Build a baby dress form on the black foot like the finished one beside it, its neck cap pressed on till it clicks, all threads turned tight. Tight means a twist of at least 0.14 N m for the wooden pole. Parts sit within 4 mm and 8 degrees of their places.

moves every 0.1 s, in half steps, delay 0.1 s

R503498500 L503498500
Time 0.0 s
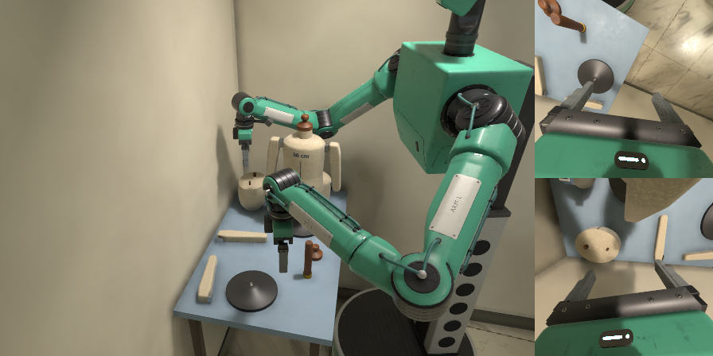C531 R479674574500600500503500400110e558655609 L508677443500600500503500400110e569633372

R499496498498500501500
R492492496495502504500e493492504
R482484491491506508500e491484511
R473478489486510512500e489480515
R462470483479514515500e486478514
R454462479476518518500e487484503
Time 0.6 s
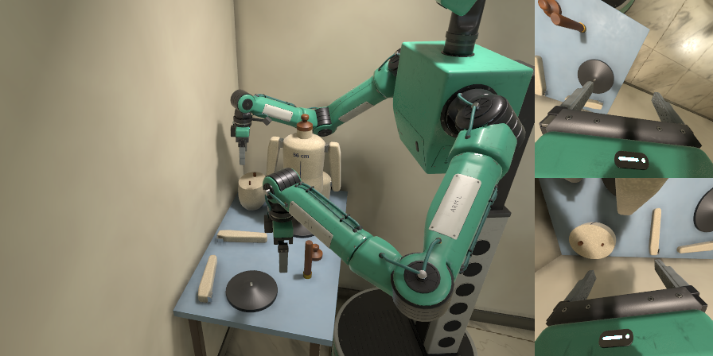C531 R475672572494600494499494400110e557653611 L508677443500600500503500400110e569633372

R455454478476520521500
R458448475477520522500
R464436476477520522500
R469422476480520522500
R478410477485516523500
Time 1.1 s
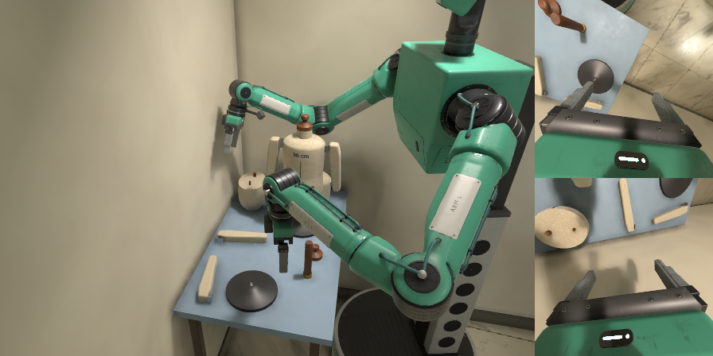C531 R463659566474593475485471406110e555652610 L508677443500600500503500400110e569633372

R484402477488510523500
R490404479492506522500
R496412483495502519500
R500432487497498515500
R502456493
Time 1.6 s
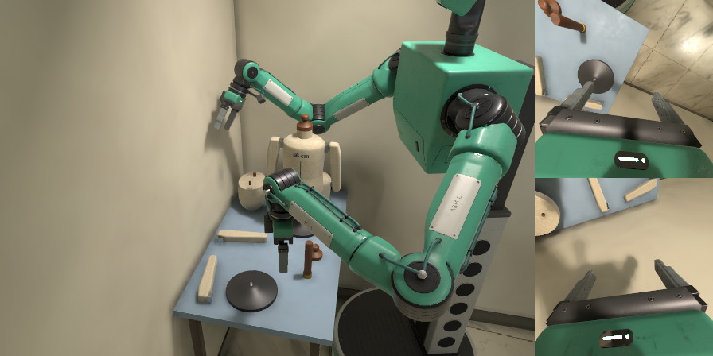C531 R459635560454584469484458411110e550648607 L508677443500600500503500400110e569633372

R503476497498500504500
hold
R503498500
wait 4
R504498502
hold
R504496502
hold
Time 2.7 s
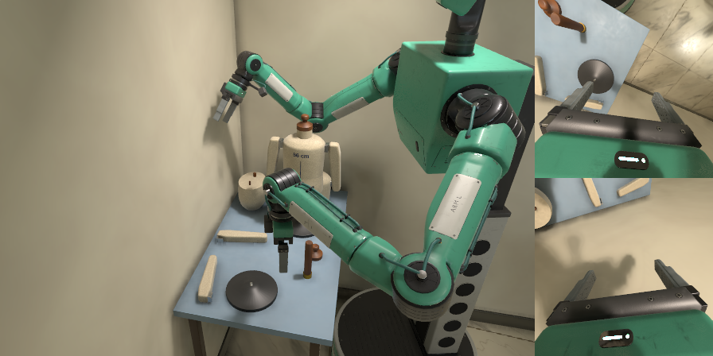C531 R459629559451581468486457411110e549647607 L508677443500600500503500400110e569633372

hold
hold
Re495510478
Re494518458
R503500497e495518454
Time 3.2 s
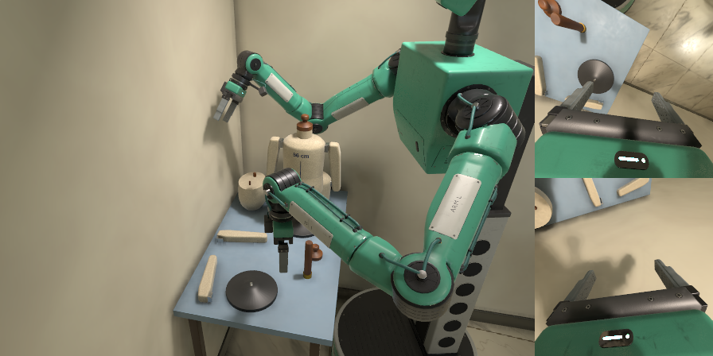C531 R459629560451581468486457411110e548648606 L508677443500600500503500400110e569633372

Re495508473
hold
hold
hold
hold
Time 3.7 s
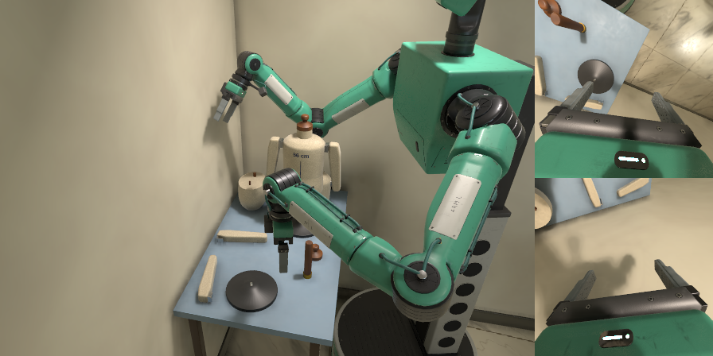C531 R459629559451581468486457411110e548650600 L508677443500600500503500400110e569633372

hold
R503490500e499490498 L501490502e497494503
R503474500e499476498 L501476502e497478503
R504458502e496460498 L503458500e497462503
R504448502e495452497 L503448500e497456503
R503446500e495450497 L503446500e495456504
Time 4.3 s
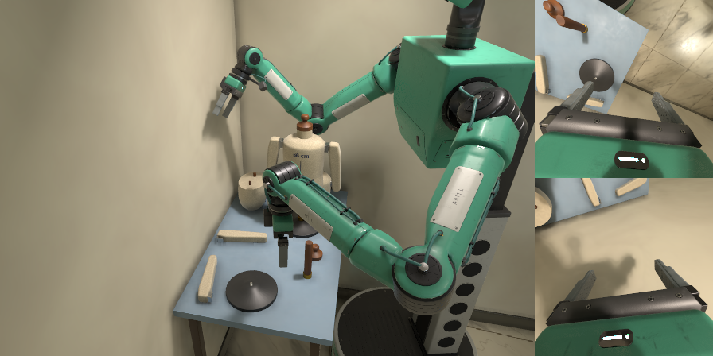C531 R459623559451581468486457411110e548646600 L508671443500600500503500400110e569628372

R501452502e496452498 L501452502e497456503
R501466502e503460500 L501466502e498460504
Re504476499 L503484500e500476503
R503496500
L503498500
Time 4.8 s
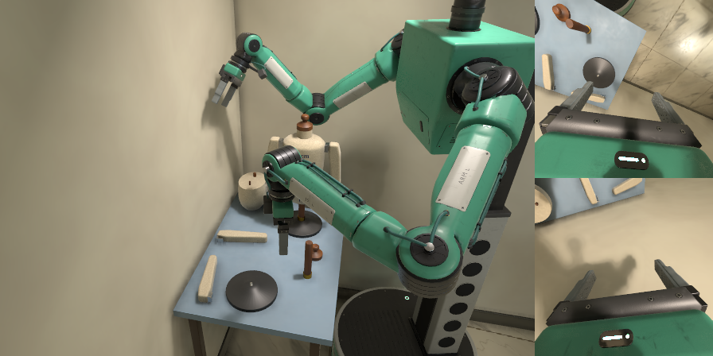C531 R459614559451581468486457411110e548635600 L508662443500600500503500400110e569618372

hold
hold
L506504508500498500460
L511512517500494500460
L519524531500490500460
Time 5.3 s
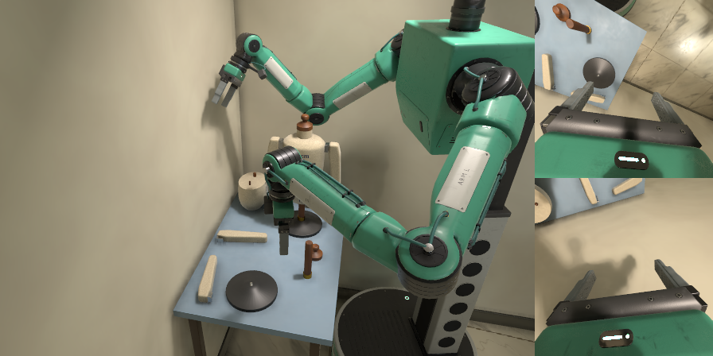C531 R459614559451581468486457411110e548635600 L508663443500600500504500400097e569618373

L526534546500484500463
L533548561500478500500
L538556570500476500500
L541560573501474502500
L542560575501472502500
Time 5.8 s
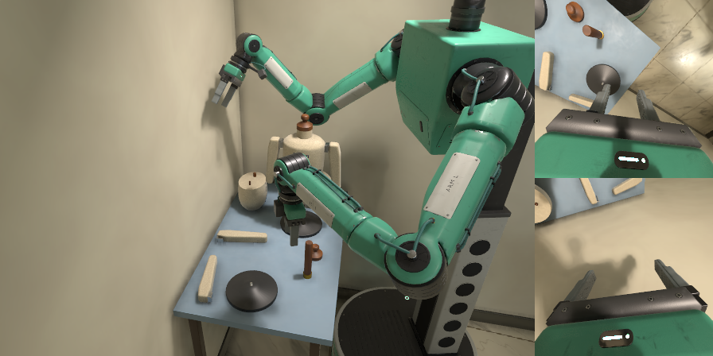C531 R459614559451581468486457411110e548635600 L515675458500600500521500402050e568627380

L542560575500472500500
L541560573500474500500
L541560573500474500500
L538558570500474500500
L534552563501476502500e508540550
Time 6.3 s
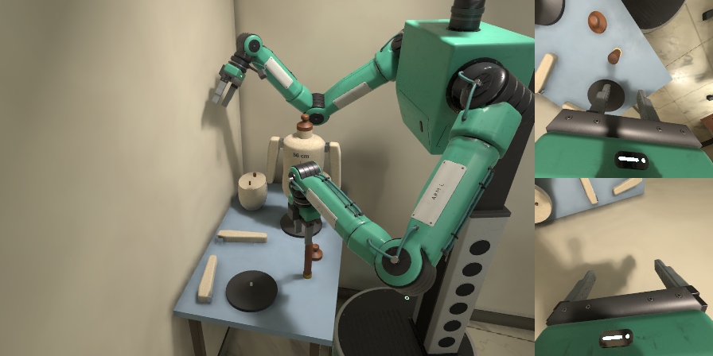C531 R459614559451581468486457411110e548635600 L526692478500600500545500411050e570642394

L530544551501480502500
L522528536501486502500
L512516521500492500500
L505506509
hold
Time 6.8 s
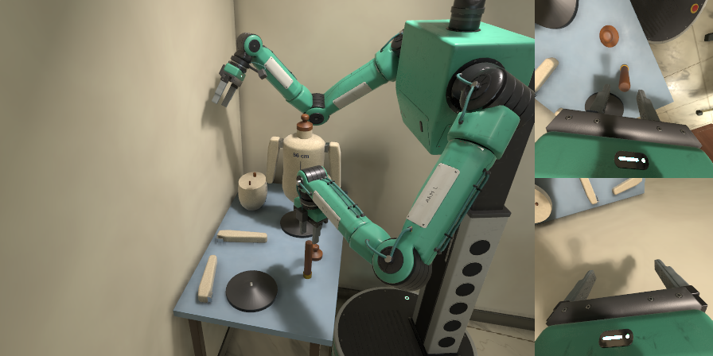C531 R459614559451581468486457411110e548636600 L531701488500600500557501418050e573650404

L503498500
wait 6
L503498497
hold
hold
hold
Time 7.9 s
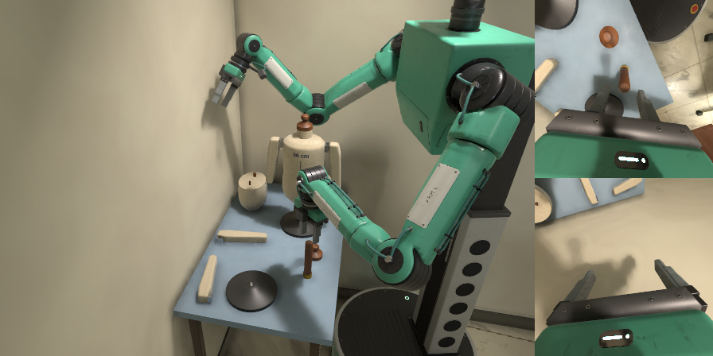C531 R459614559451581468486457411110e548636600 L531701488500600500557501418050e573650404

L502502499
L502510499
L503524497
L503536497
L503542497
L502544499
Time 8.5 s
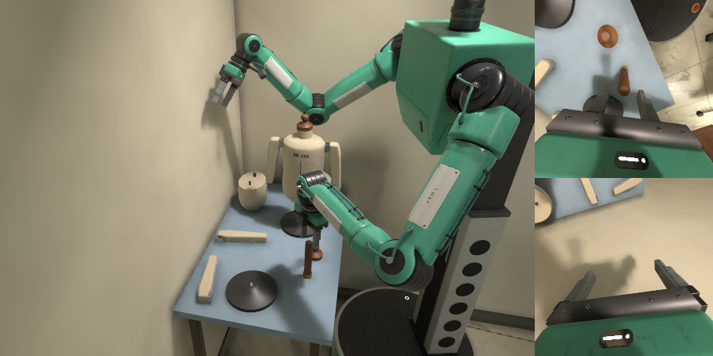C531 R459614559451581468486457411110e548636600 L531706488500600500557501418050e574651404

L502540499
L502530499
L503516500
L503508500
hold
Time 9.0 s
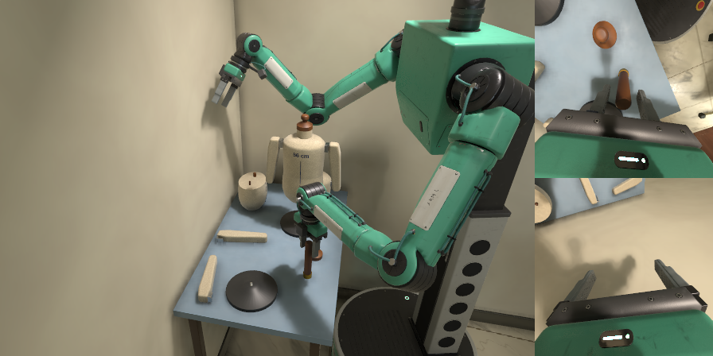C531 R459614559451581468486457411110e548636600 L531715488500600500557501418050e576653405

L502500499
hold
hold
L502498499500500500460
L502498499500500500460
L502498499500500500463
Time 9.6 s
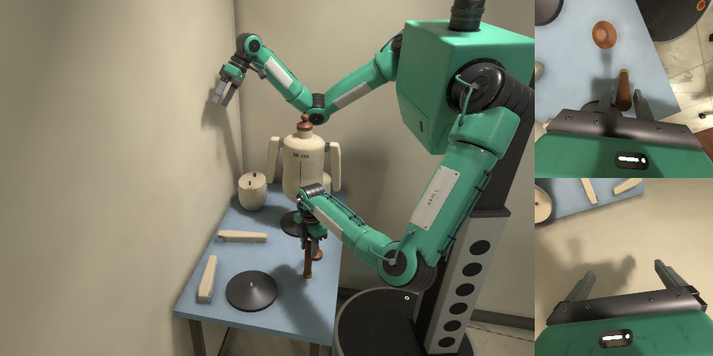C531 R459614559451581468486457411110e548636600 L531715488500600500557501418026e577653406

hold
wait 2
L503488500e492494496
L500474500501498502500e489492496
L487458497501490502500e487490497
L474450493500480500500
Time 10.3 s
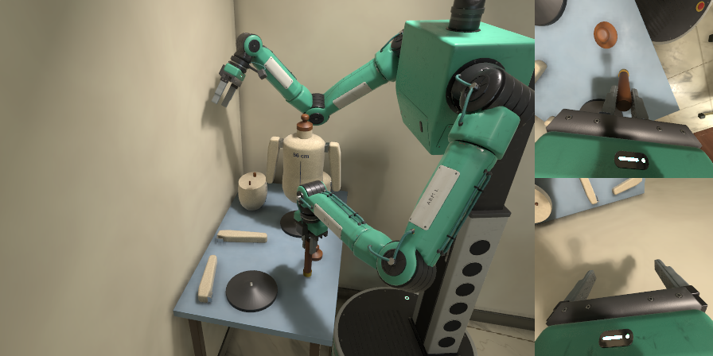C531 R459614559451581468486457411110e548636600 L531712487499600501558501419024e576652405

L456446488500466500500
L437450485500454500500
L421460478500442500500
L411468475498436501500
L409476472498434501500e471492527
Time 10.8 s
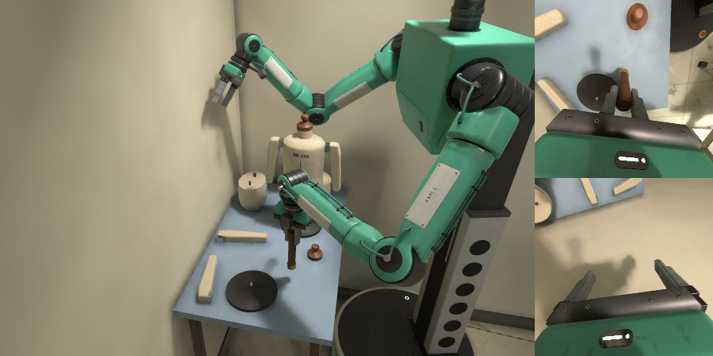C531 R459614559451581468486457411110e548635600 L515700483500600501585501448024e572651407

L409480469500434500500e468490527
L410486468501434502500e470492530
L415494467501436502500e473492530
L427504470500442503500
L444512474498452501500
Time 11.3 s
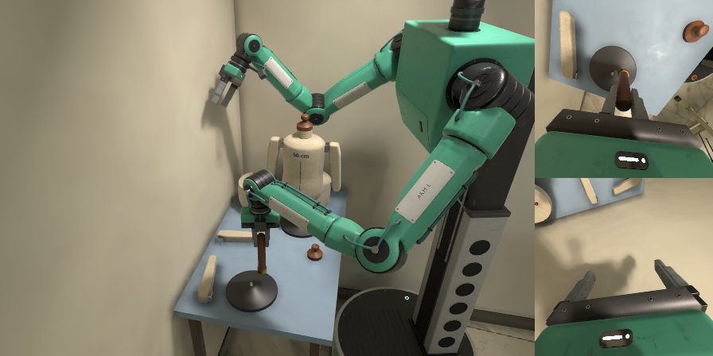C531 R459614559451581468486457411110e548636600 L491697475500600501600500506024e565649414

L466514484500468500500
L483510489501480502500
L495504494
hold
hold
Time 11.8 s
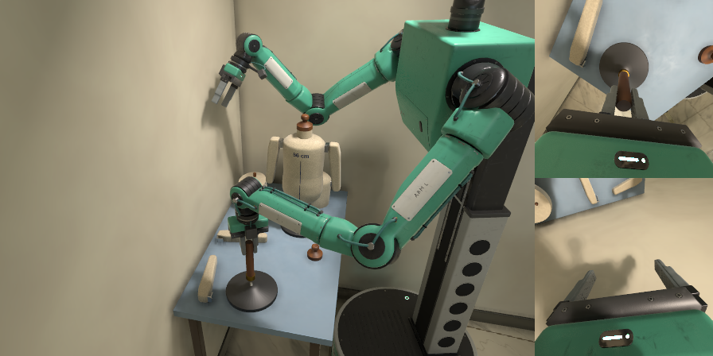C531 R459614559451581468486457411110e548636600 L484700472499600501596500528024e563649418

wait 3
L503498500
hold
hold
L502502499
L502508499
L502516499499498498500
L504520499
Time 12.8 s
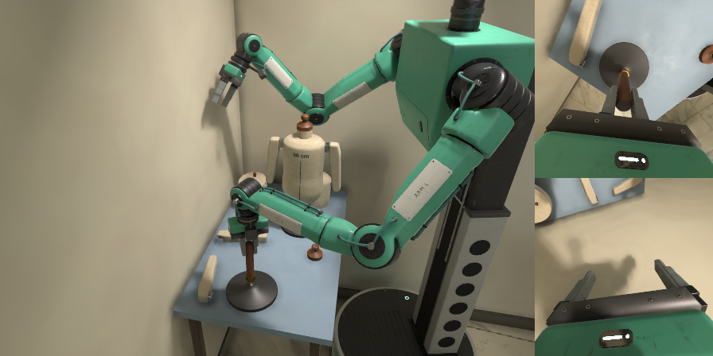C531 R459614559451581468486457411110e548636600 L484701472499600501596500527024e563649419

L504522499
L503520497
L502514499
L502506499
L503502500
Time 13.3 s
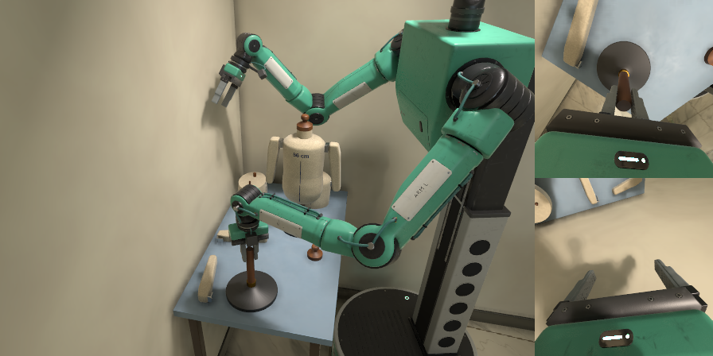C531 R459614559451581468486457411110e548636600 L484707472500600500596500528024e563650420

hold
hold
L503502500500540500500
L503502500500580500500e479476478
L504502499500602500500
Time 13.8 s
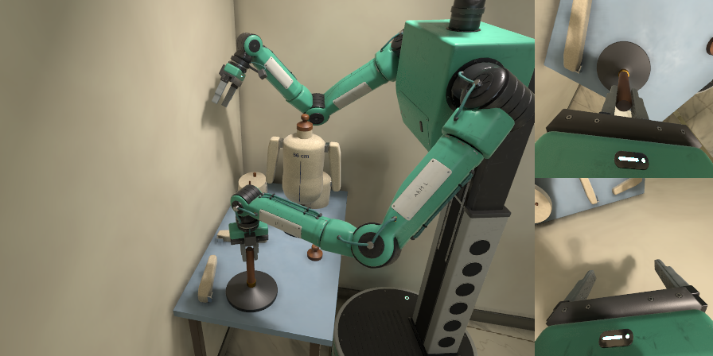C531 R459614559451581468486457411110e548636600 L484707472500600500600500510024e563649420

L504502499500610500500
L503502497500612500500
L503502497500612500500
L503502497500612500500e476468484
L503502497500612500500
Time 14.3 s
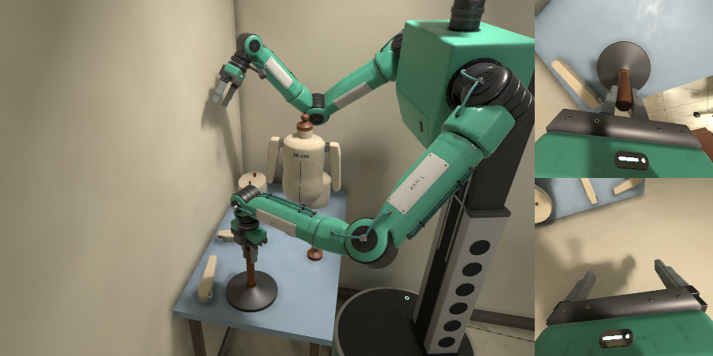C531 R459614559451581468486457411110e548636600 L485707471500600500562500422024e558643413

L503502497500612500500
L502502496500612500500
L502502496500612500500
L502502496500612500500e477470491
L502502496500612500500
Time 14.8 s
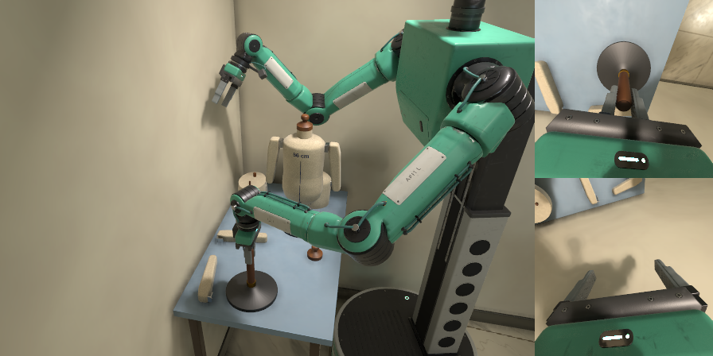C531 R459614560451581468486457411110e548635600 L484707471500600500466500406024e553635409

L502502496500612500500
L502502496500612500500
L502502496500612500500
L500502497500612500500
L500502497500612500500e482474500
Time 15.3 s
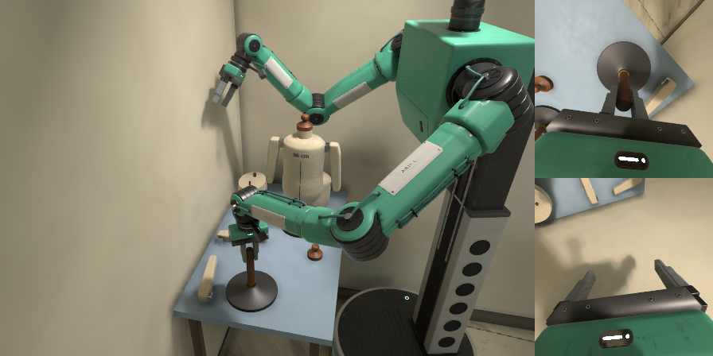C531 R459614560451581468486457411110e548636600 L484707471500600500402500481024e548629407

L500502497500612500500
L500500497500612500500
L500500497500612500500
L502500499500612500500
L502500499500612500500e487480503
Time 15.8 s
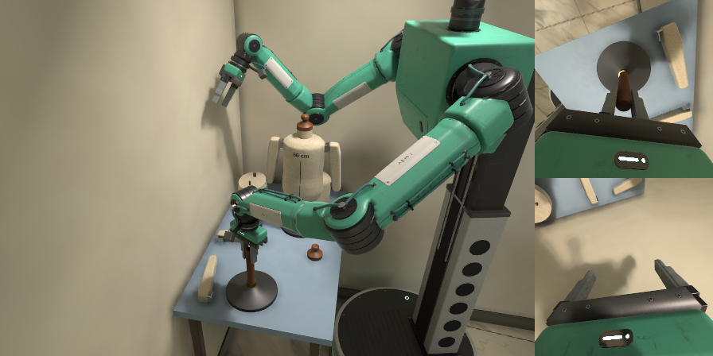C531 R459614559451581468486457411110e548636600 L484707471499600500433500574024e545623406

L502500499500612500500
L502500499500612500500
L502500499500610500500e488480505
L503500497500602500500
L503500497500588500500
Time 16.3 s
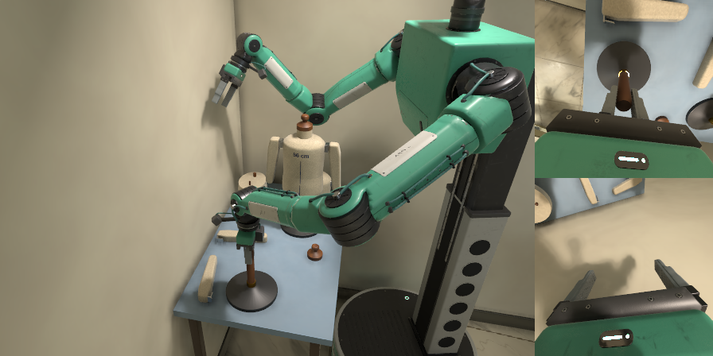C531 R459614559451581468486457411110e548636600 L484707472499600500527500596024e542617406

L503500497500554500500
hold
hold
L503500497500500500500
L503500497500500500516
hold
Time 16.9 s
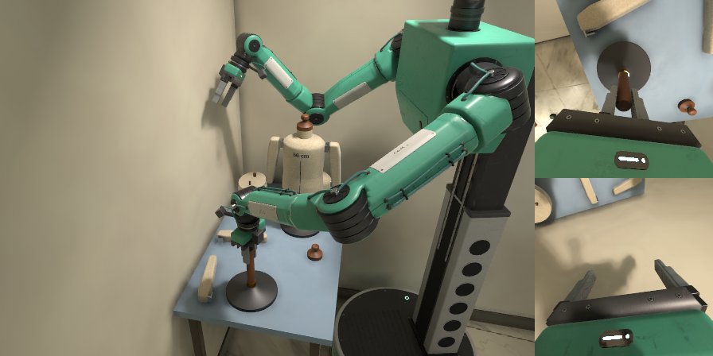C531 R459614560451581468486457411110e548635600 L484707472499600500557500582024e541616406

hold
hold
L501498502500494500500
L503498500500462500500
L502498499500426500500
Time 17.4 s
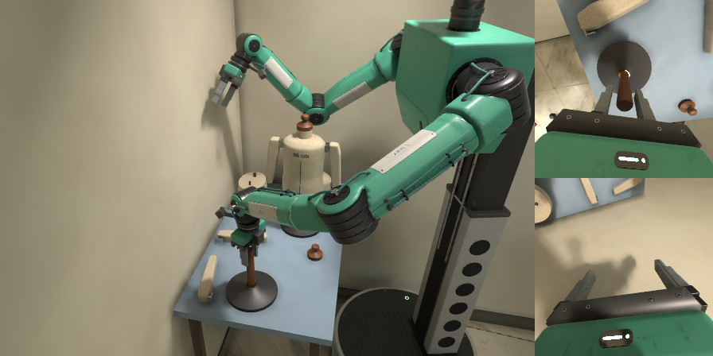C531 R459614559451581468486457411110e548635600 L484707471499600500555500583040e541616406

L502498499500402500500e504512505
L503498500500392500500
L503498500500390500500
L504498499500388500500
L502498499500388500500
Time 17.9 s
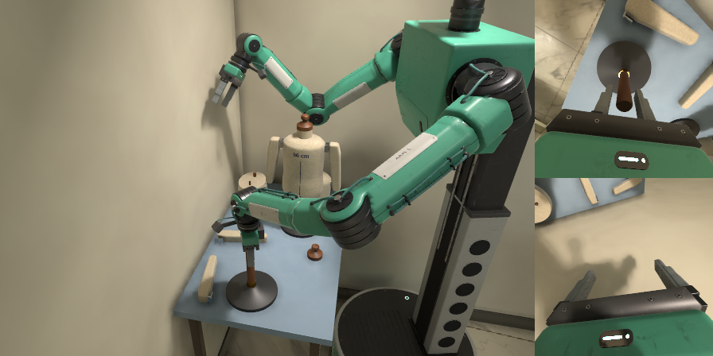C531 R459614559451581468486457411110e548636600 L484707471500600500474500596040e543620405

L502498499500388500500e506518508
L503498500500388500500
L503498500500388500500
L503498500500390500500
L503498500500390500500
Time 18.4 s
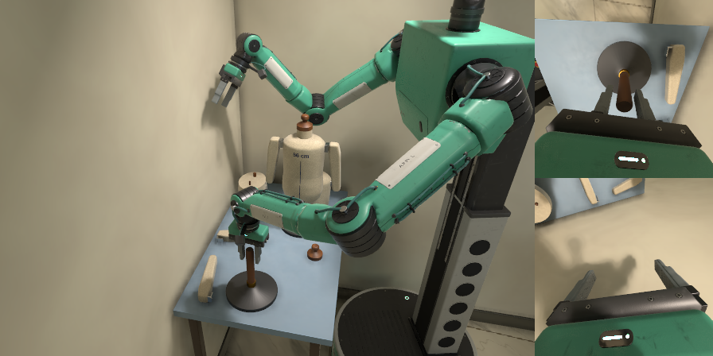C531 R459614559451581468486457411110e548636600 L484707471500600500404500527040e546625406

L503498500500388500500e509518511
L501498502500388500500
L500498500500388500500
L503500500500390500500
L502498499500390500500
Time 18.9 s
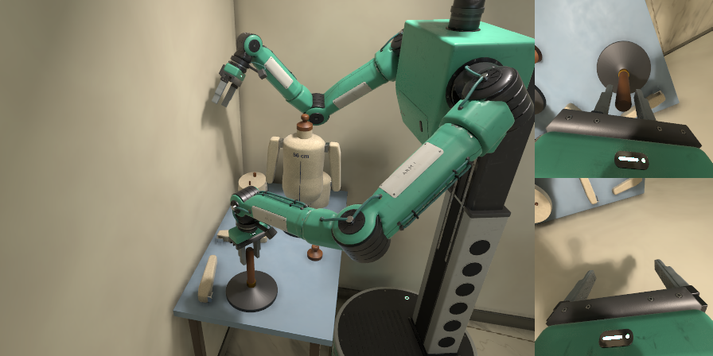C531 R459614559451581468486457411110e548635600 L484707471500600500427500432040e550631407

L503496500500388500500e510522515
L503498500500388500500
L500498500500388500500
L503500500500388500500
L503498500498388501500e513524518
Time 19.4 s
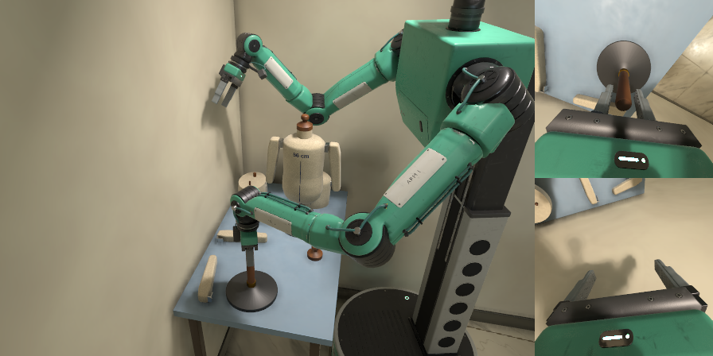C531 R459614559451581468486457411110e548635600 L484707471500600500520500402040e554638410

L502498499498390501500
L500496500500390500500
L503496500500388500500
L503498500500388500500e518524527
L503498500500390500500
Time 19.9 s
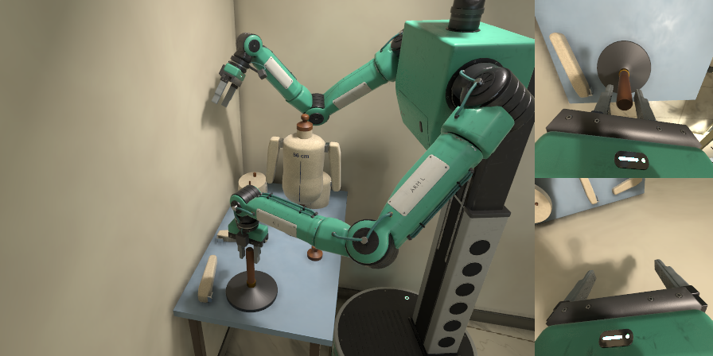C531 R459614559451581468486457411110e548636600 L484707471500600500594500466040e559645415

L500498500498390501500
L503500500498388501500e517524533
L503498500501392502500
L500496500501408502500e524530550
L498496501498426501500e537542587
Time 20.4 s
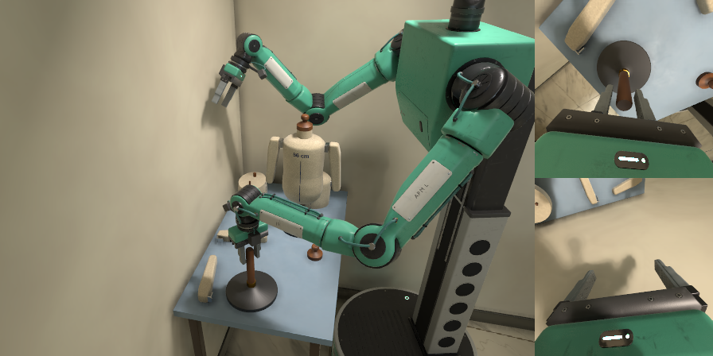C531 R459614559451581468486457411110e548636600 L484707471500600500578500562040e565652422

L501498502498446501500e540542607
L506500500500472500500
hold
L500498497498500501500
hold
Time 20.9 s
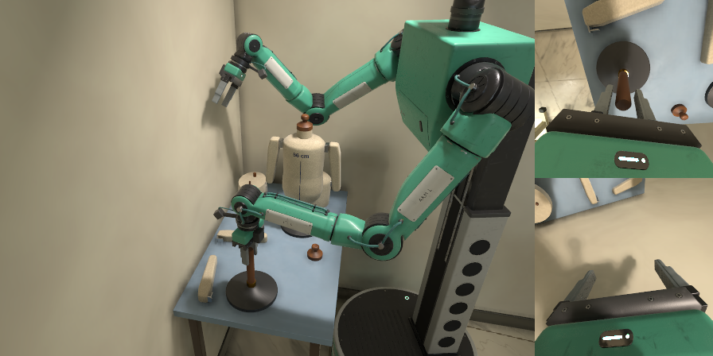C531 R459614560451581468486456411110e548636600 L485707472500600501547499588040e572659439

hold
L502496499500500500460
hold
L502498499
hold
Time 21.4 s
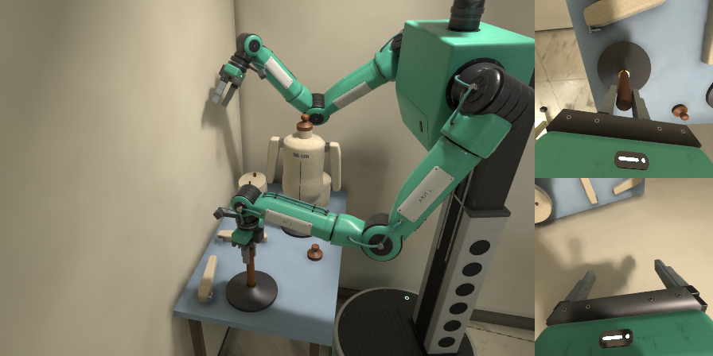C531 R459614560451581468486457411110e548636600 L484707471500600500547500588024e572659439

hold
hold
L502500499500538500500e497500513
L502500499500578500500
L502500499500602500500
L500500497500608500500
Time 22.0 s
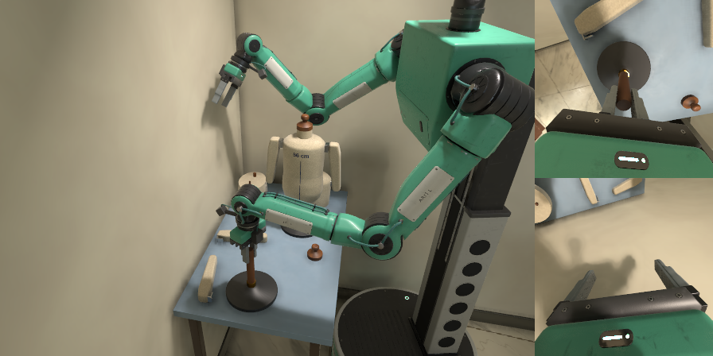C531 R459614560451581468486457411110e548636600 L484707471500600500569500573024e572659439

L500500497500610500500
L500500497498612501500
L500500497498612501500e473474455
L500500497498612501500
L500500497498612501500
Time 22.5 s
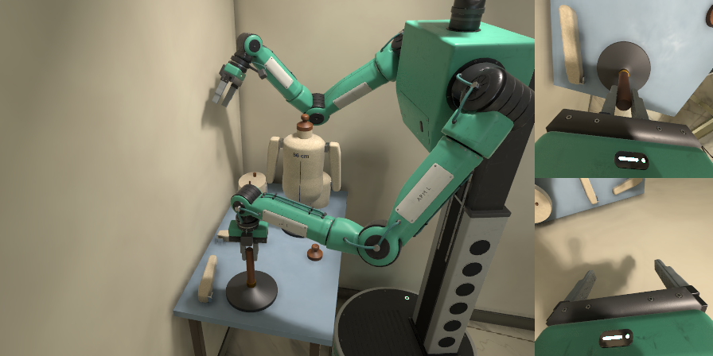C531 R459614560451581468486457411110e548636600 L485707472500600500598500481024e567655427

L500500497498612501500
L500502497498612501500
L500502497500612500500e471468469
L500502497500612500500
L499502498500612500500
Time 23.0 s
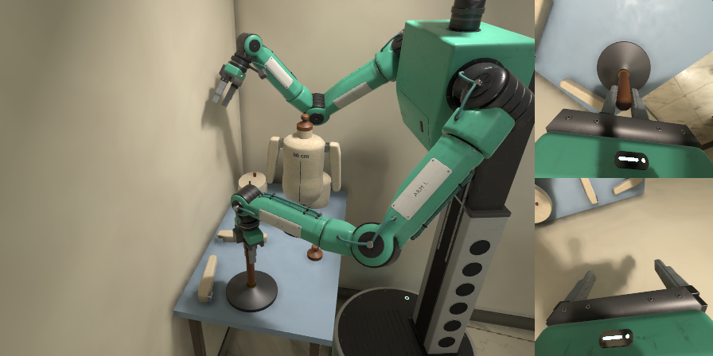C531 R459614559451581468486457411110e548636600 L485707471500600500534500406024e561648418

L499502498500612500500
L499502498500612500500
L499502498500612500500
L500502500501612502500
L500502500501612502500e477468485
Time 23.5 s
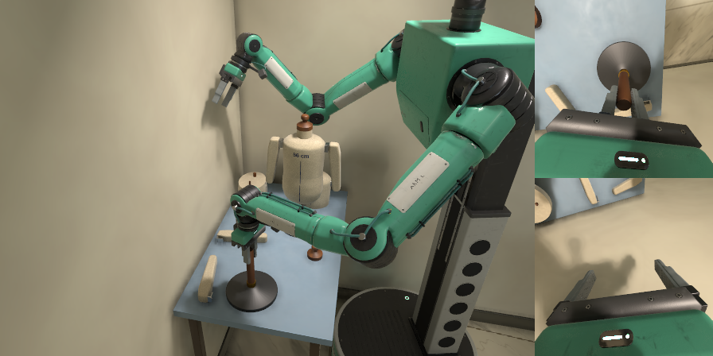C531 R459614559451581468486457411110e548636600 L485707471500600500438500422024e556641412

L500502500500612500500
L502502499500612500500
L502502499500612500500
L503502500500612500500
L503502500500612500500
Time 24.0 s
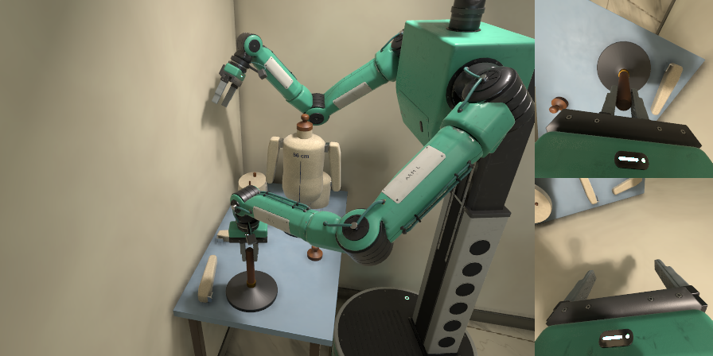C531 R459614559451581468486457411110e548636600 L484707471500600500401500513024e551633408

L503502500500612500500
L504502499500612500500
L504502499500612500500
L504502499500612500500e482474500
L504502499500612500500
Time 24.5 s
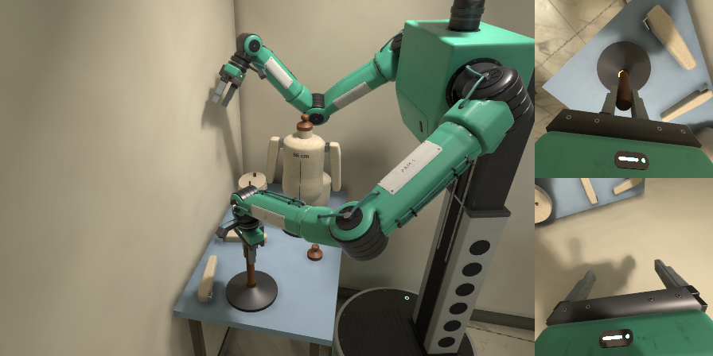C531 R459614560451581468486457411110e548636600 L484707471499600500459500591024e548627406

L504502499500610500500e479470502
L505504496500602500500
L505504496500586500500
L505504496499552498500
hold
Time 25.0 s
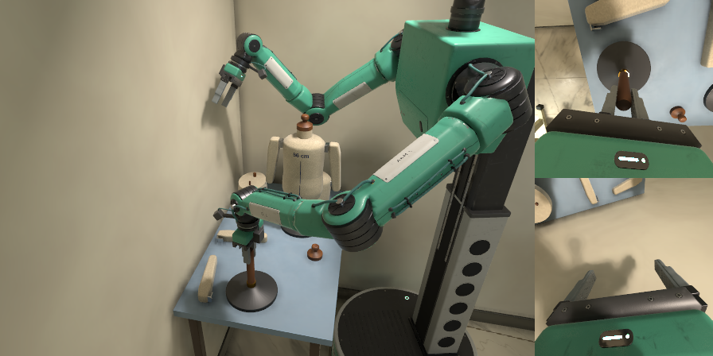C531 R459614560451581468486457411110e548636600 L484707472499600500550500587024e543621405

hold
hold
L505502496499500498516
hold
L505502496
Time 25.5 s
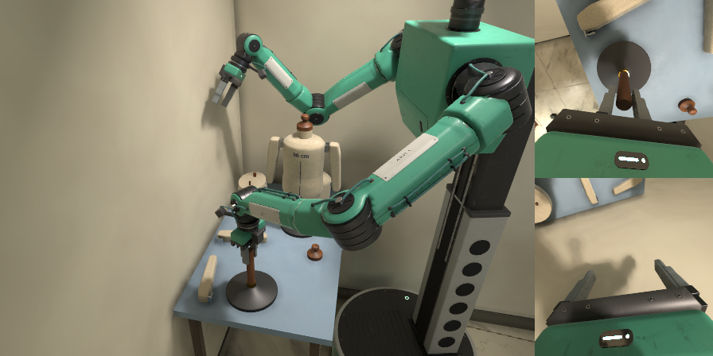C531 R459614560451581468486457411110e548636600 L484707471500600500557500582039e543620405

hold
L503498500500494500500
L501498502500462500500
L503498500500424500500
L502498499500402500500e507514505
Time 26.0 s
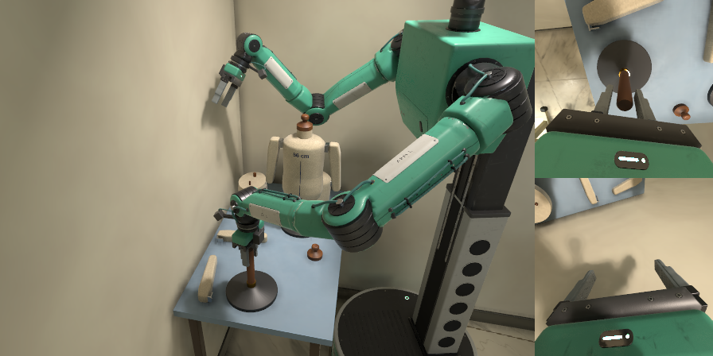C531 R459614559451581468486457411110e548636600 L484708471500600500541500591040e544621406

L502498499500392500500
L503498500498390501500
L503498500498388501500
L501498502498388501500
L503498500500388500500
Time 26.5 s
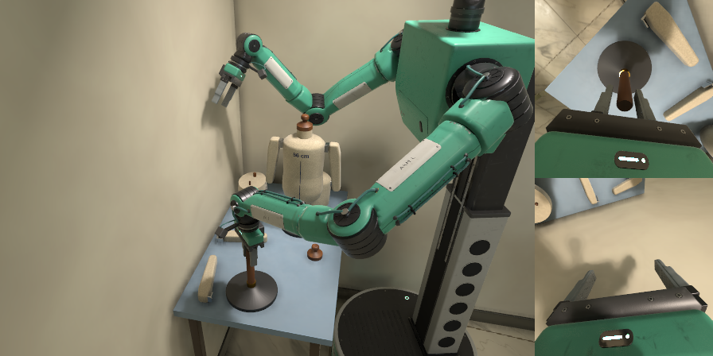C531 R459614559451581468486457411110e548636600 L484707471500600500445500584040e547626406

L503500500500390500500e511520509
L502498499500390500500
L501498502500388500500
L501498502498388501500
L503498500498388501500
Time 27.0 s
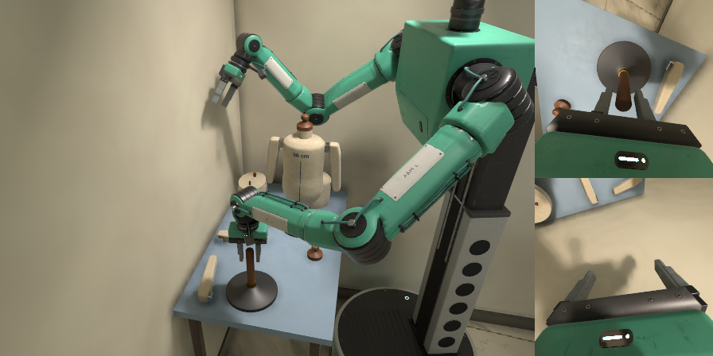C531 R459614559451581468486457411110e548636600 L484707471500600500400500497040e550632407

L502498499500388500500
L502498499500390500500e513522515
L503500500500390500500
L501498502500388500500
L503500500500388500500
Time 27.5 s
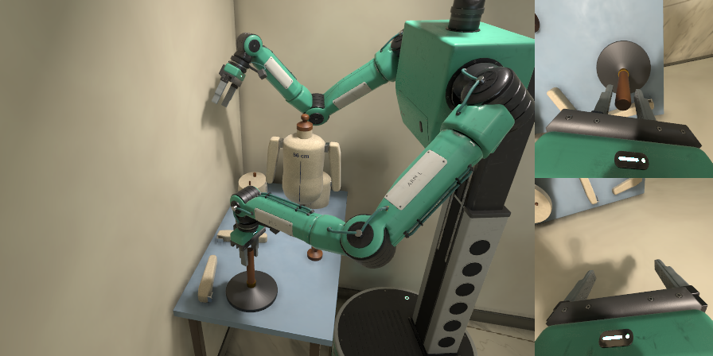C531 R459614559451581468486457411110e548636600 L484708471500600500450500413040e555639411

L502498499498388501500
L503498500498390501500e514522522
L503498500500390500500
L500498500500388500500
L501498502500388500500
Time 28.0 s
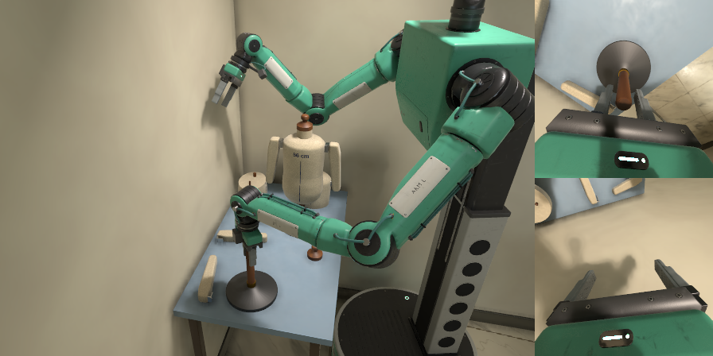C531 R459614559451581468486457411110e548636600 L484708471500600500549500413040e560646416

L503498500498388501500
L503498500500390503500e517522533
L502498499501390502500
L500498497500388500500
L503498500500388500500
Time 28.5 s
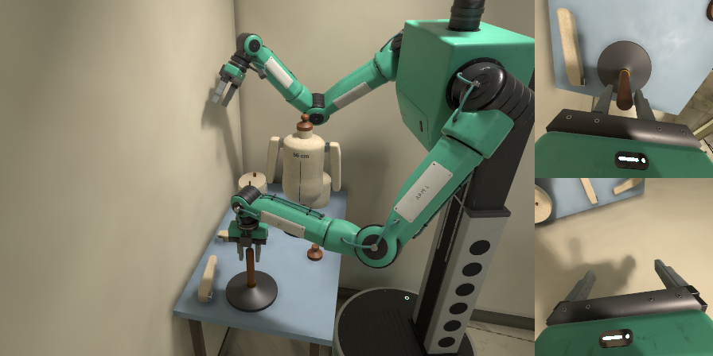C531 R459614559451581468486457411110e548635600 L484707471500600501600500496040e566653424

L501498502498390501500e515518542
L502498499498392501500
L500498500498400501500
L500496500500414500500e519518573
L502498499500448500500
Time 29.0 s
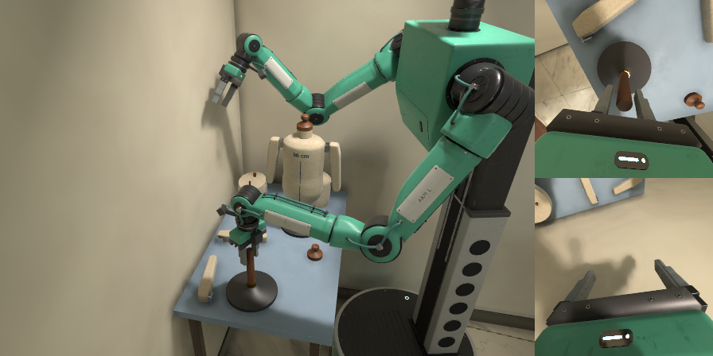C531 R459614559451581468486457411110e548636600 L484707471500600500560500580040e571658436

hold
hold
hold
hold
hold
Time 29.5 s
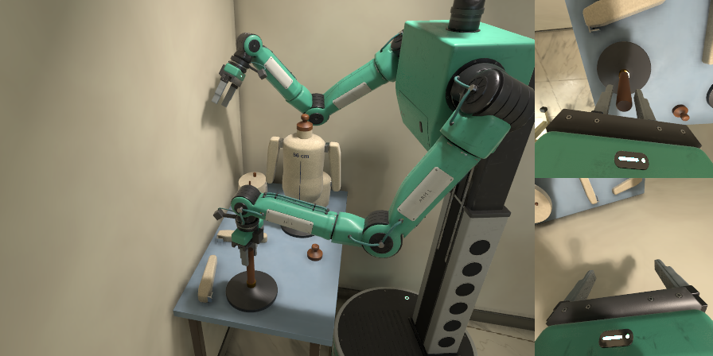C531 R459614559451581468486457411110e548636600 L484708471500600500547500588040e573660443

L503498500500500500460
hold
hold
hold
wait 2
L502498499500538500500e499498511
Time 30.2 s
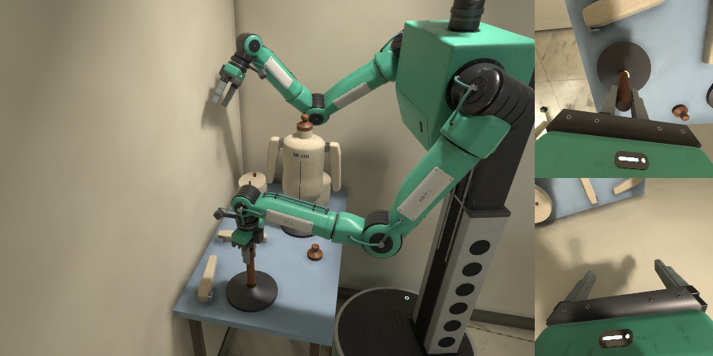C531 R459614560451581468486457411110e548636600 L484708471500600500547500588024e573660443

L502498499500578500500
L502498499500600500500
L502498496500608500500
L502498496500610500500
L500498497500610500500e474478451
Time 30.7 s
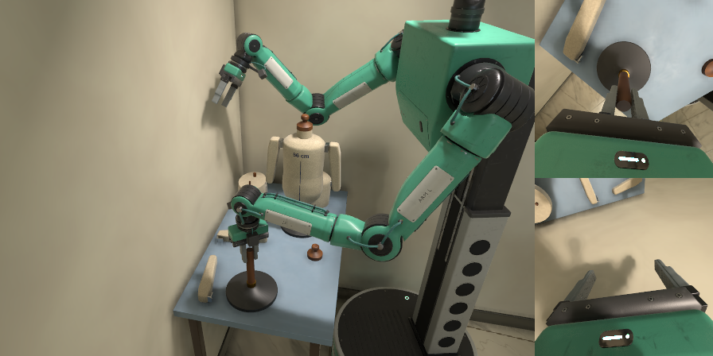C531 R459614560451581468486457411110e548636600 L485708472500600500595500531024e572659438

L500498497500612500500
L500498497500612500500
L499500496498612501500
L499500496498612501500
L499500496498612501500e471468462
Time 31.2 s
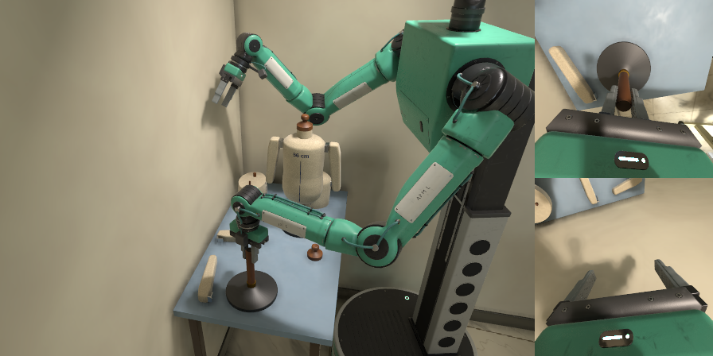C531 R459614560451581468486457411110e548636600 L485708472500600500576500435024e567654426

L499500496500612500500
L497500497500610500500
L497500497498610501500
L499500498498612501500
L499500498500612500500
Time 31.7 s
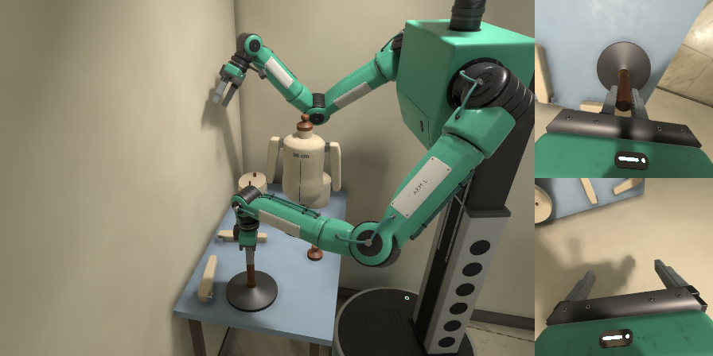C531 R459614559451581468486457411110e548635600 L485707471500600500484500401024e561647417

L499500498500612500500
L499500498501612502500
L500500500501612502500e473468483
L500500500500612500500
L501500502500612500500
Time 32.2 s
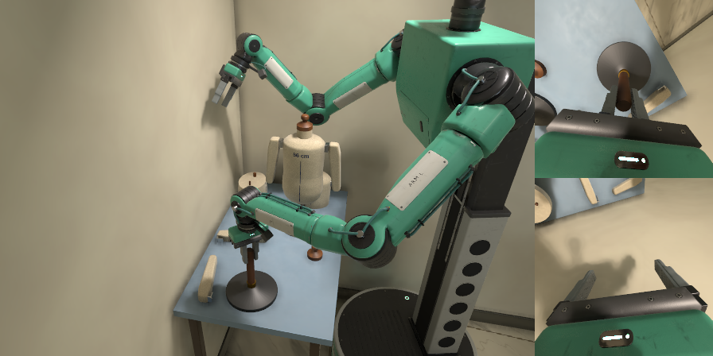C531 R459614559451581468486457411110e548636600 L484707471500600500407500463024e555640411

L501500502500612500500
L501500502500612500500
L503500500500610500500
L503502500500612500500
L503502500500612500500
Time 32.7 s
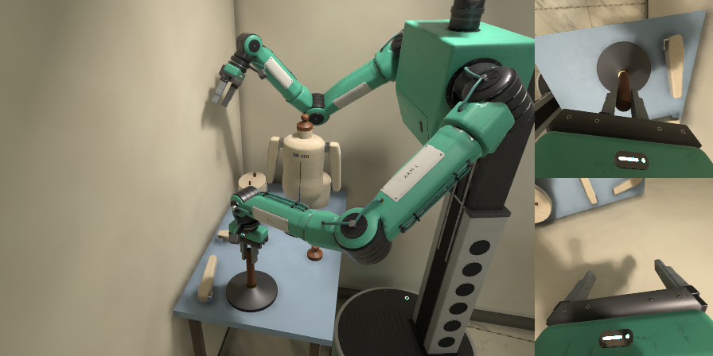C531 R459614559451581468486457411110e548636600 L484707471500600500420500560024e551633408

L504502499502612499500
L504502499502612499500
L504502499500612500500e482474500
L506502498500610500500e476466499
L506502498500600500500
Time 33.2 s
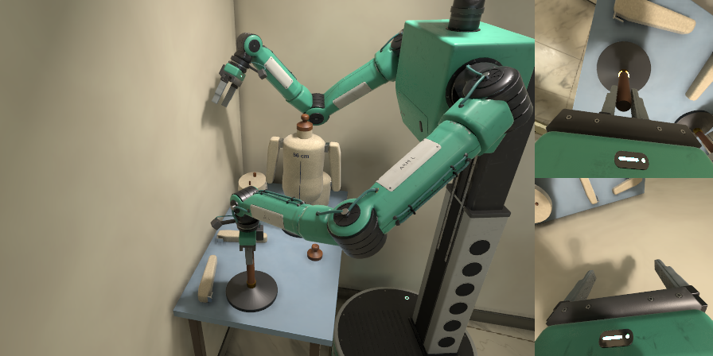C531 R459614560451581468486457411110e548636600 L484707472499600500510500600024e547626406

L506502498500584500500
L505502496500552500500
hold
hold
hold
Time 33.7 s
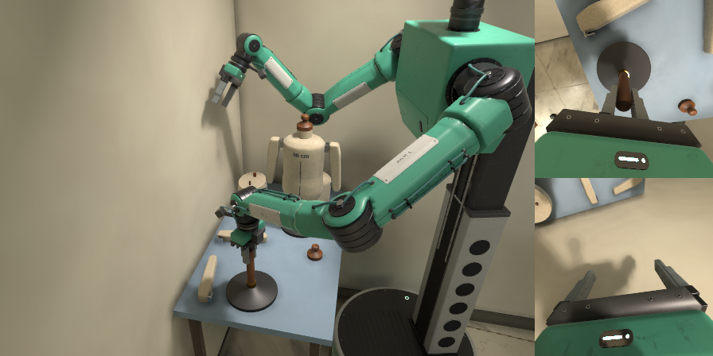C531 R459614560451581468486457411110e548636600 L484708472499600500557500582024e544622406

L506502495500500500516
hold
hold
L500496500500498500500
L501496502500478500500
L501498502500442500500
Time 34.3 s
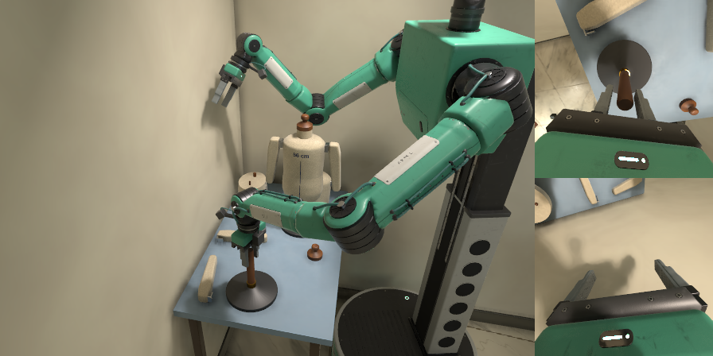C531 R459614559451581468486457411110e548636600 L484708471500600500557500582040e544622405

L503500500500412500500
L502498499500398500500e506516508
L502496499500392500500
L503498500500388500500
L503500500500388500500
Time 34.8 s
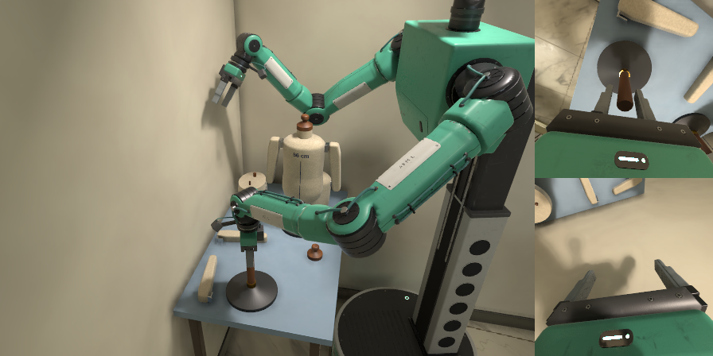C531 R459614559451581468486457411110e548636600 L484708471500600500484500599040e546626406

L503498500498388501500
L501498502498388501500
L503498500500390500500
L502498499500390500500e509520514
L502498499500388500500
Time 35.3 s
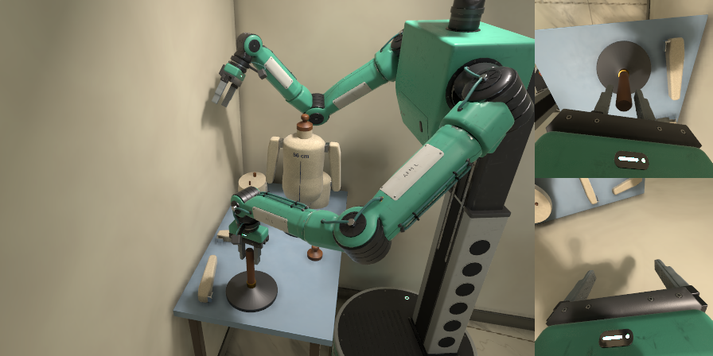C531 R459614559451581468486457411110e548636600 L484708471500600500407500538040e551633408

L503498500500388500500
L503500500500388500500
L501498502500388500500
L503498500500390500500
L502498499500390500500e512522521
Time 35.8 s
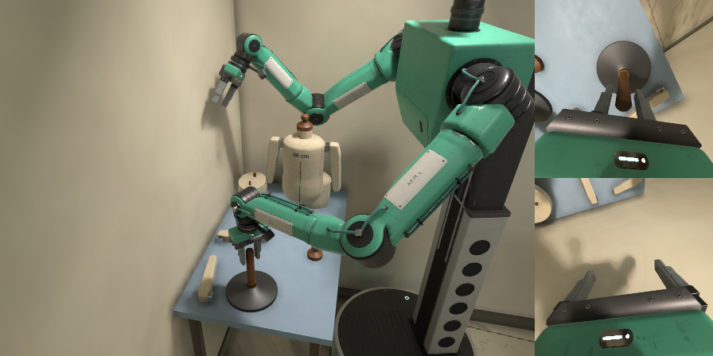C531 R459614559451581468486457411110e548636600 L484708471500600500420500440040e555639411

L502498499500388500500
L500498500500388500500
L503500500500388500500
L503498500498390501500
L503498500498390501500e513522528
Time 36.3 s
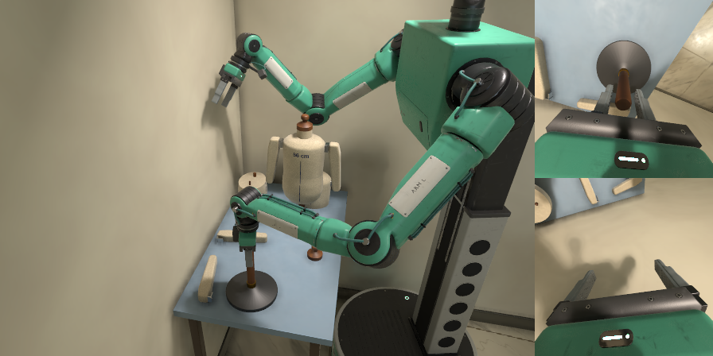C531 R459614559451581468486457411110e548636600 L484708471500600500510500400040e560646416

L502498499500388500500
L500498500500388500500
L503498500500388500500
L501498502498390501500
L503498500498390501500e515518540
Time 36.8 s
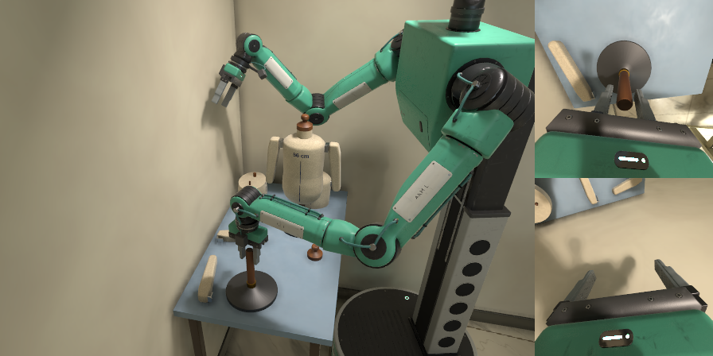C531 R459614559451581468486457411110e548636600 L484708471500600500590500457040e566653424

L502498499501388502500
L502496499501394502500
L503498500500406500500
L500498500498432501500
L502500499498468501500
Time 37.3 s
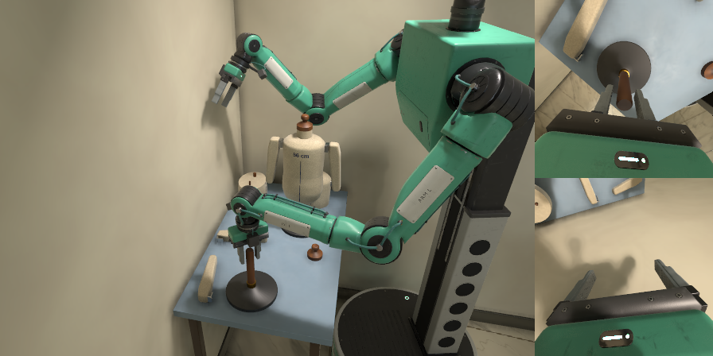C531 R459614559451581468486457411110e548635600 L484708471500600501587500550040e571658435

L502498499
L502498499500500500500
hold
L502498499500500500460
hold
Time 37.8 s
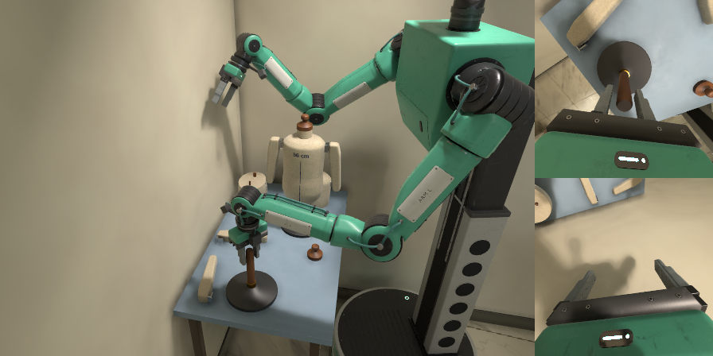C531 R459614559451581468486457411110e548635600 L484708471500600500578500562040e572659438

hold
hold
hold
hold
L502498499500538500500e486490478
L502498499500578500500
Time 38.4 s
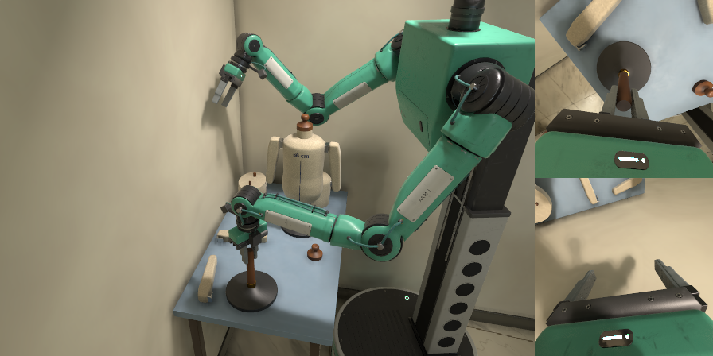C531 R459614560451581468486457411110e548635600 L484708471500600500580500560024e572659438

L500498497500600500500
L500498497500608500500
L500498497500612500500e472474458
L500498497500612500500
L500498497500612500500
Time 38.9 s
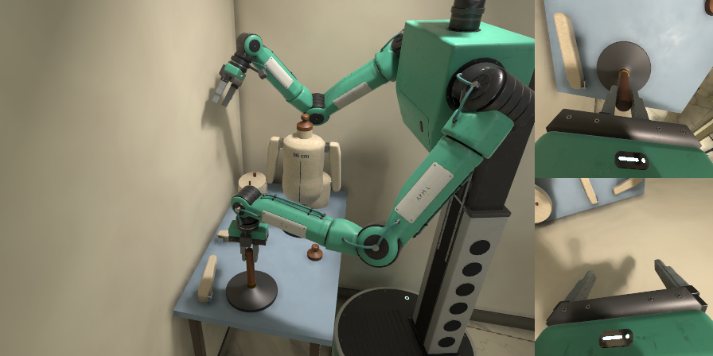C531 R459614560451581468486457411110e548636600 L485708472500600500596500471024e567655427

L500498497498612501500
L500500497498614501500e473468468
L500500497500614500500
L500500497500612500500
L499500498500612500500
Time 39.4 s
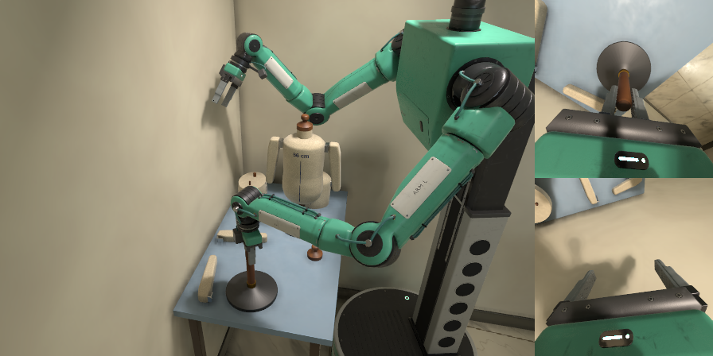C531 R459614559451581468486457411110e548635600 L485708471500600500524500403024e561647418

L499500498500612500500
L499500498500612500500
L499500498500612500500e475468482
L500500500500614500500
L500500500500614500500
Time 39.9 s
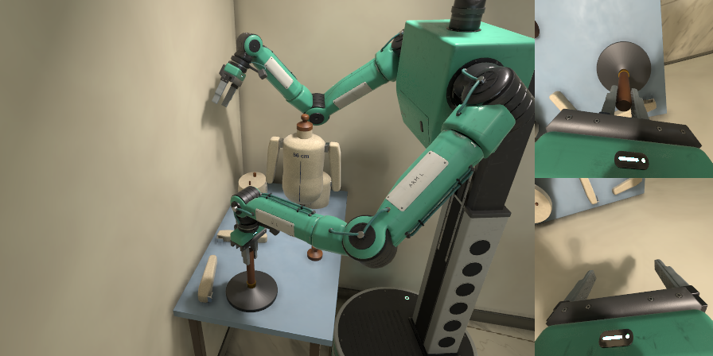C531 R459614559451581468486457411110e548636600 L485708471500600500430500429024e556640412

L502500499500612500500
L502500499500612500500
L502500499500612500500
L503500500500612500500
L503500500500612500500
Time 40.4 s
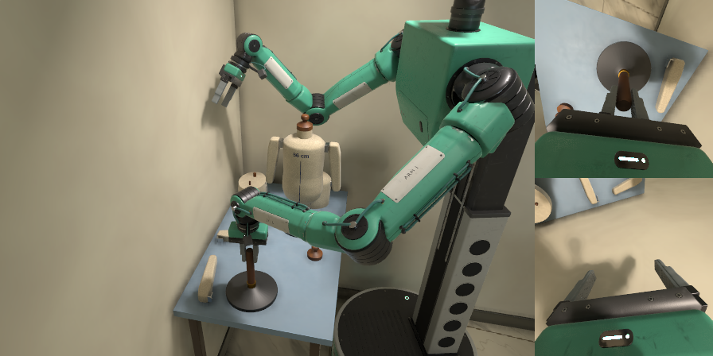C531 R459614559451581468486457411110e548636600 L484708471500600500403500523024e551634408

L503500500502612499500e479472497
L504500499502612499500
L504500499500612500500
L504500499500612500500
L504500499500610500500
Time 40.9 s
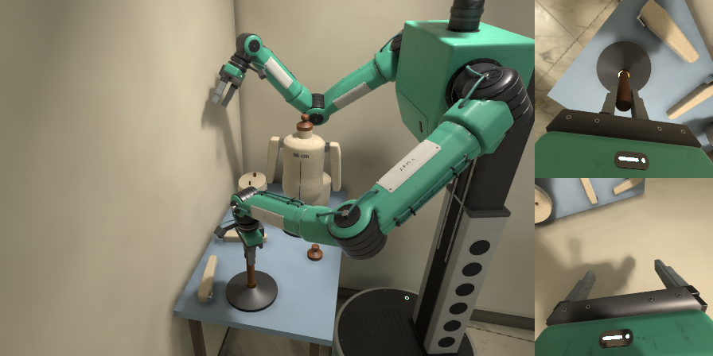C531 R459614560451581468486457411110e548636600 L484708471499600500470500595024e547627406

L504500499500610500500
L505500496500600500500
L505500496500584500500
L505500496500550500500
L505500496500520500500
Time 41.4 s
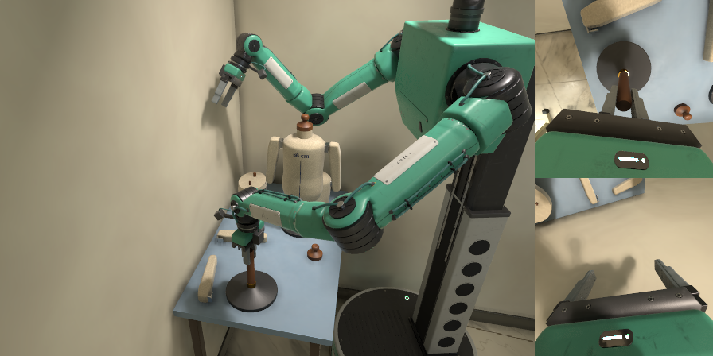C531 R459614560451581468486457411110e548636600 L484708472499600500554500584024e544622406

hold
hold
L505500496500498500516
hold
hold
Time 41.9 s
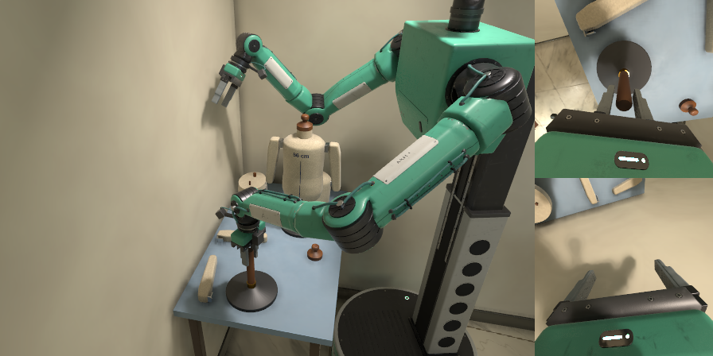C531 R459614560451581468486457411110e548636600 L484708471500600500557500582040e544622406

hold
L500498500500494500500
L500498500500468500500e496500508
L503498500500436500500
L503498500500410500500
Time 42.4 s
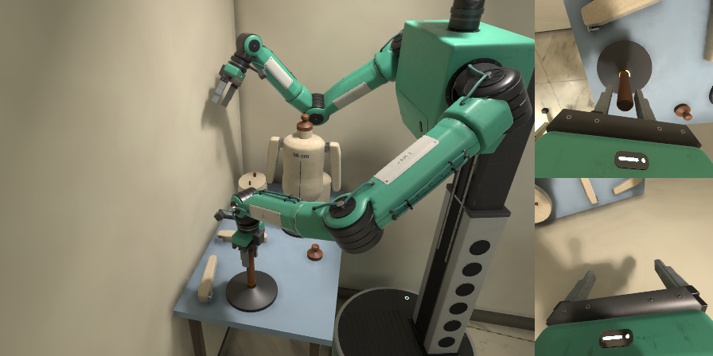C531 R459614559451581468486457411110e548636600 L484708471500600500543500590040e544622406

L503500500500396500500
L502498499500390500500
L503498500500390500500
L501498502500390500500
L503498500500388500500
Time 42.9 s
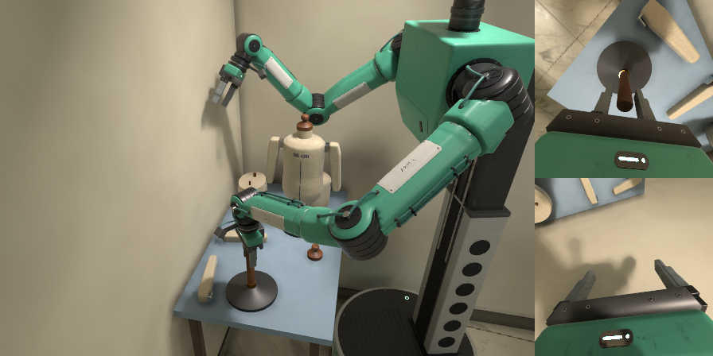C531 R459614559451581468486457411110e548636600 L484708471500600500451500587040e547627406

L503498500498388501500e509518511
L503498500500388500500
L500498500500388500500
L502500499500388500500
L503498500500390500500
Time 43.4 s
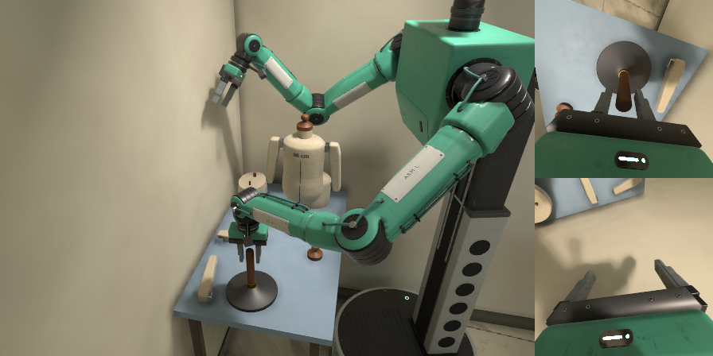C531 R459614559451581468486457411110e548636600 L484708471500600500400500502040e551633408

L503498500500390500500
L503498500500388500500
L503498500500388500500e511522519
L502498499500390500500
L500498500500390500500
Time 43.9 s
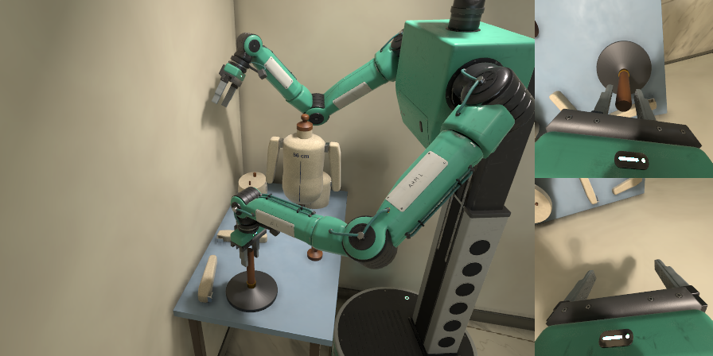C531 R459614559451581468486457411110e548636600 L484708471500600500446500416040e556640411

L501498502500388500500
L503498500500392500500
L502498499498408501500
L503498500500430500500
L502498499500462500500
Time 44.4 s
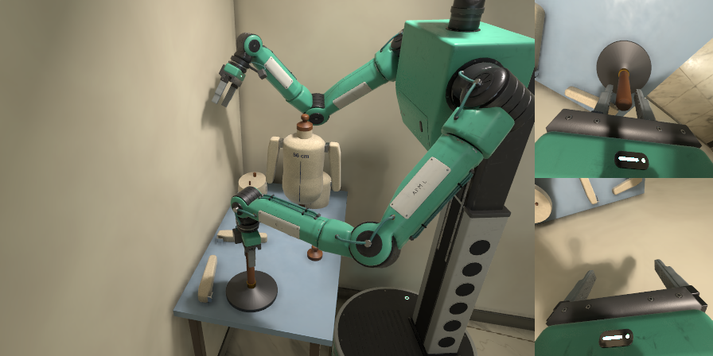C531 R459614559451581468486457411110e548636600 L484708471500600500535500406040e561647417

hold
hold
hold
L503498500500500500460
hold
hold
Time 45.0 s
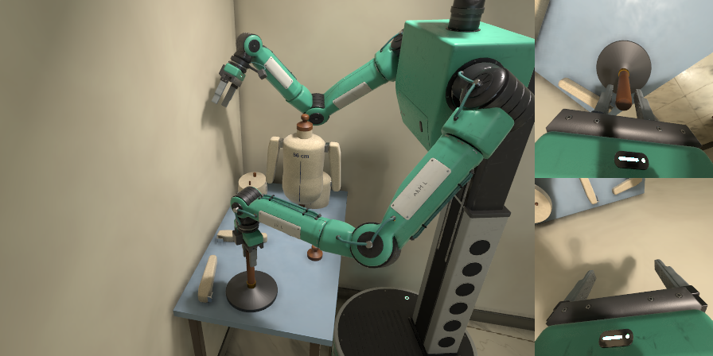C531 R459614559451581468486457411110e548636600 L484708471500600500545500410030e562649418

hold
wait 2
L502498499500528500500e486488493
L502498499500556500500
L502498499500568500500
L502498499500566500500
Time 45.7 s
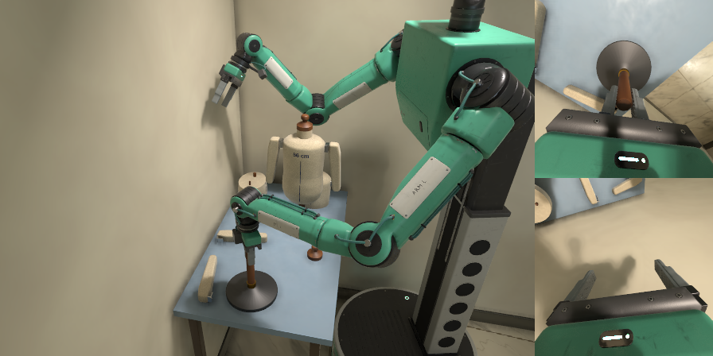C531 R459614559451581468486457411110e548636600 L484708471500600500526500403024e561647417

L502498499500558500500
L503498497500552500500
L503498497500550500500
L503498497500548500500
L503498497500548500500
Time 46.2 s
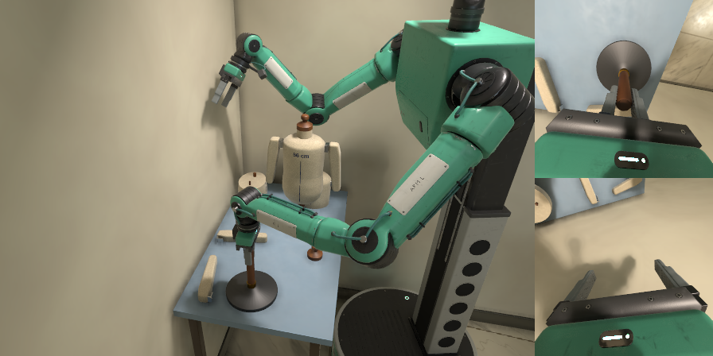C531 R459614560451581468486457411110e548636600 L484708471500600500474500403024e558643414

L503498497500548500500
L502498499500550500500
L502498499500548500500e485482494
L502498499500530500500
L502498499500512500500
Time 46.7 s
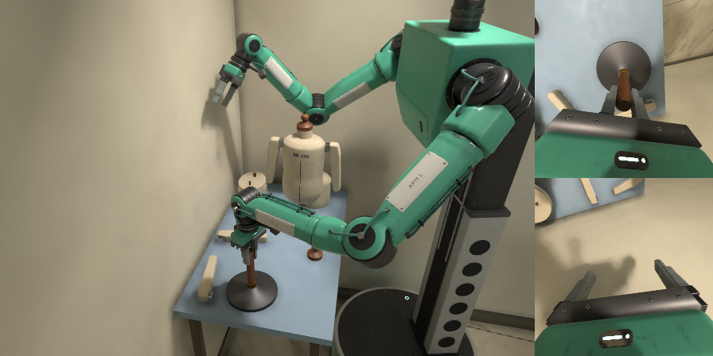C531 R459614559451581468486457411110e548636600 L484708471500600500437500422025e556640412

hold
hold
L502498499500502500526
hold
hold
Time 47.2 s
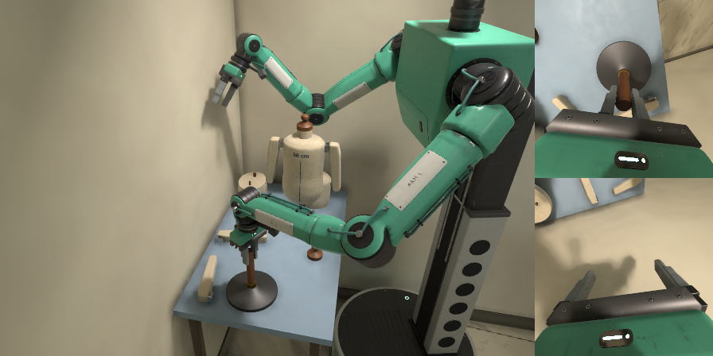C531 R459614559451581468486457411110e548636600 L484708471500600500433500426037e555640411

hold
hold
hold
R504490492 L502488499
R505482481 L502476499
R509466461496500498500e479482484 L505456496
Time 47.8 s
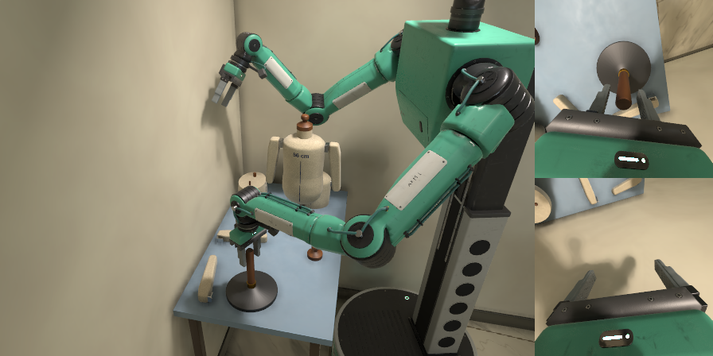C531 R459613558451581468486457411110e548635599 L484707471500600500432500426050e555639411

R516452447491500495500e472466498 L509442492
R525436437484502493500e469452513 L512434487
R537426435477504488500e471446524 L517438486500502500500
R550420442470504486500e476446531 L515454487
R564418452467504486500e485450538 L512474490
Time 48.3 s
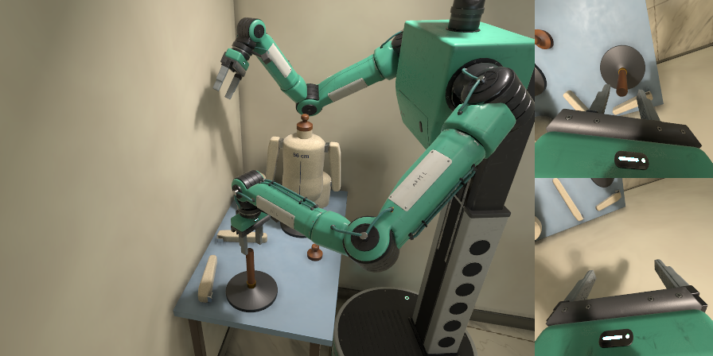C531 R465598544456579458481446418110e541626600 L487692469500600500432500427050e555636405

R573420462466506484500e496456548 L508488494
R582424470465506483500e504462551
R591432478463504484500e511486535
R594438484464504486500
R586450488467504486500
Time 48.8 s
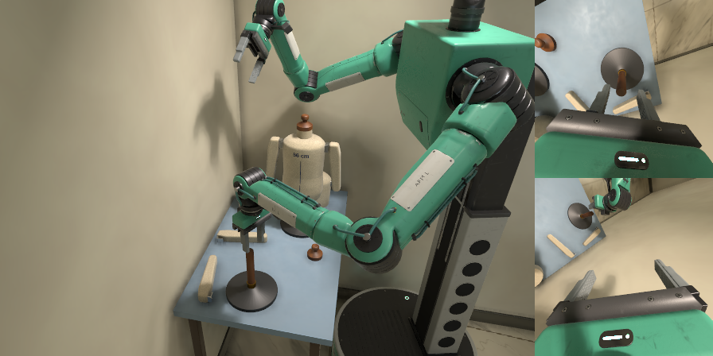C531 R486579535464568437468427439110e540616612 L488690467500600500432500427050e556635403

R573464491473502489500
R552478493481502493500 L502498499
R531488497488500495500
R517494499
hold
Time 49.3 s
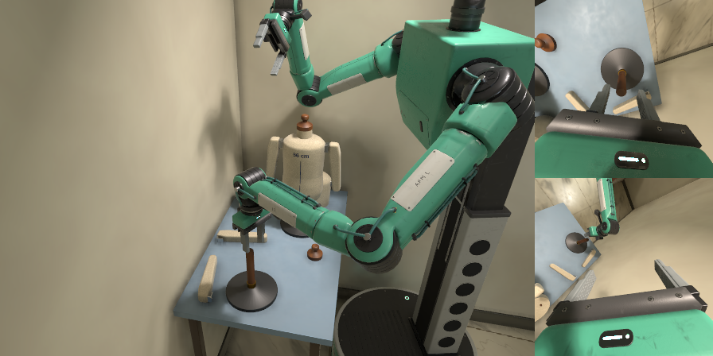C531 R500572534467558426461420454110e543621612 L488690467500600500432500427050e556635403

hold
hold
B503500499
B512499498
B524498496
B535496494
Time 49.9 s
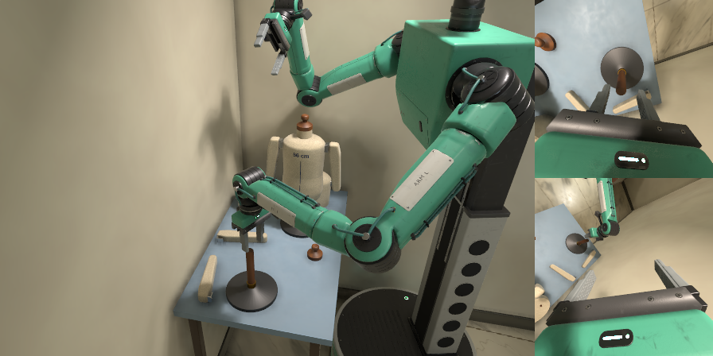C531 R499572534467558426462420454110e542621612 L486690468500600500432500427050e553635403

B543495492
B547495492
B546496492
B540496493
B531497494
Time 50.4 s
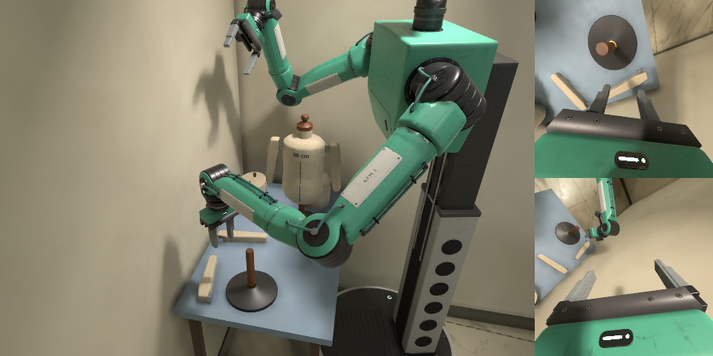C531 R476573540466558426460420455110e523622616 L462691474500600500430500429050e529635407

B519498496
hold
hold
hold
hold
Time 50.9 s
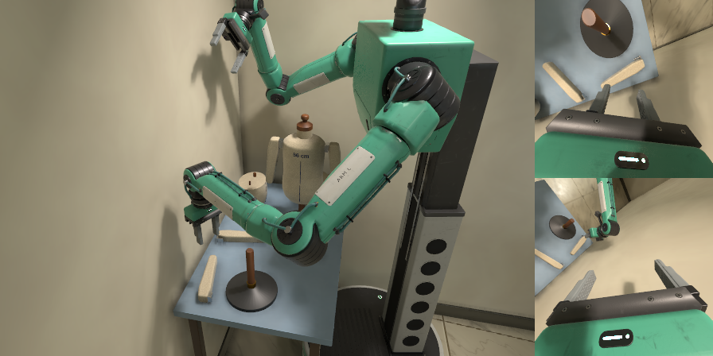C531 R469572543465558427460420456110e515621619 L453690477500600500429500430050e519635409

hold
hold
hold
hold
hold
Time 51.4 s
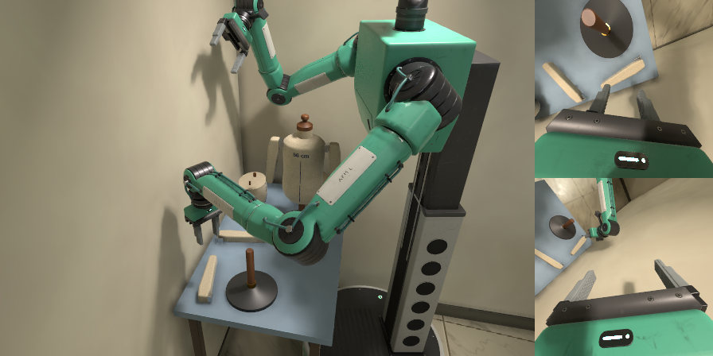C531 R468573543465558427459420456110e515622619 L453690477500600500429500430050e518635409

hold
R504500492500502500500 L500504494501504502510
R506500482502504499500 L498512491501510502500
R511500467502508496500 L497524484504518502500
R517500455502510496500 L496536480507524505500
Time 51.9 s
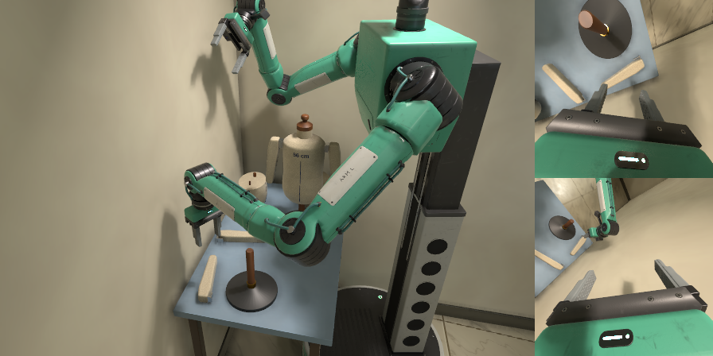C531 R469573541464559428459420456110e515621618 L453691476499600500427500432060e519635408

R520502449502512496500 L493548477509530505500
R520502452502512496500 L493554480509536505500
R514502464500510497500 L490558485511538507500
R510500478500506497500e493492498 L491560492511538507500
R508498491e498490507 L493562501511538507500
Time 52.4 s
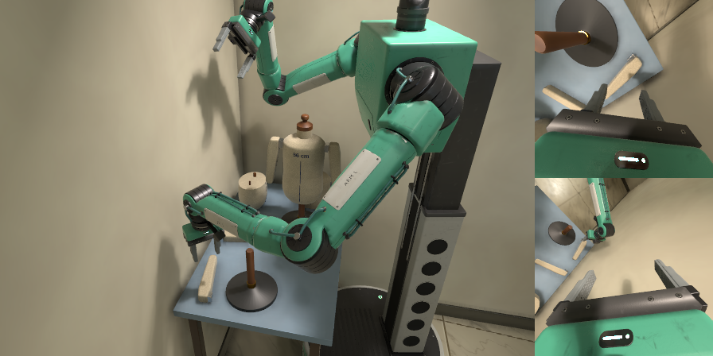C531 R473574530459561432451423460110e510620612 L451704471497600509410501456060e523636405

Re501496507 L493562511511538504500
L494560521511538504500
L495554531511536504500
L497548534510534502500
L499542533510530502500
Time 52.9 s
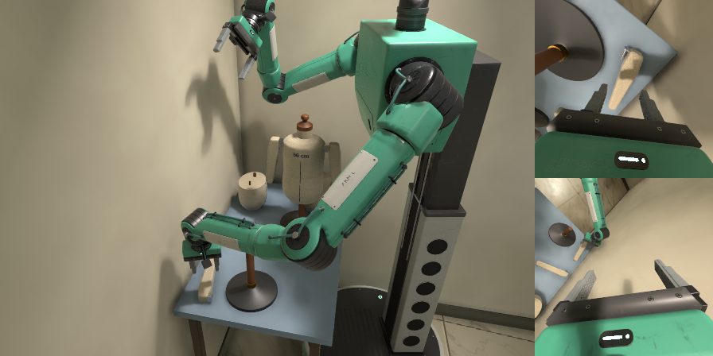C531 R473574528459562433450423460110e510618613 L448721475498598520401500489060e523640411

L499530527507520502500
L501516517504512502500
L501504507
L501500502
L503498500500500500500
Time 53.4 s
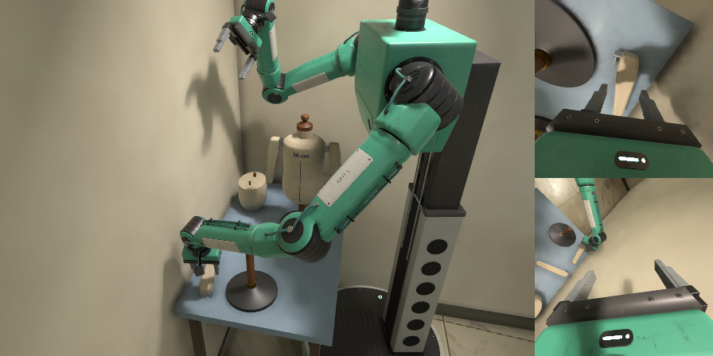C531 R473574528459562433450423460110e510618613 L448729480501597525400499507060e521642419

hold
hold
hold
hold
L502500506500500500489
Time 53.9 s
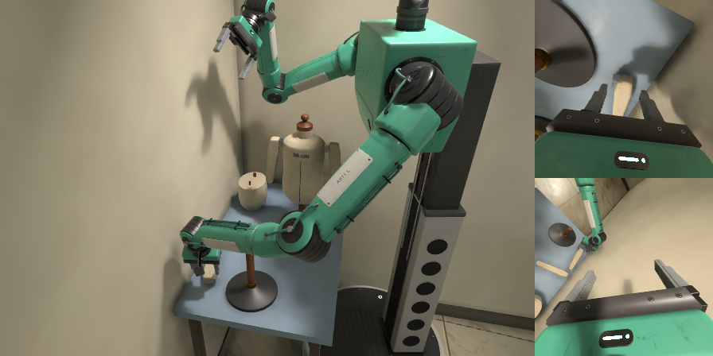C531 R473574528459562433450423460110e510618613 L448729481501597525400499507060e521642419

L503500516500500503500
L504502530500500506500
L505506540501500507500
L506512550501500510500
L507518555501500510500
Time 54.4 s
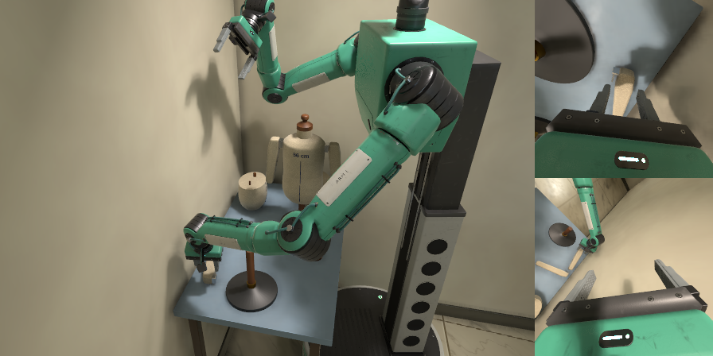C531 R473574528459562433450423460110e510618613 L448730486498597525400496507049e521643422

L506526550502500509500
L502532537501500507500
L500534521
L499528514
L500518506
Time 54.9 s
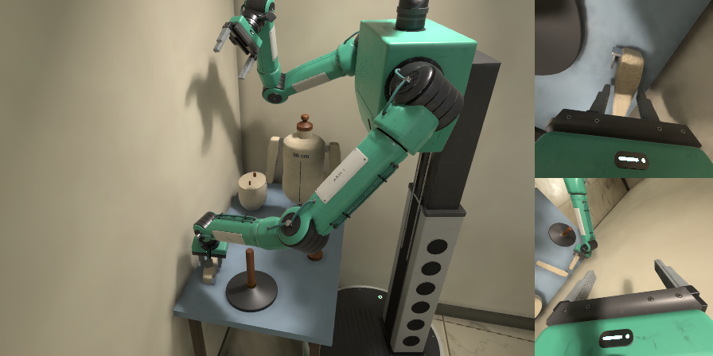C531 R473574529459562433450423460110e510618613 L449737497492596526401490507049e522647431

L501508502
L503502500
hold
hold
L502498499
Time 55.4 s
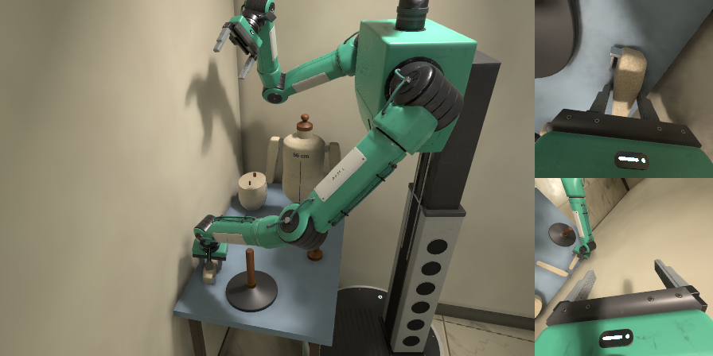C531 R473574528459562433450423460110e510618613 L448740498492596526401490507049e522647435

L502498499500500500460
L502498499500500500460
L503498500500500500460
L503498500500500500490
L503498500500500500490
L502498499500500500490
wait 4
L502486499
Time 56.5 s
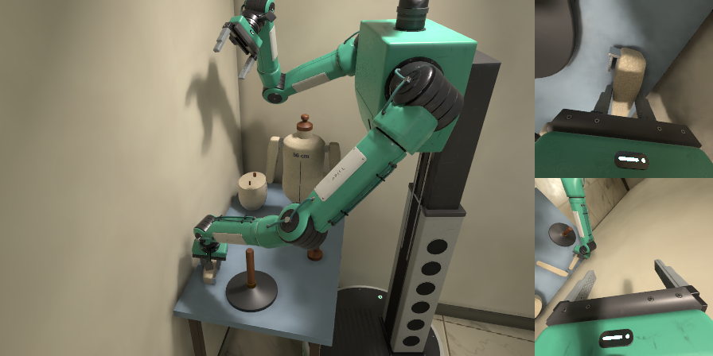C531 R473574529459562433450423460110e510618613 L448741498492596526401490507041e522647435

L503472500
L503448497500500503500e492486465
L506428492497502505500
L511410485489502509500
L521406482483504511500
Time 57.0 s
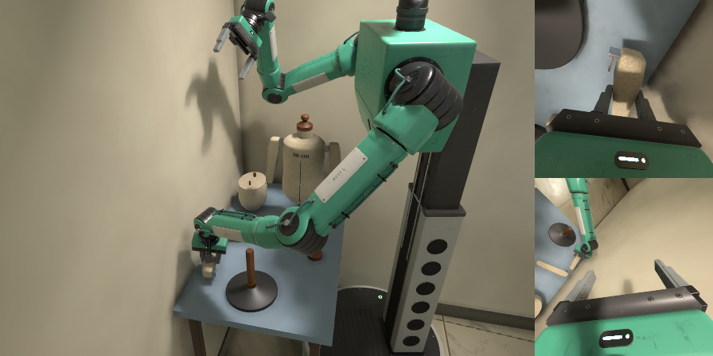C531 R473574529459562433450423460110e510618613 L448731498490596524401488507041e521645427

L532412476478508514500
L541422474473512515500
L550428476474510516500
L559428479479506518500
L564426483487500522500
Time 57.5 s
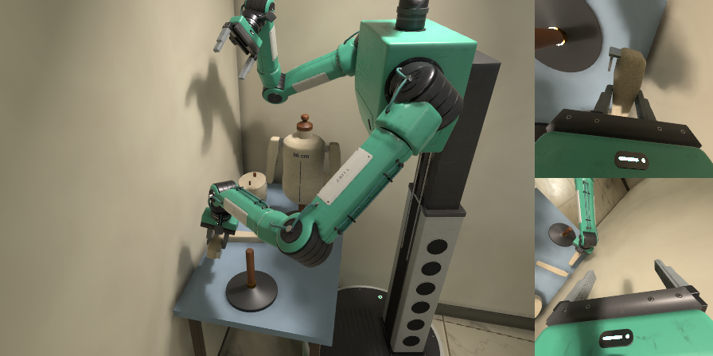C531 R473574528459562433450423460110e510618613 L457709492478597506404477517041e521639412

L567426486495496522500
L563434488504492523500
L556444492507490520500
L540460495504492515500
L524476498501496510500
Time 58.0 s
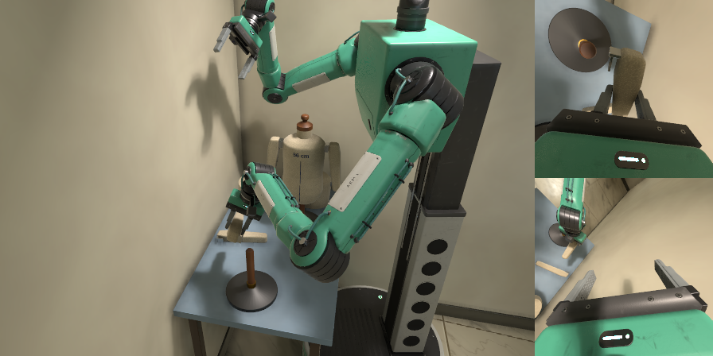C531 R473574528459562433450423460110e510618613 L473691488458591501410459514041e528638400

L511488501
L506496500
hold
hold
hold
B494502502
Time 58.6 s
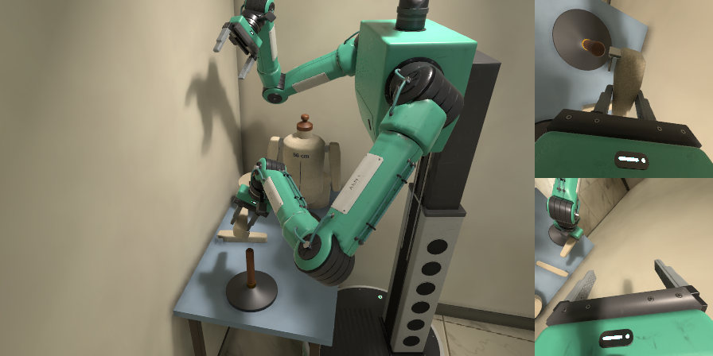C531 R473574528459562433450423460110e510618613 L476688488455589501412455512041e529638399

B483506505
B470511509
B458515512
B449518515
L506496498501500502500 B444520517
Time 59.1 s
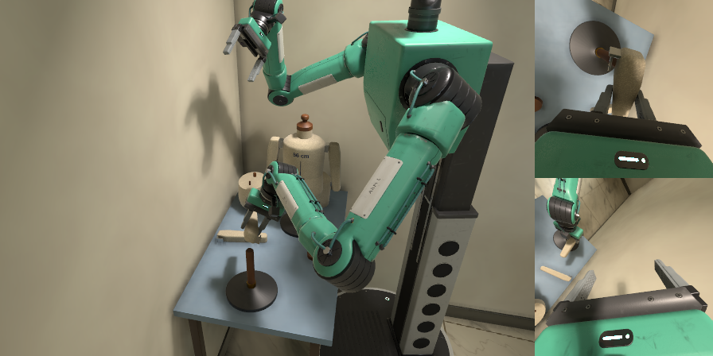C531 R483574522461562432451423459110e519618606 L487688481455589500411455510041e544638392

B441521518
B440521518
L498500501 B442521518
B448519516
B456516514
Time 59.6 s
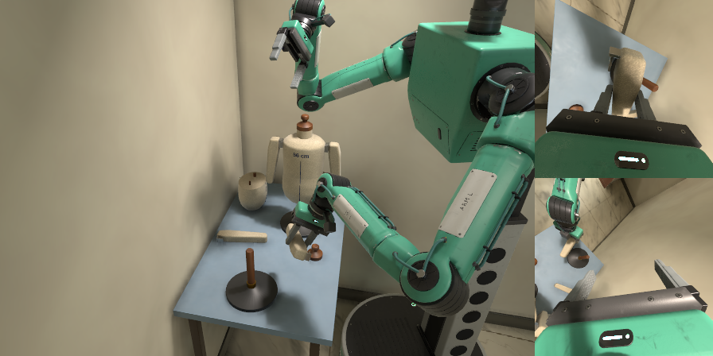C531 R515574502465562429454423456110e544618589 L521688462454589497411454504041e582638378

B466512511
B477508507
B490504503
hold
hold
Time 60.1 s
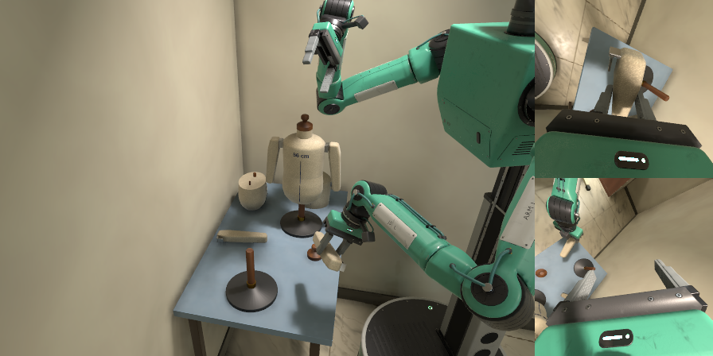C531 R532573492468562428456423454110e557618581 L539688453454589496411454501041e602638371

hold
hold
hold
R507498499
hold
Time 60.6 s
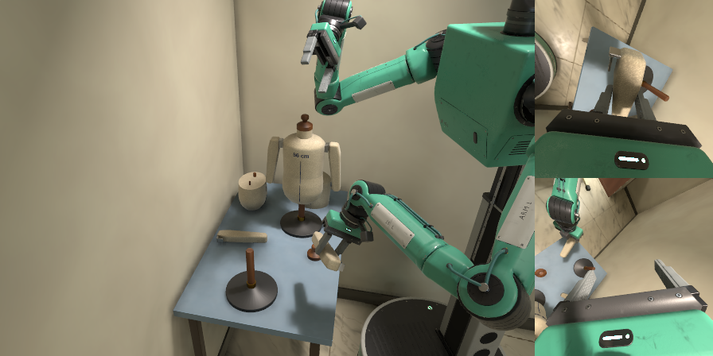C531 R531573493468562428455423454110e556618581 L538688453454589495411454501041e602638371

hold
hold
hold
R497502503500500500490
R484512506
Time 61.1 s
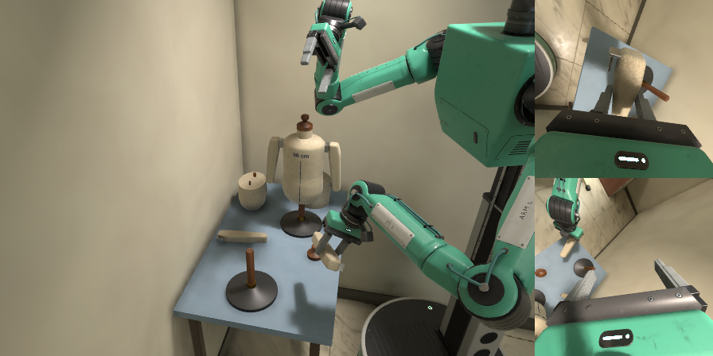C531 R530574493468562428455423454110e557618581 L538688453455589495411455501041e602638371

R463528512501498502500
R447542521503496500500
R438556532
R434566537502496499500
R437574543503494497500
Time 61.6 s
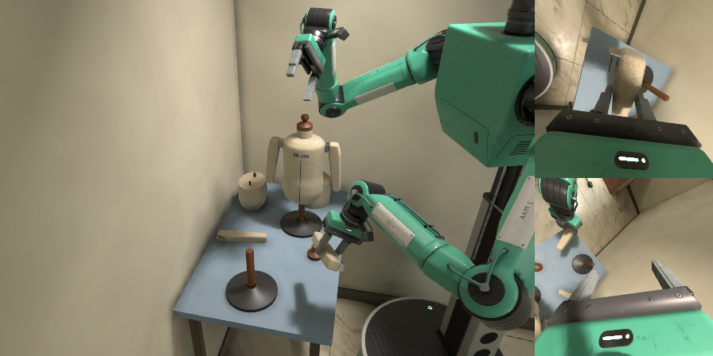C531 R519583497469563428456424452100e561623585 L538688453455589496411455501041e602638371

R441576547503494497500
R442574552500492497500
R444572555497492497500
R447572558498490494500
R448572559499490493500
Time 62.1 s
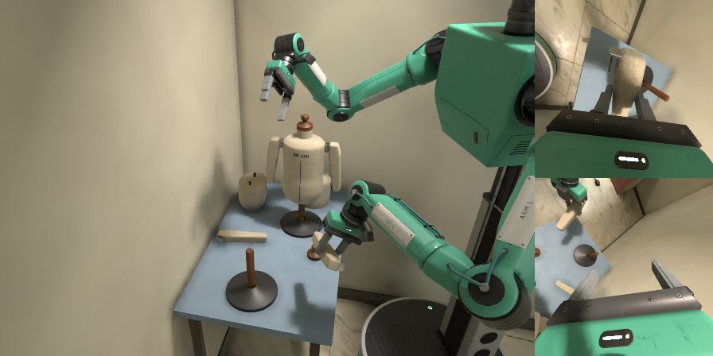C531 R502603510476564427457425449100e570630593 L538688453455589495411455501041e602638371

R451572562505490493500
R453574566513490494500
R456574569522490495500
R460576570526490494500
R464580572530490496500
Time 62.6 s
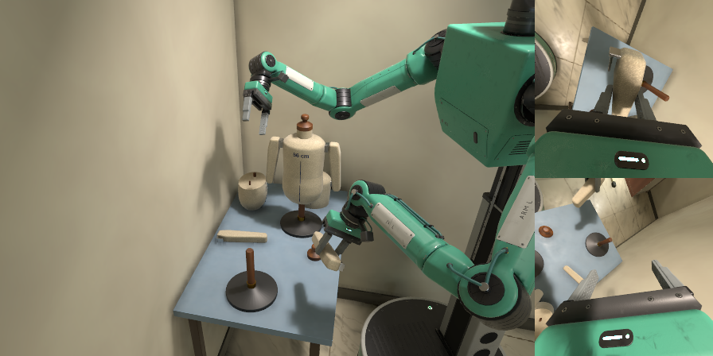C531 R488623527487570430458432439100e571629597 L538688453455589495411455501041e602638371

R465580574531492497500
R467580575530492498500
R469580575529492497500
R474580574526494497500
R477580575523494499500
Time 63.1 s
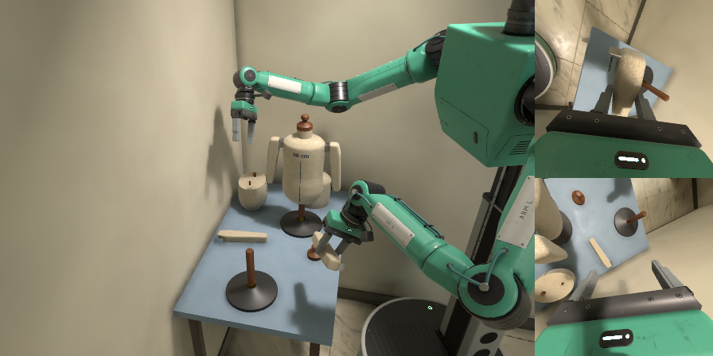C531 R478645547496587450462453420100e568623598 L538688453455589495411455501041e602638371

R482580575523494499500
R486580577524494501500
R491582576524494501500
R498584578524494501500
R505582577525494502500
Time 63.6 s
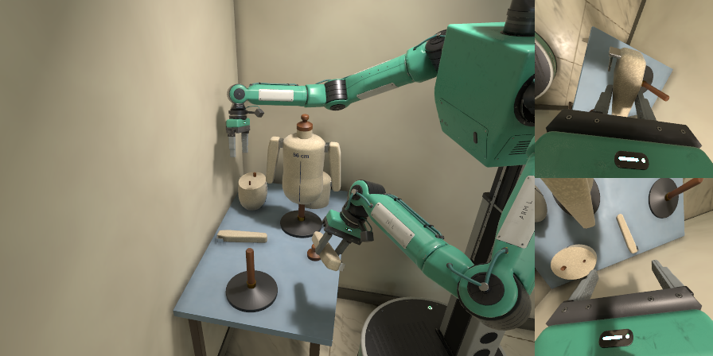C531 R473668567499595469467471410100e566621598 L538688453455589495411455501041e602638371

R512582576527494501500
R521582574526494499500
R530578569524494501500
R535568560520494502500
R537558550515496503500
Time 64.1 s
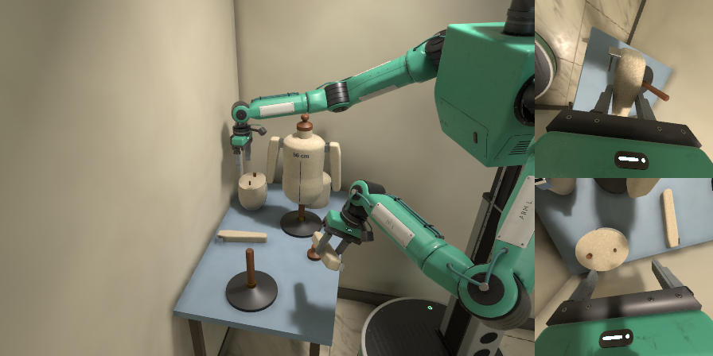C531 R476690587500600491473492404100e569623599 L538688453455589495411455501041e602638371

R530538532510498502500
R521522516506498500500
R511508504
hold
hold
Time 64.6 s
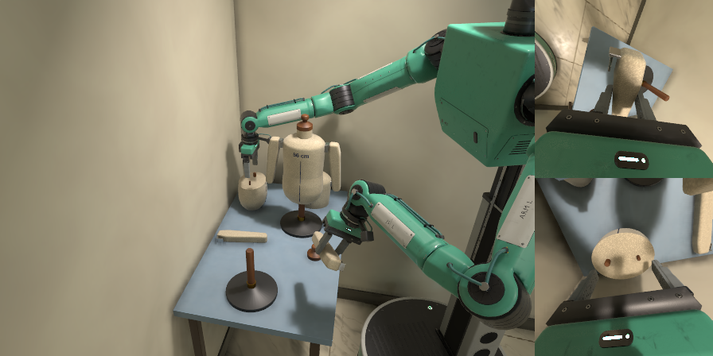C531 R482701596499600499475499403100e574627602 L538688454455589495411455501041e602638371

hold
R503496500
hold
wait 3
R503496497
R503496495
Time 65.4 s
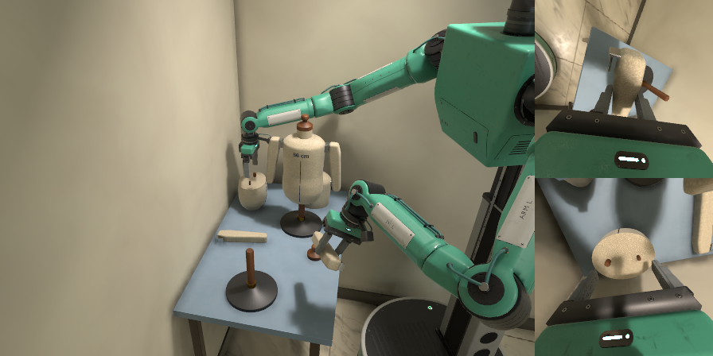C531 R482701596499600499475499403100e574627602 L538688453455589495411455501041e602638371

hold
R503496497
hold
hold
R503504500
R503514500
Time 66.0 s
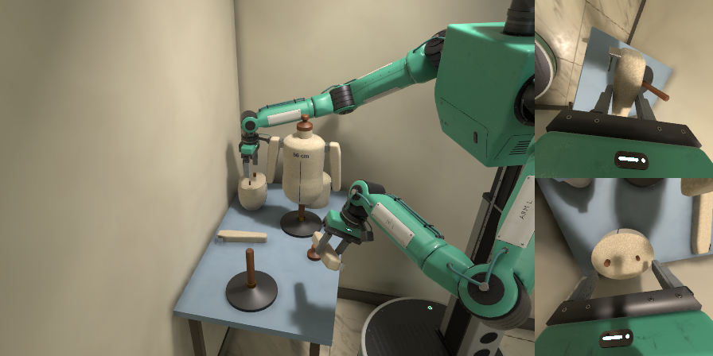C531 R482700595499600499475499403100e574627603 L538688453455589495411455501041e602638371

R506526500502500499500
R504534502
R504538502
R503534500
R503522500
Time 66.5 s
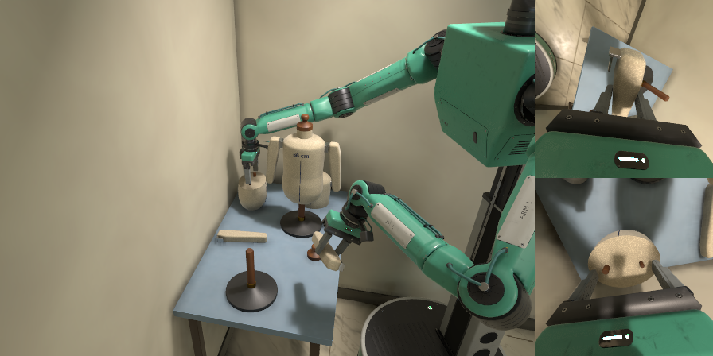C531 R482709596500600500475500403100e573629599 L538688453455589495411455501041e602638371

R503508497
R503500497
hold
hold
R503498497500500500460
R503498497500500500460
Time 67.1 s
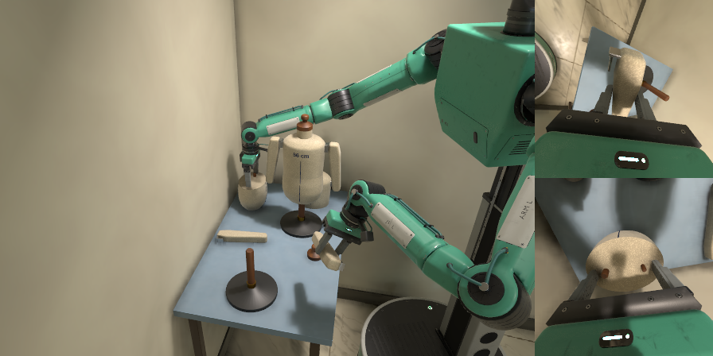C531 R482712596500600500475500403100e572630597 L538688453455589495411455501041e602638371

R502496499500500500460
R503496500500500500490
R503496500500500500490
R503496500500500500490
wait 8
R503484500
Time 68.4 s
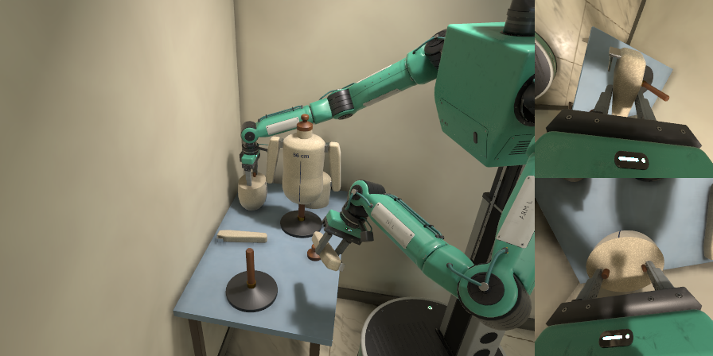C531 R482712596500600500475500403080e572630597 L538688453455589495411455501041e602638371

R503470500
R500446497e501482523
R498422494e499474527
R489402491
R485396479
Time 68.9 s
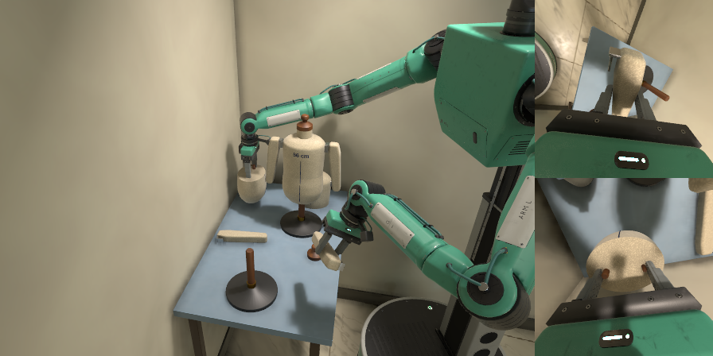C531 R481700596500600500475500403080e573627602 L538688454455589495411455501041e602638371

R479402460
R475406445
R473414431501502502500
R473422421
R473428413
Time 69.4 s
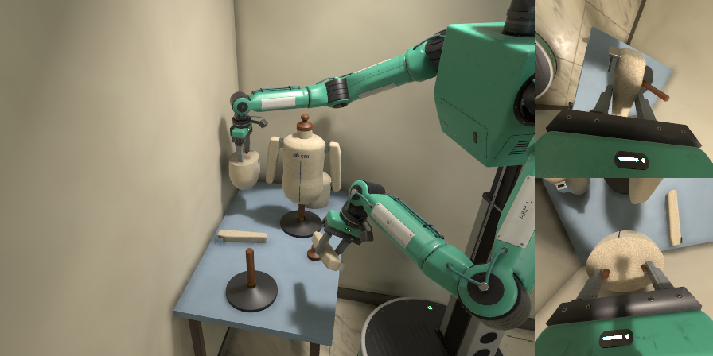C531 R475676583500600500474500403080e568620601 L538688454455589495411455501041e602638371

R475432411500502500500
R477438407
R478442406498502501500e455472444
R480446402498502501500
R480446402
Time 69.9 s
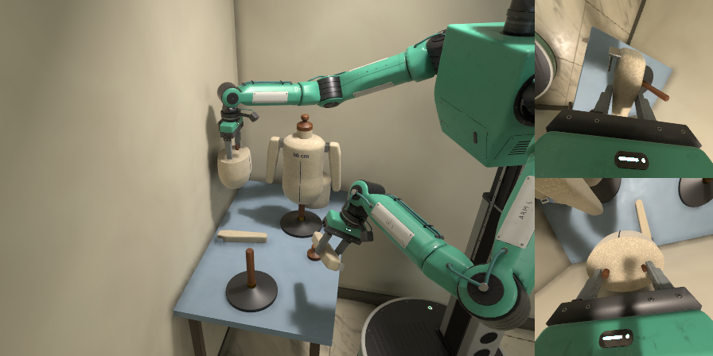C531 R468660559500600500473500404080e558615589 L538688453455589495411455501041e602638371

R485450398500502500500
R485454398500504500500
R488460395
R489462394498502501500
R494468393
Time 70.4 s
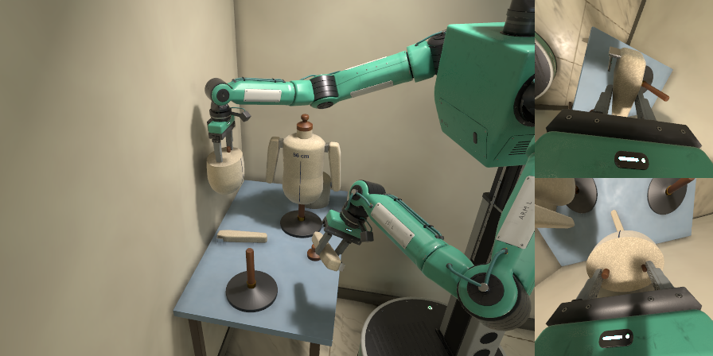C531 R463649532501600500471500404080e549608571 L538688453455589495411455501041e602638371

R498472392500502500500
R505478391500504500500
R511484392
R518496394e495478423
R527506396498502501500
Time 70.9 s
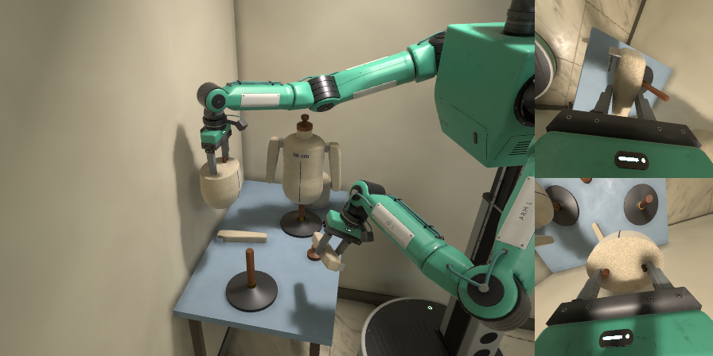C531 R463644503501600500468500405080e545602549 L538688453455589495411455501041e602638371

R539520404
R549532412500502500500
R556544424500502500500
R561552436500502500500
R562554450500502500500
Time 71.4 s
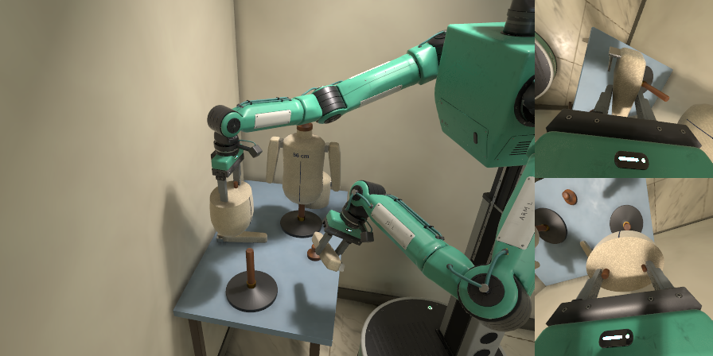C531 R475653479500600500466500406080e548607536 L538688453455589496411455501041e602638371

R556546464
R539534478
R525520487
R515506496
hold
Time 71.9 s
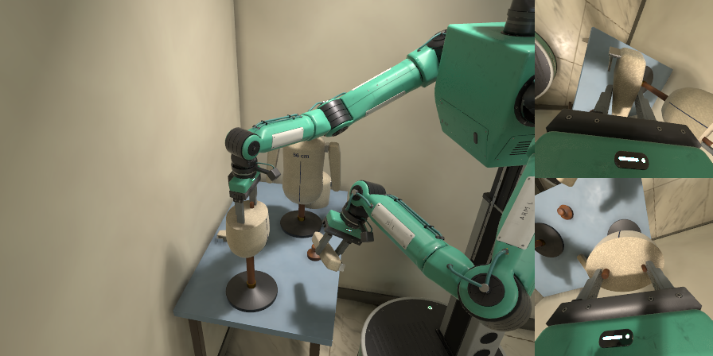C531 R485663471500600500466500406080e553618535 L538688453455589496411455501041e602638371

R503496503500502500500
hold
hold
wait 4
R502496506
hold
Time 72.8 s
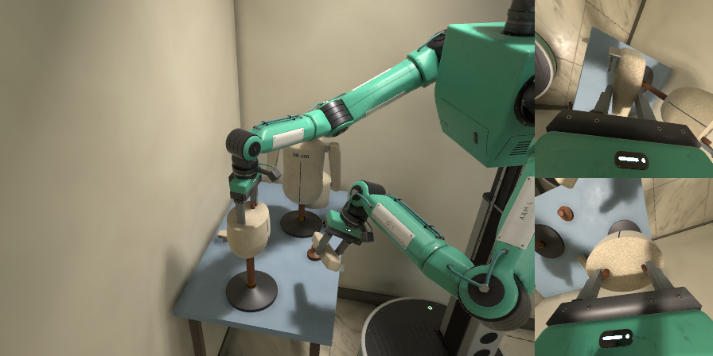C531 R485664471500600500465500406080e553618535 L538688453455589496411455501041e602638371

hold
hold
R503500503
R503504503
R503508503
R503510503
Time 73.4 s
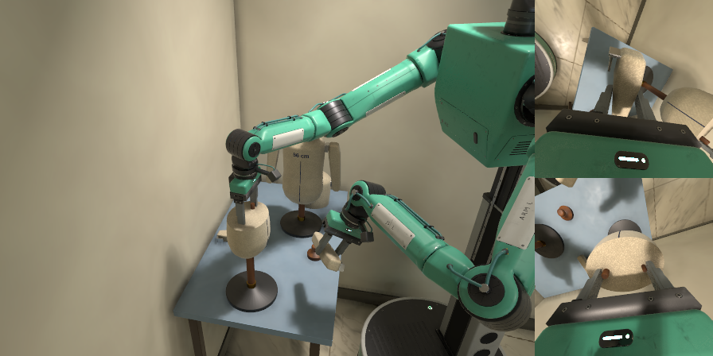C531 R485665471500600500465500406080e553619535 L538688453455589496411455501041e602638371

R503512503
R503512503
R503508503
R503504503
hold
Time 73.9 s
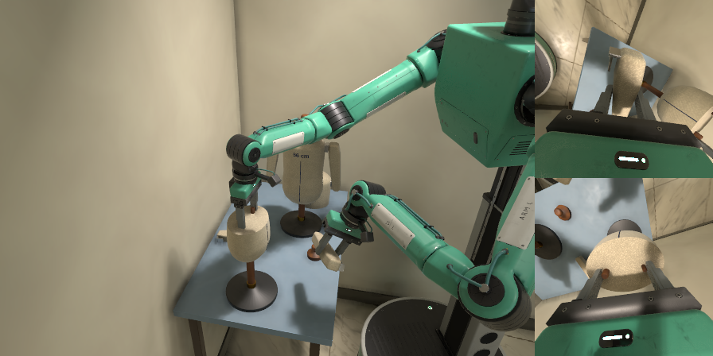C531 R485668471500600500465500406080e554620535 L538688453455589496411455501041e602638371

hold
hold
hold
R504504505501498502500
R504512505e497496497
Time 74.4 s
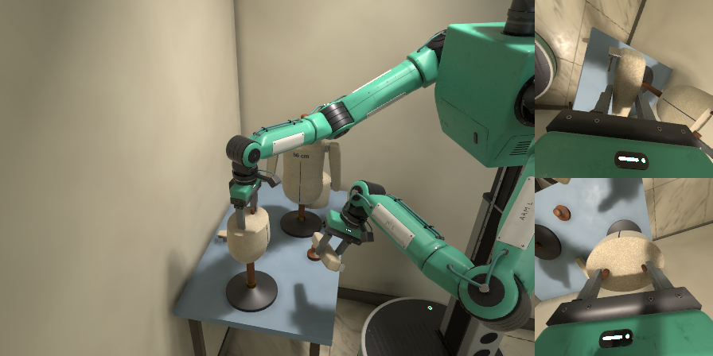C531 R485669471500600499465499406080e554620535 L538688453455589496411455501041e602638371

R503526503e499498490
R501534504e503500485
R503536503e506504485
R503530503e504502486
R504518505e500498487
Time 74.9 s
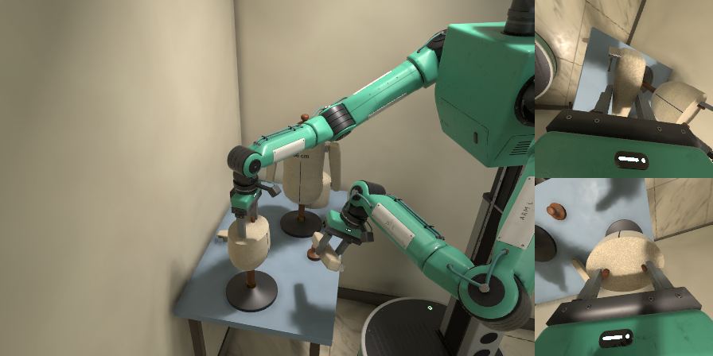C531 R485677471500600499466499406080e555622534 L538688453455589496411455501041e602638371

R504506505e498496491
R502500506
hold
hold
R503498503
hold
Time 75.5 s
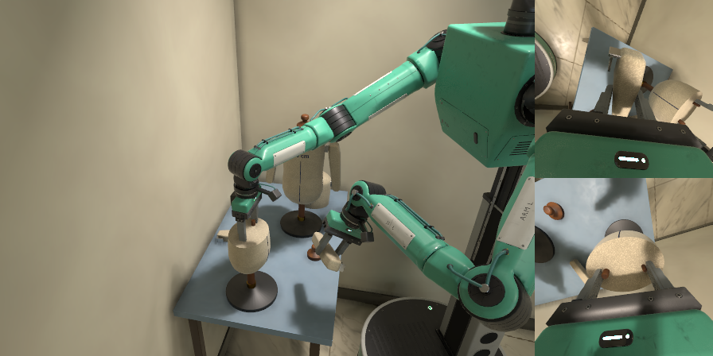C531 R485680471500600499466499406080e555623534 L538688453455589496411455501041e602638371

R503500503
hold
hold
R502502506502500499518
hold
hold
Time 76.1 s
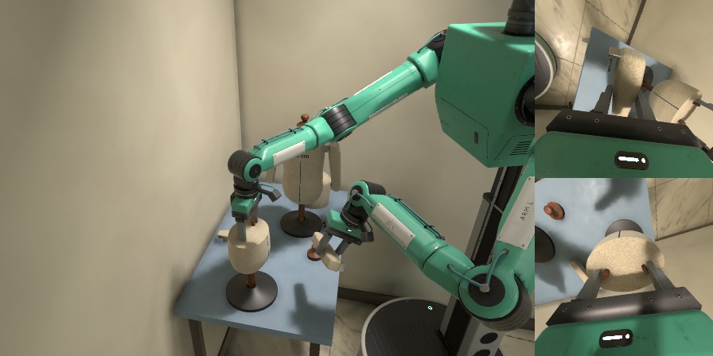C531 R485680471500600500466500406092e555622533 L538688453455589496411455501041e602638371

hold
hold
hold
R503490500
R503480500
R504472502
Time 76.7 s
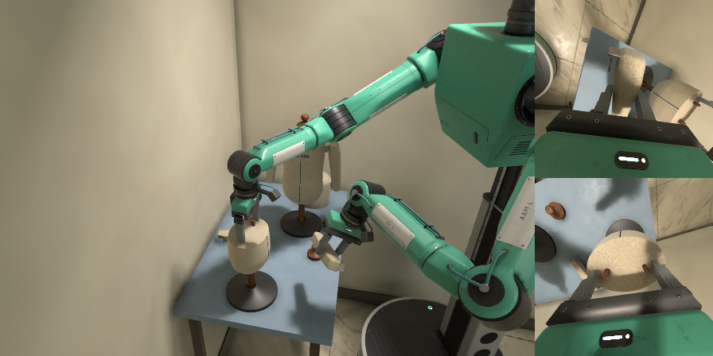C531 R485679471500600500466500406098e555622533 L538688453455589496411455501041e602638371

R503470503
R503472503
R504476502
R503486500
R503494500498500501500
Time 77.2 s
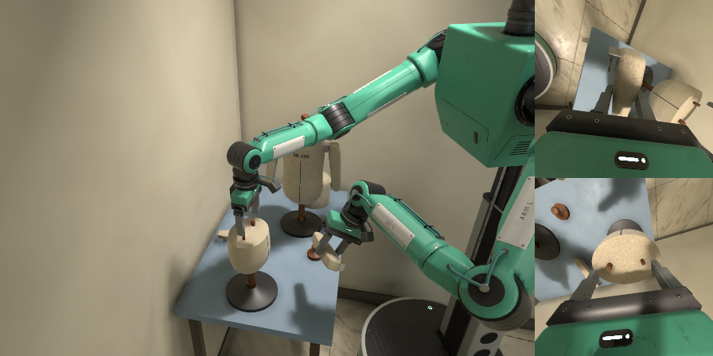C531 R485673471500600500466500406098e554621535 L538688453455589496411455501041e602638371

hold
hold
R503496503
R503490503e498484494 L501490502e498490501
R503474503e498470494 L501474502e498476501
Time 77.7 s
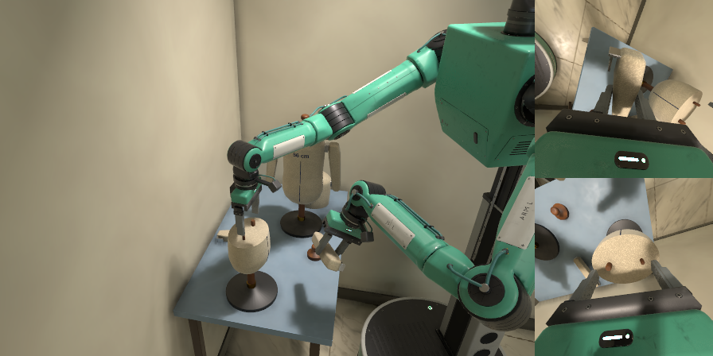C531 R485672471500600500466500406098e554621535 L538688453455589496411455501041e602638371

R503458503e499456493 L501458502e498462501
R504446502e498450494 L504446502e496454501
R504442502e496448493 L504442502e494452500
R503448503e496450493 L503448503e496454501
R501454502e498450491 L501454502e497456503
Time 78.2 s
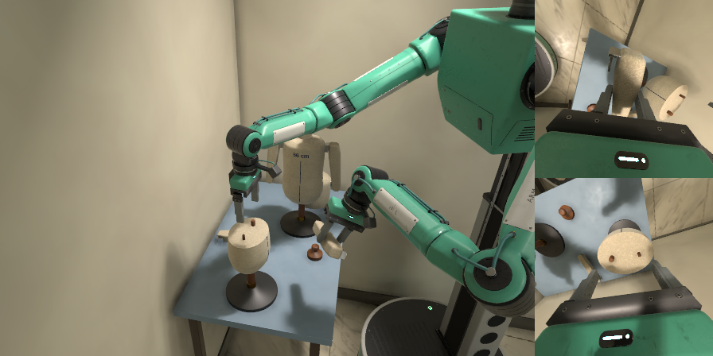C531 R485660472500600500466500406098e554611535 L538675453454589496411454501041e602629371

R501458502e499452493 L501458502e498456501
R504456502e499452493 L501456502e498456501
R504462502e499452493 L501462502e500458503
R504476502e501464492 L503476503e500470503
R503492503
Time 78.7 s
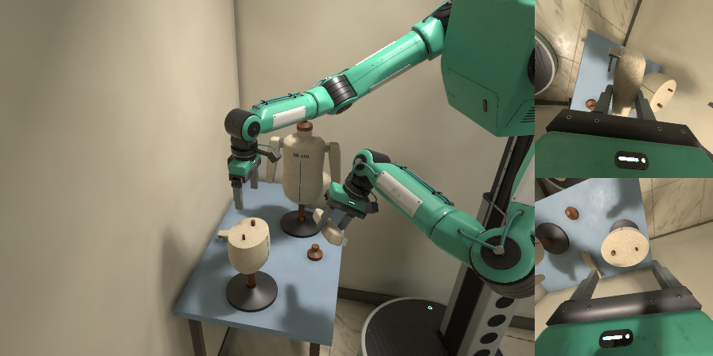C531 R485650471500600500466500406098e554599535 L538665453455589495411455501041e602617371

hold
hold
hold
hold
Re501502486
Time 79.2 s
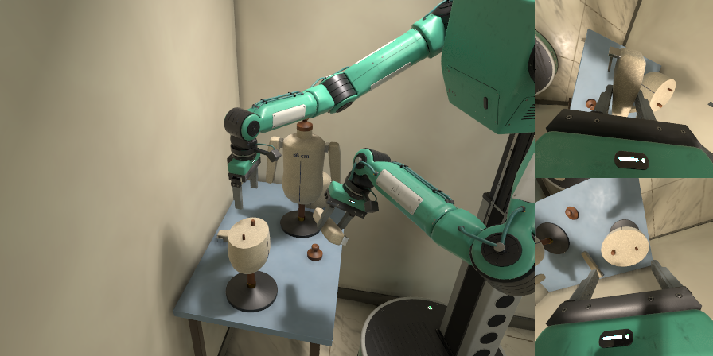C531 R485650471500600500466500406098e554598535 L538665453455589496411455501041e602615371

Re509510479 L503498500
Re514516473
Re515516469
Re514514470
hold
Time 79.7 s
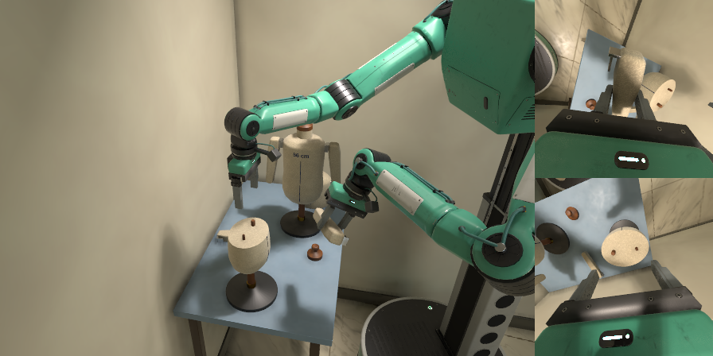C531 R485650471500600499466500406098e557602531 L538665453455589496411455501041e602615371

hold
hold
R499492514501500502480
R496486529501502504500
R490478556499502508500
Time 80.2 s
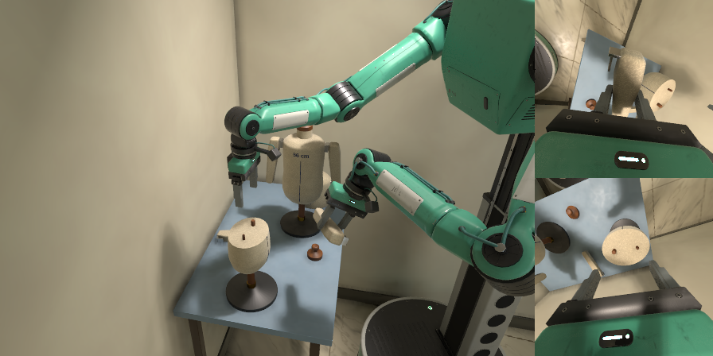C531 R484649473499600500466500406081e558603530 L538665453455589496411455501041e602615371

R481472584498502510500
R475468607497504513500
R475470620497504515500
R475470626497506515500
R476472627496508514500
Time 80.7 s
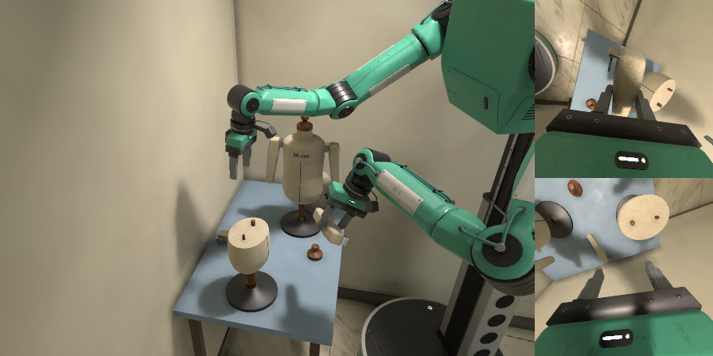C531 R478642498488599498463494407078e559608549 L538665453455589496411455501041e602615371

R479474625495514512500
R485476625491518511500
R491478626486524509500
R499484626482530507500e532510578
R506492625480538507500e540516576
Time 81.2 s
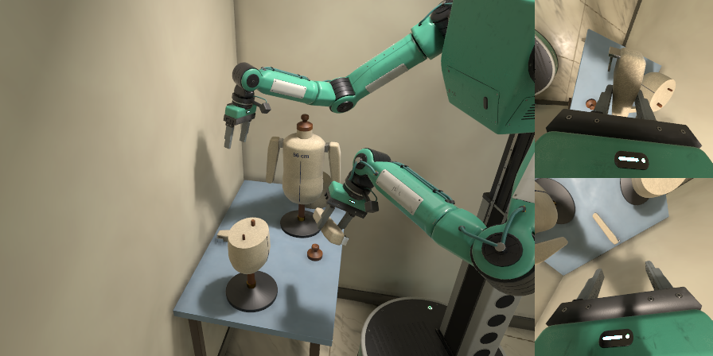C531 R473636531477597493449482416078e565612572 L538665453455589496411455501041e602615371

R513500625477544507500
R522514620474548506500
R527524616475552505500
R537540610479556502500
R547552602482560500500
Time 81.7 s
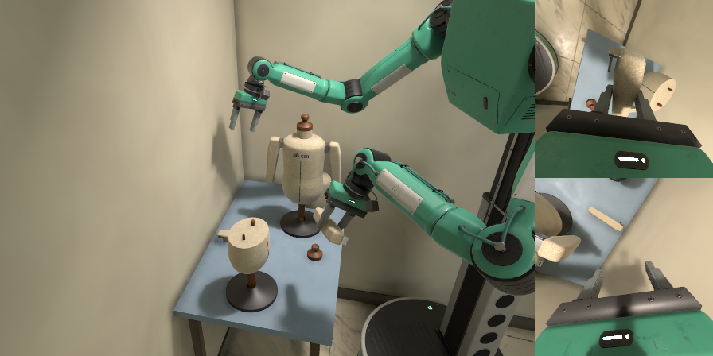C531 R478639564467593483421463451078e580620590 L538665453455589495411455501041e602615371

R560562593485566497500
R570568583486568493500
R582574570490566488500
R589574559489564483500
R597574549489562481500
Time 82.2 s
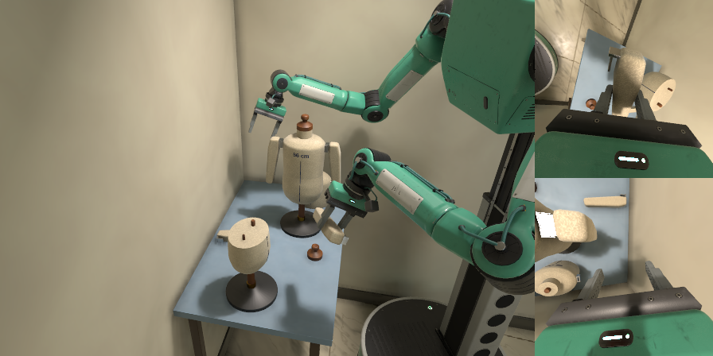C531 R495658587465593491406466509078e602632594 L538665453455589495411455501041e602615371

R603574542489560478500e569530486
R609574534491558474500
R611572529492556472500
R615570521495554473500
R615564516499552474500
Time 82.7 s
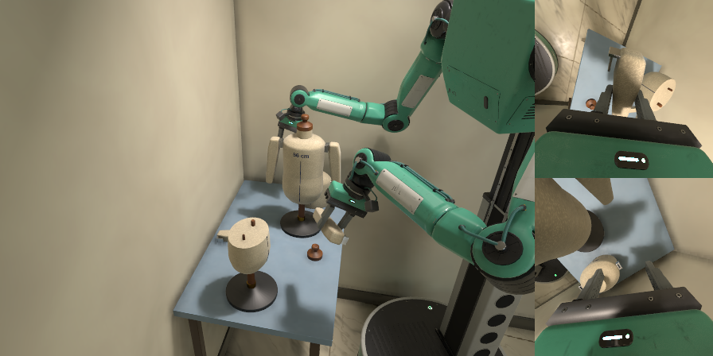C531 R523678597483599497421489560078e622640590 L538665453455589495411455501041e602615371

R607556509500548479500e562518474
R593546502501540483500
R565532500501530489500
R541520499502518493500
R520508499502508496500
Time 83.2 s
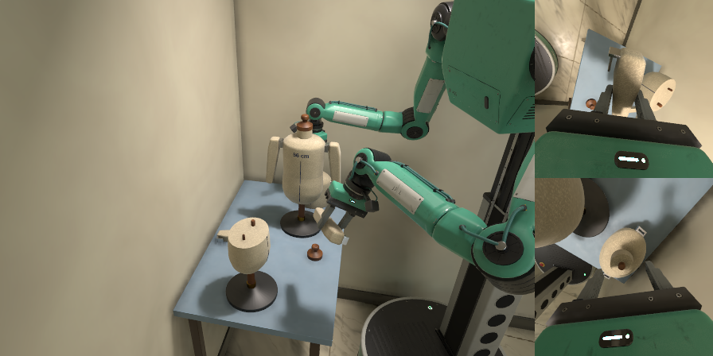C531 R546691599498600500447499585078e638645583 L538665453455589495411454501041e602615371

hold
R500498500500500500500
hold
hold
hold
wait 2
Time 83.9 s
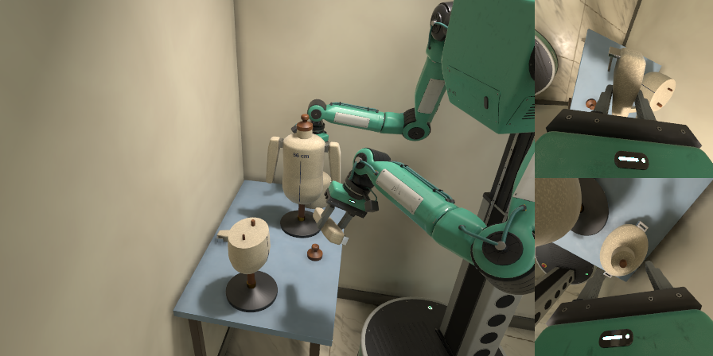C531 R547691599499600500449500586078e639645582 L538665453455589495411455501041e602615371

hold
R502498496
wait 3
R502502499
R502510499
R504522499
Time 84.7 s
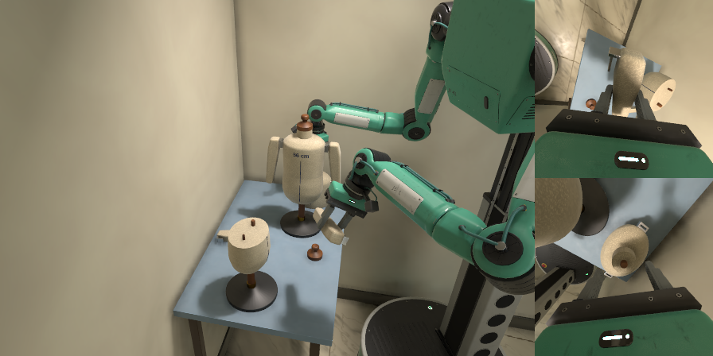C531 R547692599499600500449499586078e639645581 L538665453455589495411455501041e602615371

R504532499500502500500
R503540497
R502542499
R502536499
R502526499
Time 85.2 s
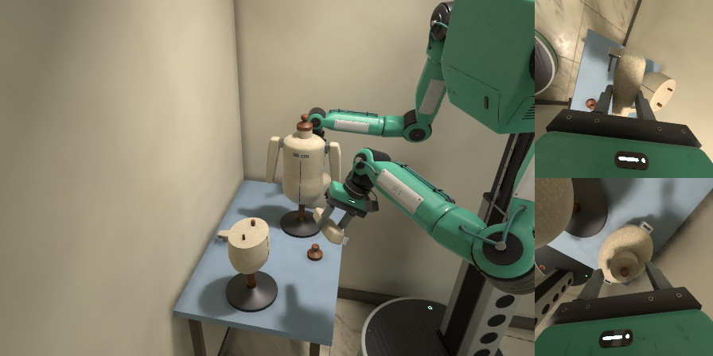C531 R547701599500600500450500586078e639646579 L538665453455589495411455501041e602615371

R503516500
R503506500e500498506
R503502500
hold
R502498499498500501500
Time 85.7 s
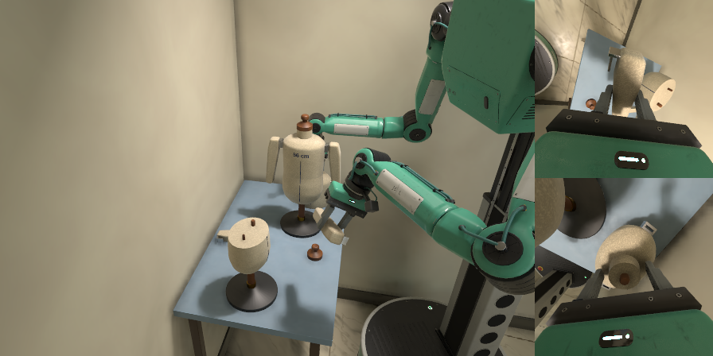C531 R547705599500600500450500586078e639646579 L538665453455589495411455501041e602615371

hold
hold
R502498499500500500460
R502498499500500500460
R502498499500500500460
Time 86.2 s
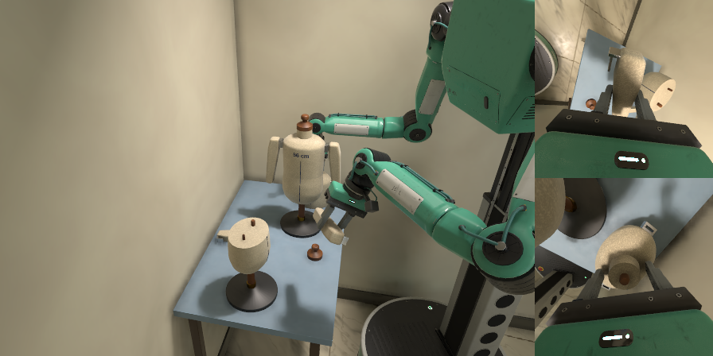C531 R547705599499600500450500586078e639646579 L538665453455589495411455501041e602615371

R502498499500500500460
R502498499500500500490
R502498499500500500490
R502498499500500500490
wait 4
R502486499
R497472500500498500500
R480452507500492500500
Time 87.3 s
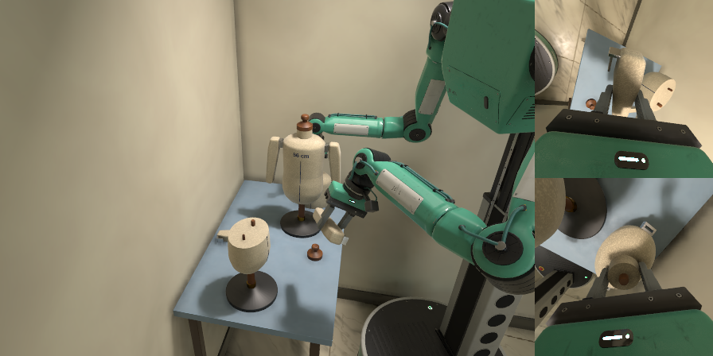C531 R547705598499600499450500586055e639646579 L538665453455589495411455501041e602615371

R459436514501486502500
R430430520501480502500
R407436523500472500500e403472543
R390442522500466500500e387464543
R384446517501462502500e384456533
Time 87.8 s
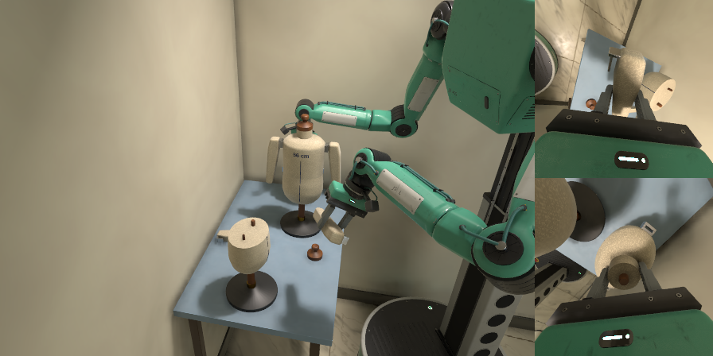C531 R533691602500600499437500578055e625642586 L538665453454589495411454501041e602615371

R383444504500460503500e383452520
R387442490500458503500e384448508
R392442474501458502500e387446496
R394440458501458502500e391442485
R403438443498458501500
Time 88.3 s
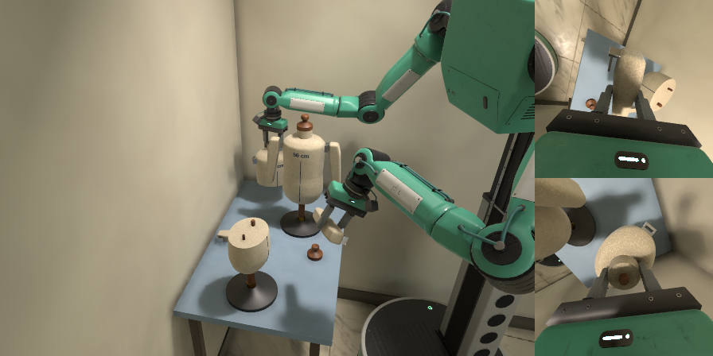C531 R502677602500600500413500549055e595630591 L538665454455589495411455501040e602615371

R411438428498460501500
R425440414501462502500
R436442402501464502500
R448442395498468501500
R454442390498472501500
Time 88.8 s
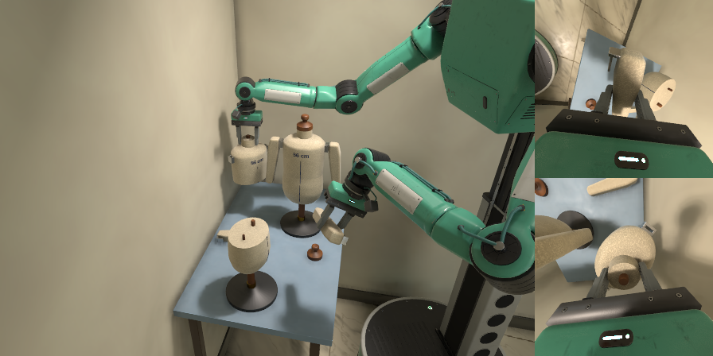C531 R479663583500600500401500514055e573617581 L538665453455589495411455501040e602615371

R463444385498474501500
R472448383497476503500
R479450379495480507500
R484450378492484509500
R488450377491486511500e481486446
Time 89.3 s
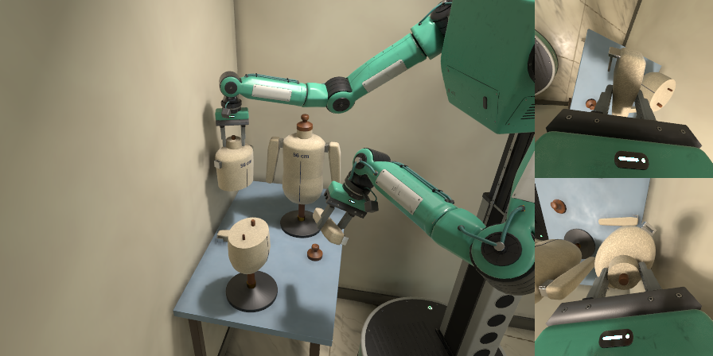C531 R469650552498600498400498491055e562610566 L538665453455589495411455501040e602615371

R489450376489488512500e483486446
R494452375492488515500e489492444
R499456375494488518500
R509460377497488518500
R520464378500486516500
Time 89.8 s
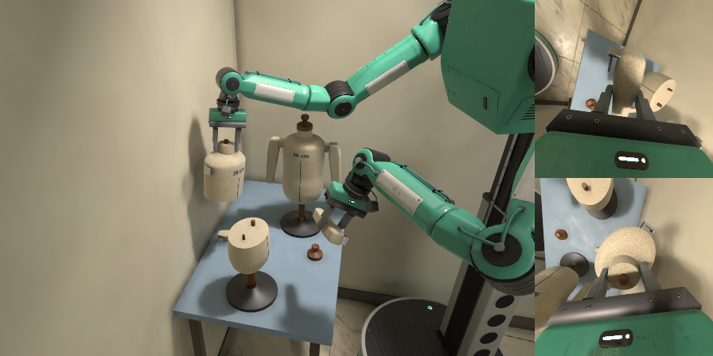C531 R466638519486599490403484480055e560610551 L538665453455589495411455501040e602616371

R536472381507484505500
R547480388512482493500
R551490402513484481500
R550500419513486476500
R539506444509490479500
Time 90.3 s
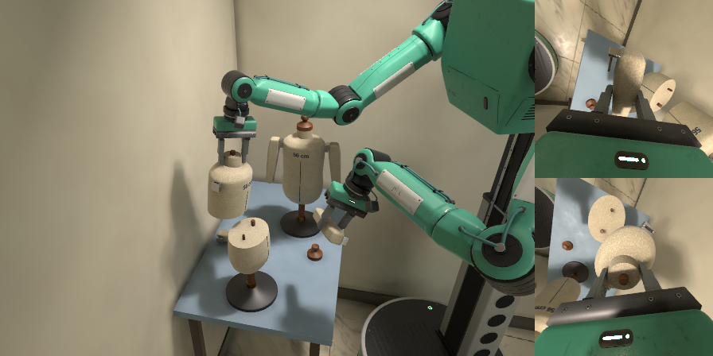C531 R475633488488599495407487465055e560607534 L538665453455589496411455501040e602615371

R525504468505494488500
R514502491
R506496500
hold
hold
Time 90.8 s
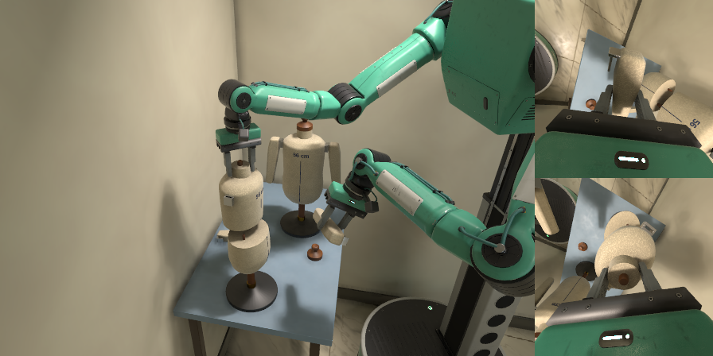C531 R481635479499600500408499460055e559603527 L538665453455589496411455501040e602615371

hold
hold
hold
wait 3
R505494506
hold
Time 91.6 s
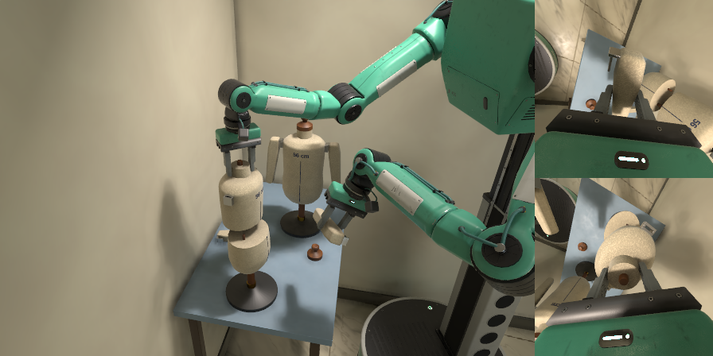C531 R481634479499600500408499460055e559603527 L538665453455589496411455501040e602615371

R504496505
hold
hold
R506496495
R510498487499498498500
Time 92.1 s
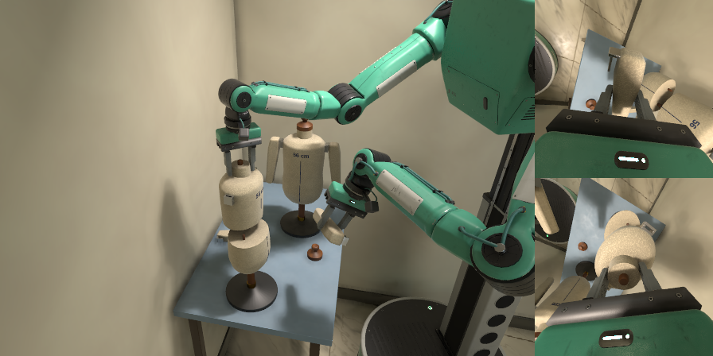C531 R481634480499600500408499460055e559603527 L538665453455589496411455501040e602615371

R515500472
R519504463
R519508466e501492483
R515514477
R508516491
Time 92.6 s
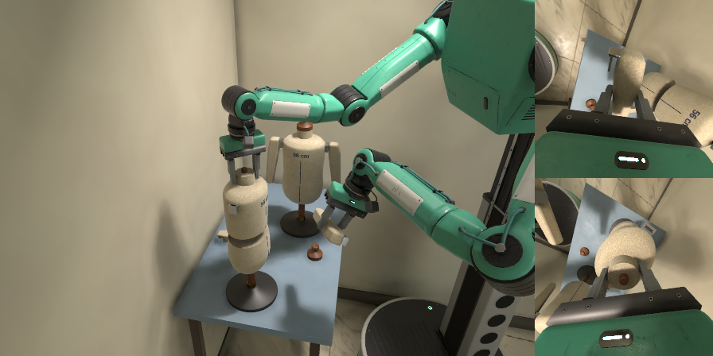C531 R484637472500600499409500459055e561603523 L538665453455589496411455501040e602615371

R504520499
R503518503
R503516503
R503510503
R504506502
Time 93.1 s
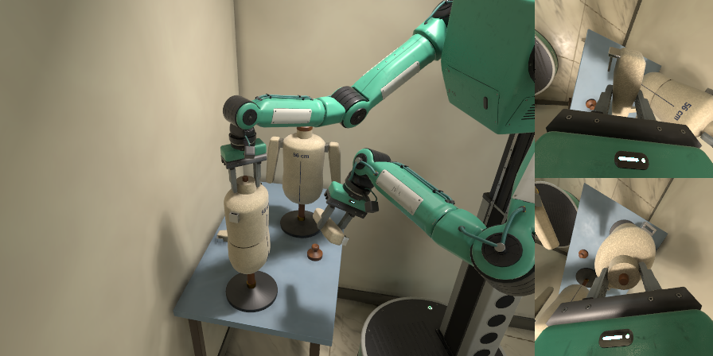C531 R484643471500600499409500459055e562604522 L538665453455589496411455501040e602615371

hold
R503500503
hold
hold
R503502503500500500523
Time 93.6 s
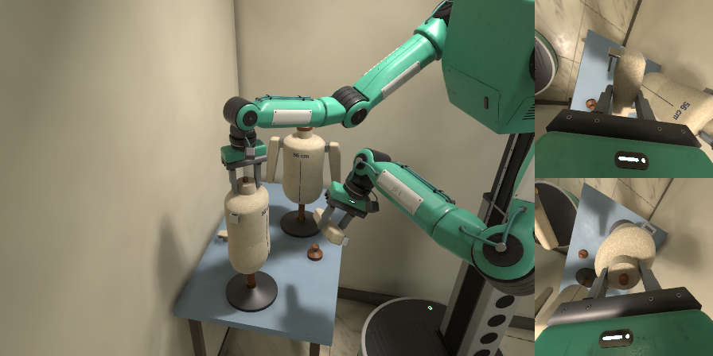C531 R484643471500600499409500459055e562604522 L538665453455589496411455501040e602615371

hold
hold
hold
hold
hold
R503488503497500503500 L499496498
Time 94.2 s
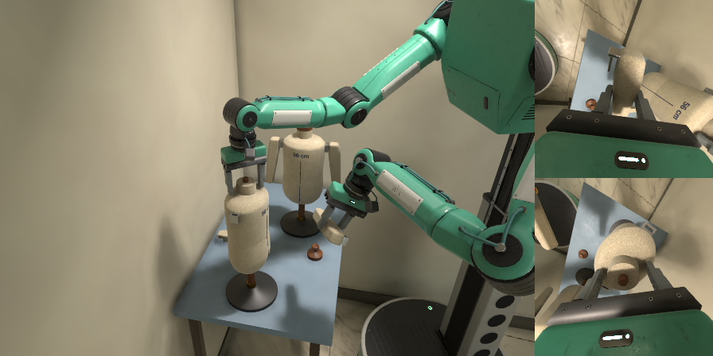C531 R484643471500600499409500459078e562604522 L538665453455589496411455501040e602615371

R501478502497500505500 L492492491501502502500
R495462504496500508500 L486490480
R488446505496500511500 L481488471500500503500
R474438509495498512500 L479486468
R463438512495498509500 L477486470
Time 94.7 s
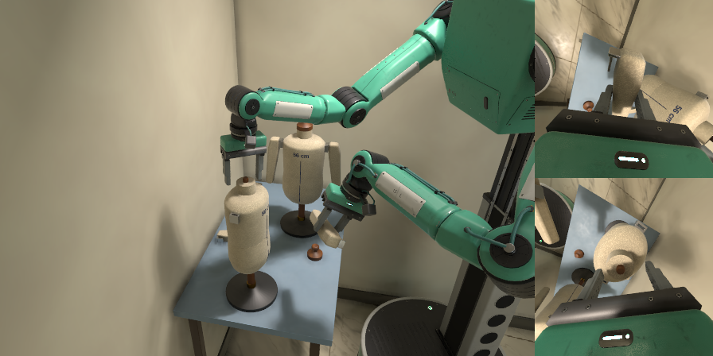C531 R482635471493600496409492459078e562605524 L535663448453588496412453501040e603613368

R457448518497498505500 L484488477
R459462516500500503500 L491492486499498498500
R470478514 L498496494
R483486511501502502500
hold
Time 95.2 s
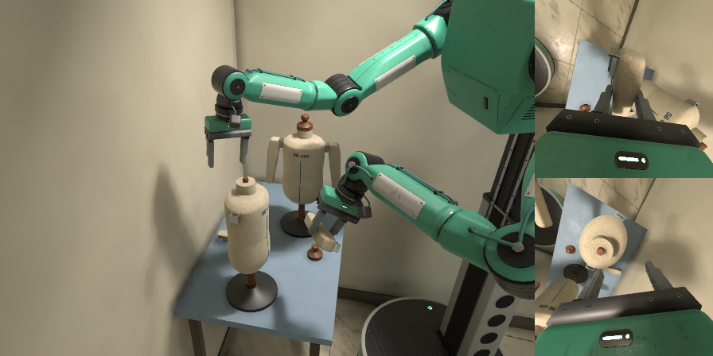C531 R472625474490599495410489459078e556595524 L531662443454589495411454501040e603610365

R501496504 L503496503
hold
hold
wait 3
L504498505
hold
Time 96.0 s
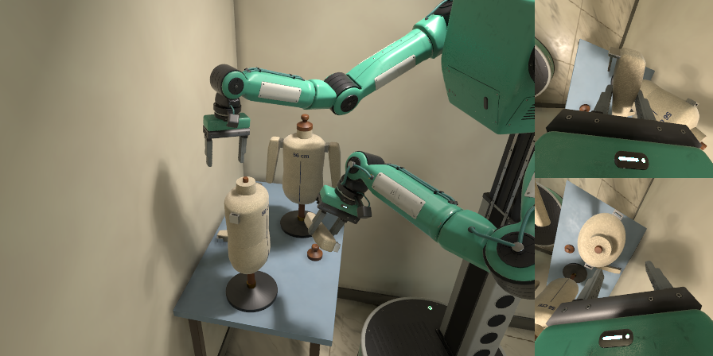C531 R471624475489599495409488459078e555594524 L531662443454589495411454501040e603610365

hold
hold
B499500496
B497499486
B493499471
B489498456
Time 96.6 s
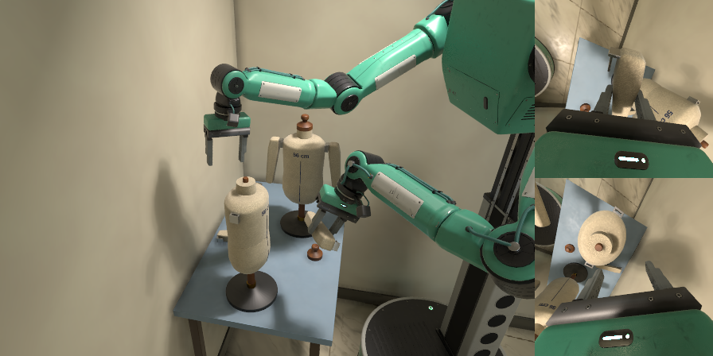C531 R471625478489599496409488461078e556594526 L531662445454589496411454502040e601610366

B487497443
B485497434
B483497429
B482497427
B484497429
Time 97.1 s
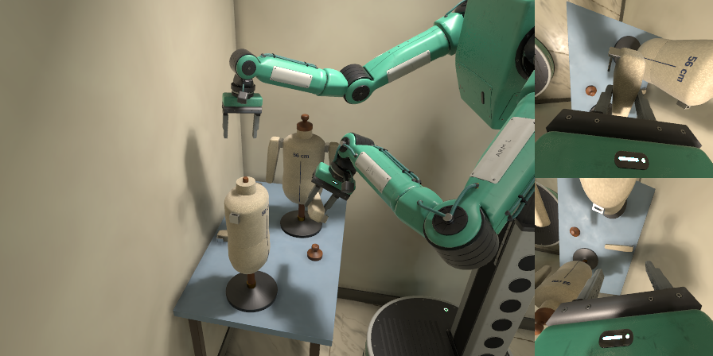C531 R480625521489599498403488481078e573595550 L532662477454589506414454521040e584610384

L503496500 B485498435
B487498444
B489498455
B493498469
B497499485
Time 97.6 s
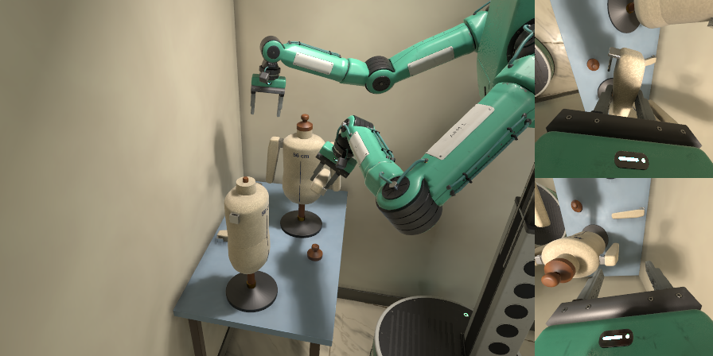C531 R499624563488599500401488503078e596594570 L540661509456589516421454540040e569610406

hold
hold
hold
R506496500
hold
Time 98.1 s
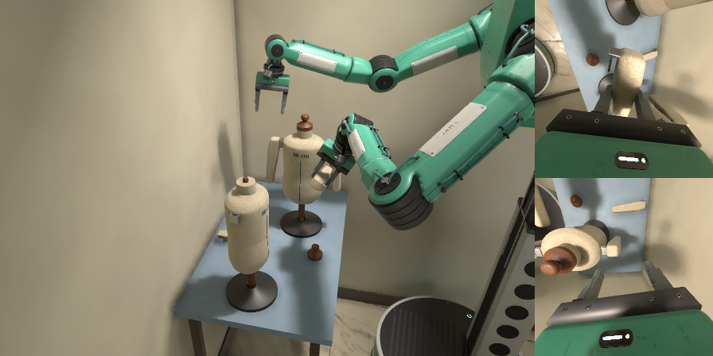C531 R501625567488599501401488506078e599594572 L540662512457589517422454542040e568610409

hold
hold
hold
hold
hold
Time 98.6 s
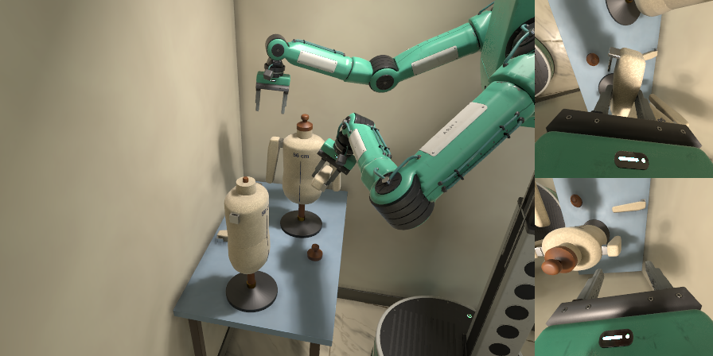C531 R502624567488599501401488506078e599594572 L541661512457589517422454542040e568610409

L499498498498504504500
L493498498493508511500
L481500495487516519500
L469500495482524525500
L458500491476532533500
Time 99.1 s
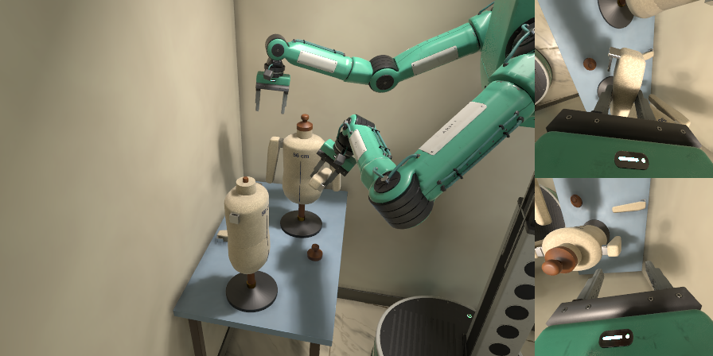C531 R502624567488599501401488506078e599594572 L538662511452586516428451549040e567609410

L451500489474538540500
L450500487472540544500
L451500489472540544500
L451500492472538544500
L451498492472538544500
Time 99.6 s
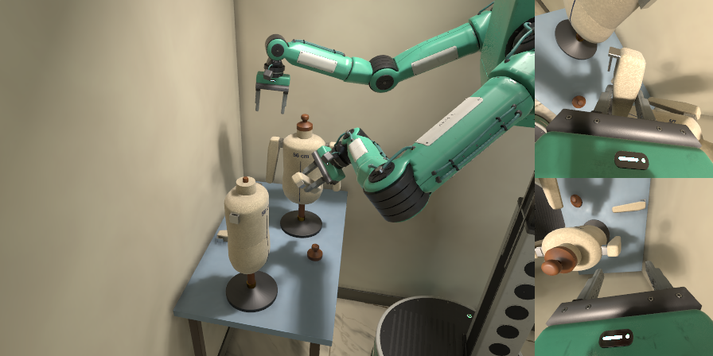C531 R502624567488599501401488506078e599594572 L525662508429568517469448579040e564604408

L448498491472538544500
L445500491473540546500e489478491
L436500489475540545500e489476491
L426502484476538543500e492480491
L426502484480532538500e495486494
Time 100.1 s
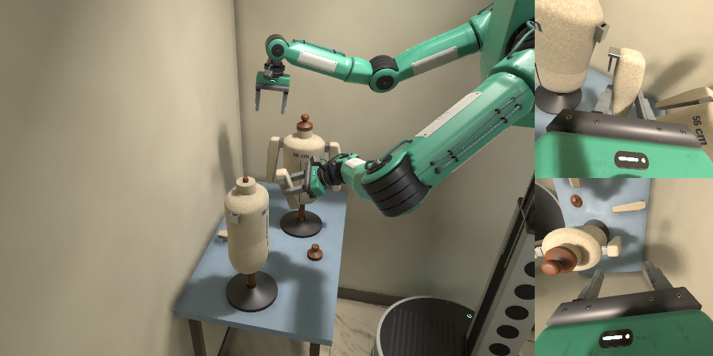C531 R502624567488599501401488506078e599594572 L510663506414541531518468593040e562599405

L436504486485526531500e494492500
L453502490491518521500
L471500493495512512500
hold
L500496500
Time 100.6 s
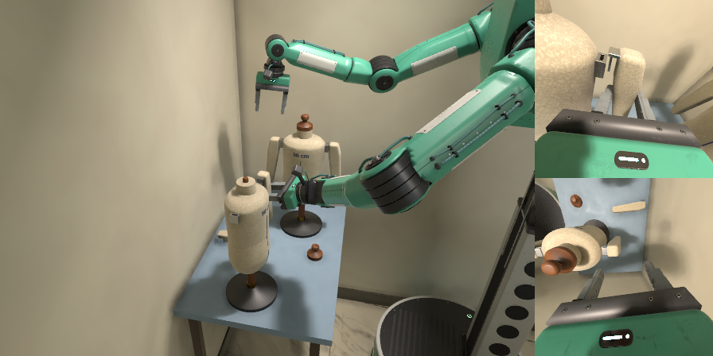C531 R502624567488599501401488506078e599595572 L494664502414524546544487589040e561596403

hold
hold
hold
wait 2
L503494500
L501490502501498502500
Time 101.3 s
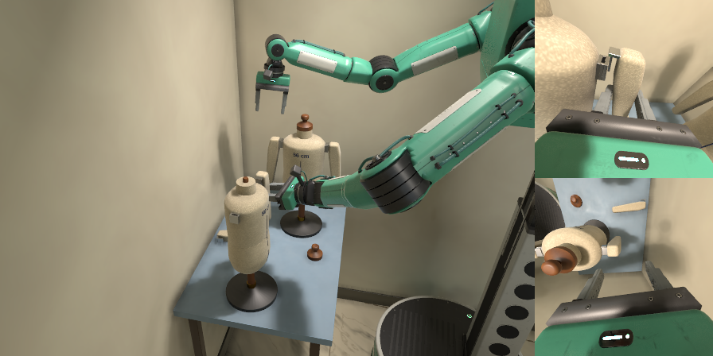C531 R502624567488599501401488506078e599595572 L493664502414524546544488589040e561596403

L501486502
L503484503498498501500
L504484502497498500500
L504488502
L503494500500498500500
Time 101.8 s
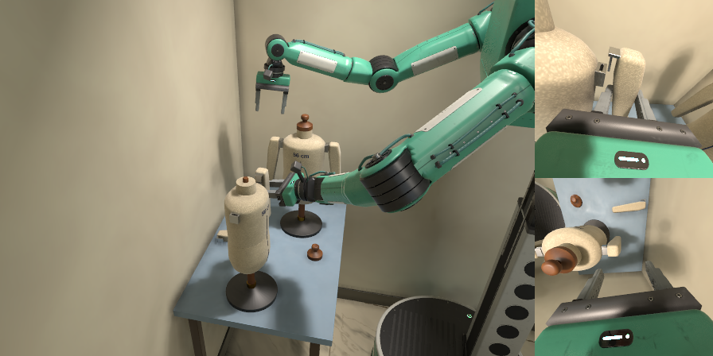C531 R502624567488599501401488506078e599595572 L493661502414524544543488590040e560595403

hold
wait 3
L503496500
L502496499
L500496494
L501496492
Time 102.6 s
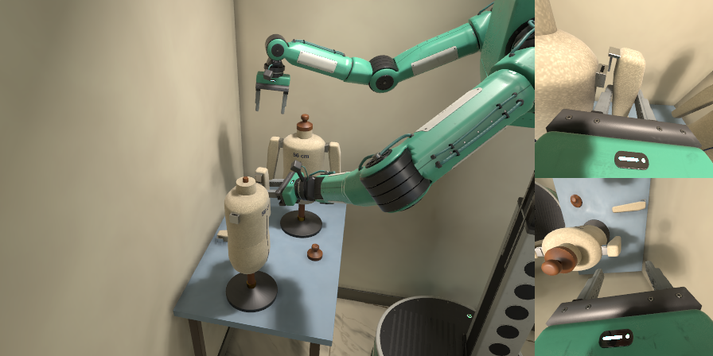C531 R502624567488599501401488506078e599595572 L493661502413524544542488590040e560595403

L501498492499498498500
L500502494
L500504497
L502506499
L503506500
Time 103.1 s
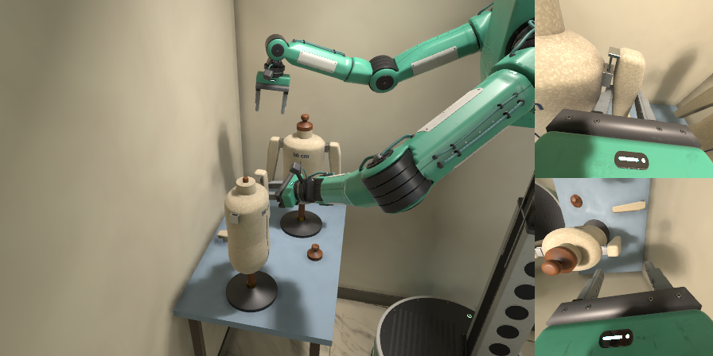C531 R502624567488599501401488506078e599595572 L492662500413525543541488590040e561595402

hold
L504500502
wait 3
L503498500
L503502500
L503506500
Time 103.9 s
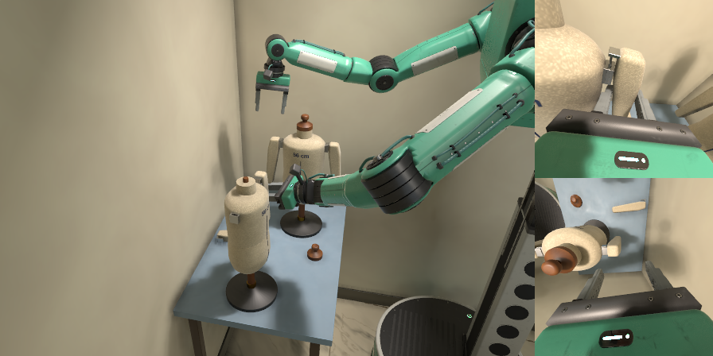C531 R502624567488599501401488506078e599595572 L492663500413525543541488590040e561596402

L504510502
L504512502
L503512500
L503508500
hold
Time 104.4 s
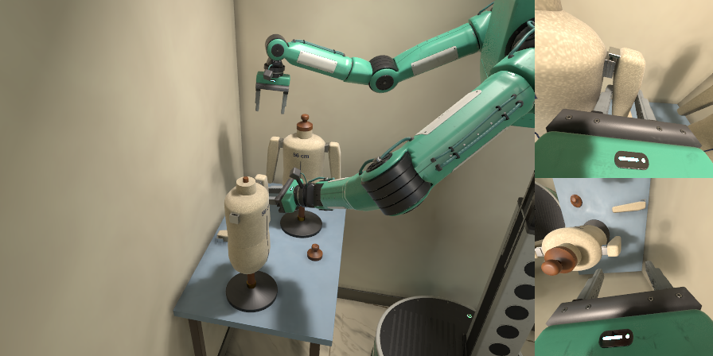C531 R502624567488599501401488506078e599595572 L492666500413525543541488590040e561597403

L503500500
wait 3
L503500500
L503502500
hold
L503502500
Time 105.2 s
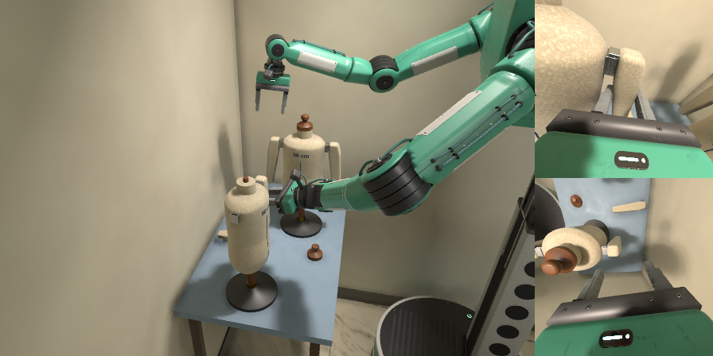C531 R502624567488599501401488506078e599594572 L492667500413524543541489590040e562598404

hold
hold
L503502500502500499510
L504502502502500499507
L504500502
hold
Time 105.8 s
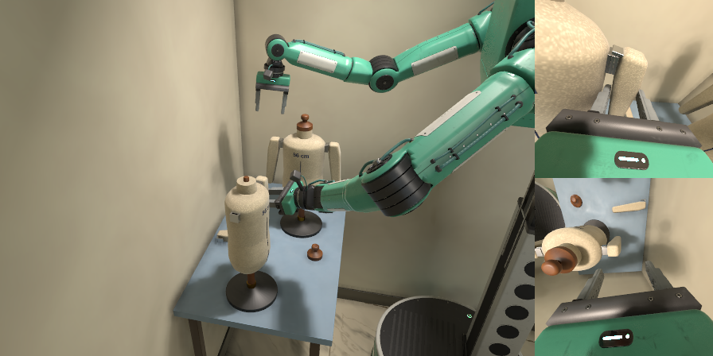C531 R502624567488599501401488506078e599594572 L493668500413524543541489590047e562598404

L503496503
hold
hold
hold
L515494496
L528490487500498500500
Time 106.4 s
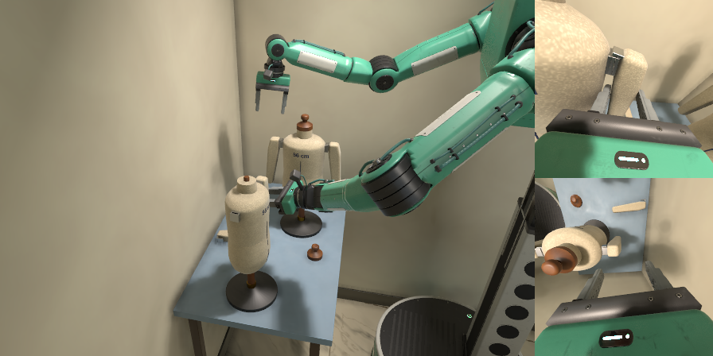C531 R502624567488599501401488506078e599595572 L493667500413524543541488590047e562598404

L546490477499492496500e505492481
L561492473499486490500e507494481
L567504475503474482500e509508492
L564520477504460473500
L559538489509452464500
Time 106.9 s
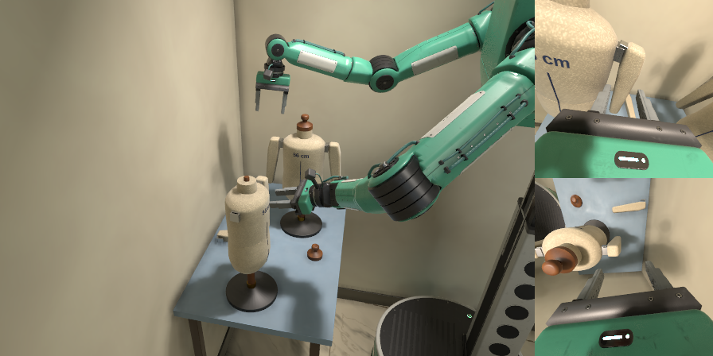C531 R502624567488599501401488506078e599594572 L504667494411531533530485594047e564598399

L551548499513448460500
L545556507518446459500
L542556512522444461500
L540560516525444461500
L538564520525444461500
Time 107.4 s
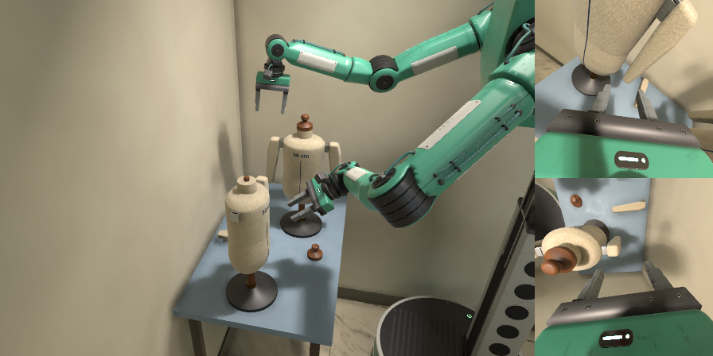C531 R502624567488599501401488506078e599594572 L517680494420560499477470592047e567609409

L539566525524444464500e519544563
L539566527523442465500
L537564529521442466500
L539564530524442467500
L539562530525442468500
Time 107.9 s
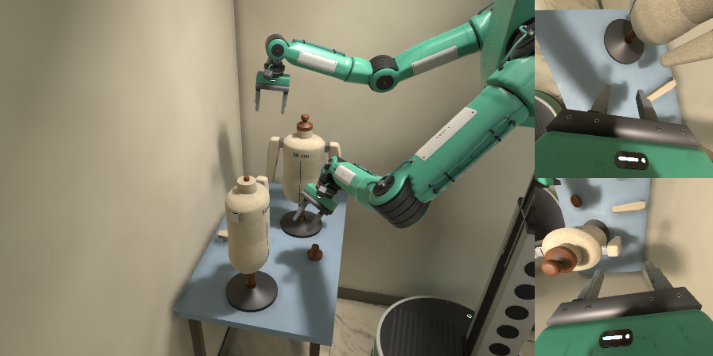C531 R502624567488599501401488506078e599594572 L527698500451585481425469558047e573621424

L539560530525442468500
L537560532527442470500
L533558533528444471500
L530552532529450476500
L526544528524456482500
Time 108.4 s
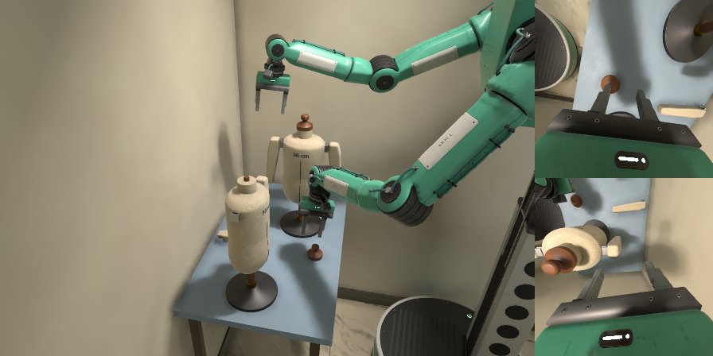C531 R502624567488599501401488506078e599594572 L536715508488598487401488504047e582630436

L518532519517468489500
L512520511510482494500
L504508505506492498500
hold
hold
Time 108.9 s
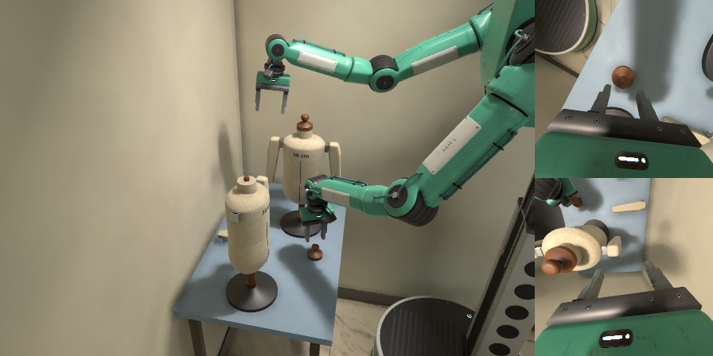C531 R502624567488599501401488506078e599594572 L540723513500600500403500478047e587634439

hold
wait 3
L503502500500500500503
L504508499
L504520499
L504530499
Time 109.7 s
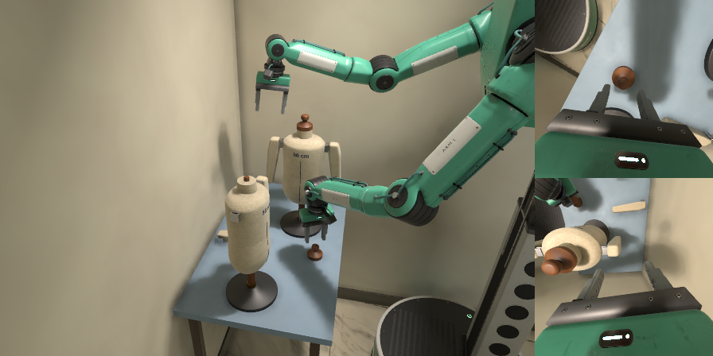C531 R502624567488599501401488506078e599594572 L540725513500600500403500478050e587634440

L504538499
L504540499
L504532499
L502524499
L502514499
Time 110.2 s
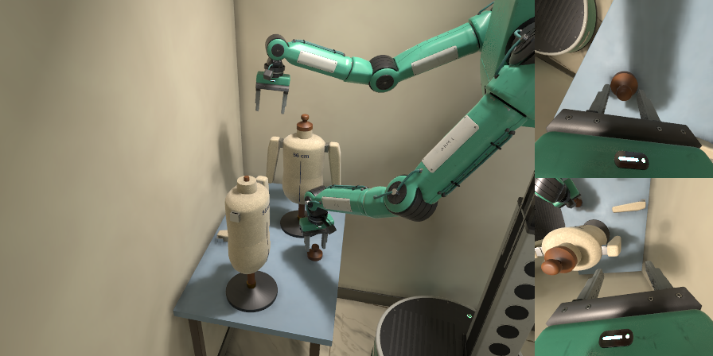C531 R502624567488599501401488506078e599594572 L541735513500600500402500478050e589635445

L503506500
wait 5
L502498499
hold
hold
hold
L502496499500500500460
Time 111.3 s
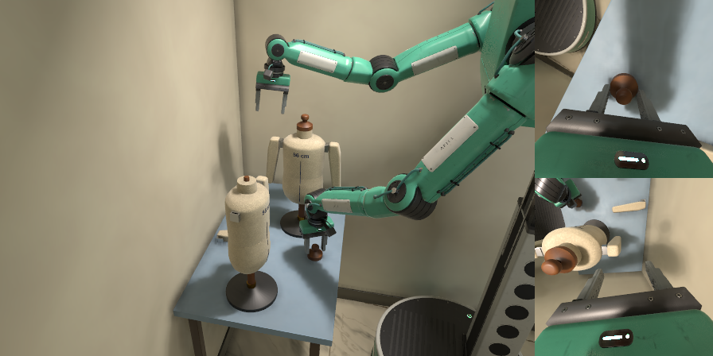C531 R502624567488599501401488506078e599594572 L541737513500600500402500478050e589635447

L502496499500500500460
L501498502500500500460
L501498502500500500473
hold
hold
hold
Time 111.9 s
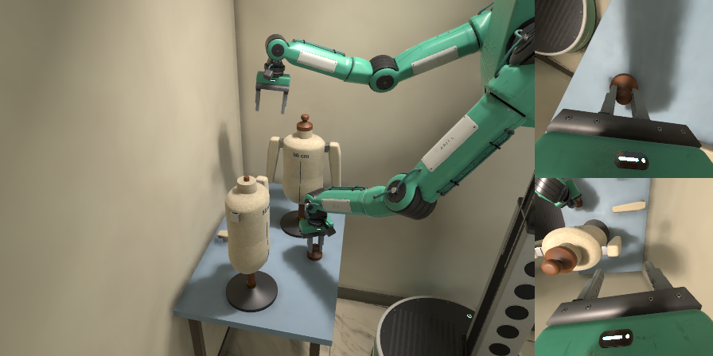C531 R502624567488599501401488506078e599594572 L540736513500600500402500478026e589635447

hold
L502486499
L503472497
L502448496
L501428489e483490452
L495410478e478484440
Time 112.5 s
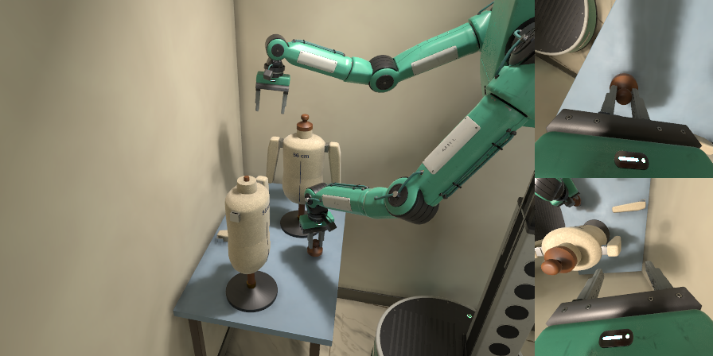C531 R502624567488599501401488506078e599594572 L540729512500600500403500478026e588635442

L493400470500500500500e477482436
L489396462
L484398456501500502500
L480398454501500504500
L477400451502500506500
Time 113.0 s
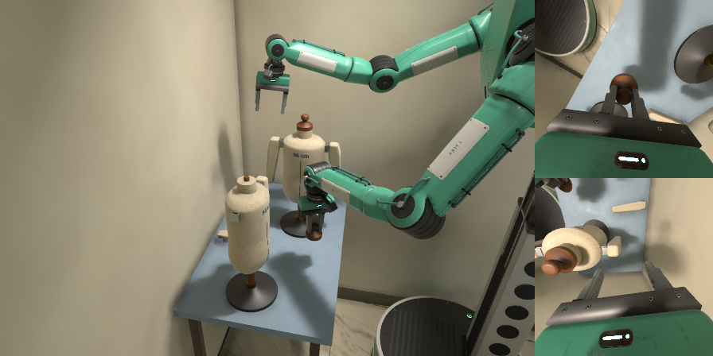C531 R502624567488599501401488506078e599594572 L537703502498600501403499478026e583630423

L474402451504500507500
L474402451503502510500
L473402452503500510500
L472402451504494507500
L472404451504486505500
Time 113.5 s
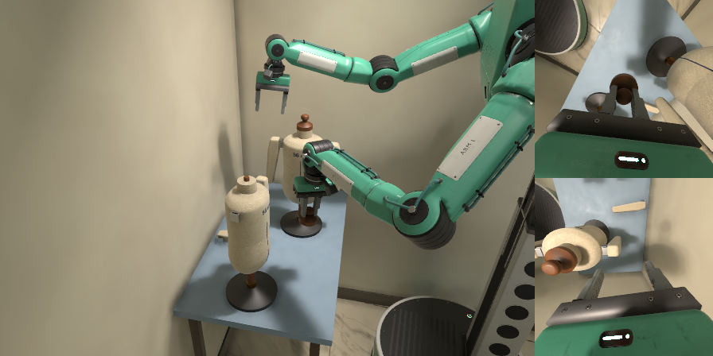C531 R502624567488599501401488506078e599594572 L529677489490599504403491477026e580621406

L471404454503480500500
L470408455502474496500
L471412456499470493500
L469416460498466491500
L466418466497464490500
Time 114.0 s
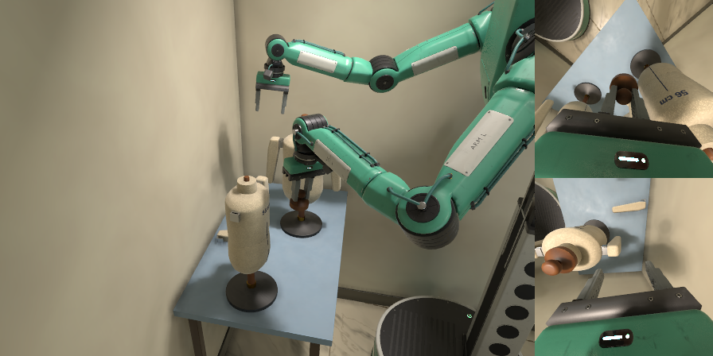C531 R502624567488599501401488506078e599594572 L521653476491600504410494456026e577612396

L461422470497462490500
L457424474498462491500e461458512
L448426481499462493500e449434504
L437426487499462496500e441418505
L428434498499464498500e444430524
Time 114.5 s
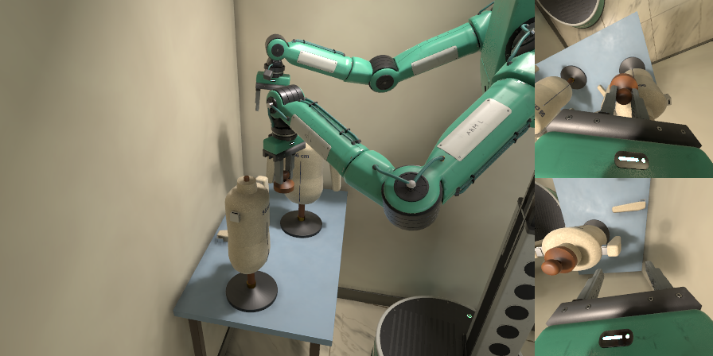C531 R502624567488599501401488506078e599594572 L508633469499600501430500428026e567602397

L420444507500466500500e451452547
L423462518500472500500
L431478521500480500500
L452492517498488501500
L471500512
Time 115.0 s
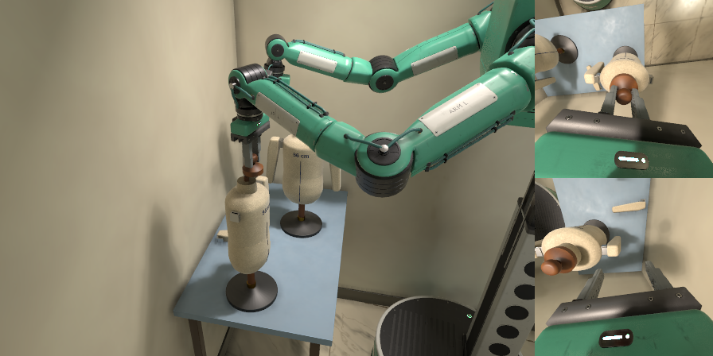C531 R502624567488599501401488506078e599595572 L488623472501600501451501413026e556589408

L490502506
L500498503501500502500
hold
hold
hold
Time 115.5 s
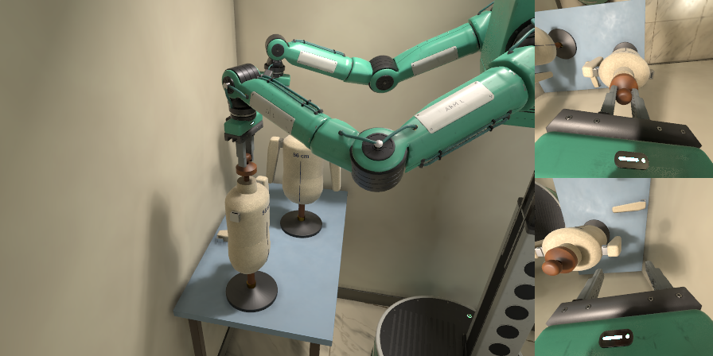C531 R502624567488599501401488506078e599595572 L485623473500600501452501412026e554589411

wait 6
L504496502
hold
hold
L504502502
L504506502498500501500
L503514503
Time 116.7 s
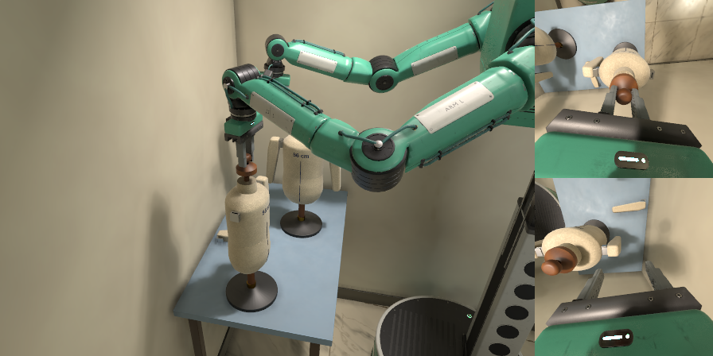C531 R502624567488599501401488506078e599595572 L486624473500600501452501412026e554589411

L503518503498500501500
L504522502
L504518502
L504512502
L504506502
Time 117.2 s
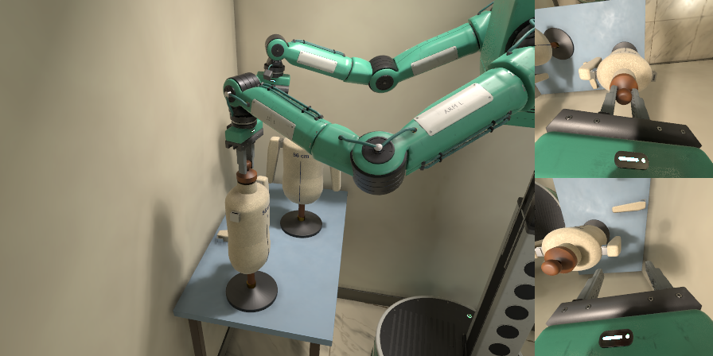C531 R502624567488599501401488506078e599595572 L485629473500600500452500412026e555591412

hold
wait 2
L503496500
L502498499
L502500496
L502504493
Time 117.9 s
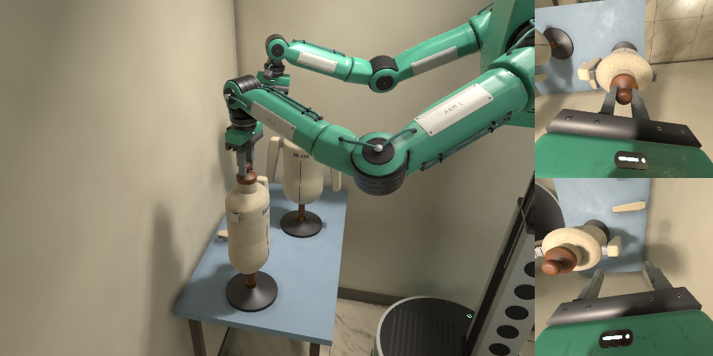C531 R502624567488599501401488506078e599595572 L485630473500600500452500412026e555591412

L500510494
L503516497
L504524499
L503530500
L503532500
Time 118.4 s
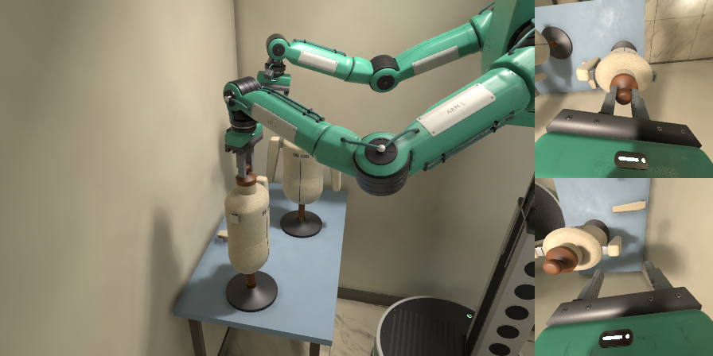C531 R502624567488599501401488506078e599594572 L485630472499600500452500412026e555591411

L503536500
hold
hold
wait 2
L506526498
L506520498
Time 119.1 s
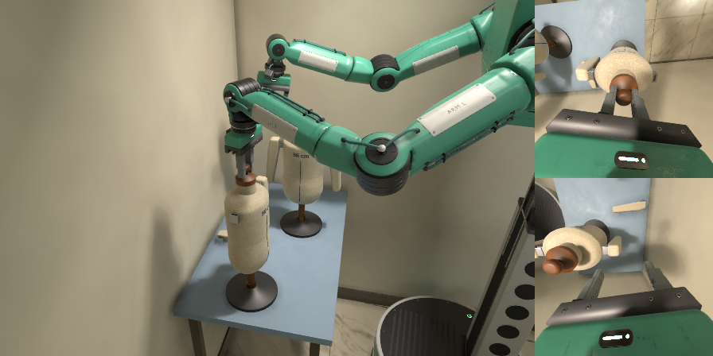C531 R502624567488599501401488506078e599594572 L485631472498600500452500412026e555592412

L504512499
L504502499
L507498499
L507494499
L507492499
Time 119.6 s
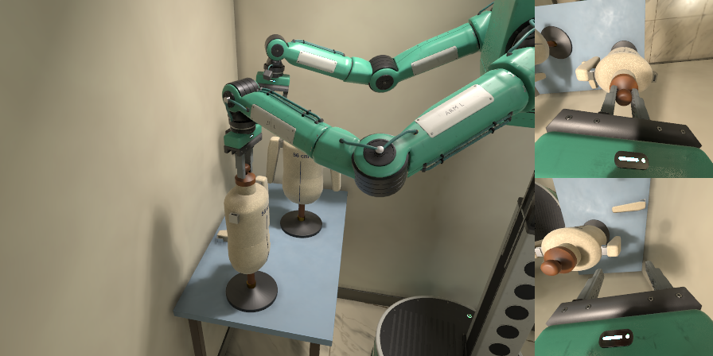C531 R501624567488599501401488506078e599594572 L484631472499600500452500412026e555592411

L506492500
hold
hold
hold
L504494502500508500500
L504494502500516500500
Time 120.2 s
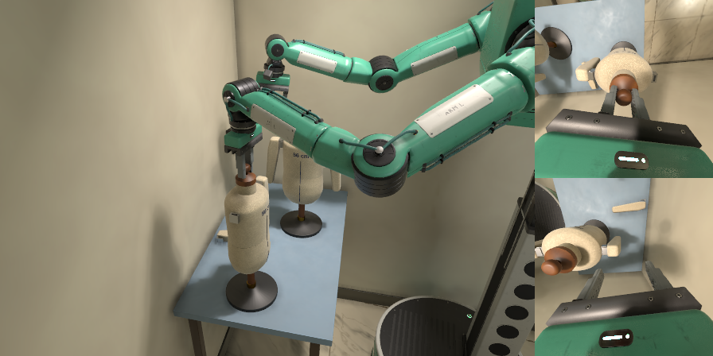C531 R502624567488599501401488506078e599595572 L485631472499600500452500412026e555592411

L506496500500530500500
L506496500500546500500
L503496500500558500500
L503496500499566498500
L503494500499570498500
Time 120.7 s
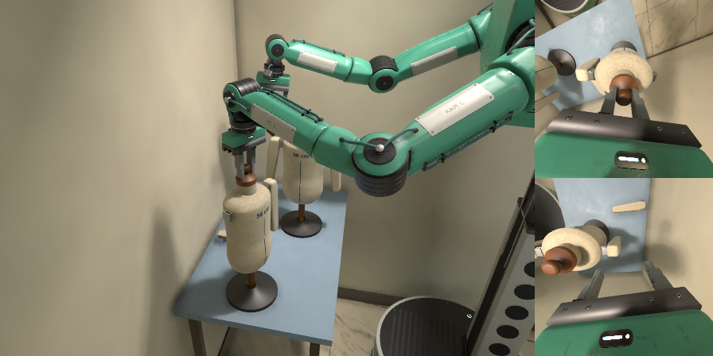C531 R502624567488599501401488506078e599595572 L485631472499600500426500433026e555590410

L504496502500570500500
L504496502500570500500e493480498
L504496502500572500500
L503496500500572500500
L504496502500570500500
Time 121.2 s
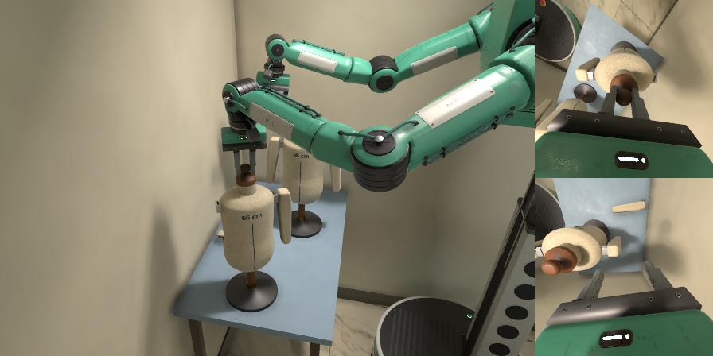C531 R502624567488599501401488506078e599595572 L485631472500600500400500492026e554586408

L504496502500570500500
L504496502500570500500
L504496502500570500500
L504496502500570500500
L504496502500572500500
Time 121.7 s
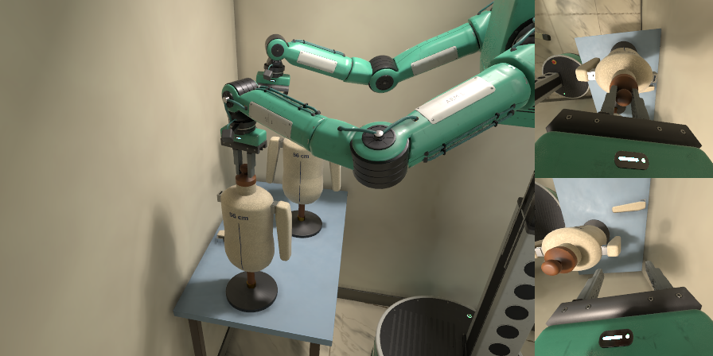C531 R502624567488599501401488506078e599595572 L485631472500600500416500554026e553584407

L504496502500572500500
L504496502500570500500
L504496502500568500500
L504496502500562500500
L504496502500554500500
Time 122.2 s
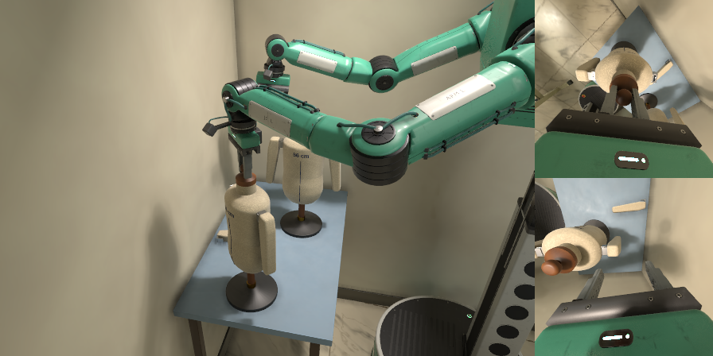C531 R502624567488599501401488506078e599595572 L485631472500600500466500594026e553582407

L504496502502538499500
L503496500502524499500
hold
hold
L504496502500500500500
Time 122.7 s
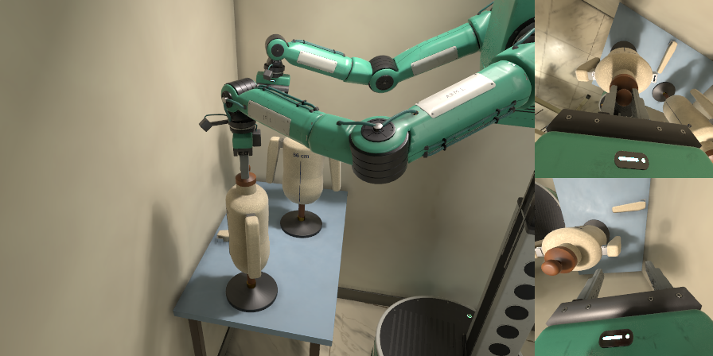C531 R502624567488599501401488506078e599595572 L484631472500600500497500600026e553581407

hold
L504496502500500500524
hold
hold
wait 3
R506498510 L504486502
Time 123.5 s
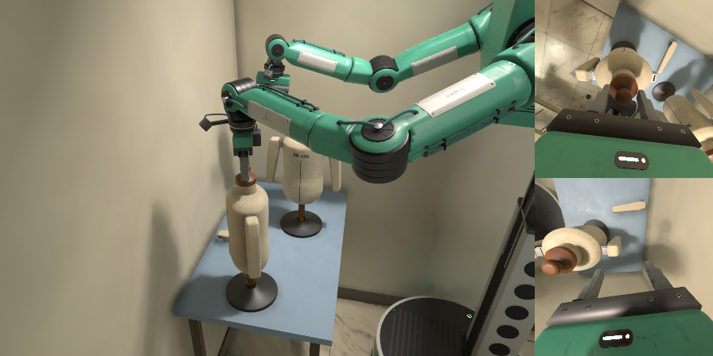C531 R502624567488599501401488506078e599595572 L485631472500600500497500600050e552581407

R507500523498500501500 L507470502
R509502545495500504500 L512448508
R510502565494502505500 L521430516e488470505
R513504583494502505500 L533418530
R513506596495500504500 L545414544
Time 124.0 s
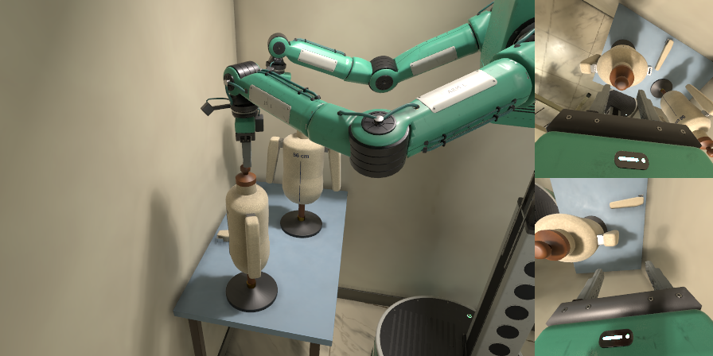C531 R503625578486599498401486507078e601596577 L487619474500600500497500600050e552577406

R514508603500500500500 L554422561
R515506602503500497500 L558436572e481474537
R515504589505500496500 L558456582e479470544
R511502575505498496500 L559474589e480478554
R510502552506498498500 L560494593e481482558
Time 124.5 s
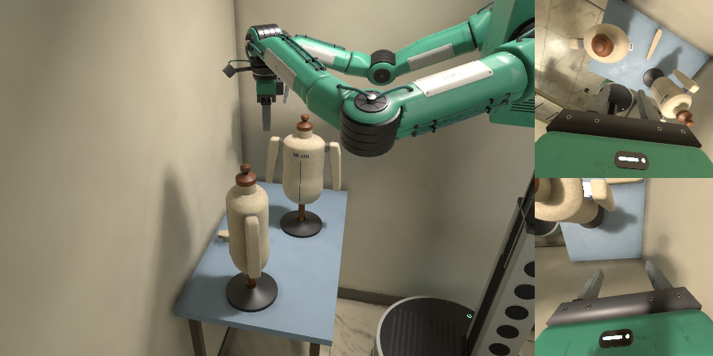C531 R505627603487599499401487506078e603594589 L501603492500600500497500600050e548570412

R509500532504500499500 L558510590e483490561
R506500513 L553522581e489506559
L544528568
L530526545
L519518523
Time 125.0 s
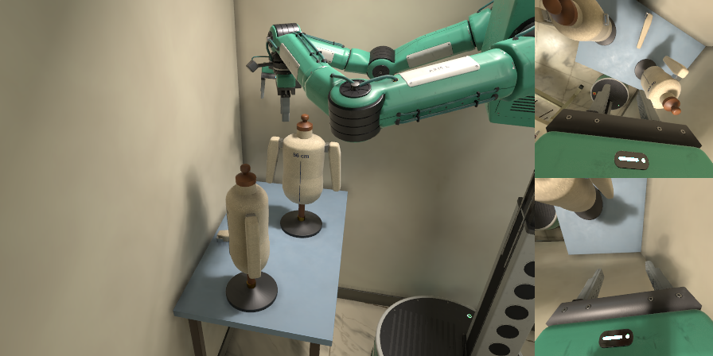C531 R506628609488599501401488506078e603591592 L513608513500600500497500600050e544569425

L511508509
hold
hold
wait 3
L502500499
hold
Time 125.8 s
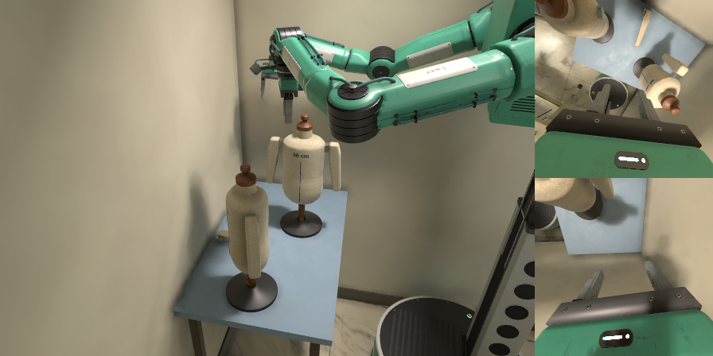C531 R506628609488599501401488506078e603591592 L515610515500600500497500600050e544571427

L502498499
hold
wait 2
R506502500 L503502500
R506508500e494498500 L503508500e498510507
R504516499e493508501 L503518500e498520507
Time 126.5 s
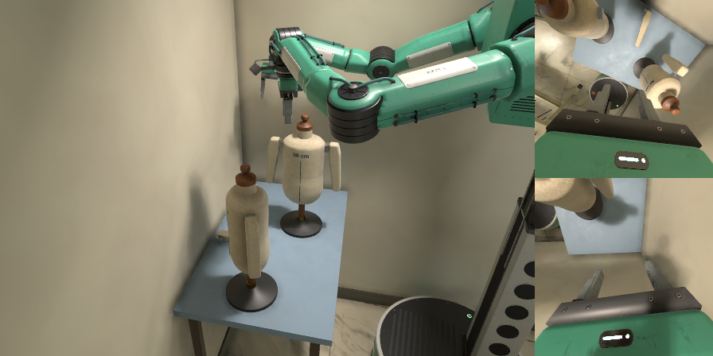C531 R506628609488599501401488506078e603592592 L514610515500600500497500600050e545571427

R503524500e492516499 L503526500e498528507
R503530500e493522498 L503530500e498534507
R503538500e493528498 L503536500e500540506
R504544499e495534497 L504544499e500546506
R506550500e493536495 L504552499e500550506
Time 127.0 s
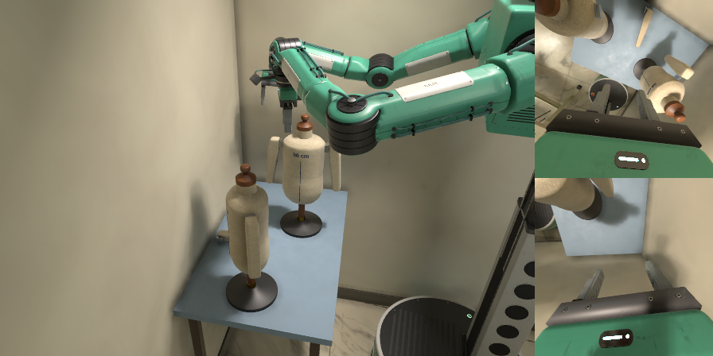C531 R506636609488599501401488506078e603599593 L514618515500600500497500600050e544579427

R504548499e493534495 L503548500e501546507
R504542499e493530498 L503542500e501542507
R503534500e493526498 L503534500e498538507
R503534500e493528498 L503536500e500540506
R504538499e493530498 L503538500e500542506
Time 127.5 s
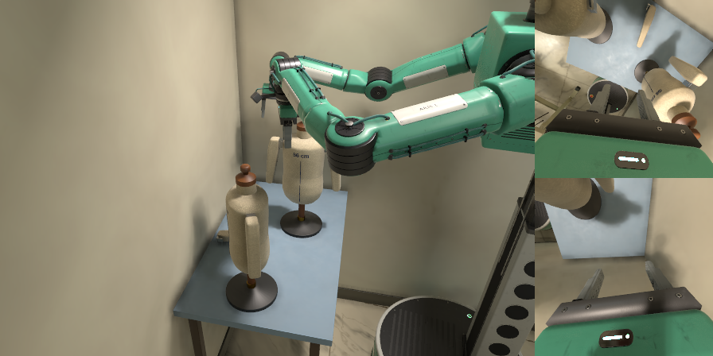C531 R506648609488599501401488506078e604611593 L515630515500600500497500600050e545590427

R504538499e493530498 L503538500e500542506
R503538500e493530498 L503538500e500542506
R504538499e493532498 L504538499e500542506
R504536499e495532497 L502538499e500540506
R506538500e495530497 L502540499e500542506
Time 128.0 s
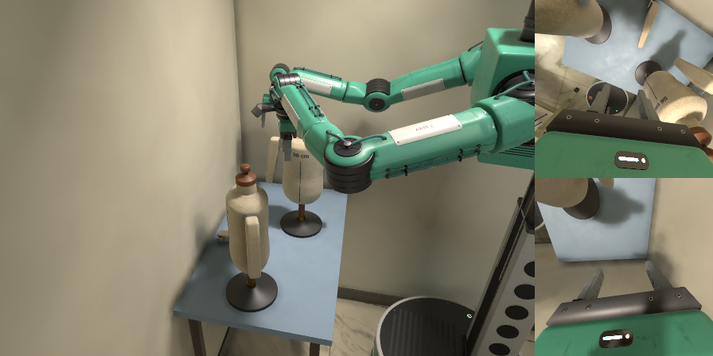C531 R506659609488599501401488506078e604621593 L515641515500600500497500600050e545601427

R503536500e493528498 L503536500e500540506
R503540500e493530498 L503538500e500542506
R503538500e493532498 L503540500e500542506
R504538499e495534497 L503540500e500542506
R504540499e495532497 L503540500e500542506
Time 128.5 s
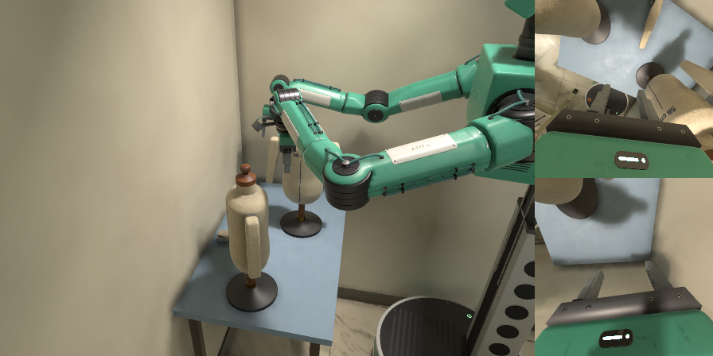C531 R506670609488599501401488506078e604632593 L515652515500600500497500600050e545612427

R504538499e495530497 L503534500e500540506
R504534499e493528498 L503534500e500540506
R503534500e493528498 L503534500e500540506
R503538500e493530498 L503540500e500542506
R503538500e493532498 L503538500e500540506
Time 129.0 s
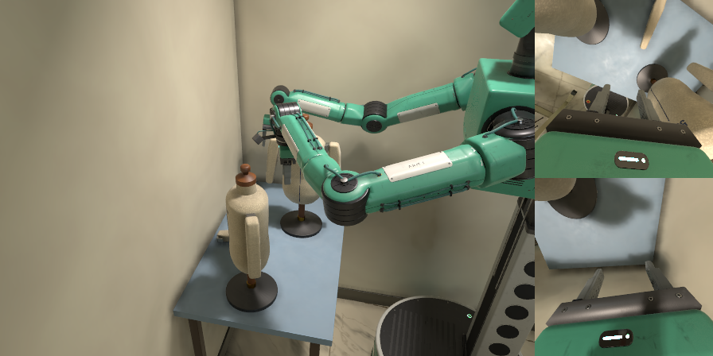C531 R506680609488599501401488506078e604643593 L515662515500600500497500600050e545623427

R504538499e495534497 L503540500e500542506
R504538499e495532497 L502538499e500542506
R504540499e495530497 L502538499e500542506
R503536500e493528498 L503536500e500538506
R503536500e493530498 L504538499e500540506
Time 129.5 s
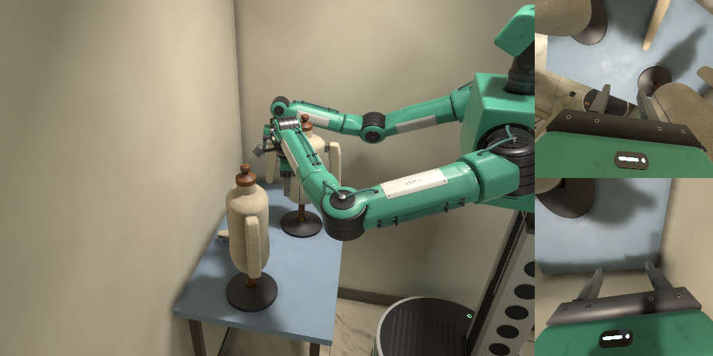C531 R506691609488599501401488506078e604654592 L514673515500600500497500600050e545634427

R503536500e493532498 L503538500e500542506
R504540499e494534500 L503538500e500542506
R503538497e494532500 L503538500e500542506
R503538500e495532497 L503538500e500542506
R503536500e495532497 L502536499e500540506
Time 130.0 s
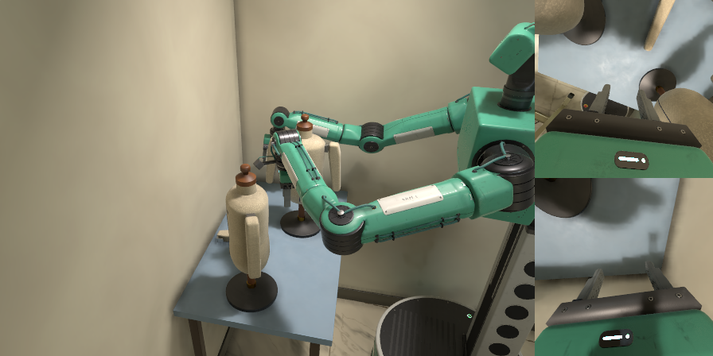C531 R506702609488599501401488506078e604664593 L515684515500600500497500600050e545644427

R504532499e494530500 L502532499e500538506
R504524499e494526500 L503524500e498532507
R503514500e493514498 L503514500e498522507
R503506500e493502498 L503506500
hold
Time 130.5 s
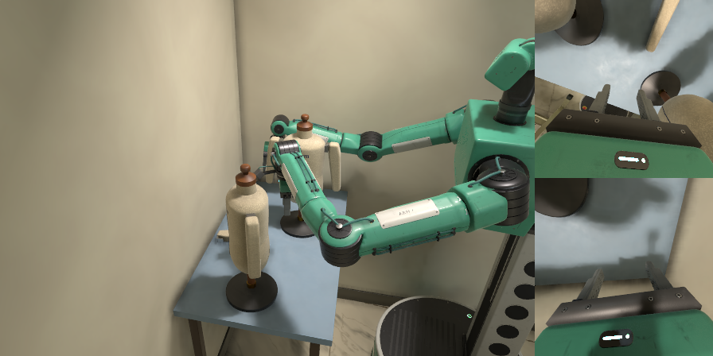C531 R506710609488599501401488506078e603673593 L515692515500600500497500600050e544653428

hold
L495506504500502500510
L484514509500502503500
L467526517500504506500
L454538526501504510500
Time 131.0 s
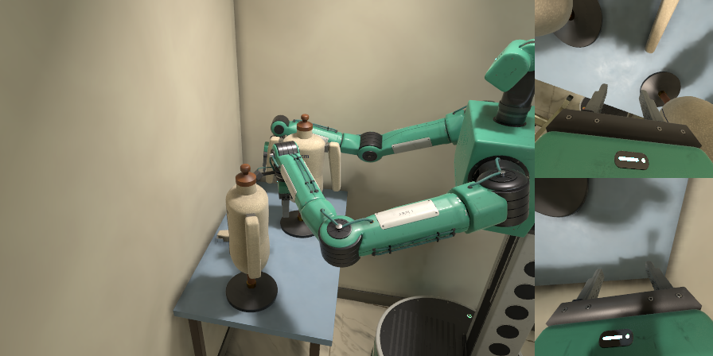C531 R506710609488599501401488506078e603674593 L513694516500600500498500600060e544654429

L442554533500506513500
L433564538500508516500
L428568539500508516500
L428568539500508516500
L430570538501508517500
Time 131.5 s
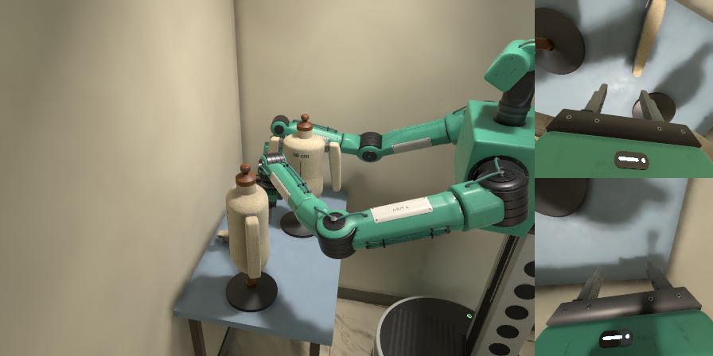C531 R506710609488599501401488506078e603674593 L497708525489599500503500600060e544657441

L433568538503508516500
L442562533502508514500
L452552527502506514500
L467538520
L481522511502502506500
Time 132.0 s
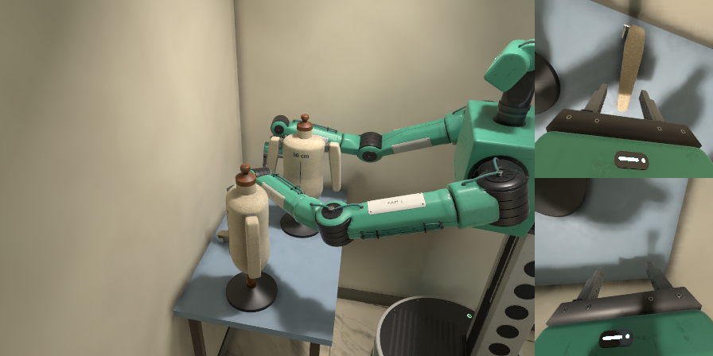C531 R506710609488599501401488506078e603674593 L480725534478597502510500599060e547662457

L493508504
hold
L502498499
hold
hold
hold
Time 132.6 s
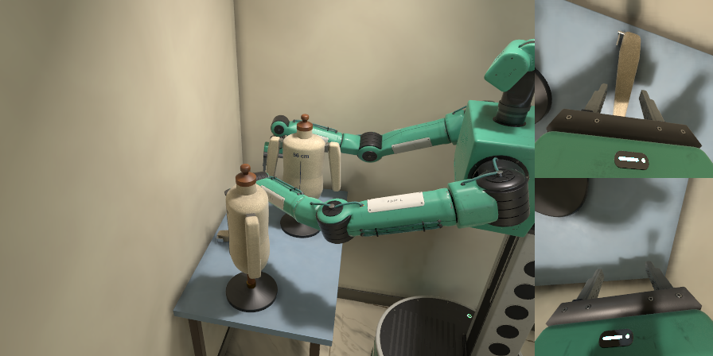C531 R506710609488599501401488506078e603674593 L477729535475597503511500599060e548663460

hold
L502502499
L500508500
L498518501
L497526503
L496532501
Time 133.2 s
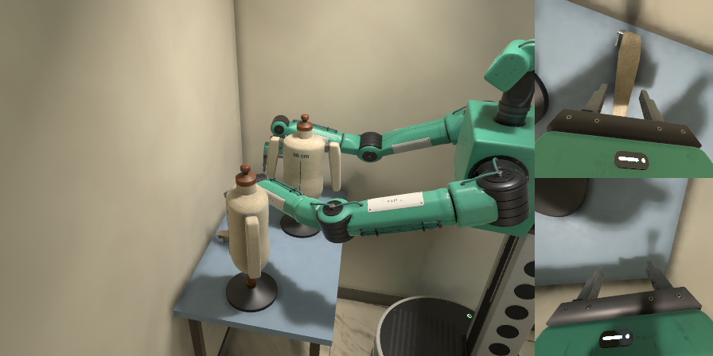C531 R506710609488599501401488506078e603674593 L476732536475597503511500599060e549664462

L493534501
L494530500
L497520500
L499510498
L502504499
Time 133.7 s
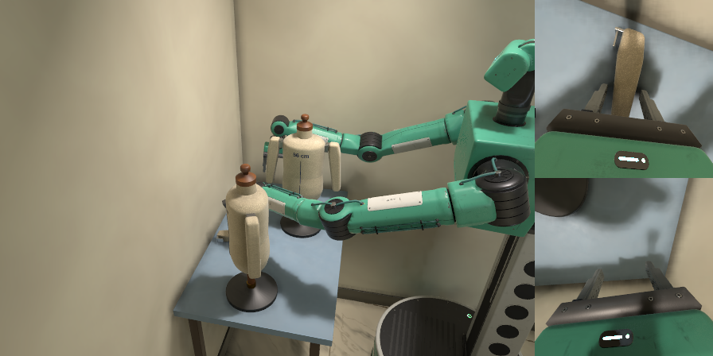C531 R506710609488599501401488506078e603674593 L474740536476597503511500599060e551667468

hold
hold
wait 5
L505498496498500501460
L505498496498500501460
L503496497500500500460
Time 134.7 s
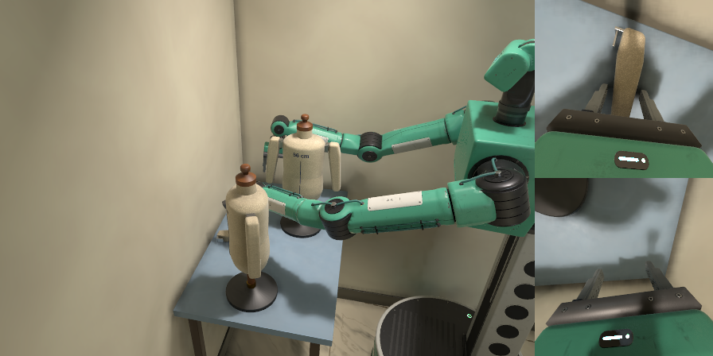C531 R506710609488599501401488506078e603674593 L474740536475597503511500599050e552667468

L503496500501500502490
L503496500501500502490
L503498497500500500490
hold
L504496499
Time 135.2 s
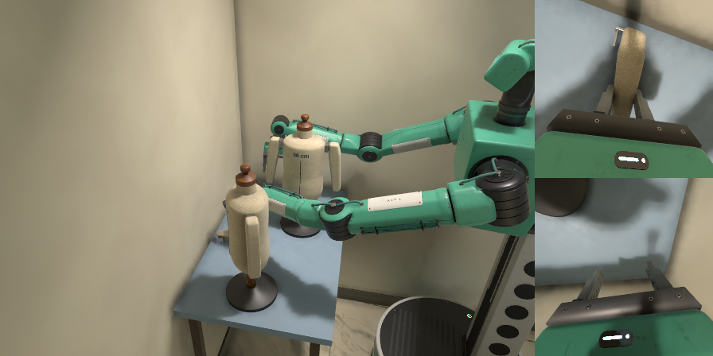C531 R506710609488599501401488506078e603674593 L474740536475597503511500599036e552667468

hold
hold
hold
L503484497
L503468497501500502500
L497448497502498509500e485478476
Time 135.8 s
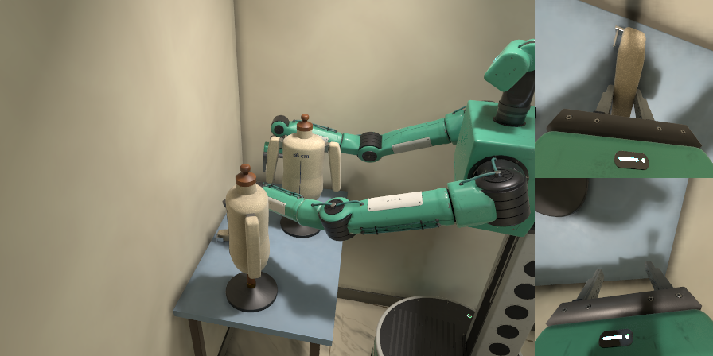C531 R506710609488599501401488506078e603674593 L474739536475597503511500599036e551667467

L492432494503494519500
L487416488506490535500
L480408480509488548500
L477398470508486559500
L479392460507486564500
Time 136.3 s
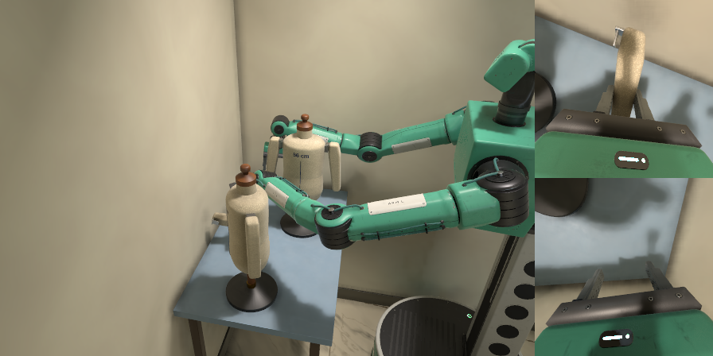C531 R506710609488599501401488506078e603674593 L470719533447585504504497600036e546661452

L486384452507486567500
L495382444505484569500
L504382442502482571500
L512386440498482569500
L522394439495482569500
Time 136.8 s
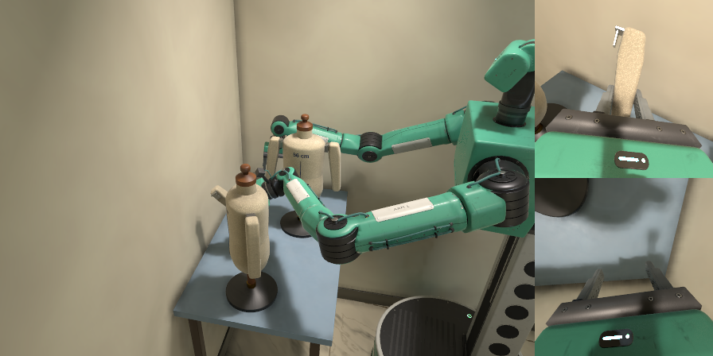C531 R506710609488599501401488506078e603674593 L468688519407537496493491599036e544655433

L531402440494482570500e500490482
L535418445494484565500
L535430452497486555500
L529452463499490540500
L520470478501494526500
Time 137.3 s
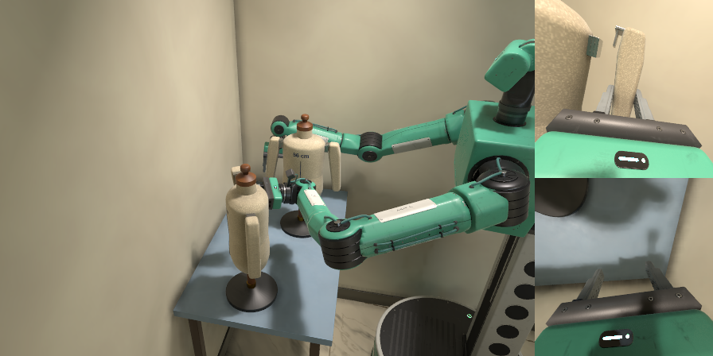C531 R506710609488599501401488506078e603674593 L477666505403483483485488598036e545653425

L511486488499498511500
L505494496498500504500
hold
hold
hold
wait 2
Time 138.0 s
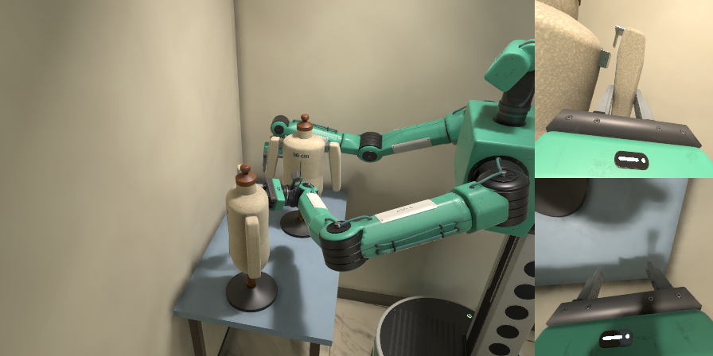C531 R506710609488599501401488506078e603674593 L478664503405475482485487598036e545653423

hold
hold
L501496502
hold
L500498500
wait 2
L503498497500498500500
L504500492
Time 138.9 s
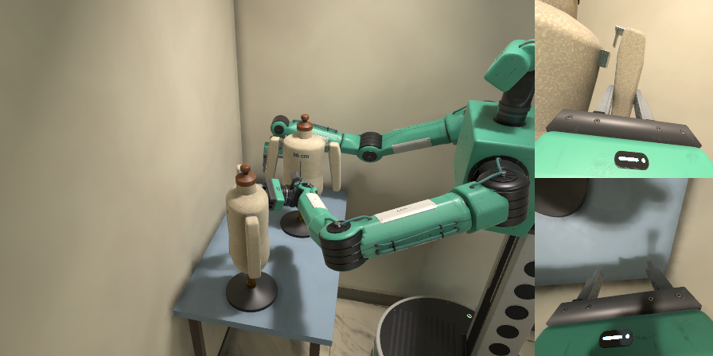C531 R506710609488599501401488506078e603674593 L478664503405475482485487598036e545653424

L504506489
L503510487498498501500
L501512492
L502512496
L503510500
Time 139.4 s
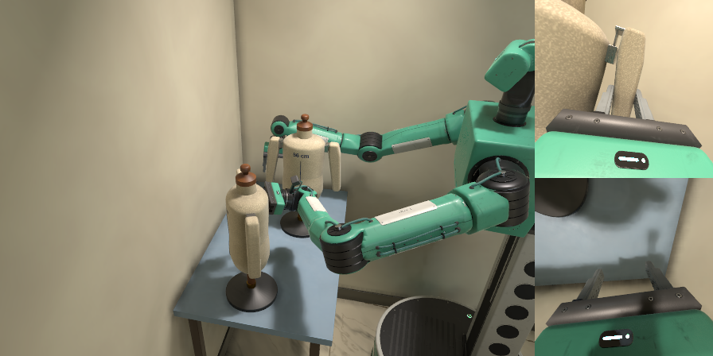C531 R506710609488599501401488506078e603674593 L478667500405475481483488598036e545654422

hold
L503500500
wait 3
L503498500
L503502500
L503506500
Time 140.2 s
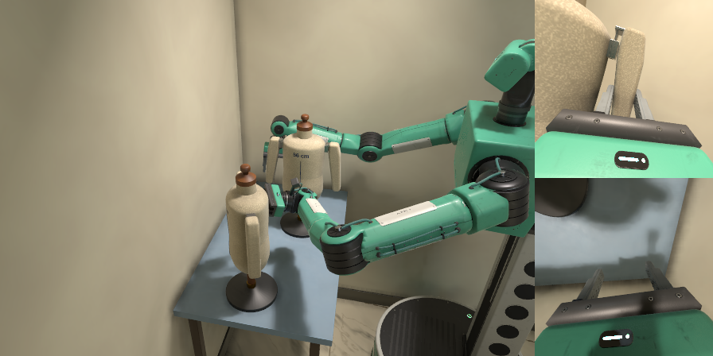C531 R506710609488599501401488506078e603674593 L478668500405475481483488598036e546655423

L503510500
L503512500
L503512500
L503508500
L502504499
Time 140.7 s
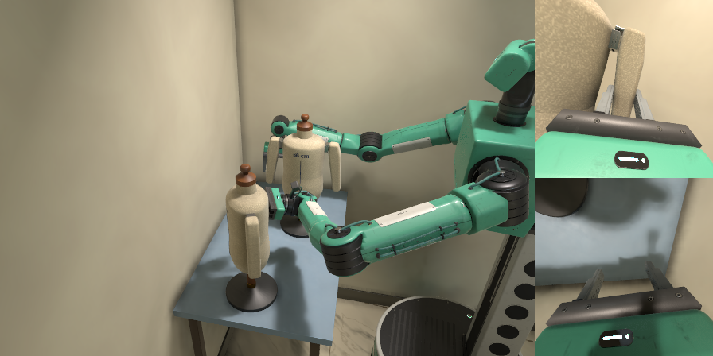C531 R506710609488599501401488506078e603674593 L478672500405475481483488598036e546657423

hold
hold
L503500500
hold
L503500500503500500513
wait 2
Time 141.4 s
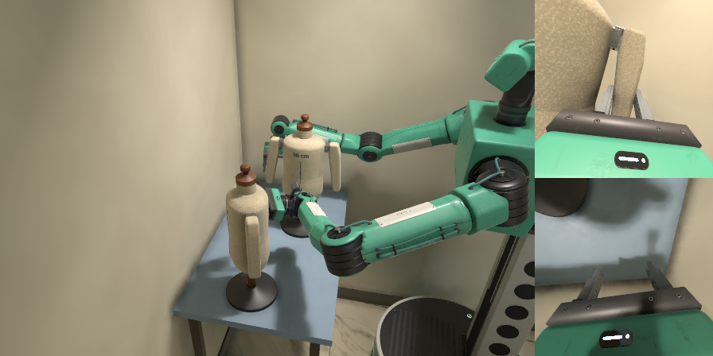C531 R506710609488599501401488506078e603673593 L478672500405475481483488598040e546657423

L503496500500500500500
L503496500
hold
hold
L511500501
L524504503e498498507
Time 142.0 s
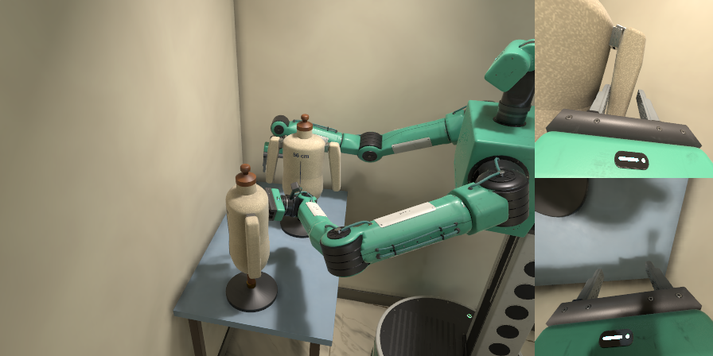C531 R506710609488599501401488506078e603674593 L478672500405475481483487598049e546657423

L539508512500504500500e499504508
L548508523497506500500e501508510
L549512537496512498500e500510513
L545510554494520500500e499506517
L534508568493528498500e497500521
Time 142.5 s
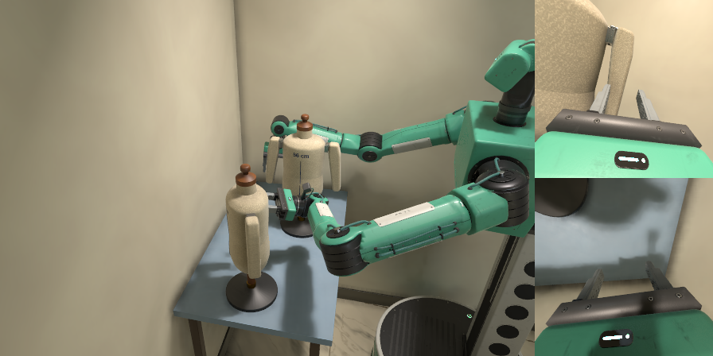C531 R506710609488599501401488506078e603674593 L488675506404475488490489599049e546658425

L523506574490530498500e495494522
L517506570490528498500e495494519
L513506559493526498500e497496515
L511504541494520500500e498494510
L507500523497512500500
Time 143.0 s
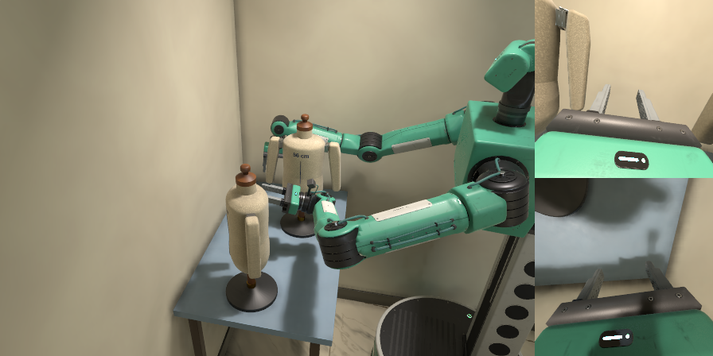C531 R506710609488599501401488506078e603674593 L493677524404477513515497599049e545657429

L503500510
hold
L503498500
hold
hold
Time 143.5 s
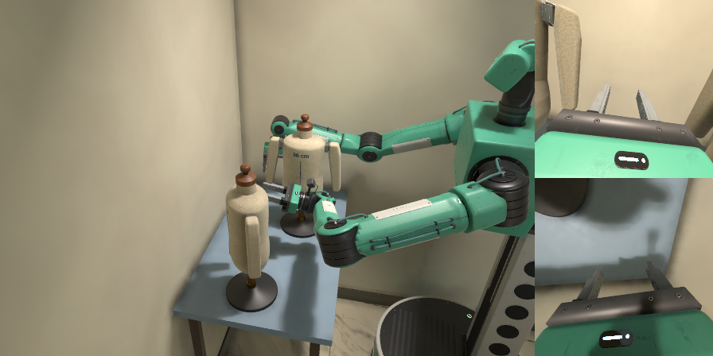C531 R506710609488599501401488506078e603674593 L494678526404477517518497598049e545656430

hold
hold
hold
hold
hold
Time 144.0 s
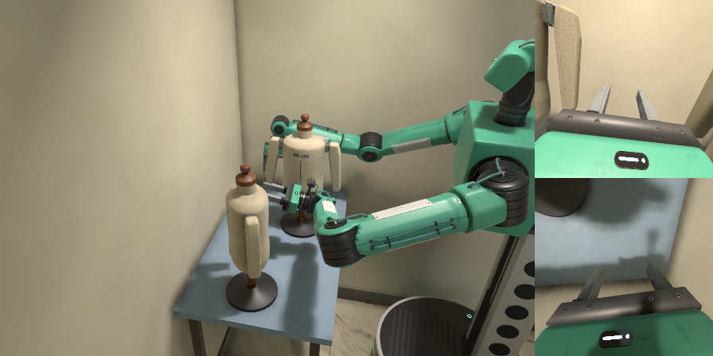C531 R506710609488599501401488506078e603674593 L494678526404477517518497598049e545656430

done
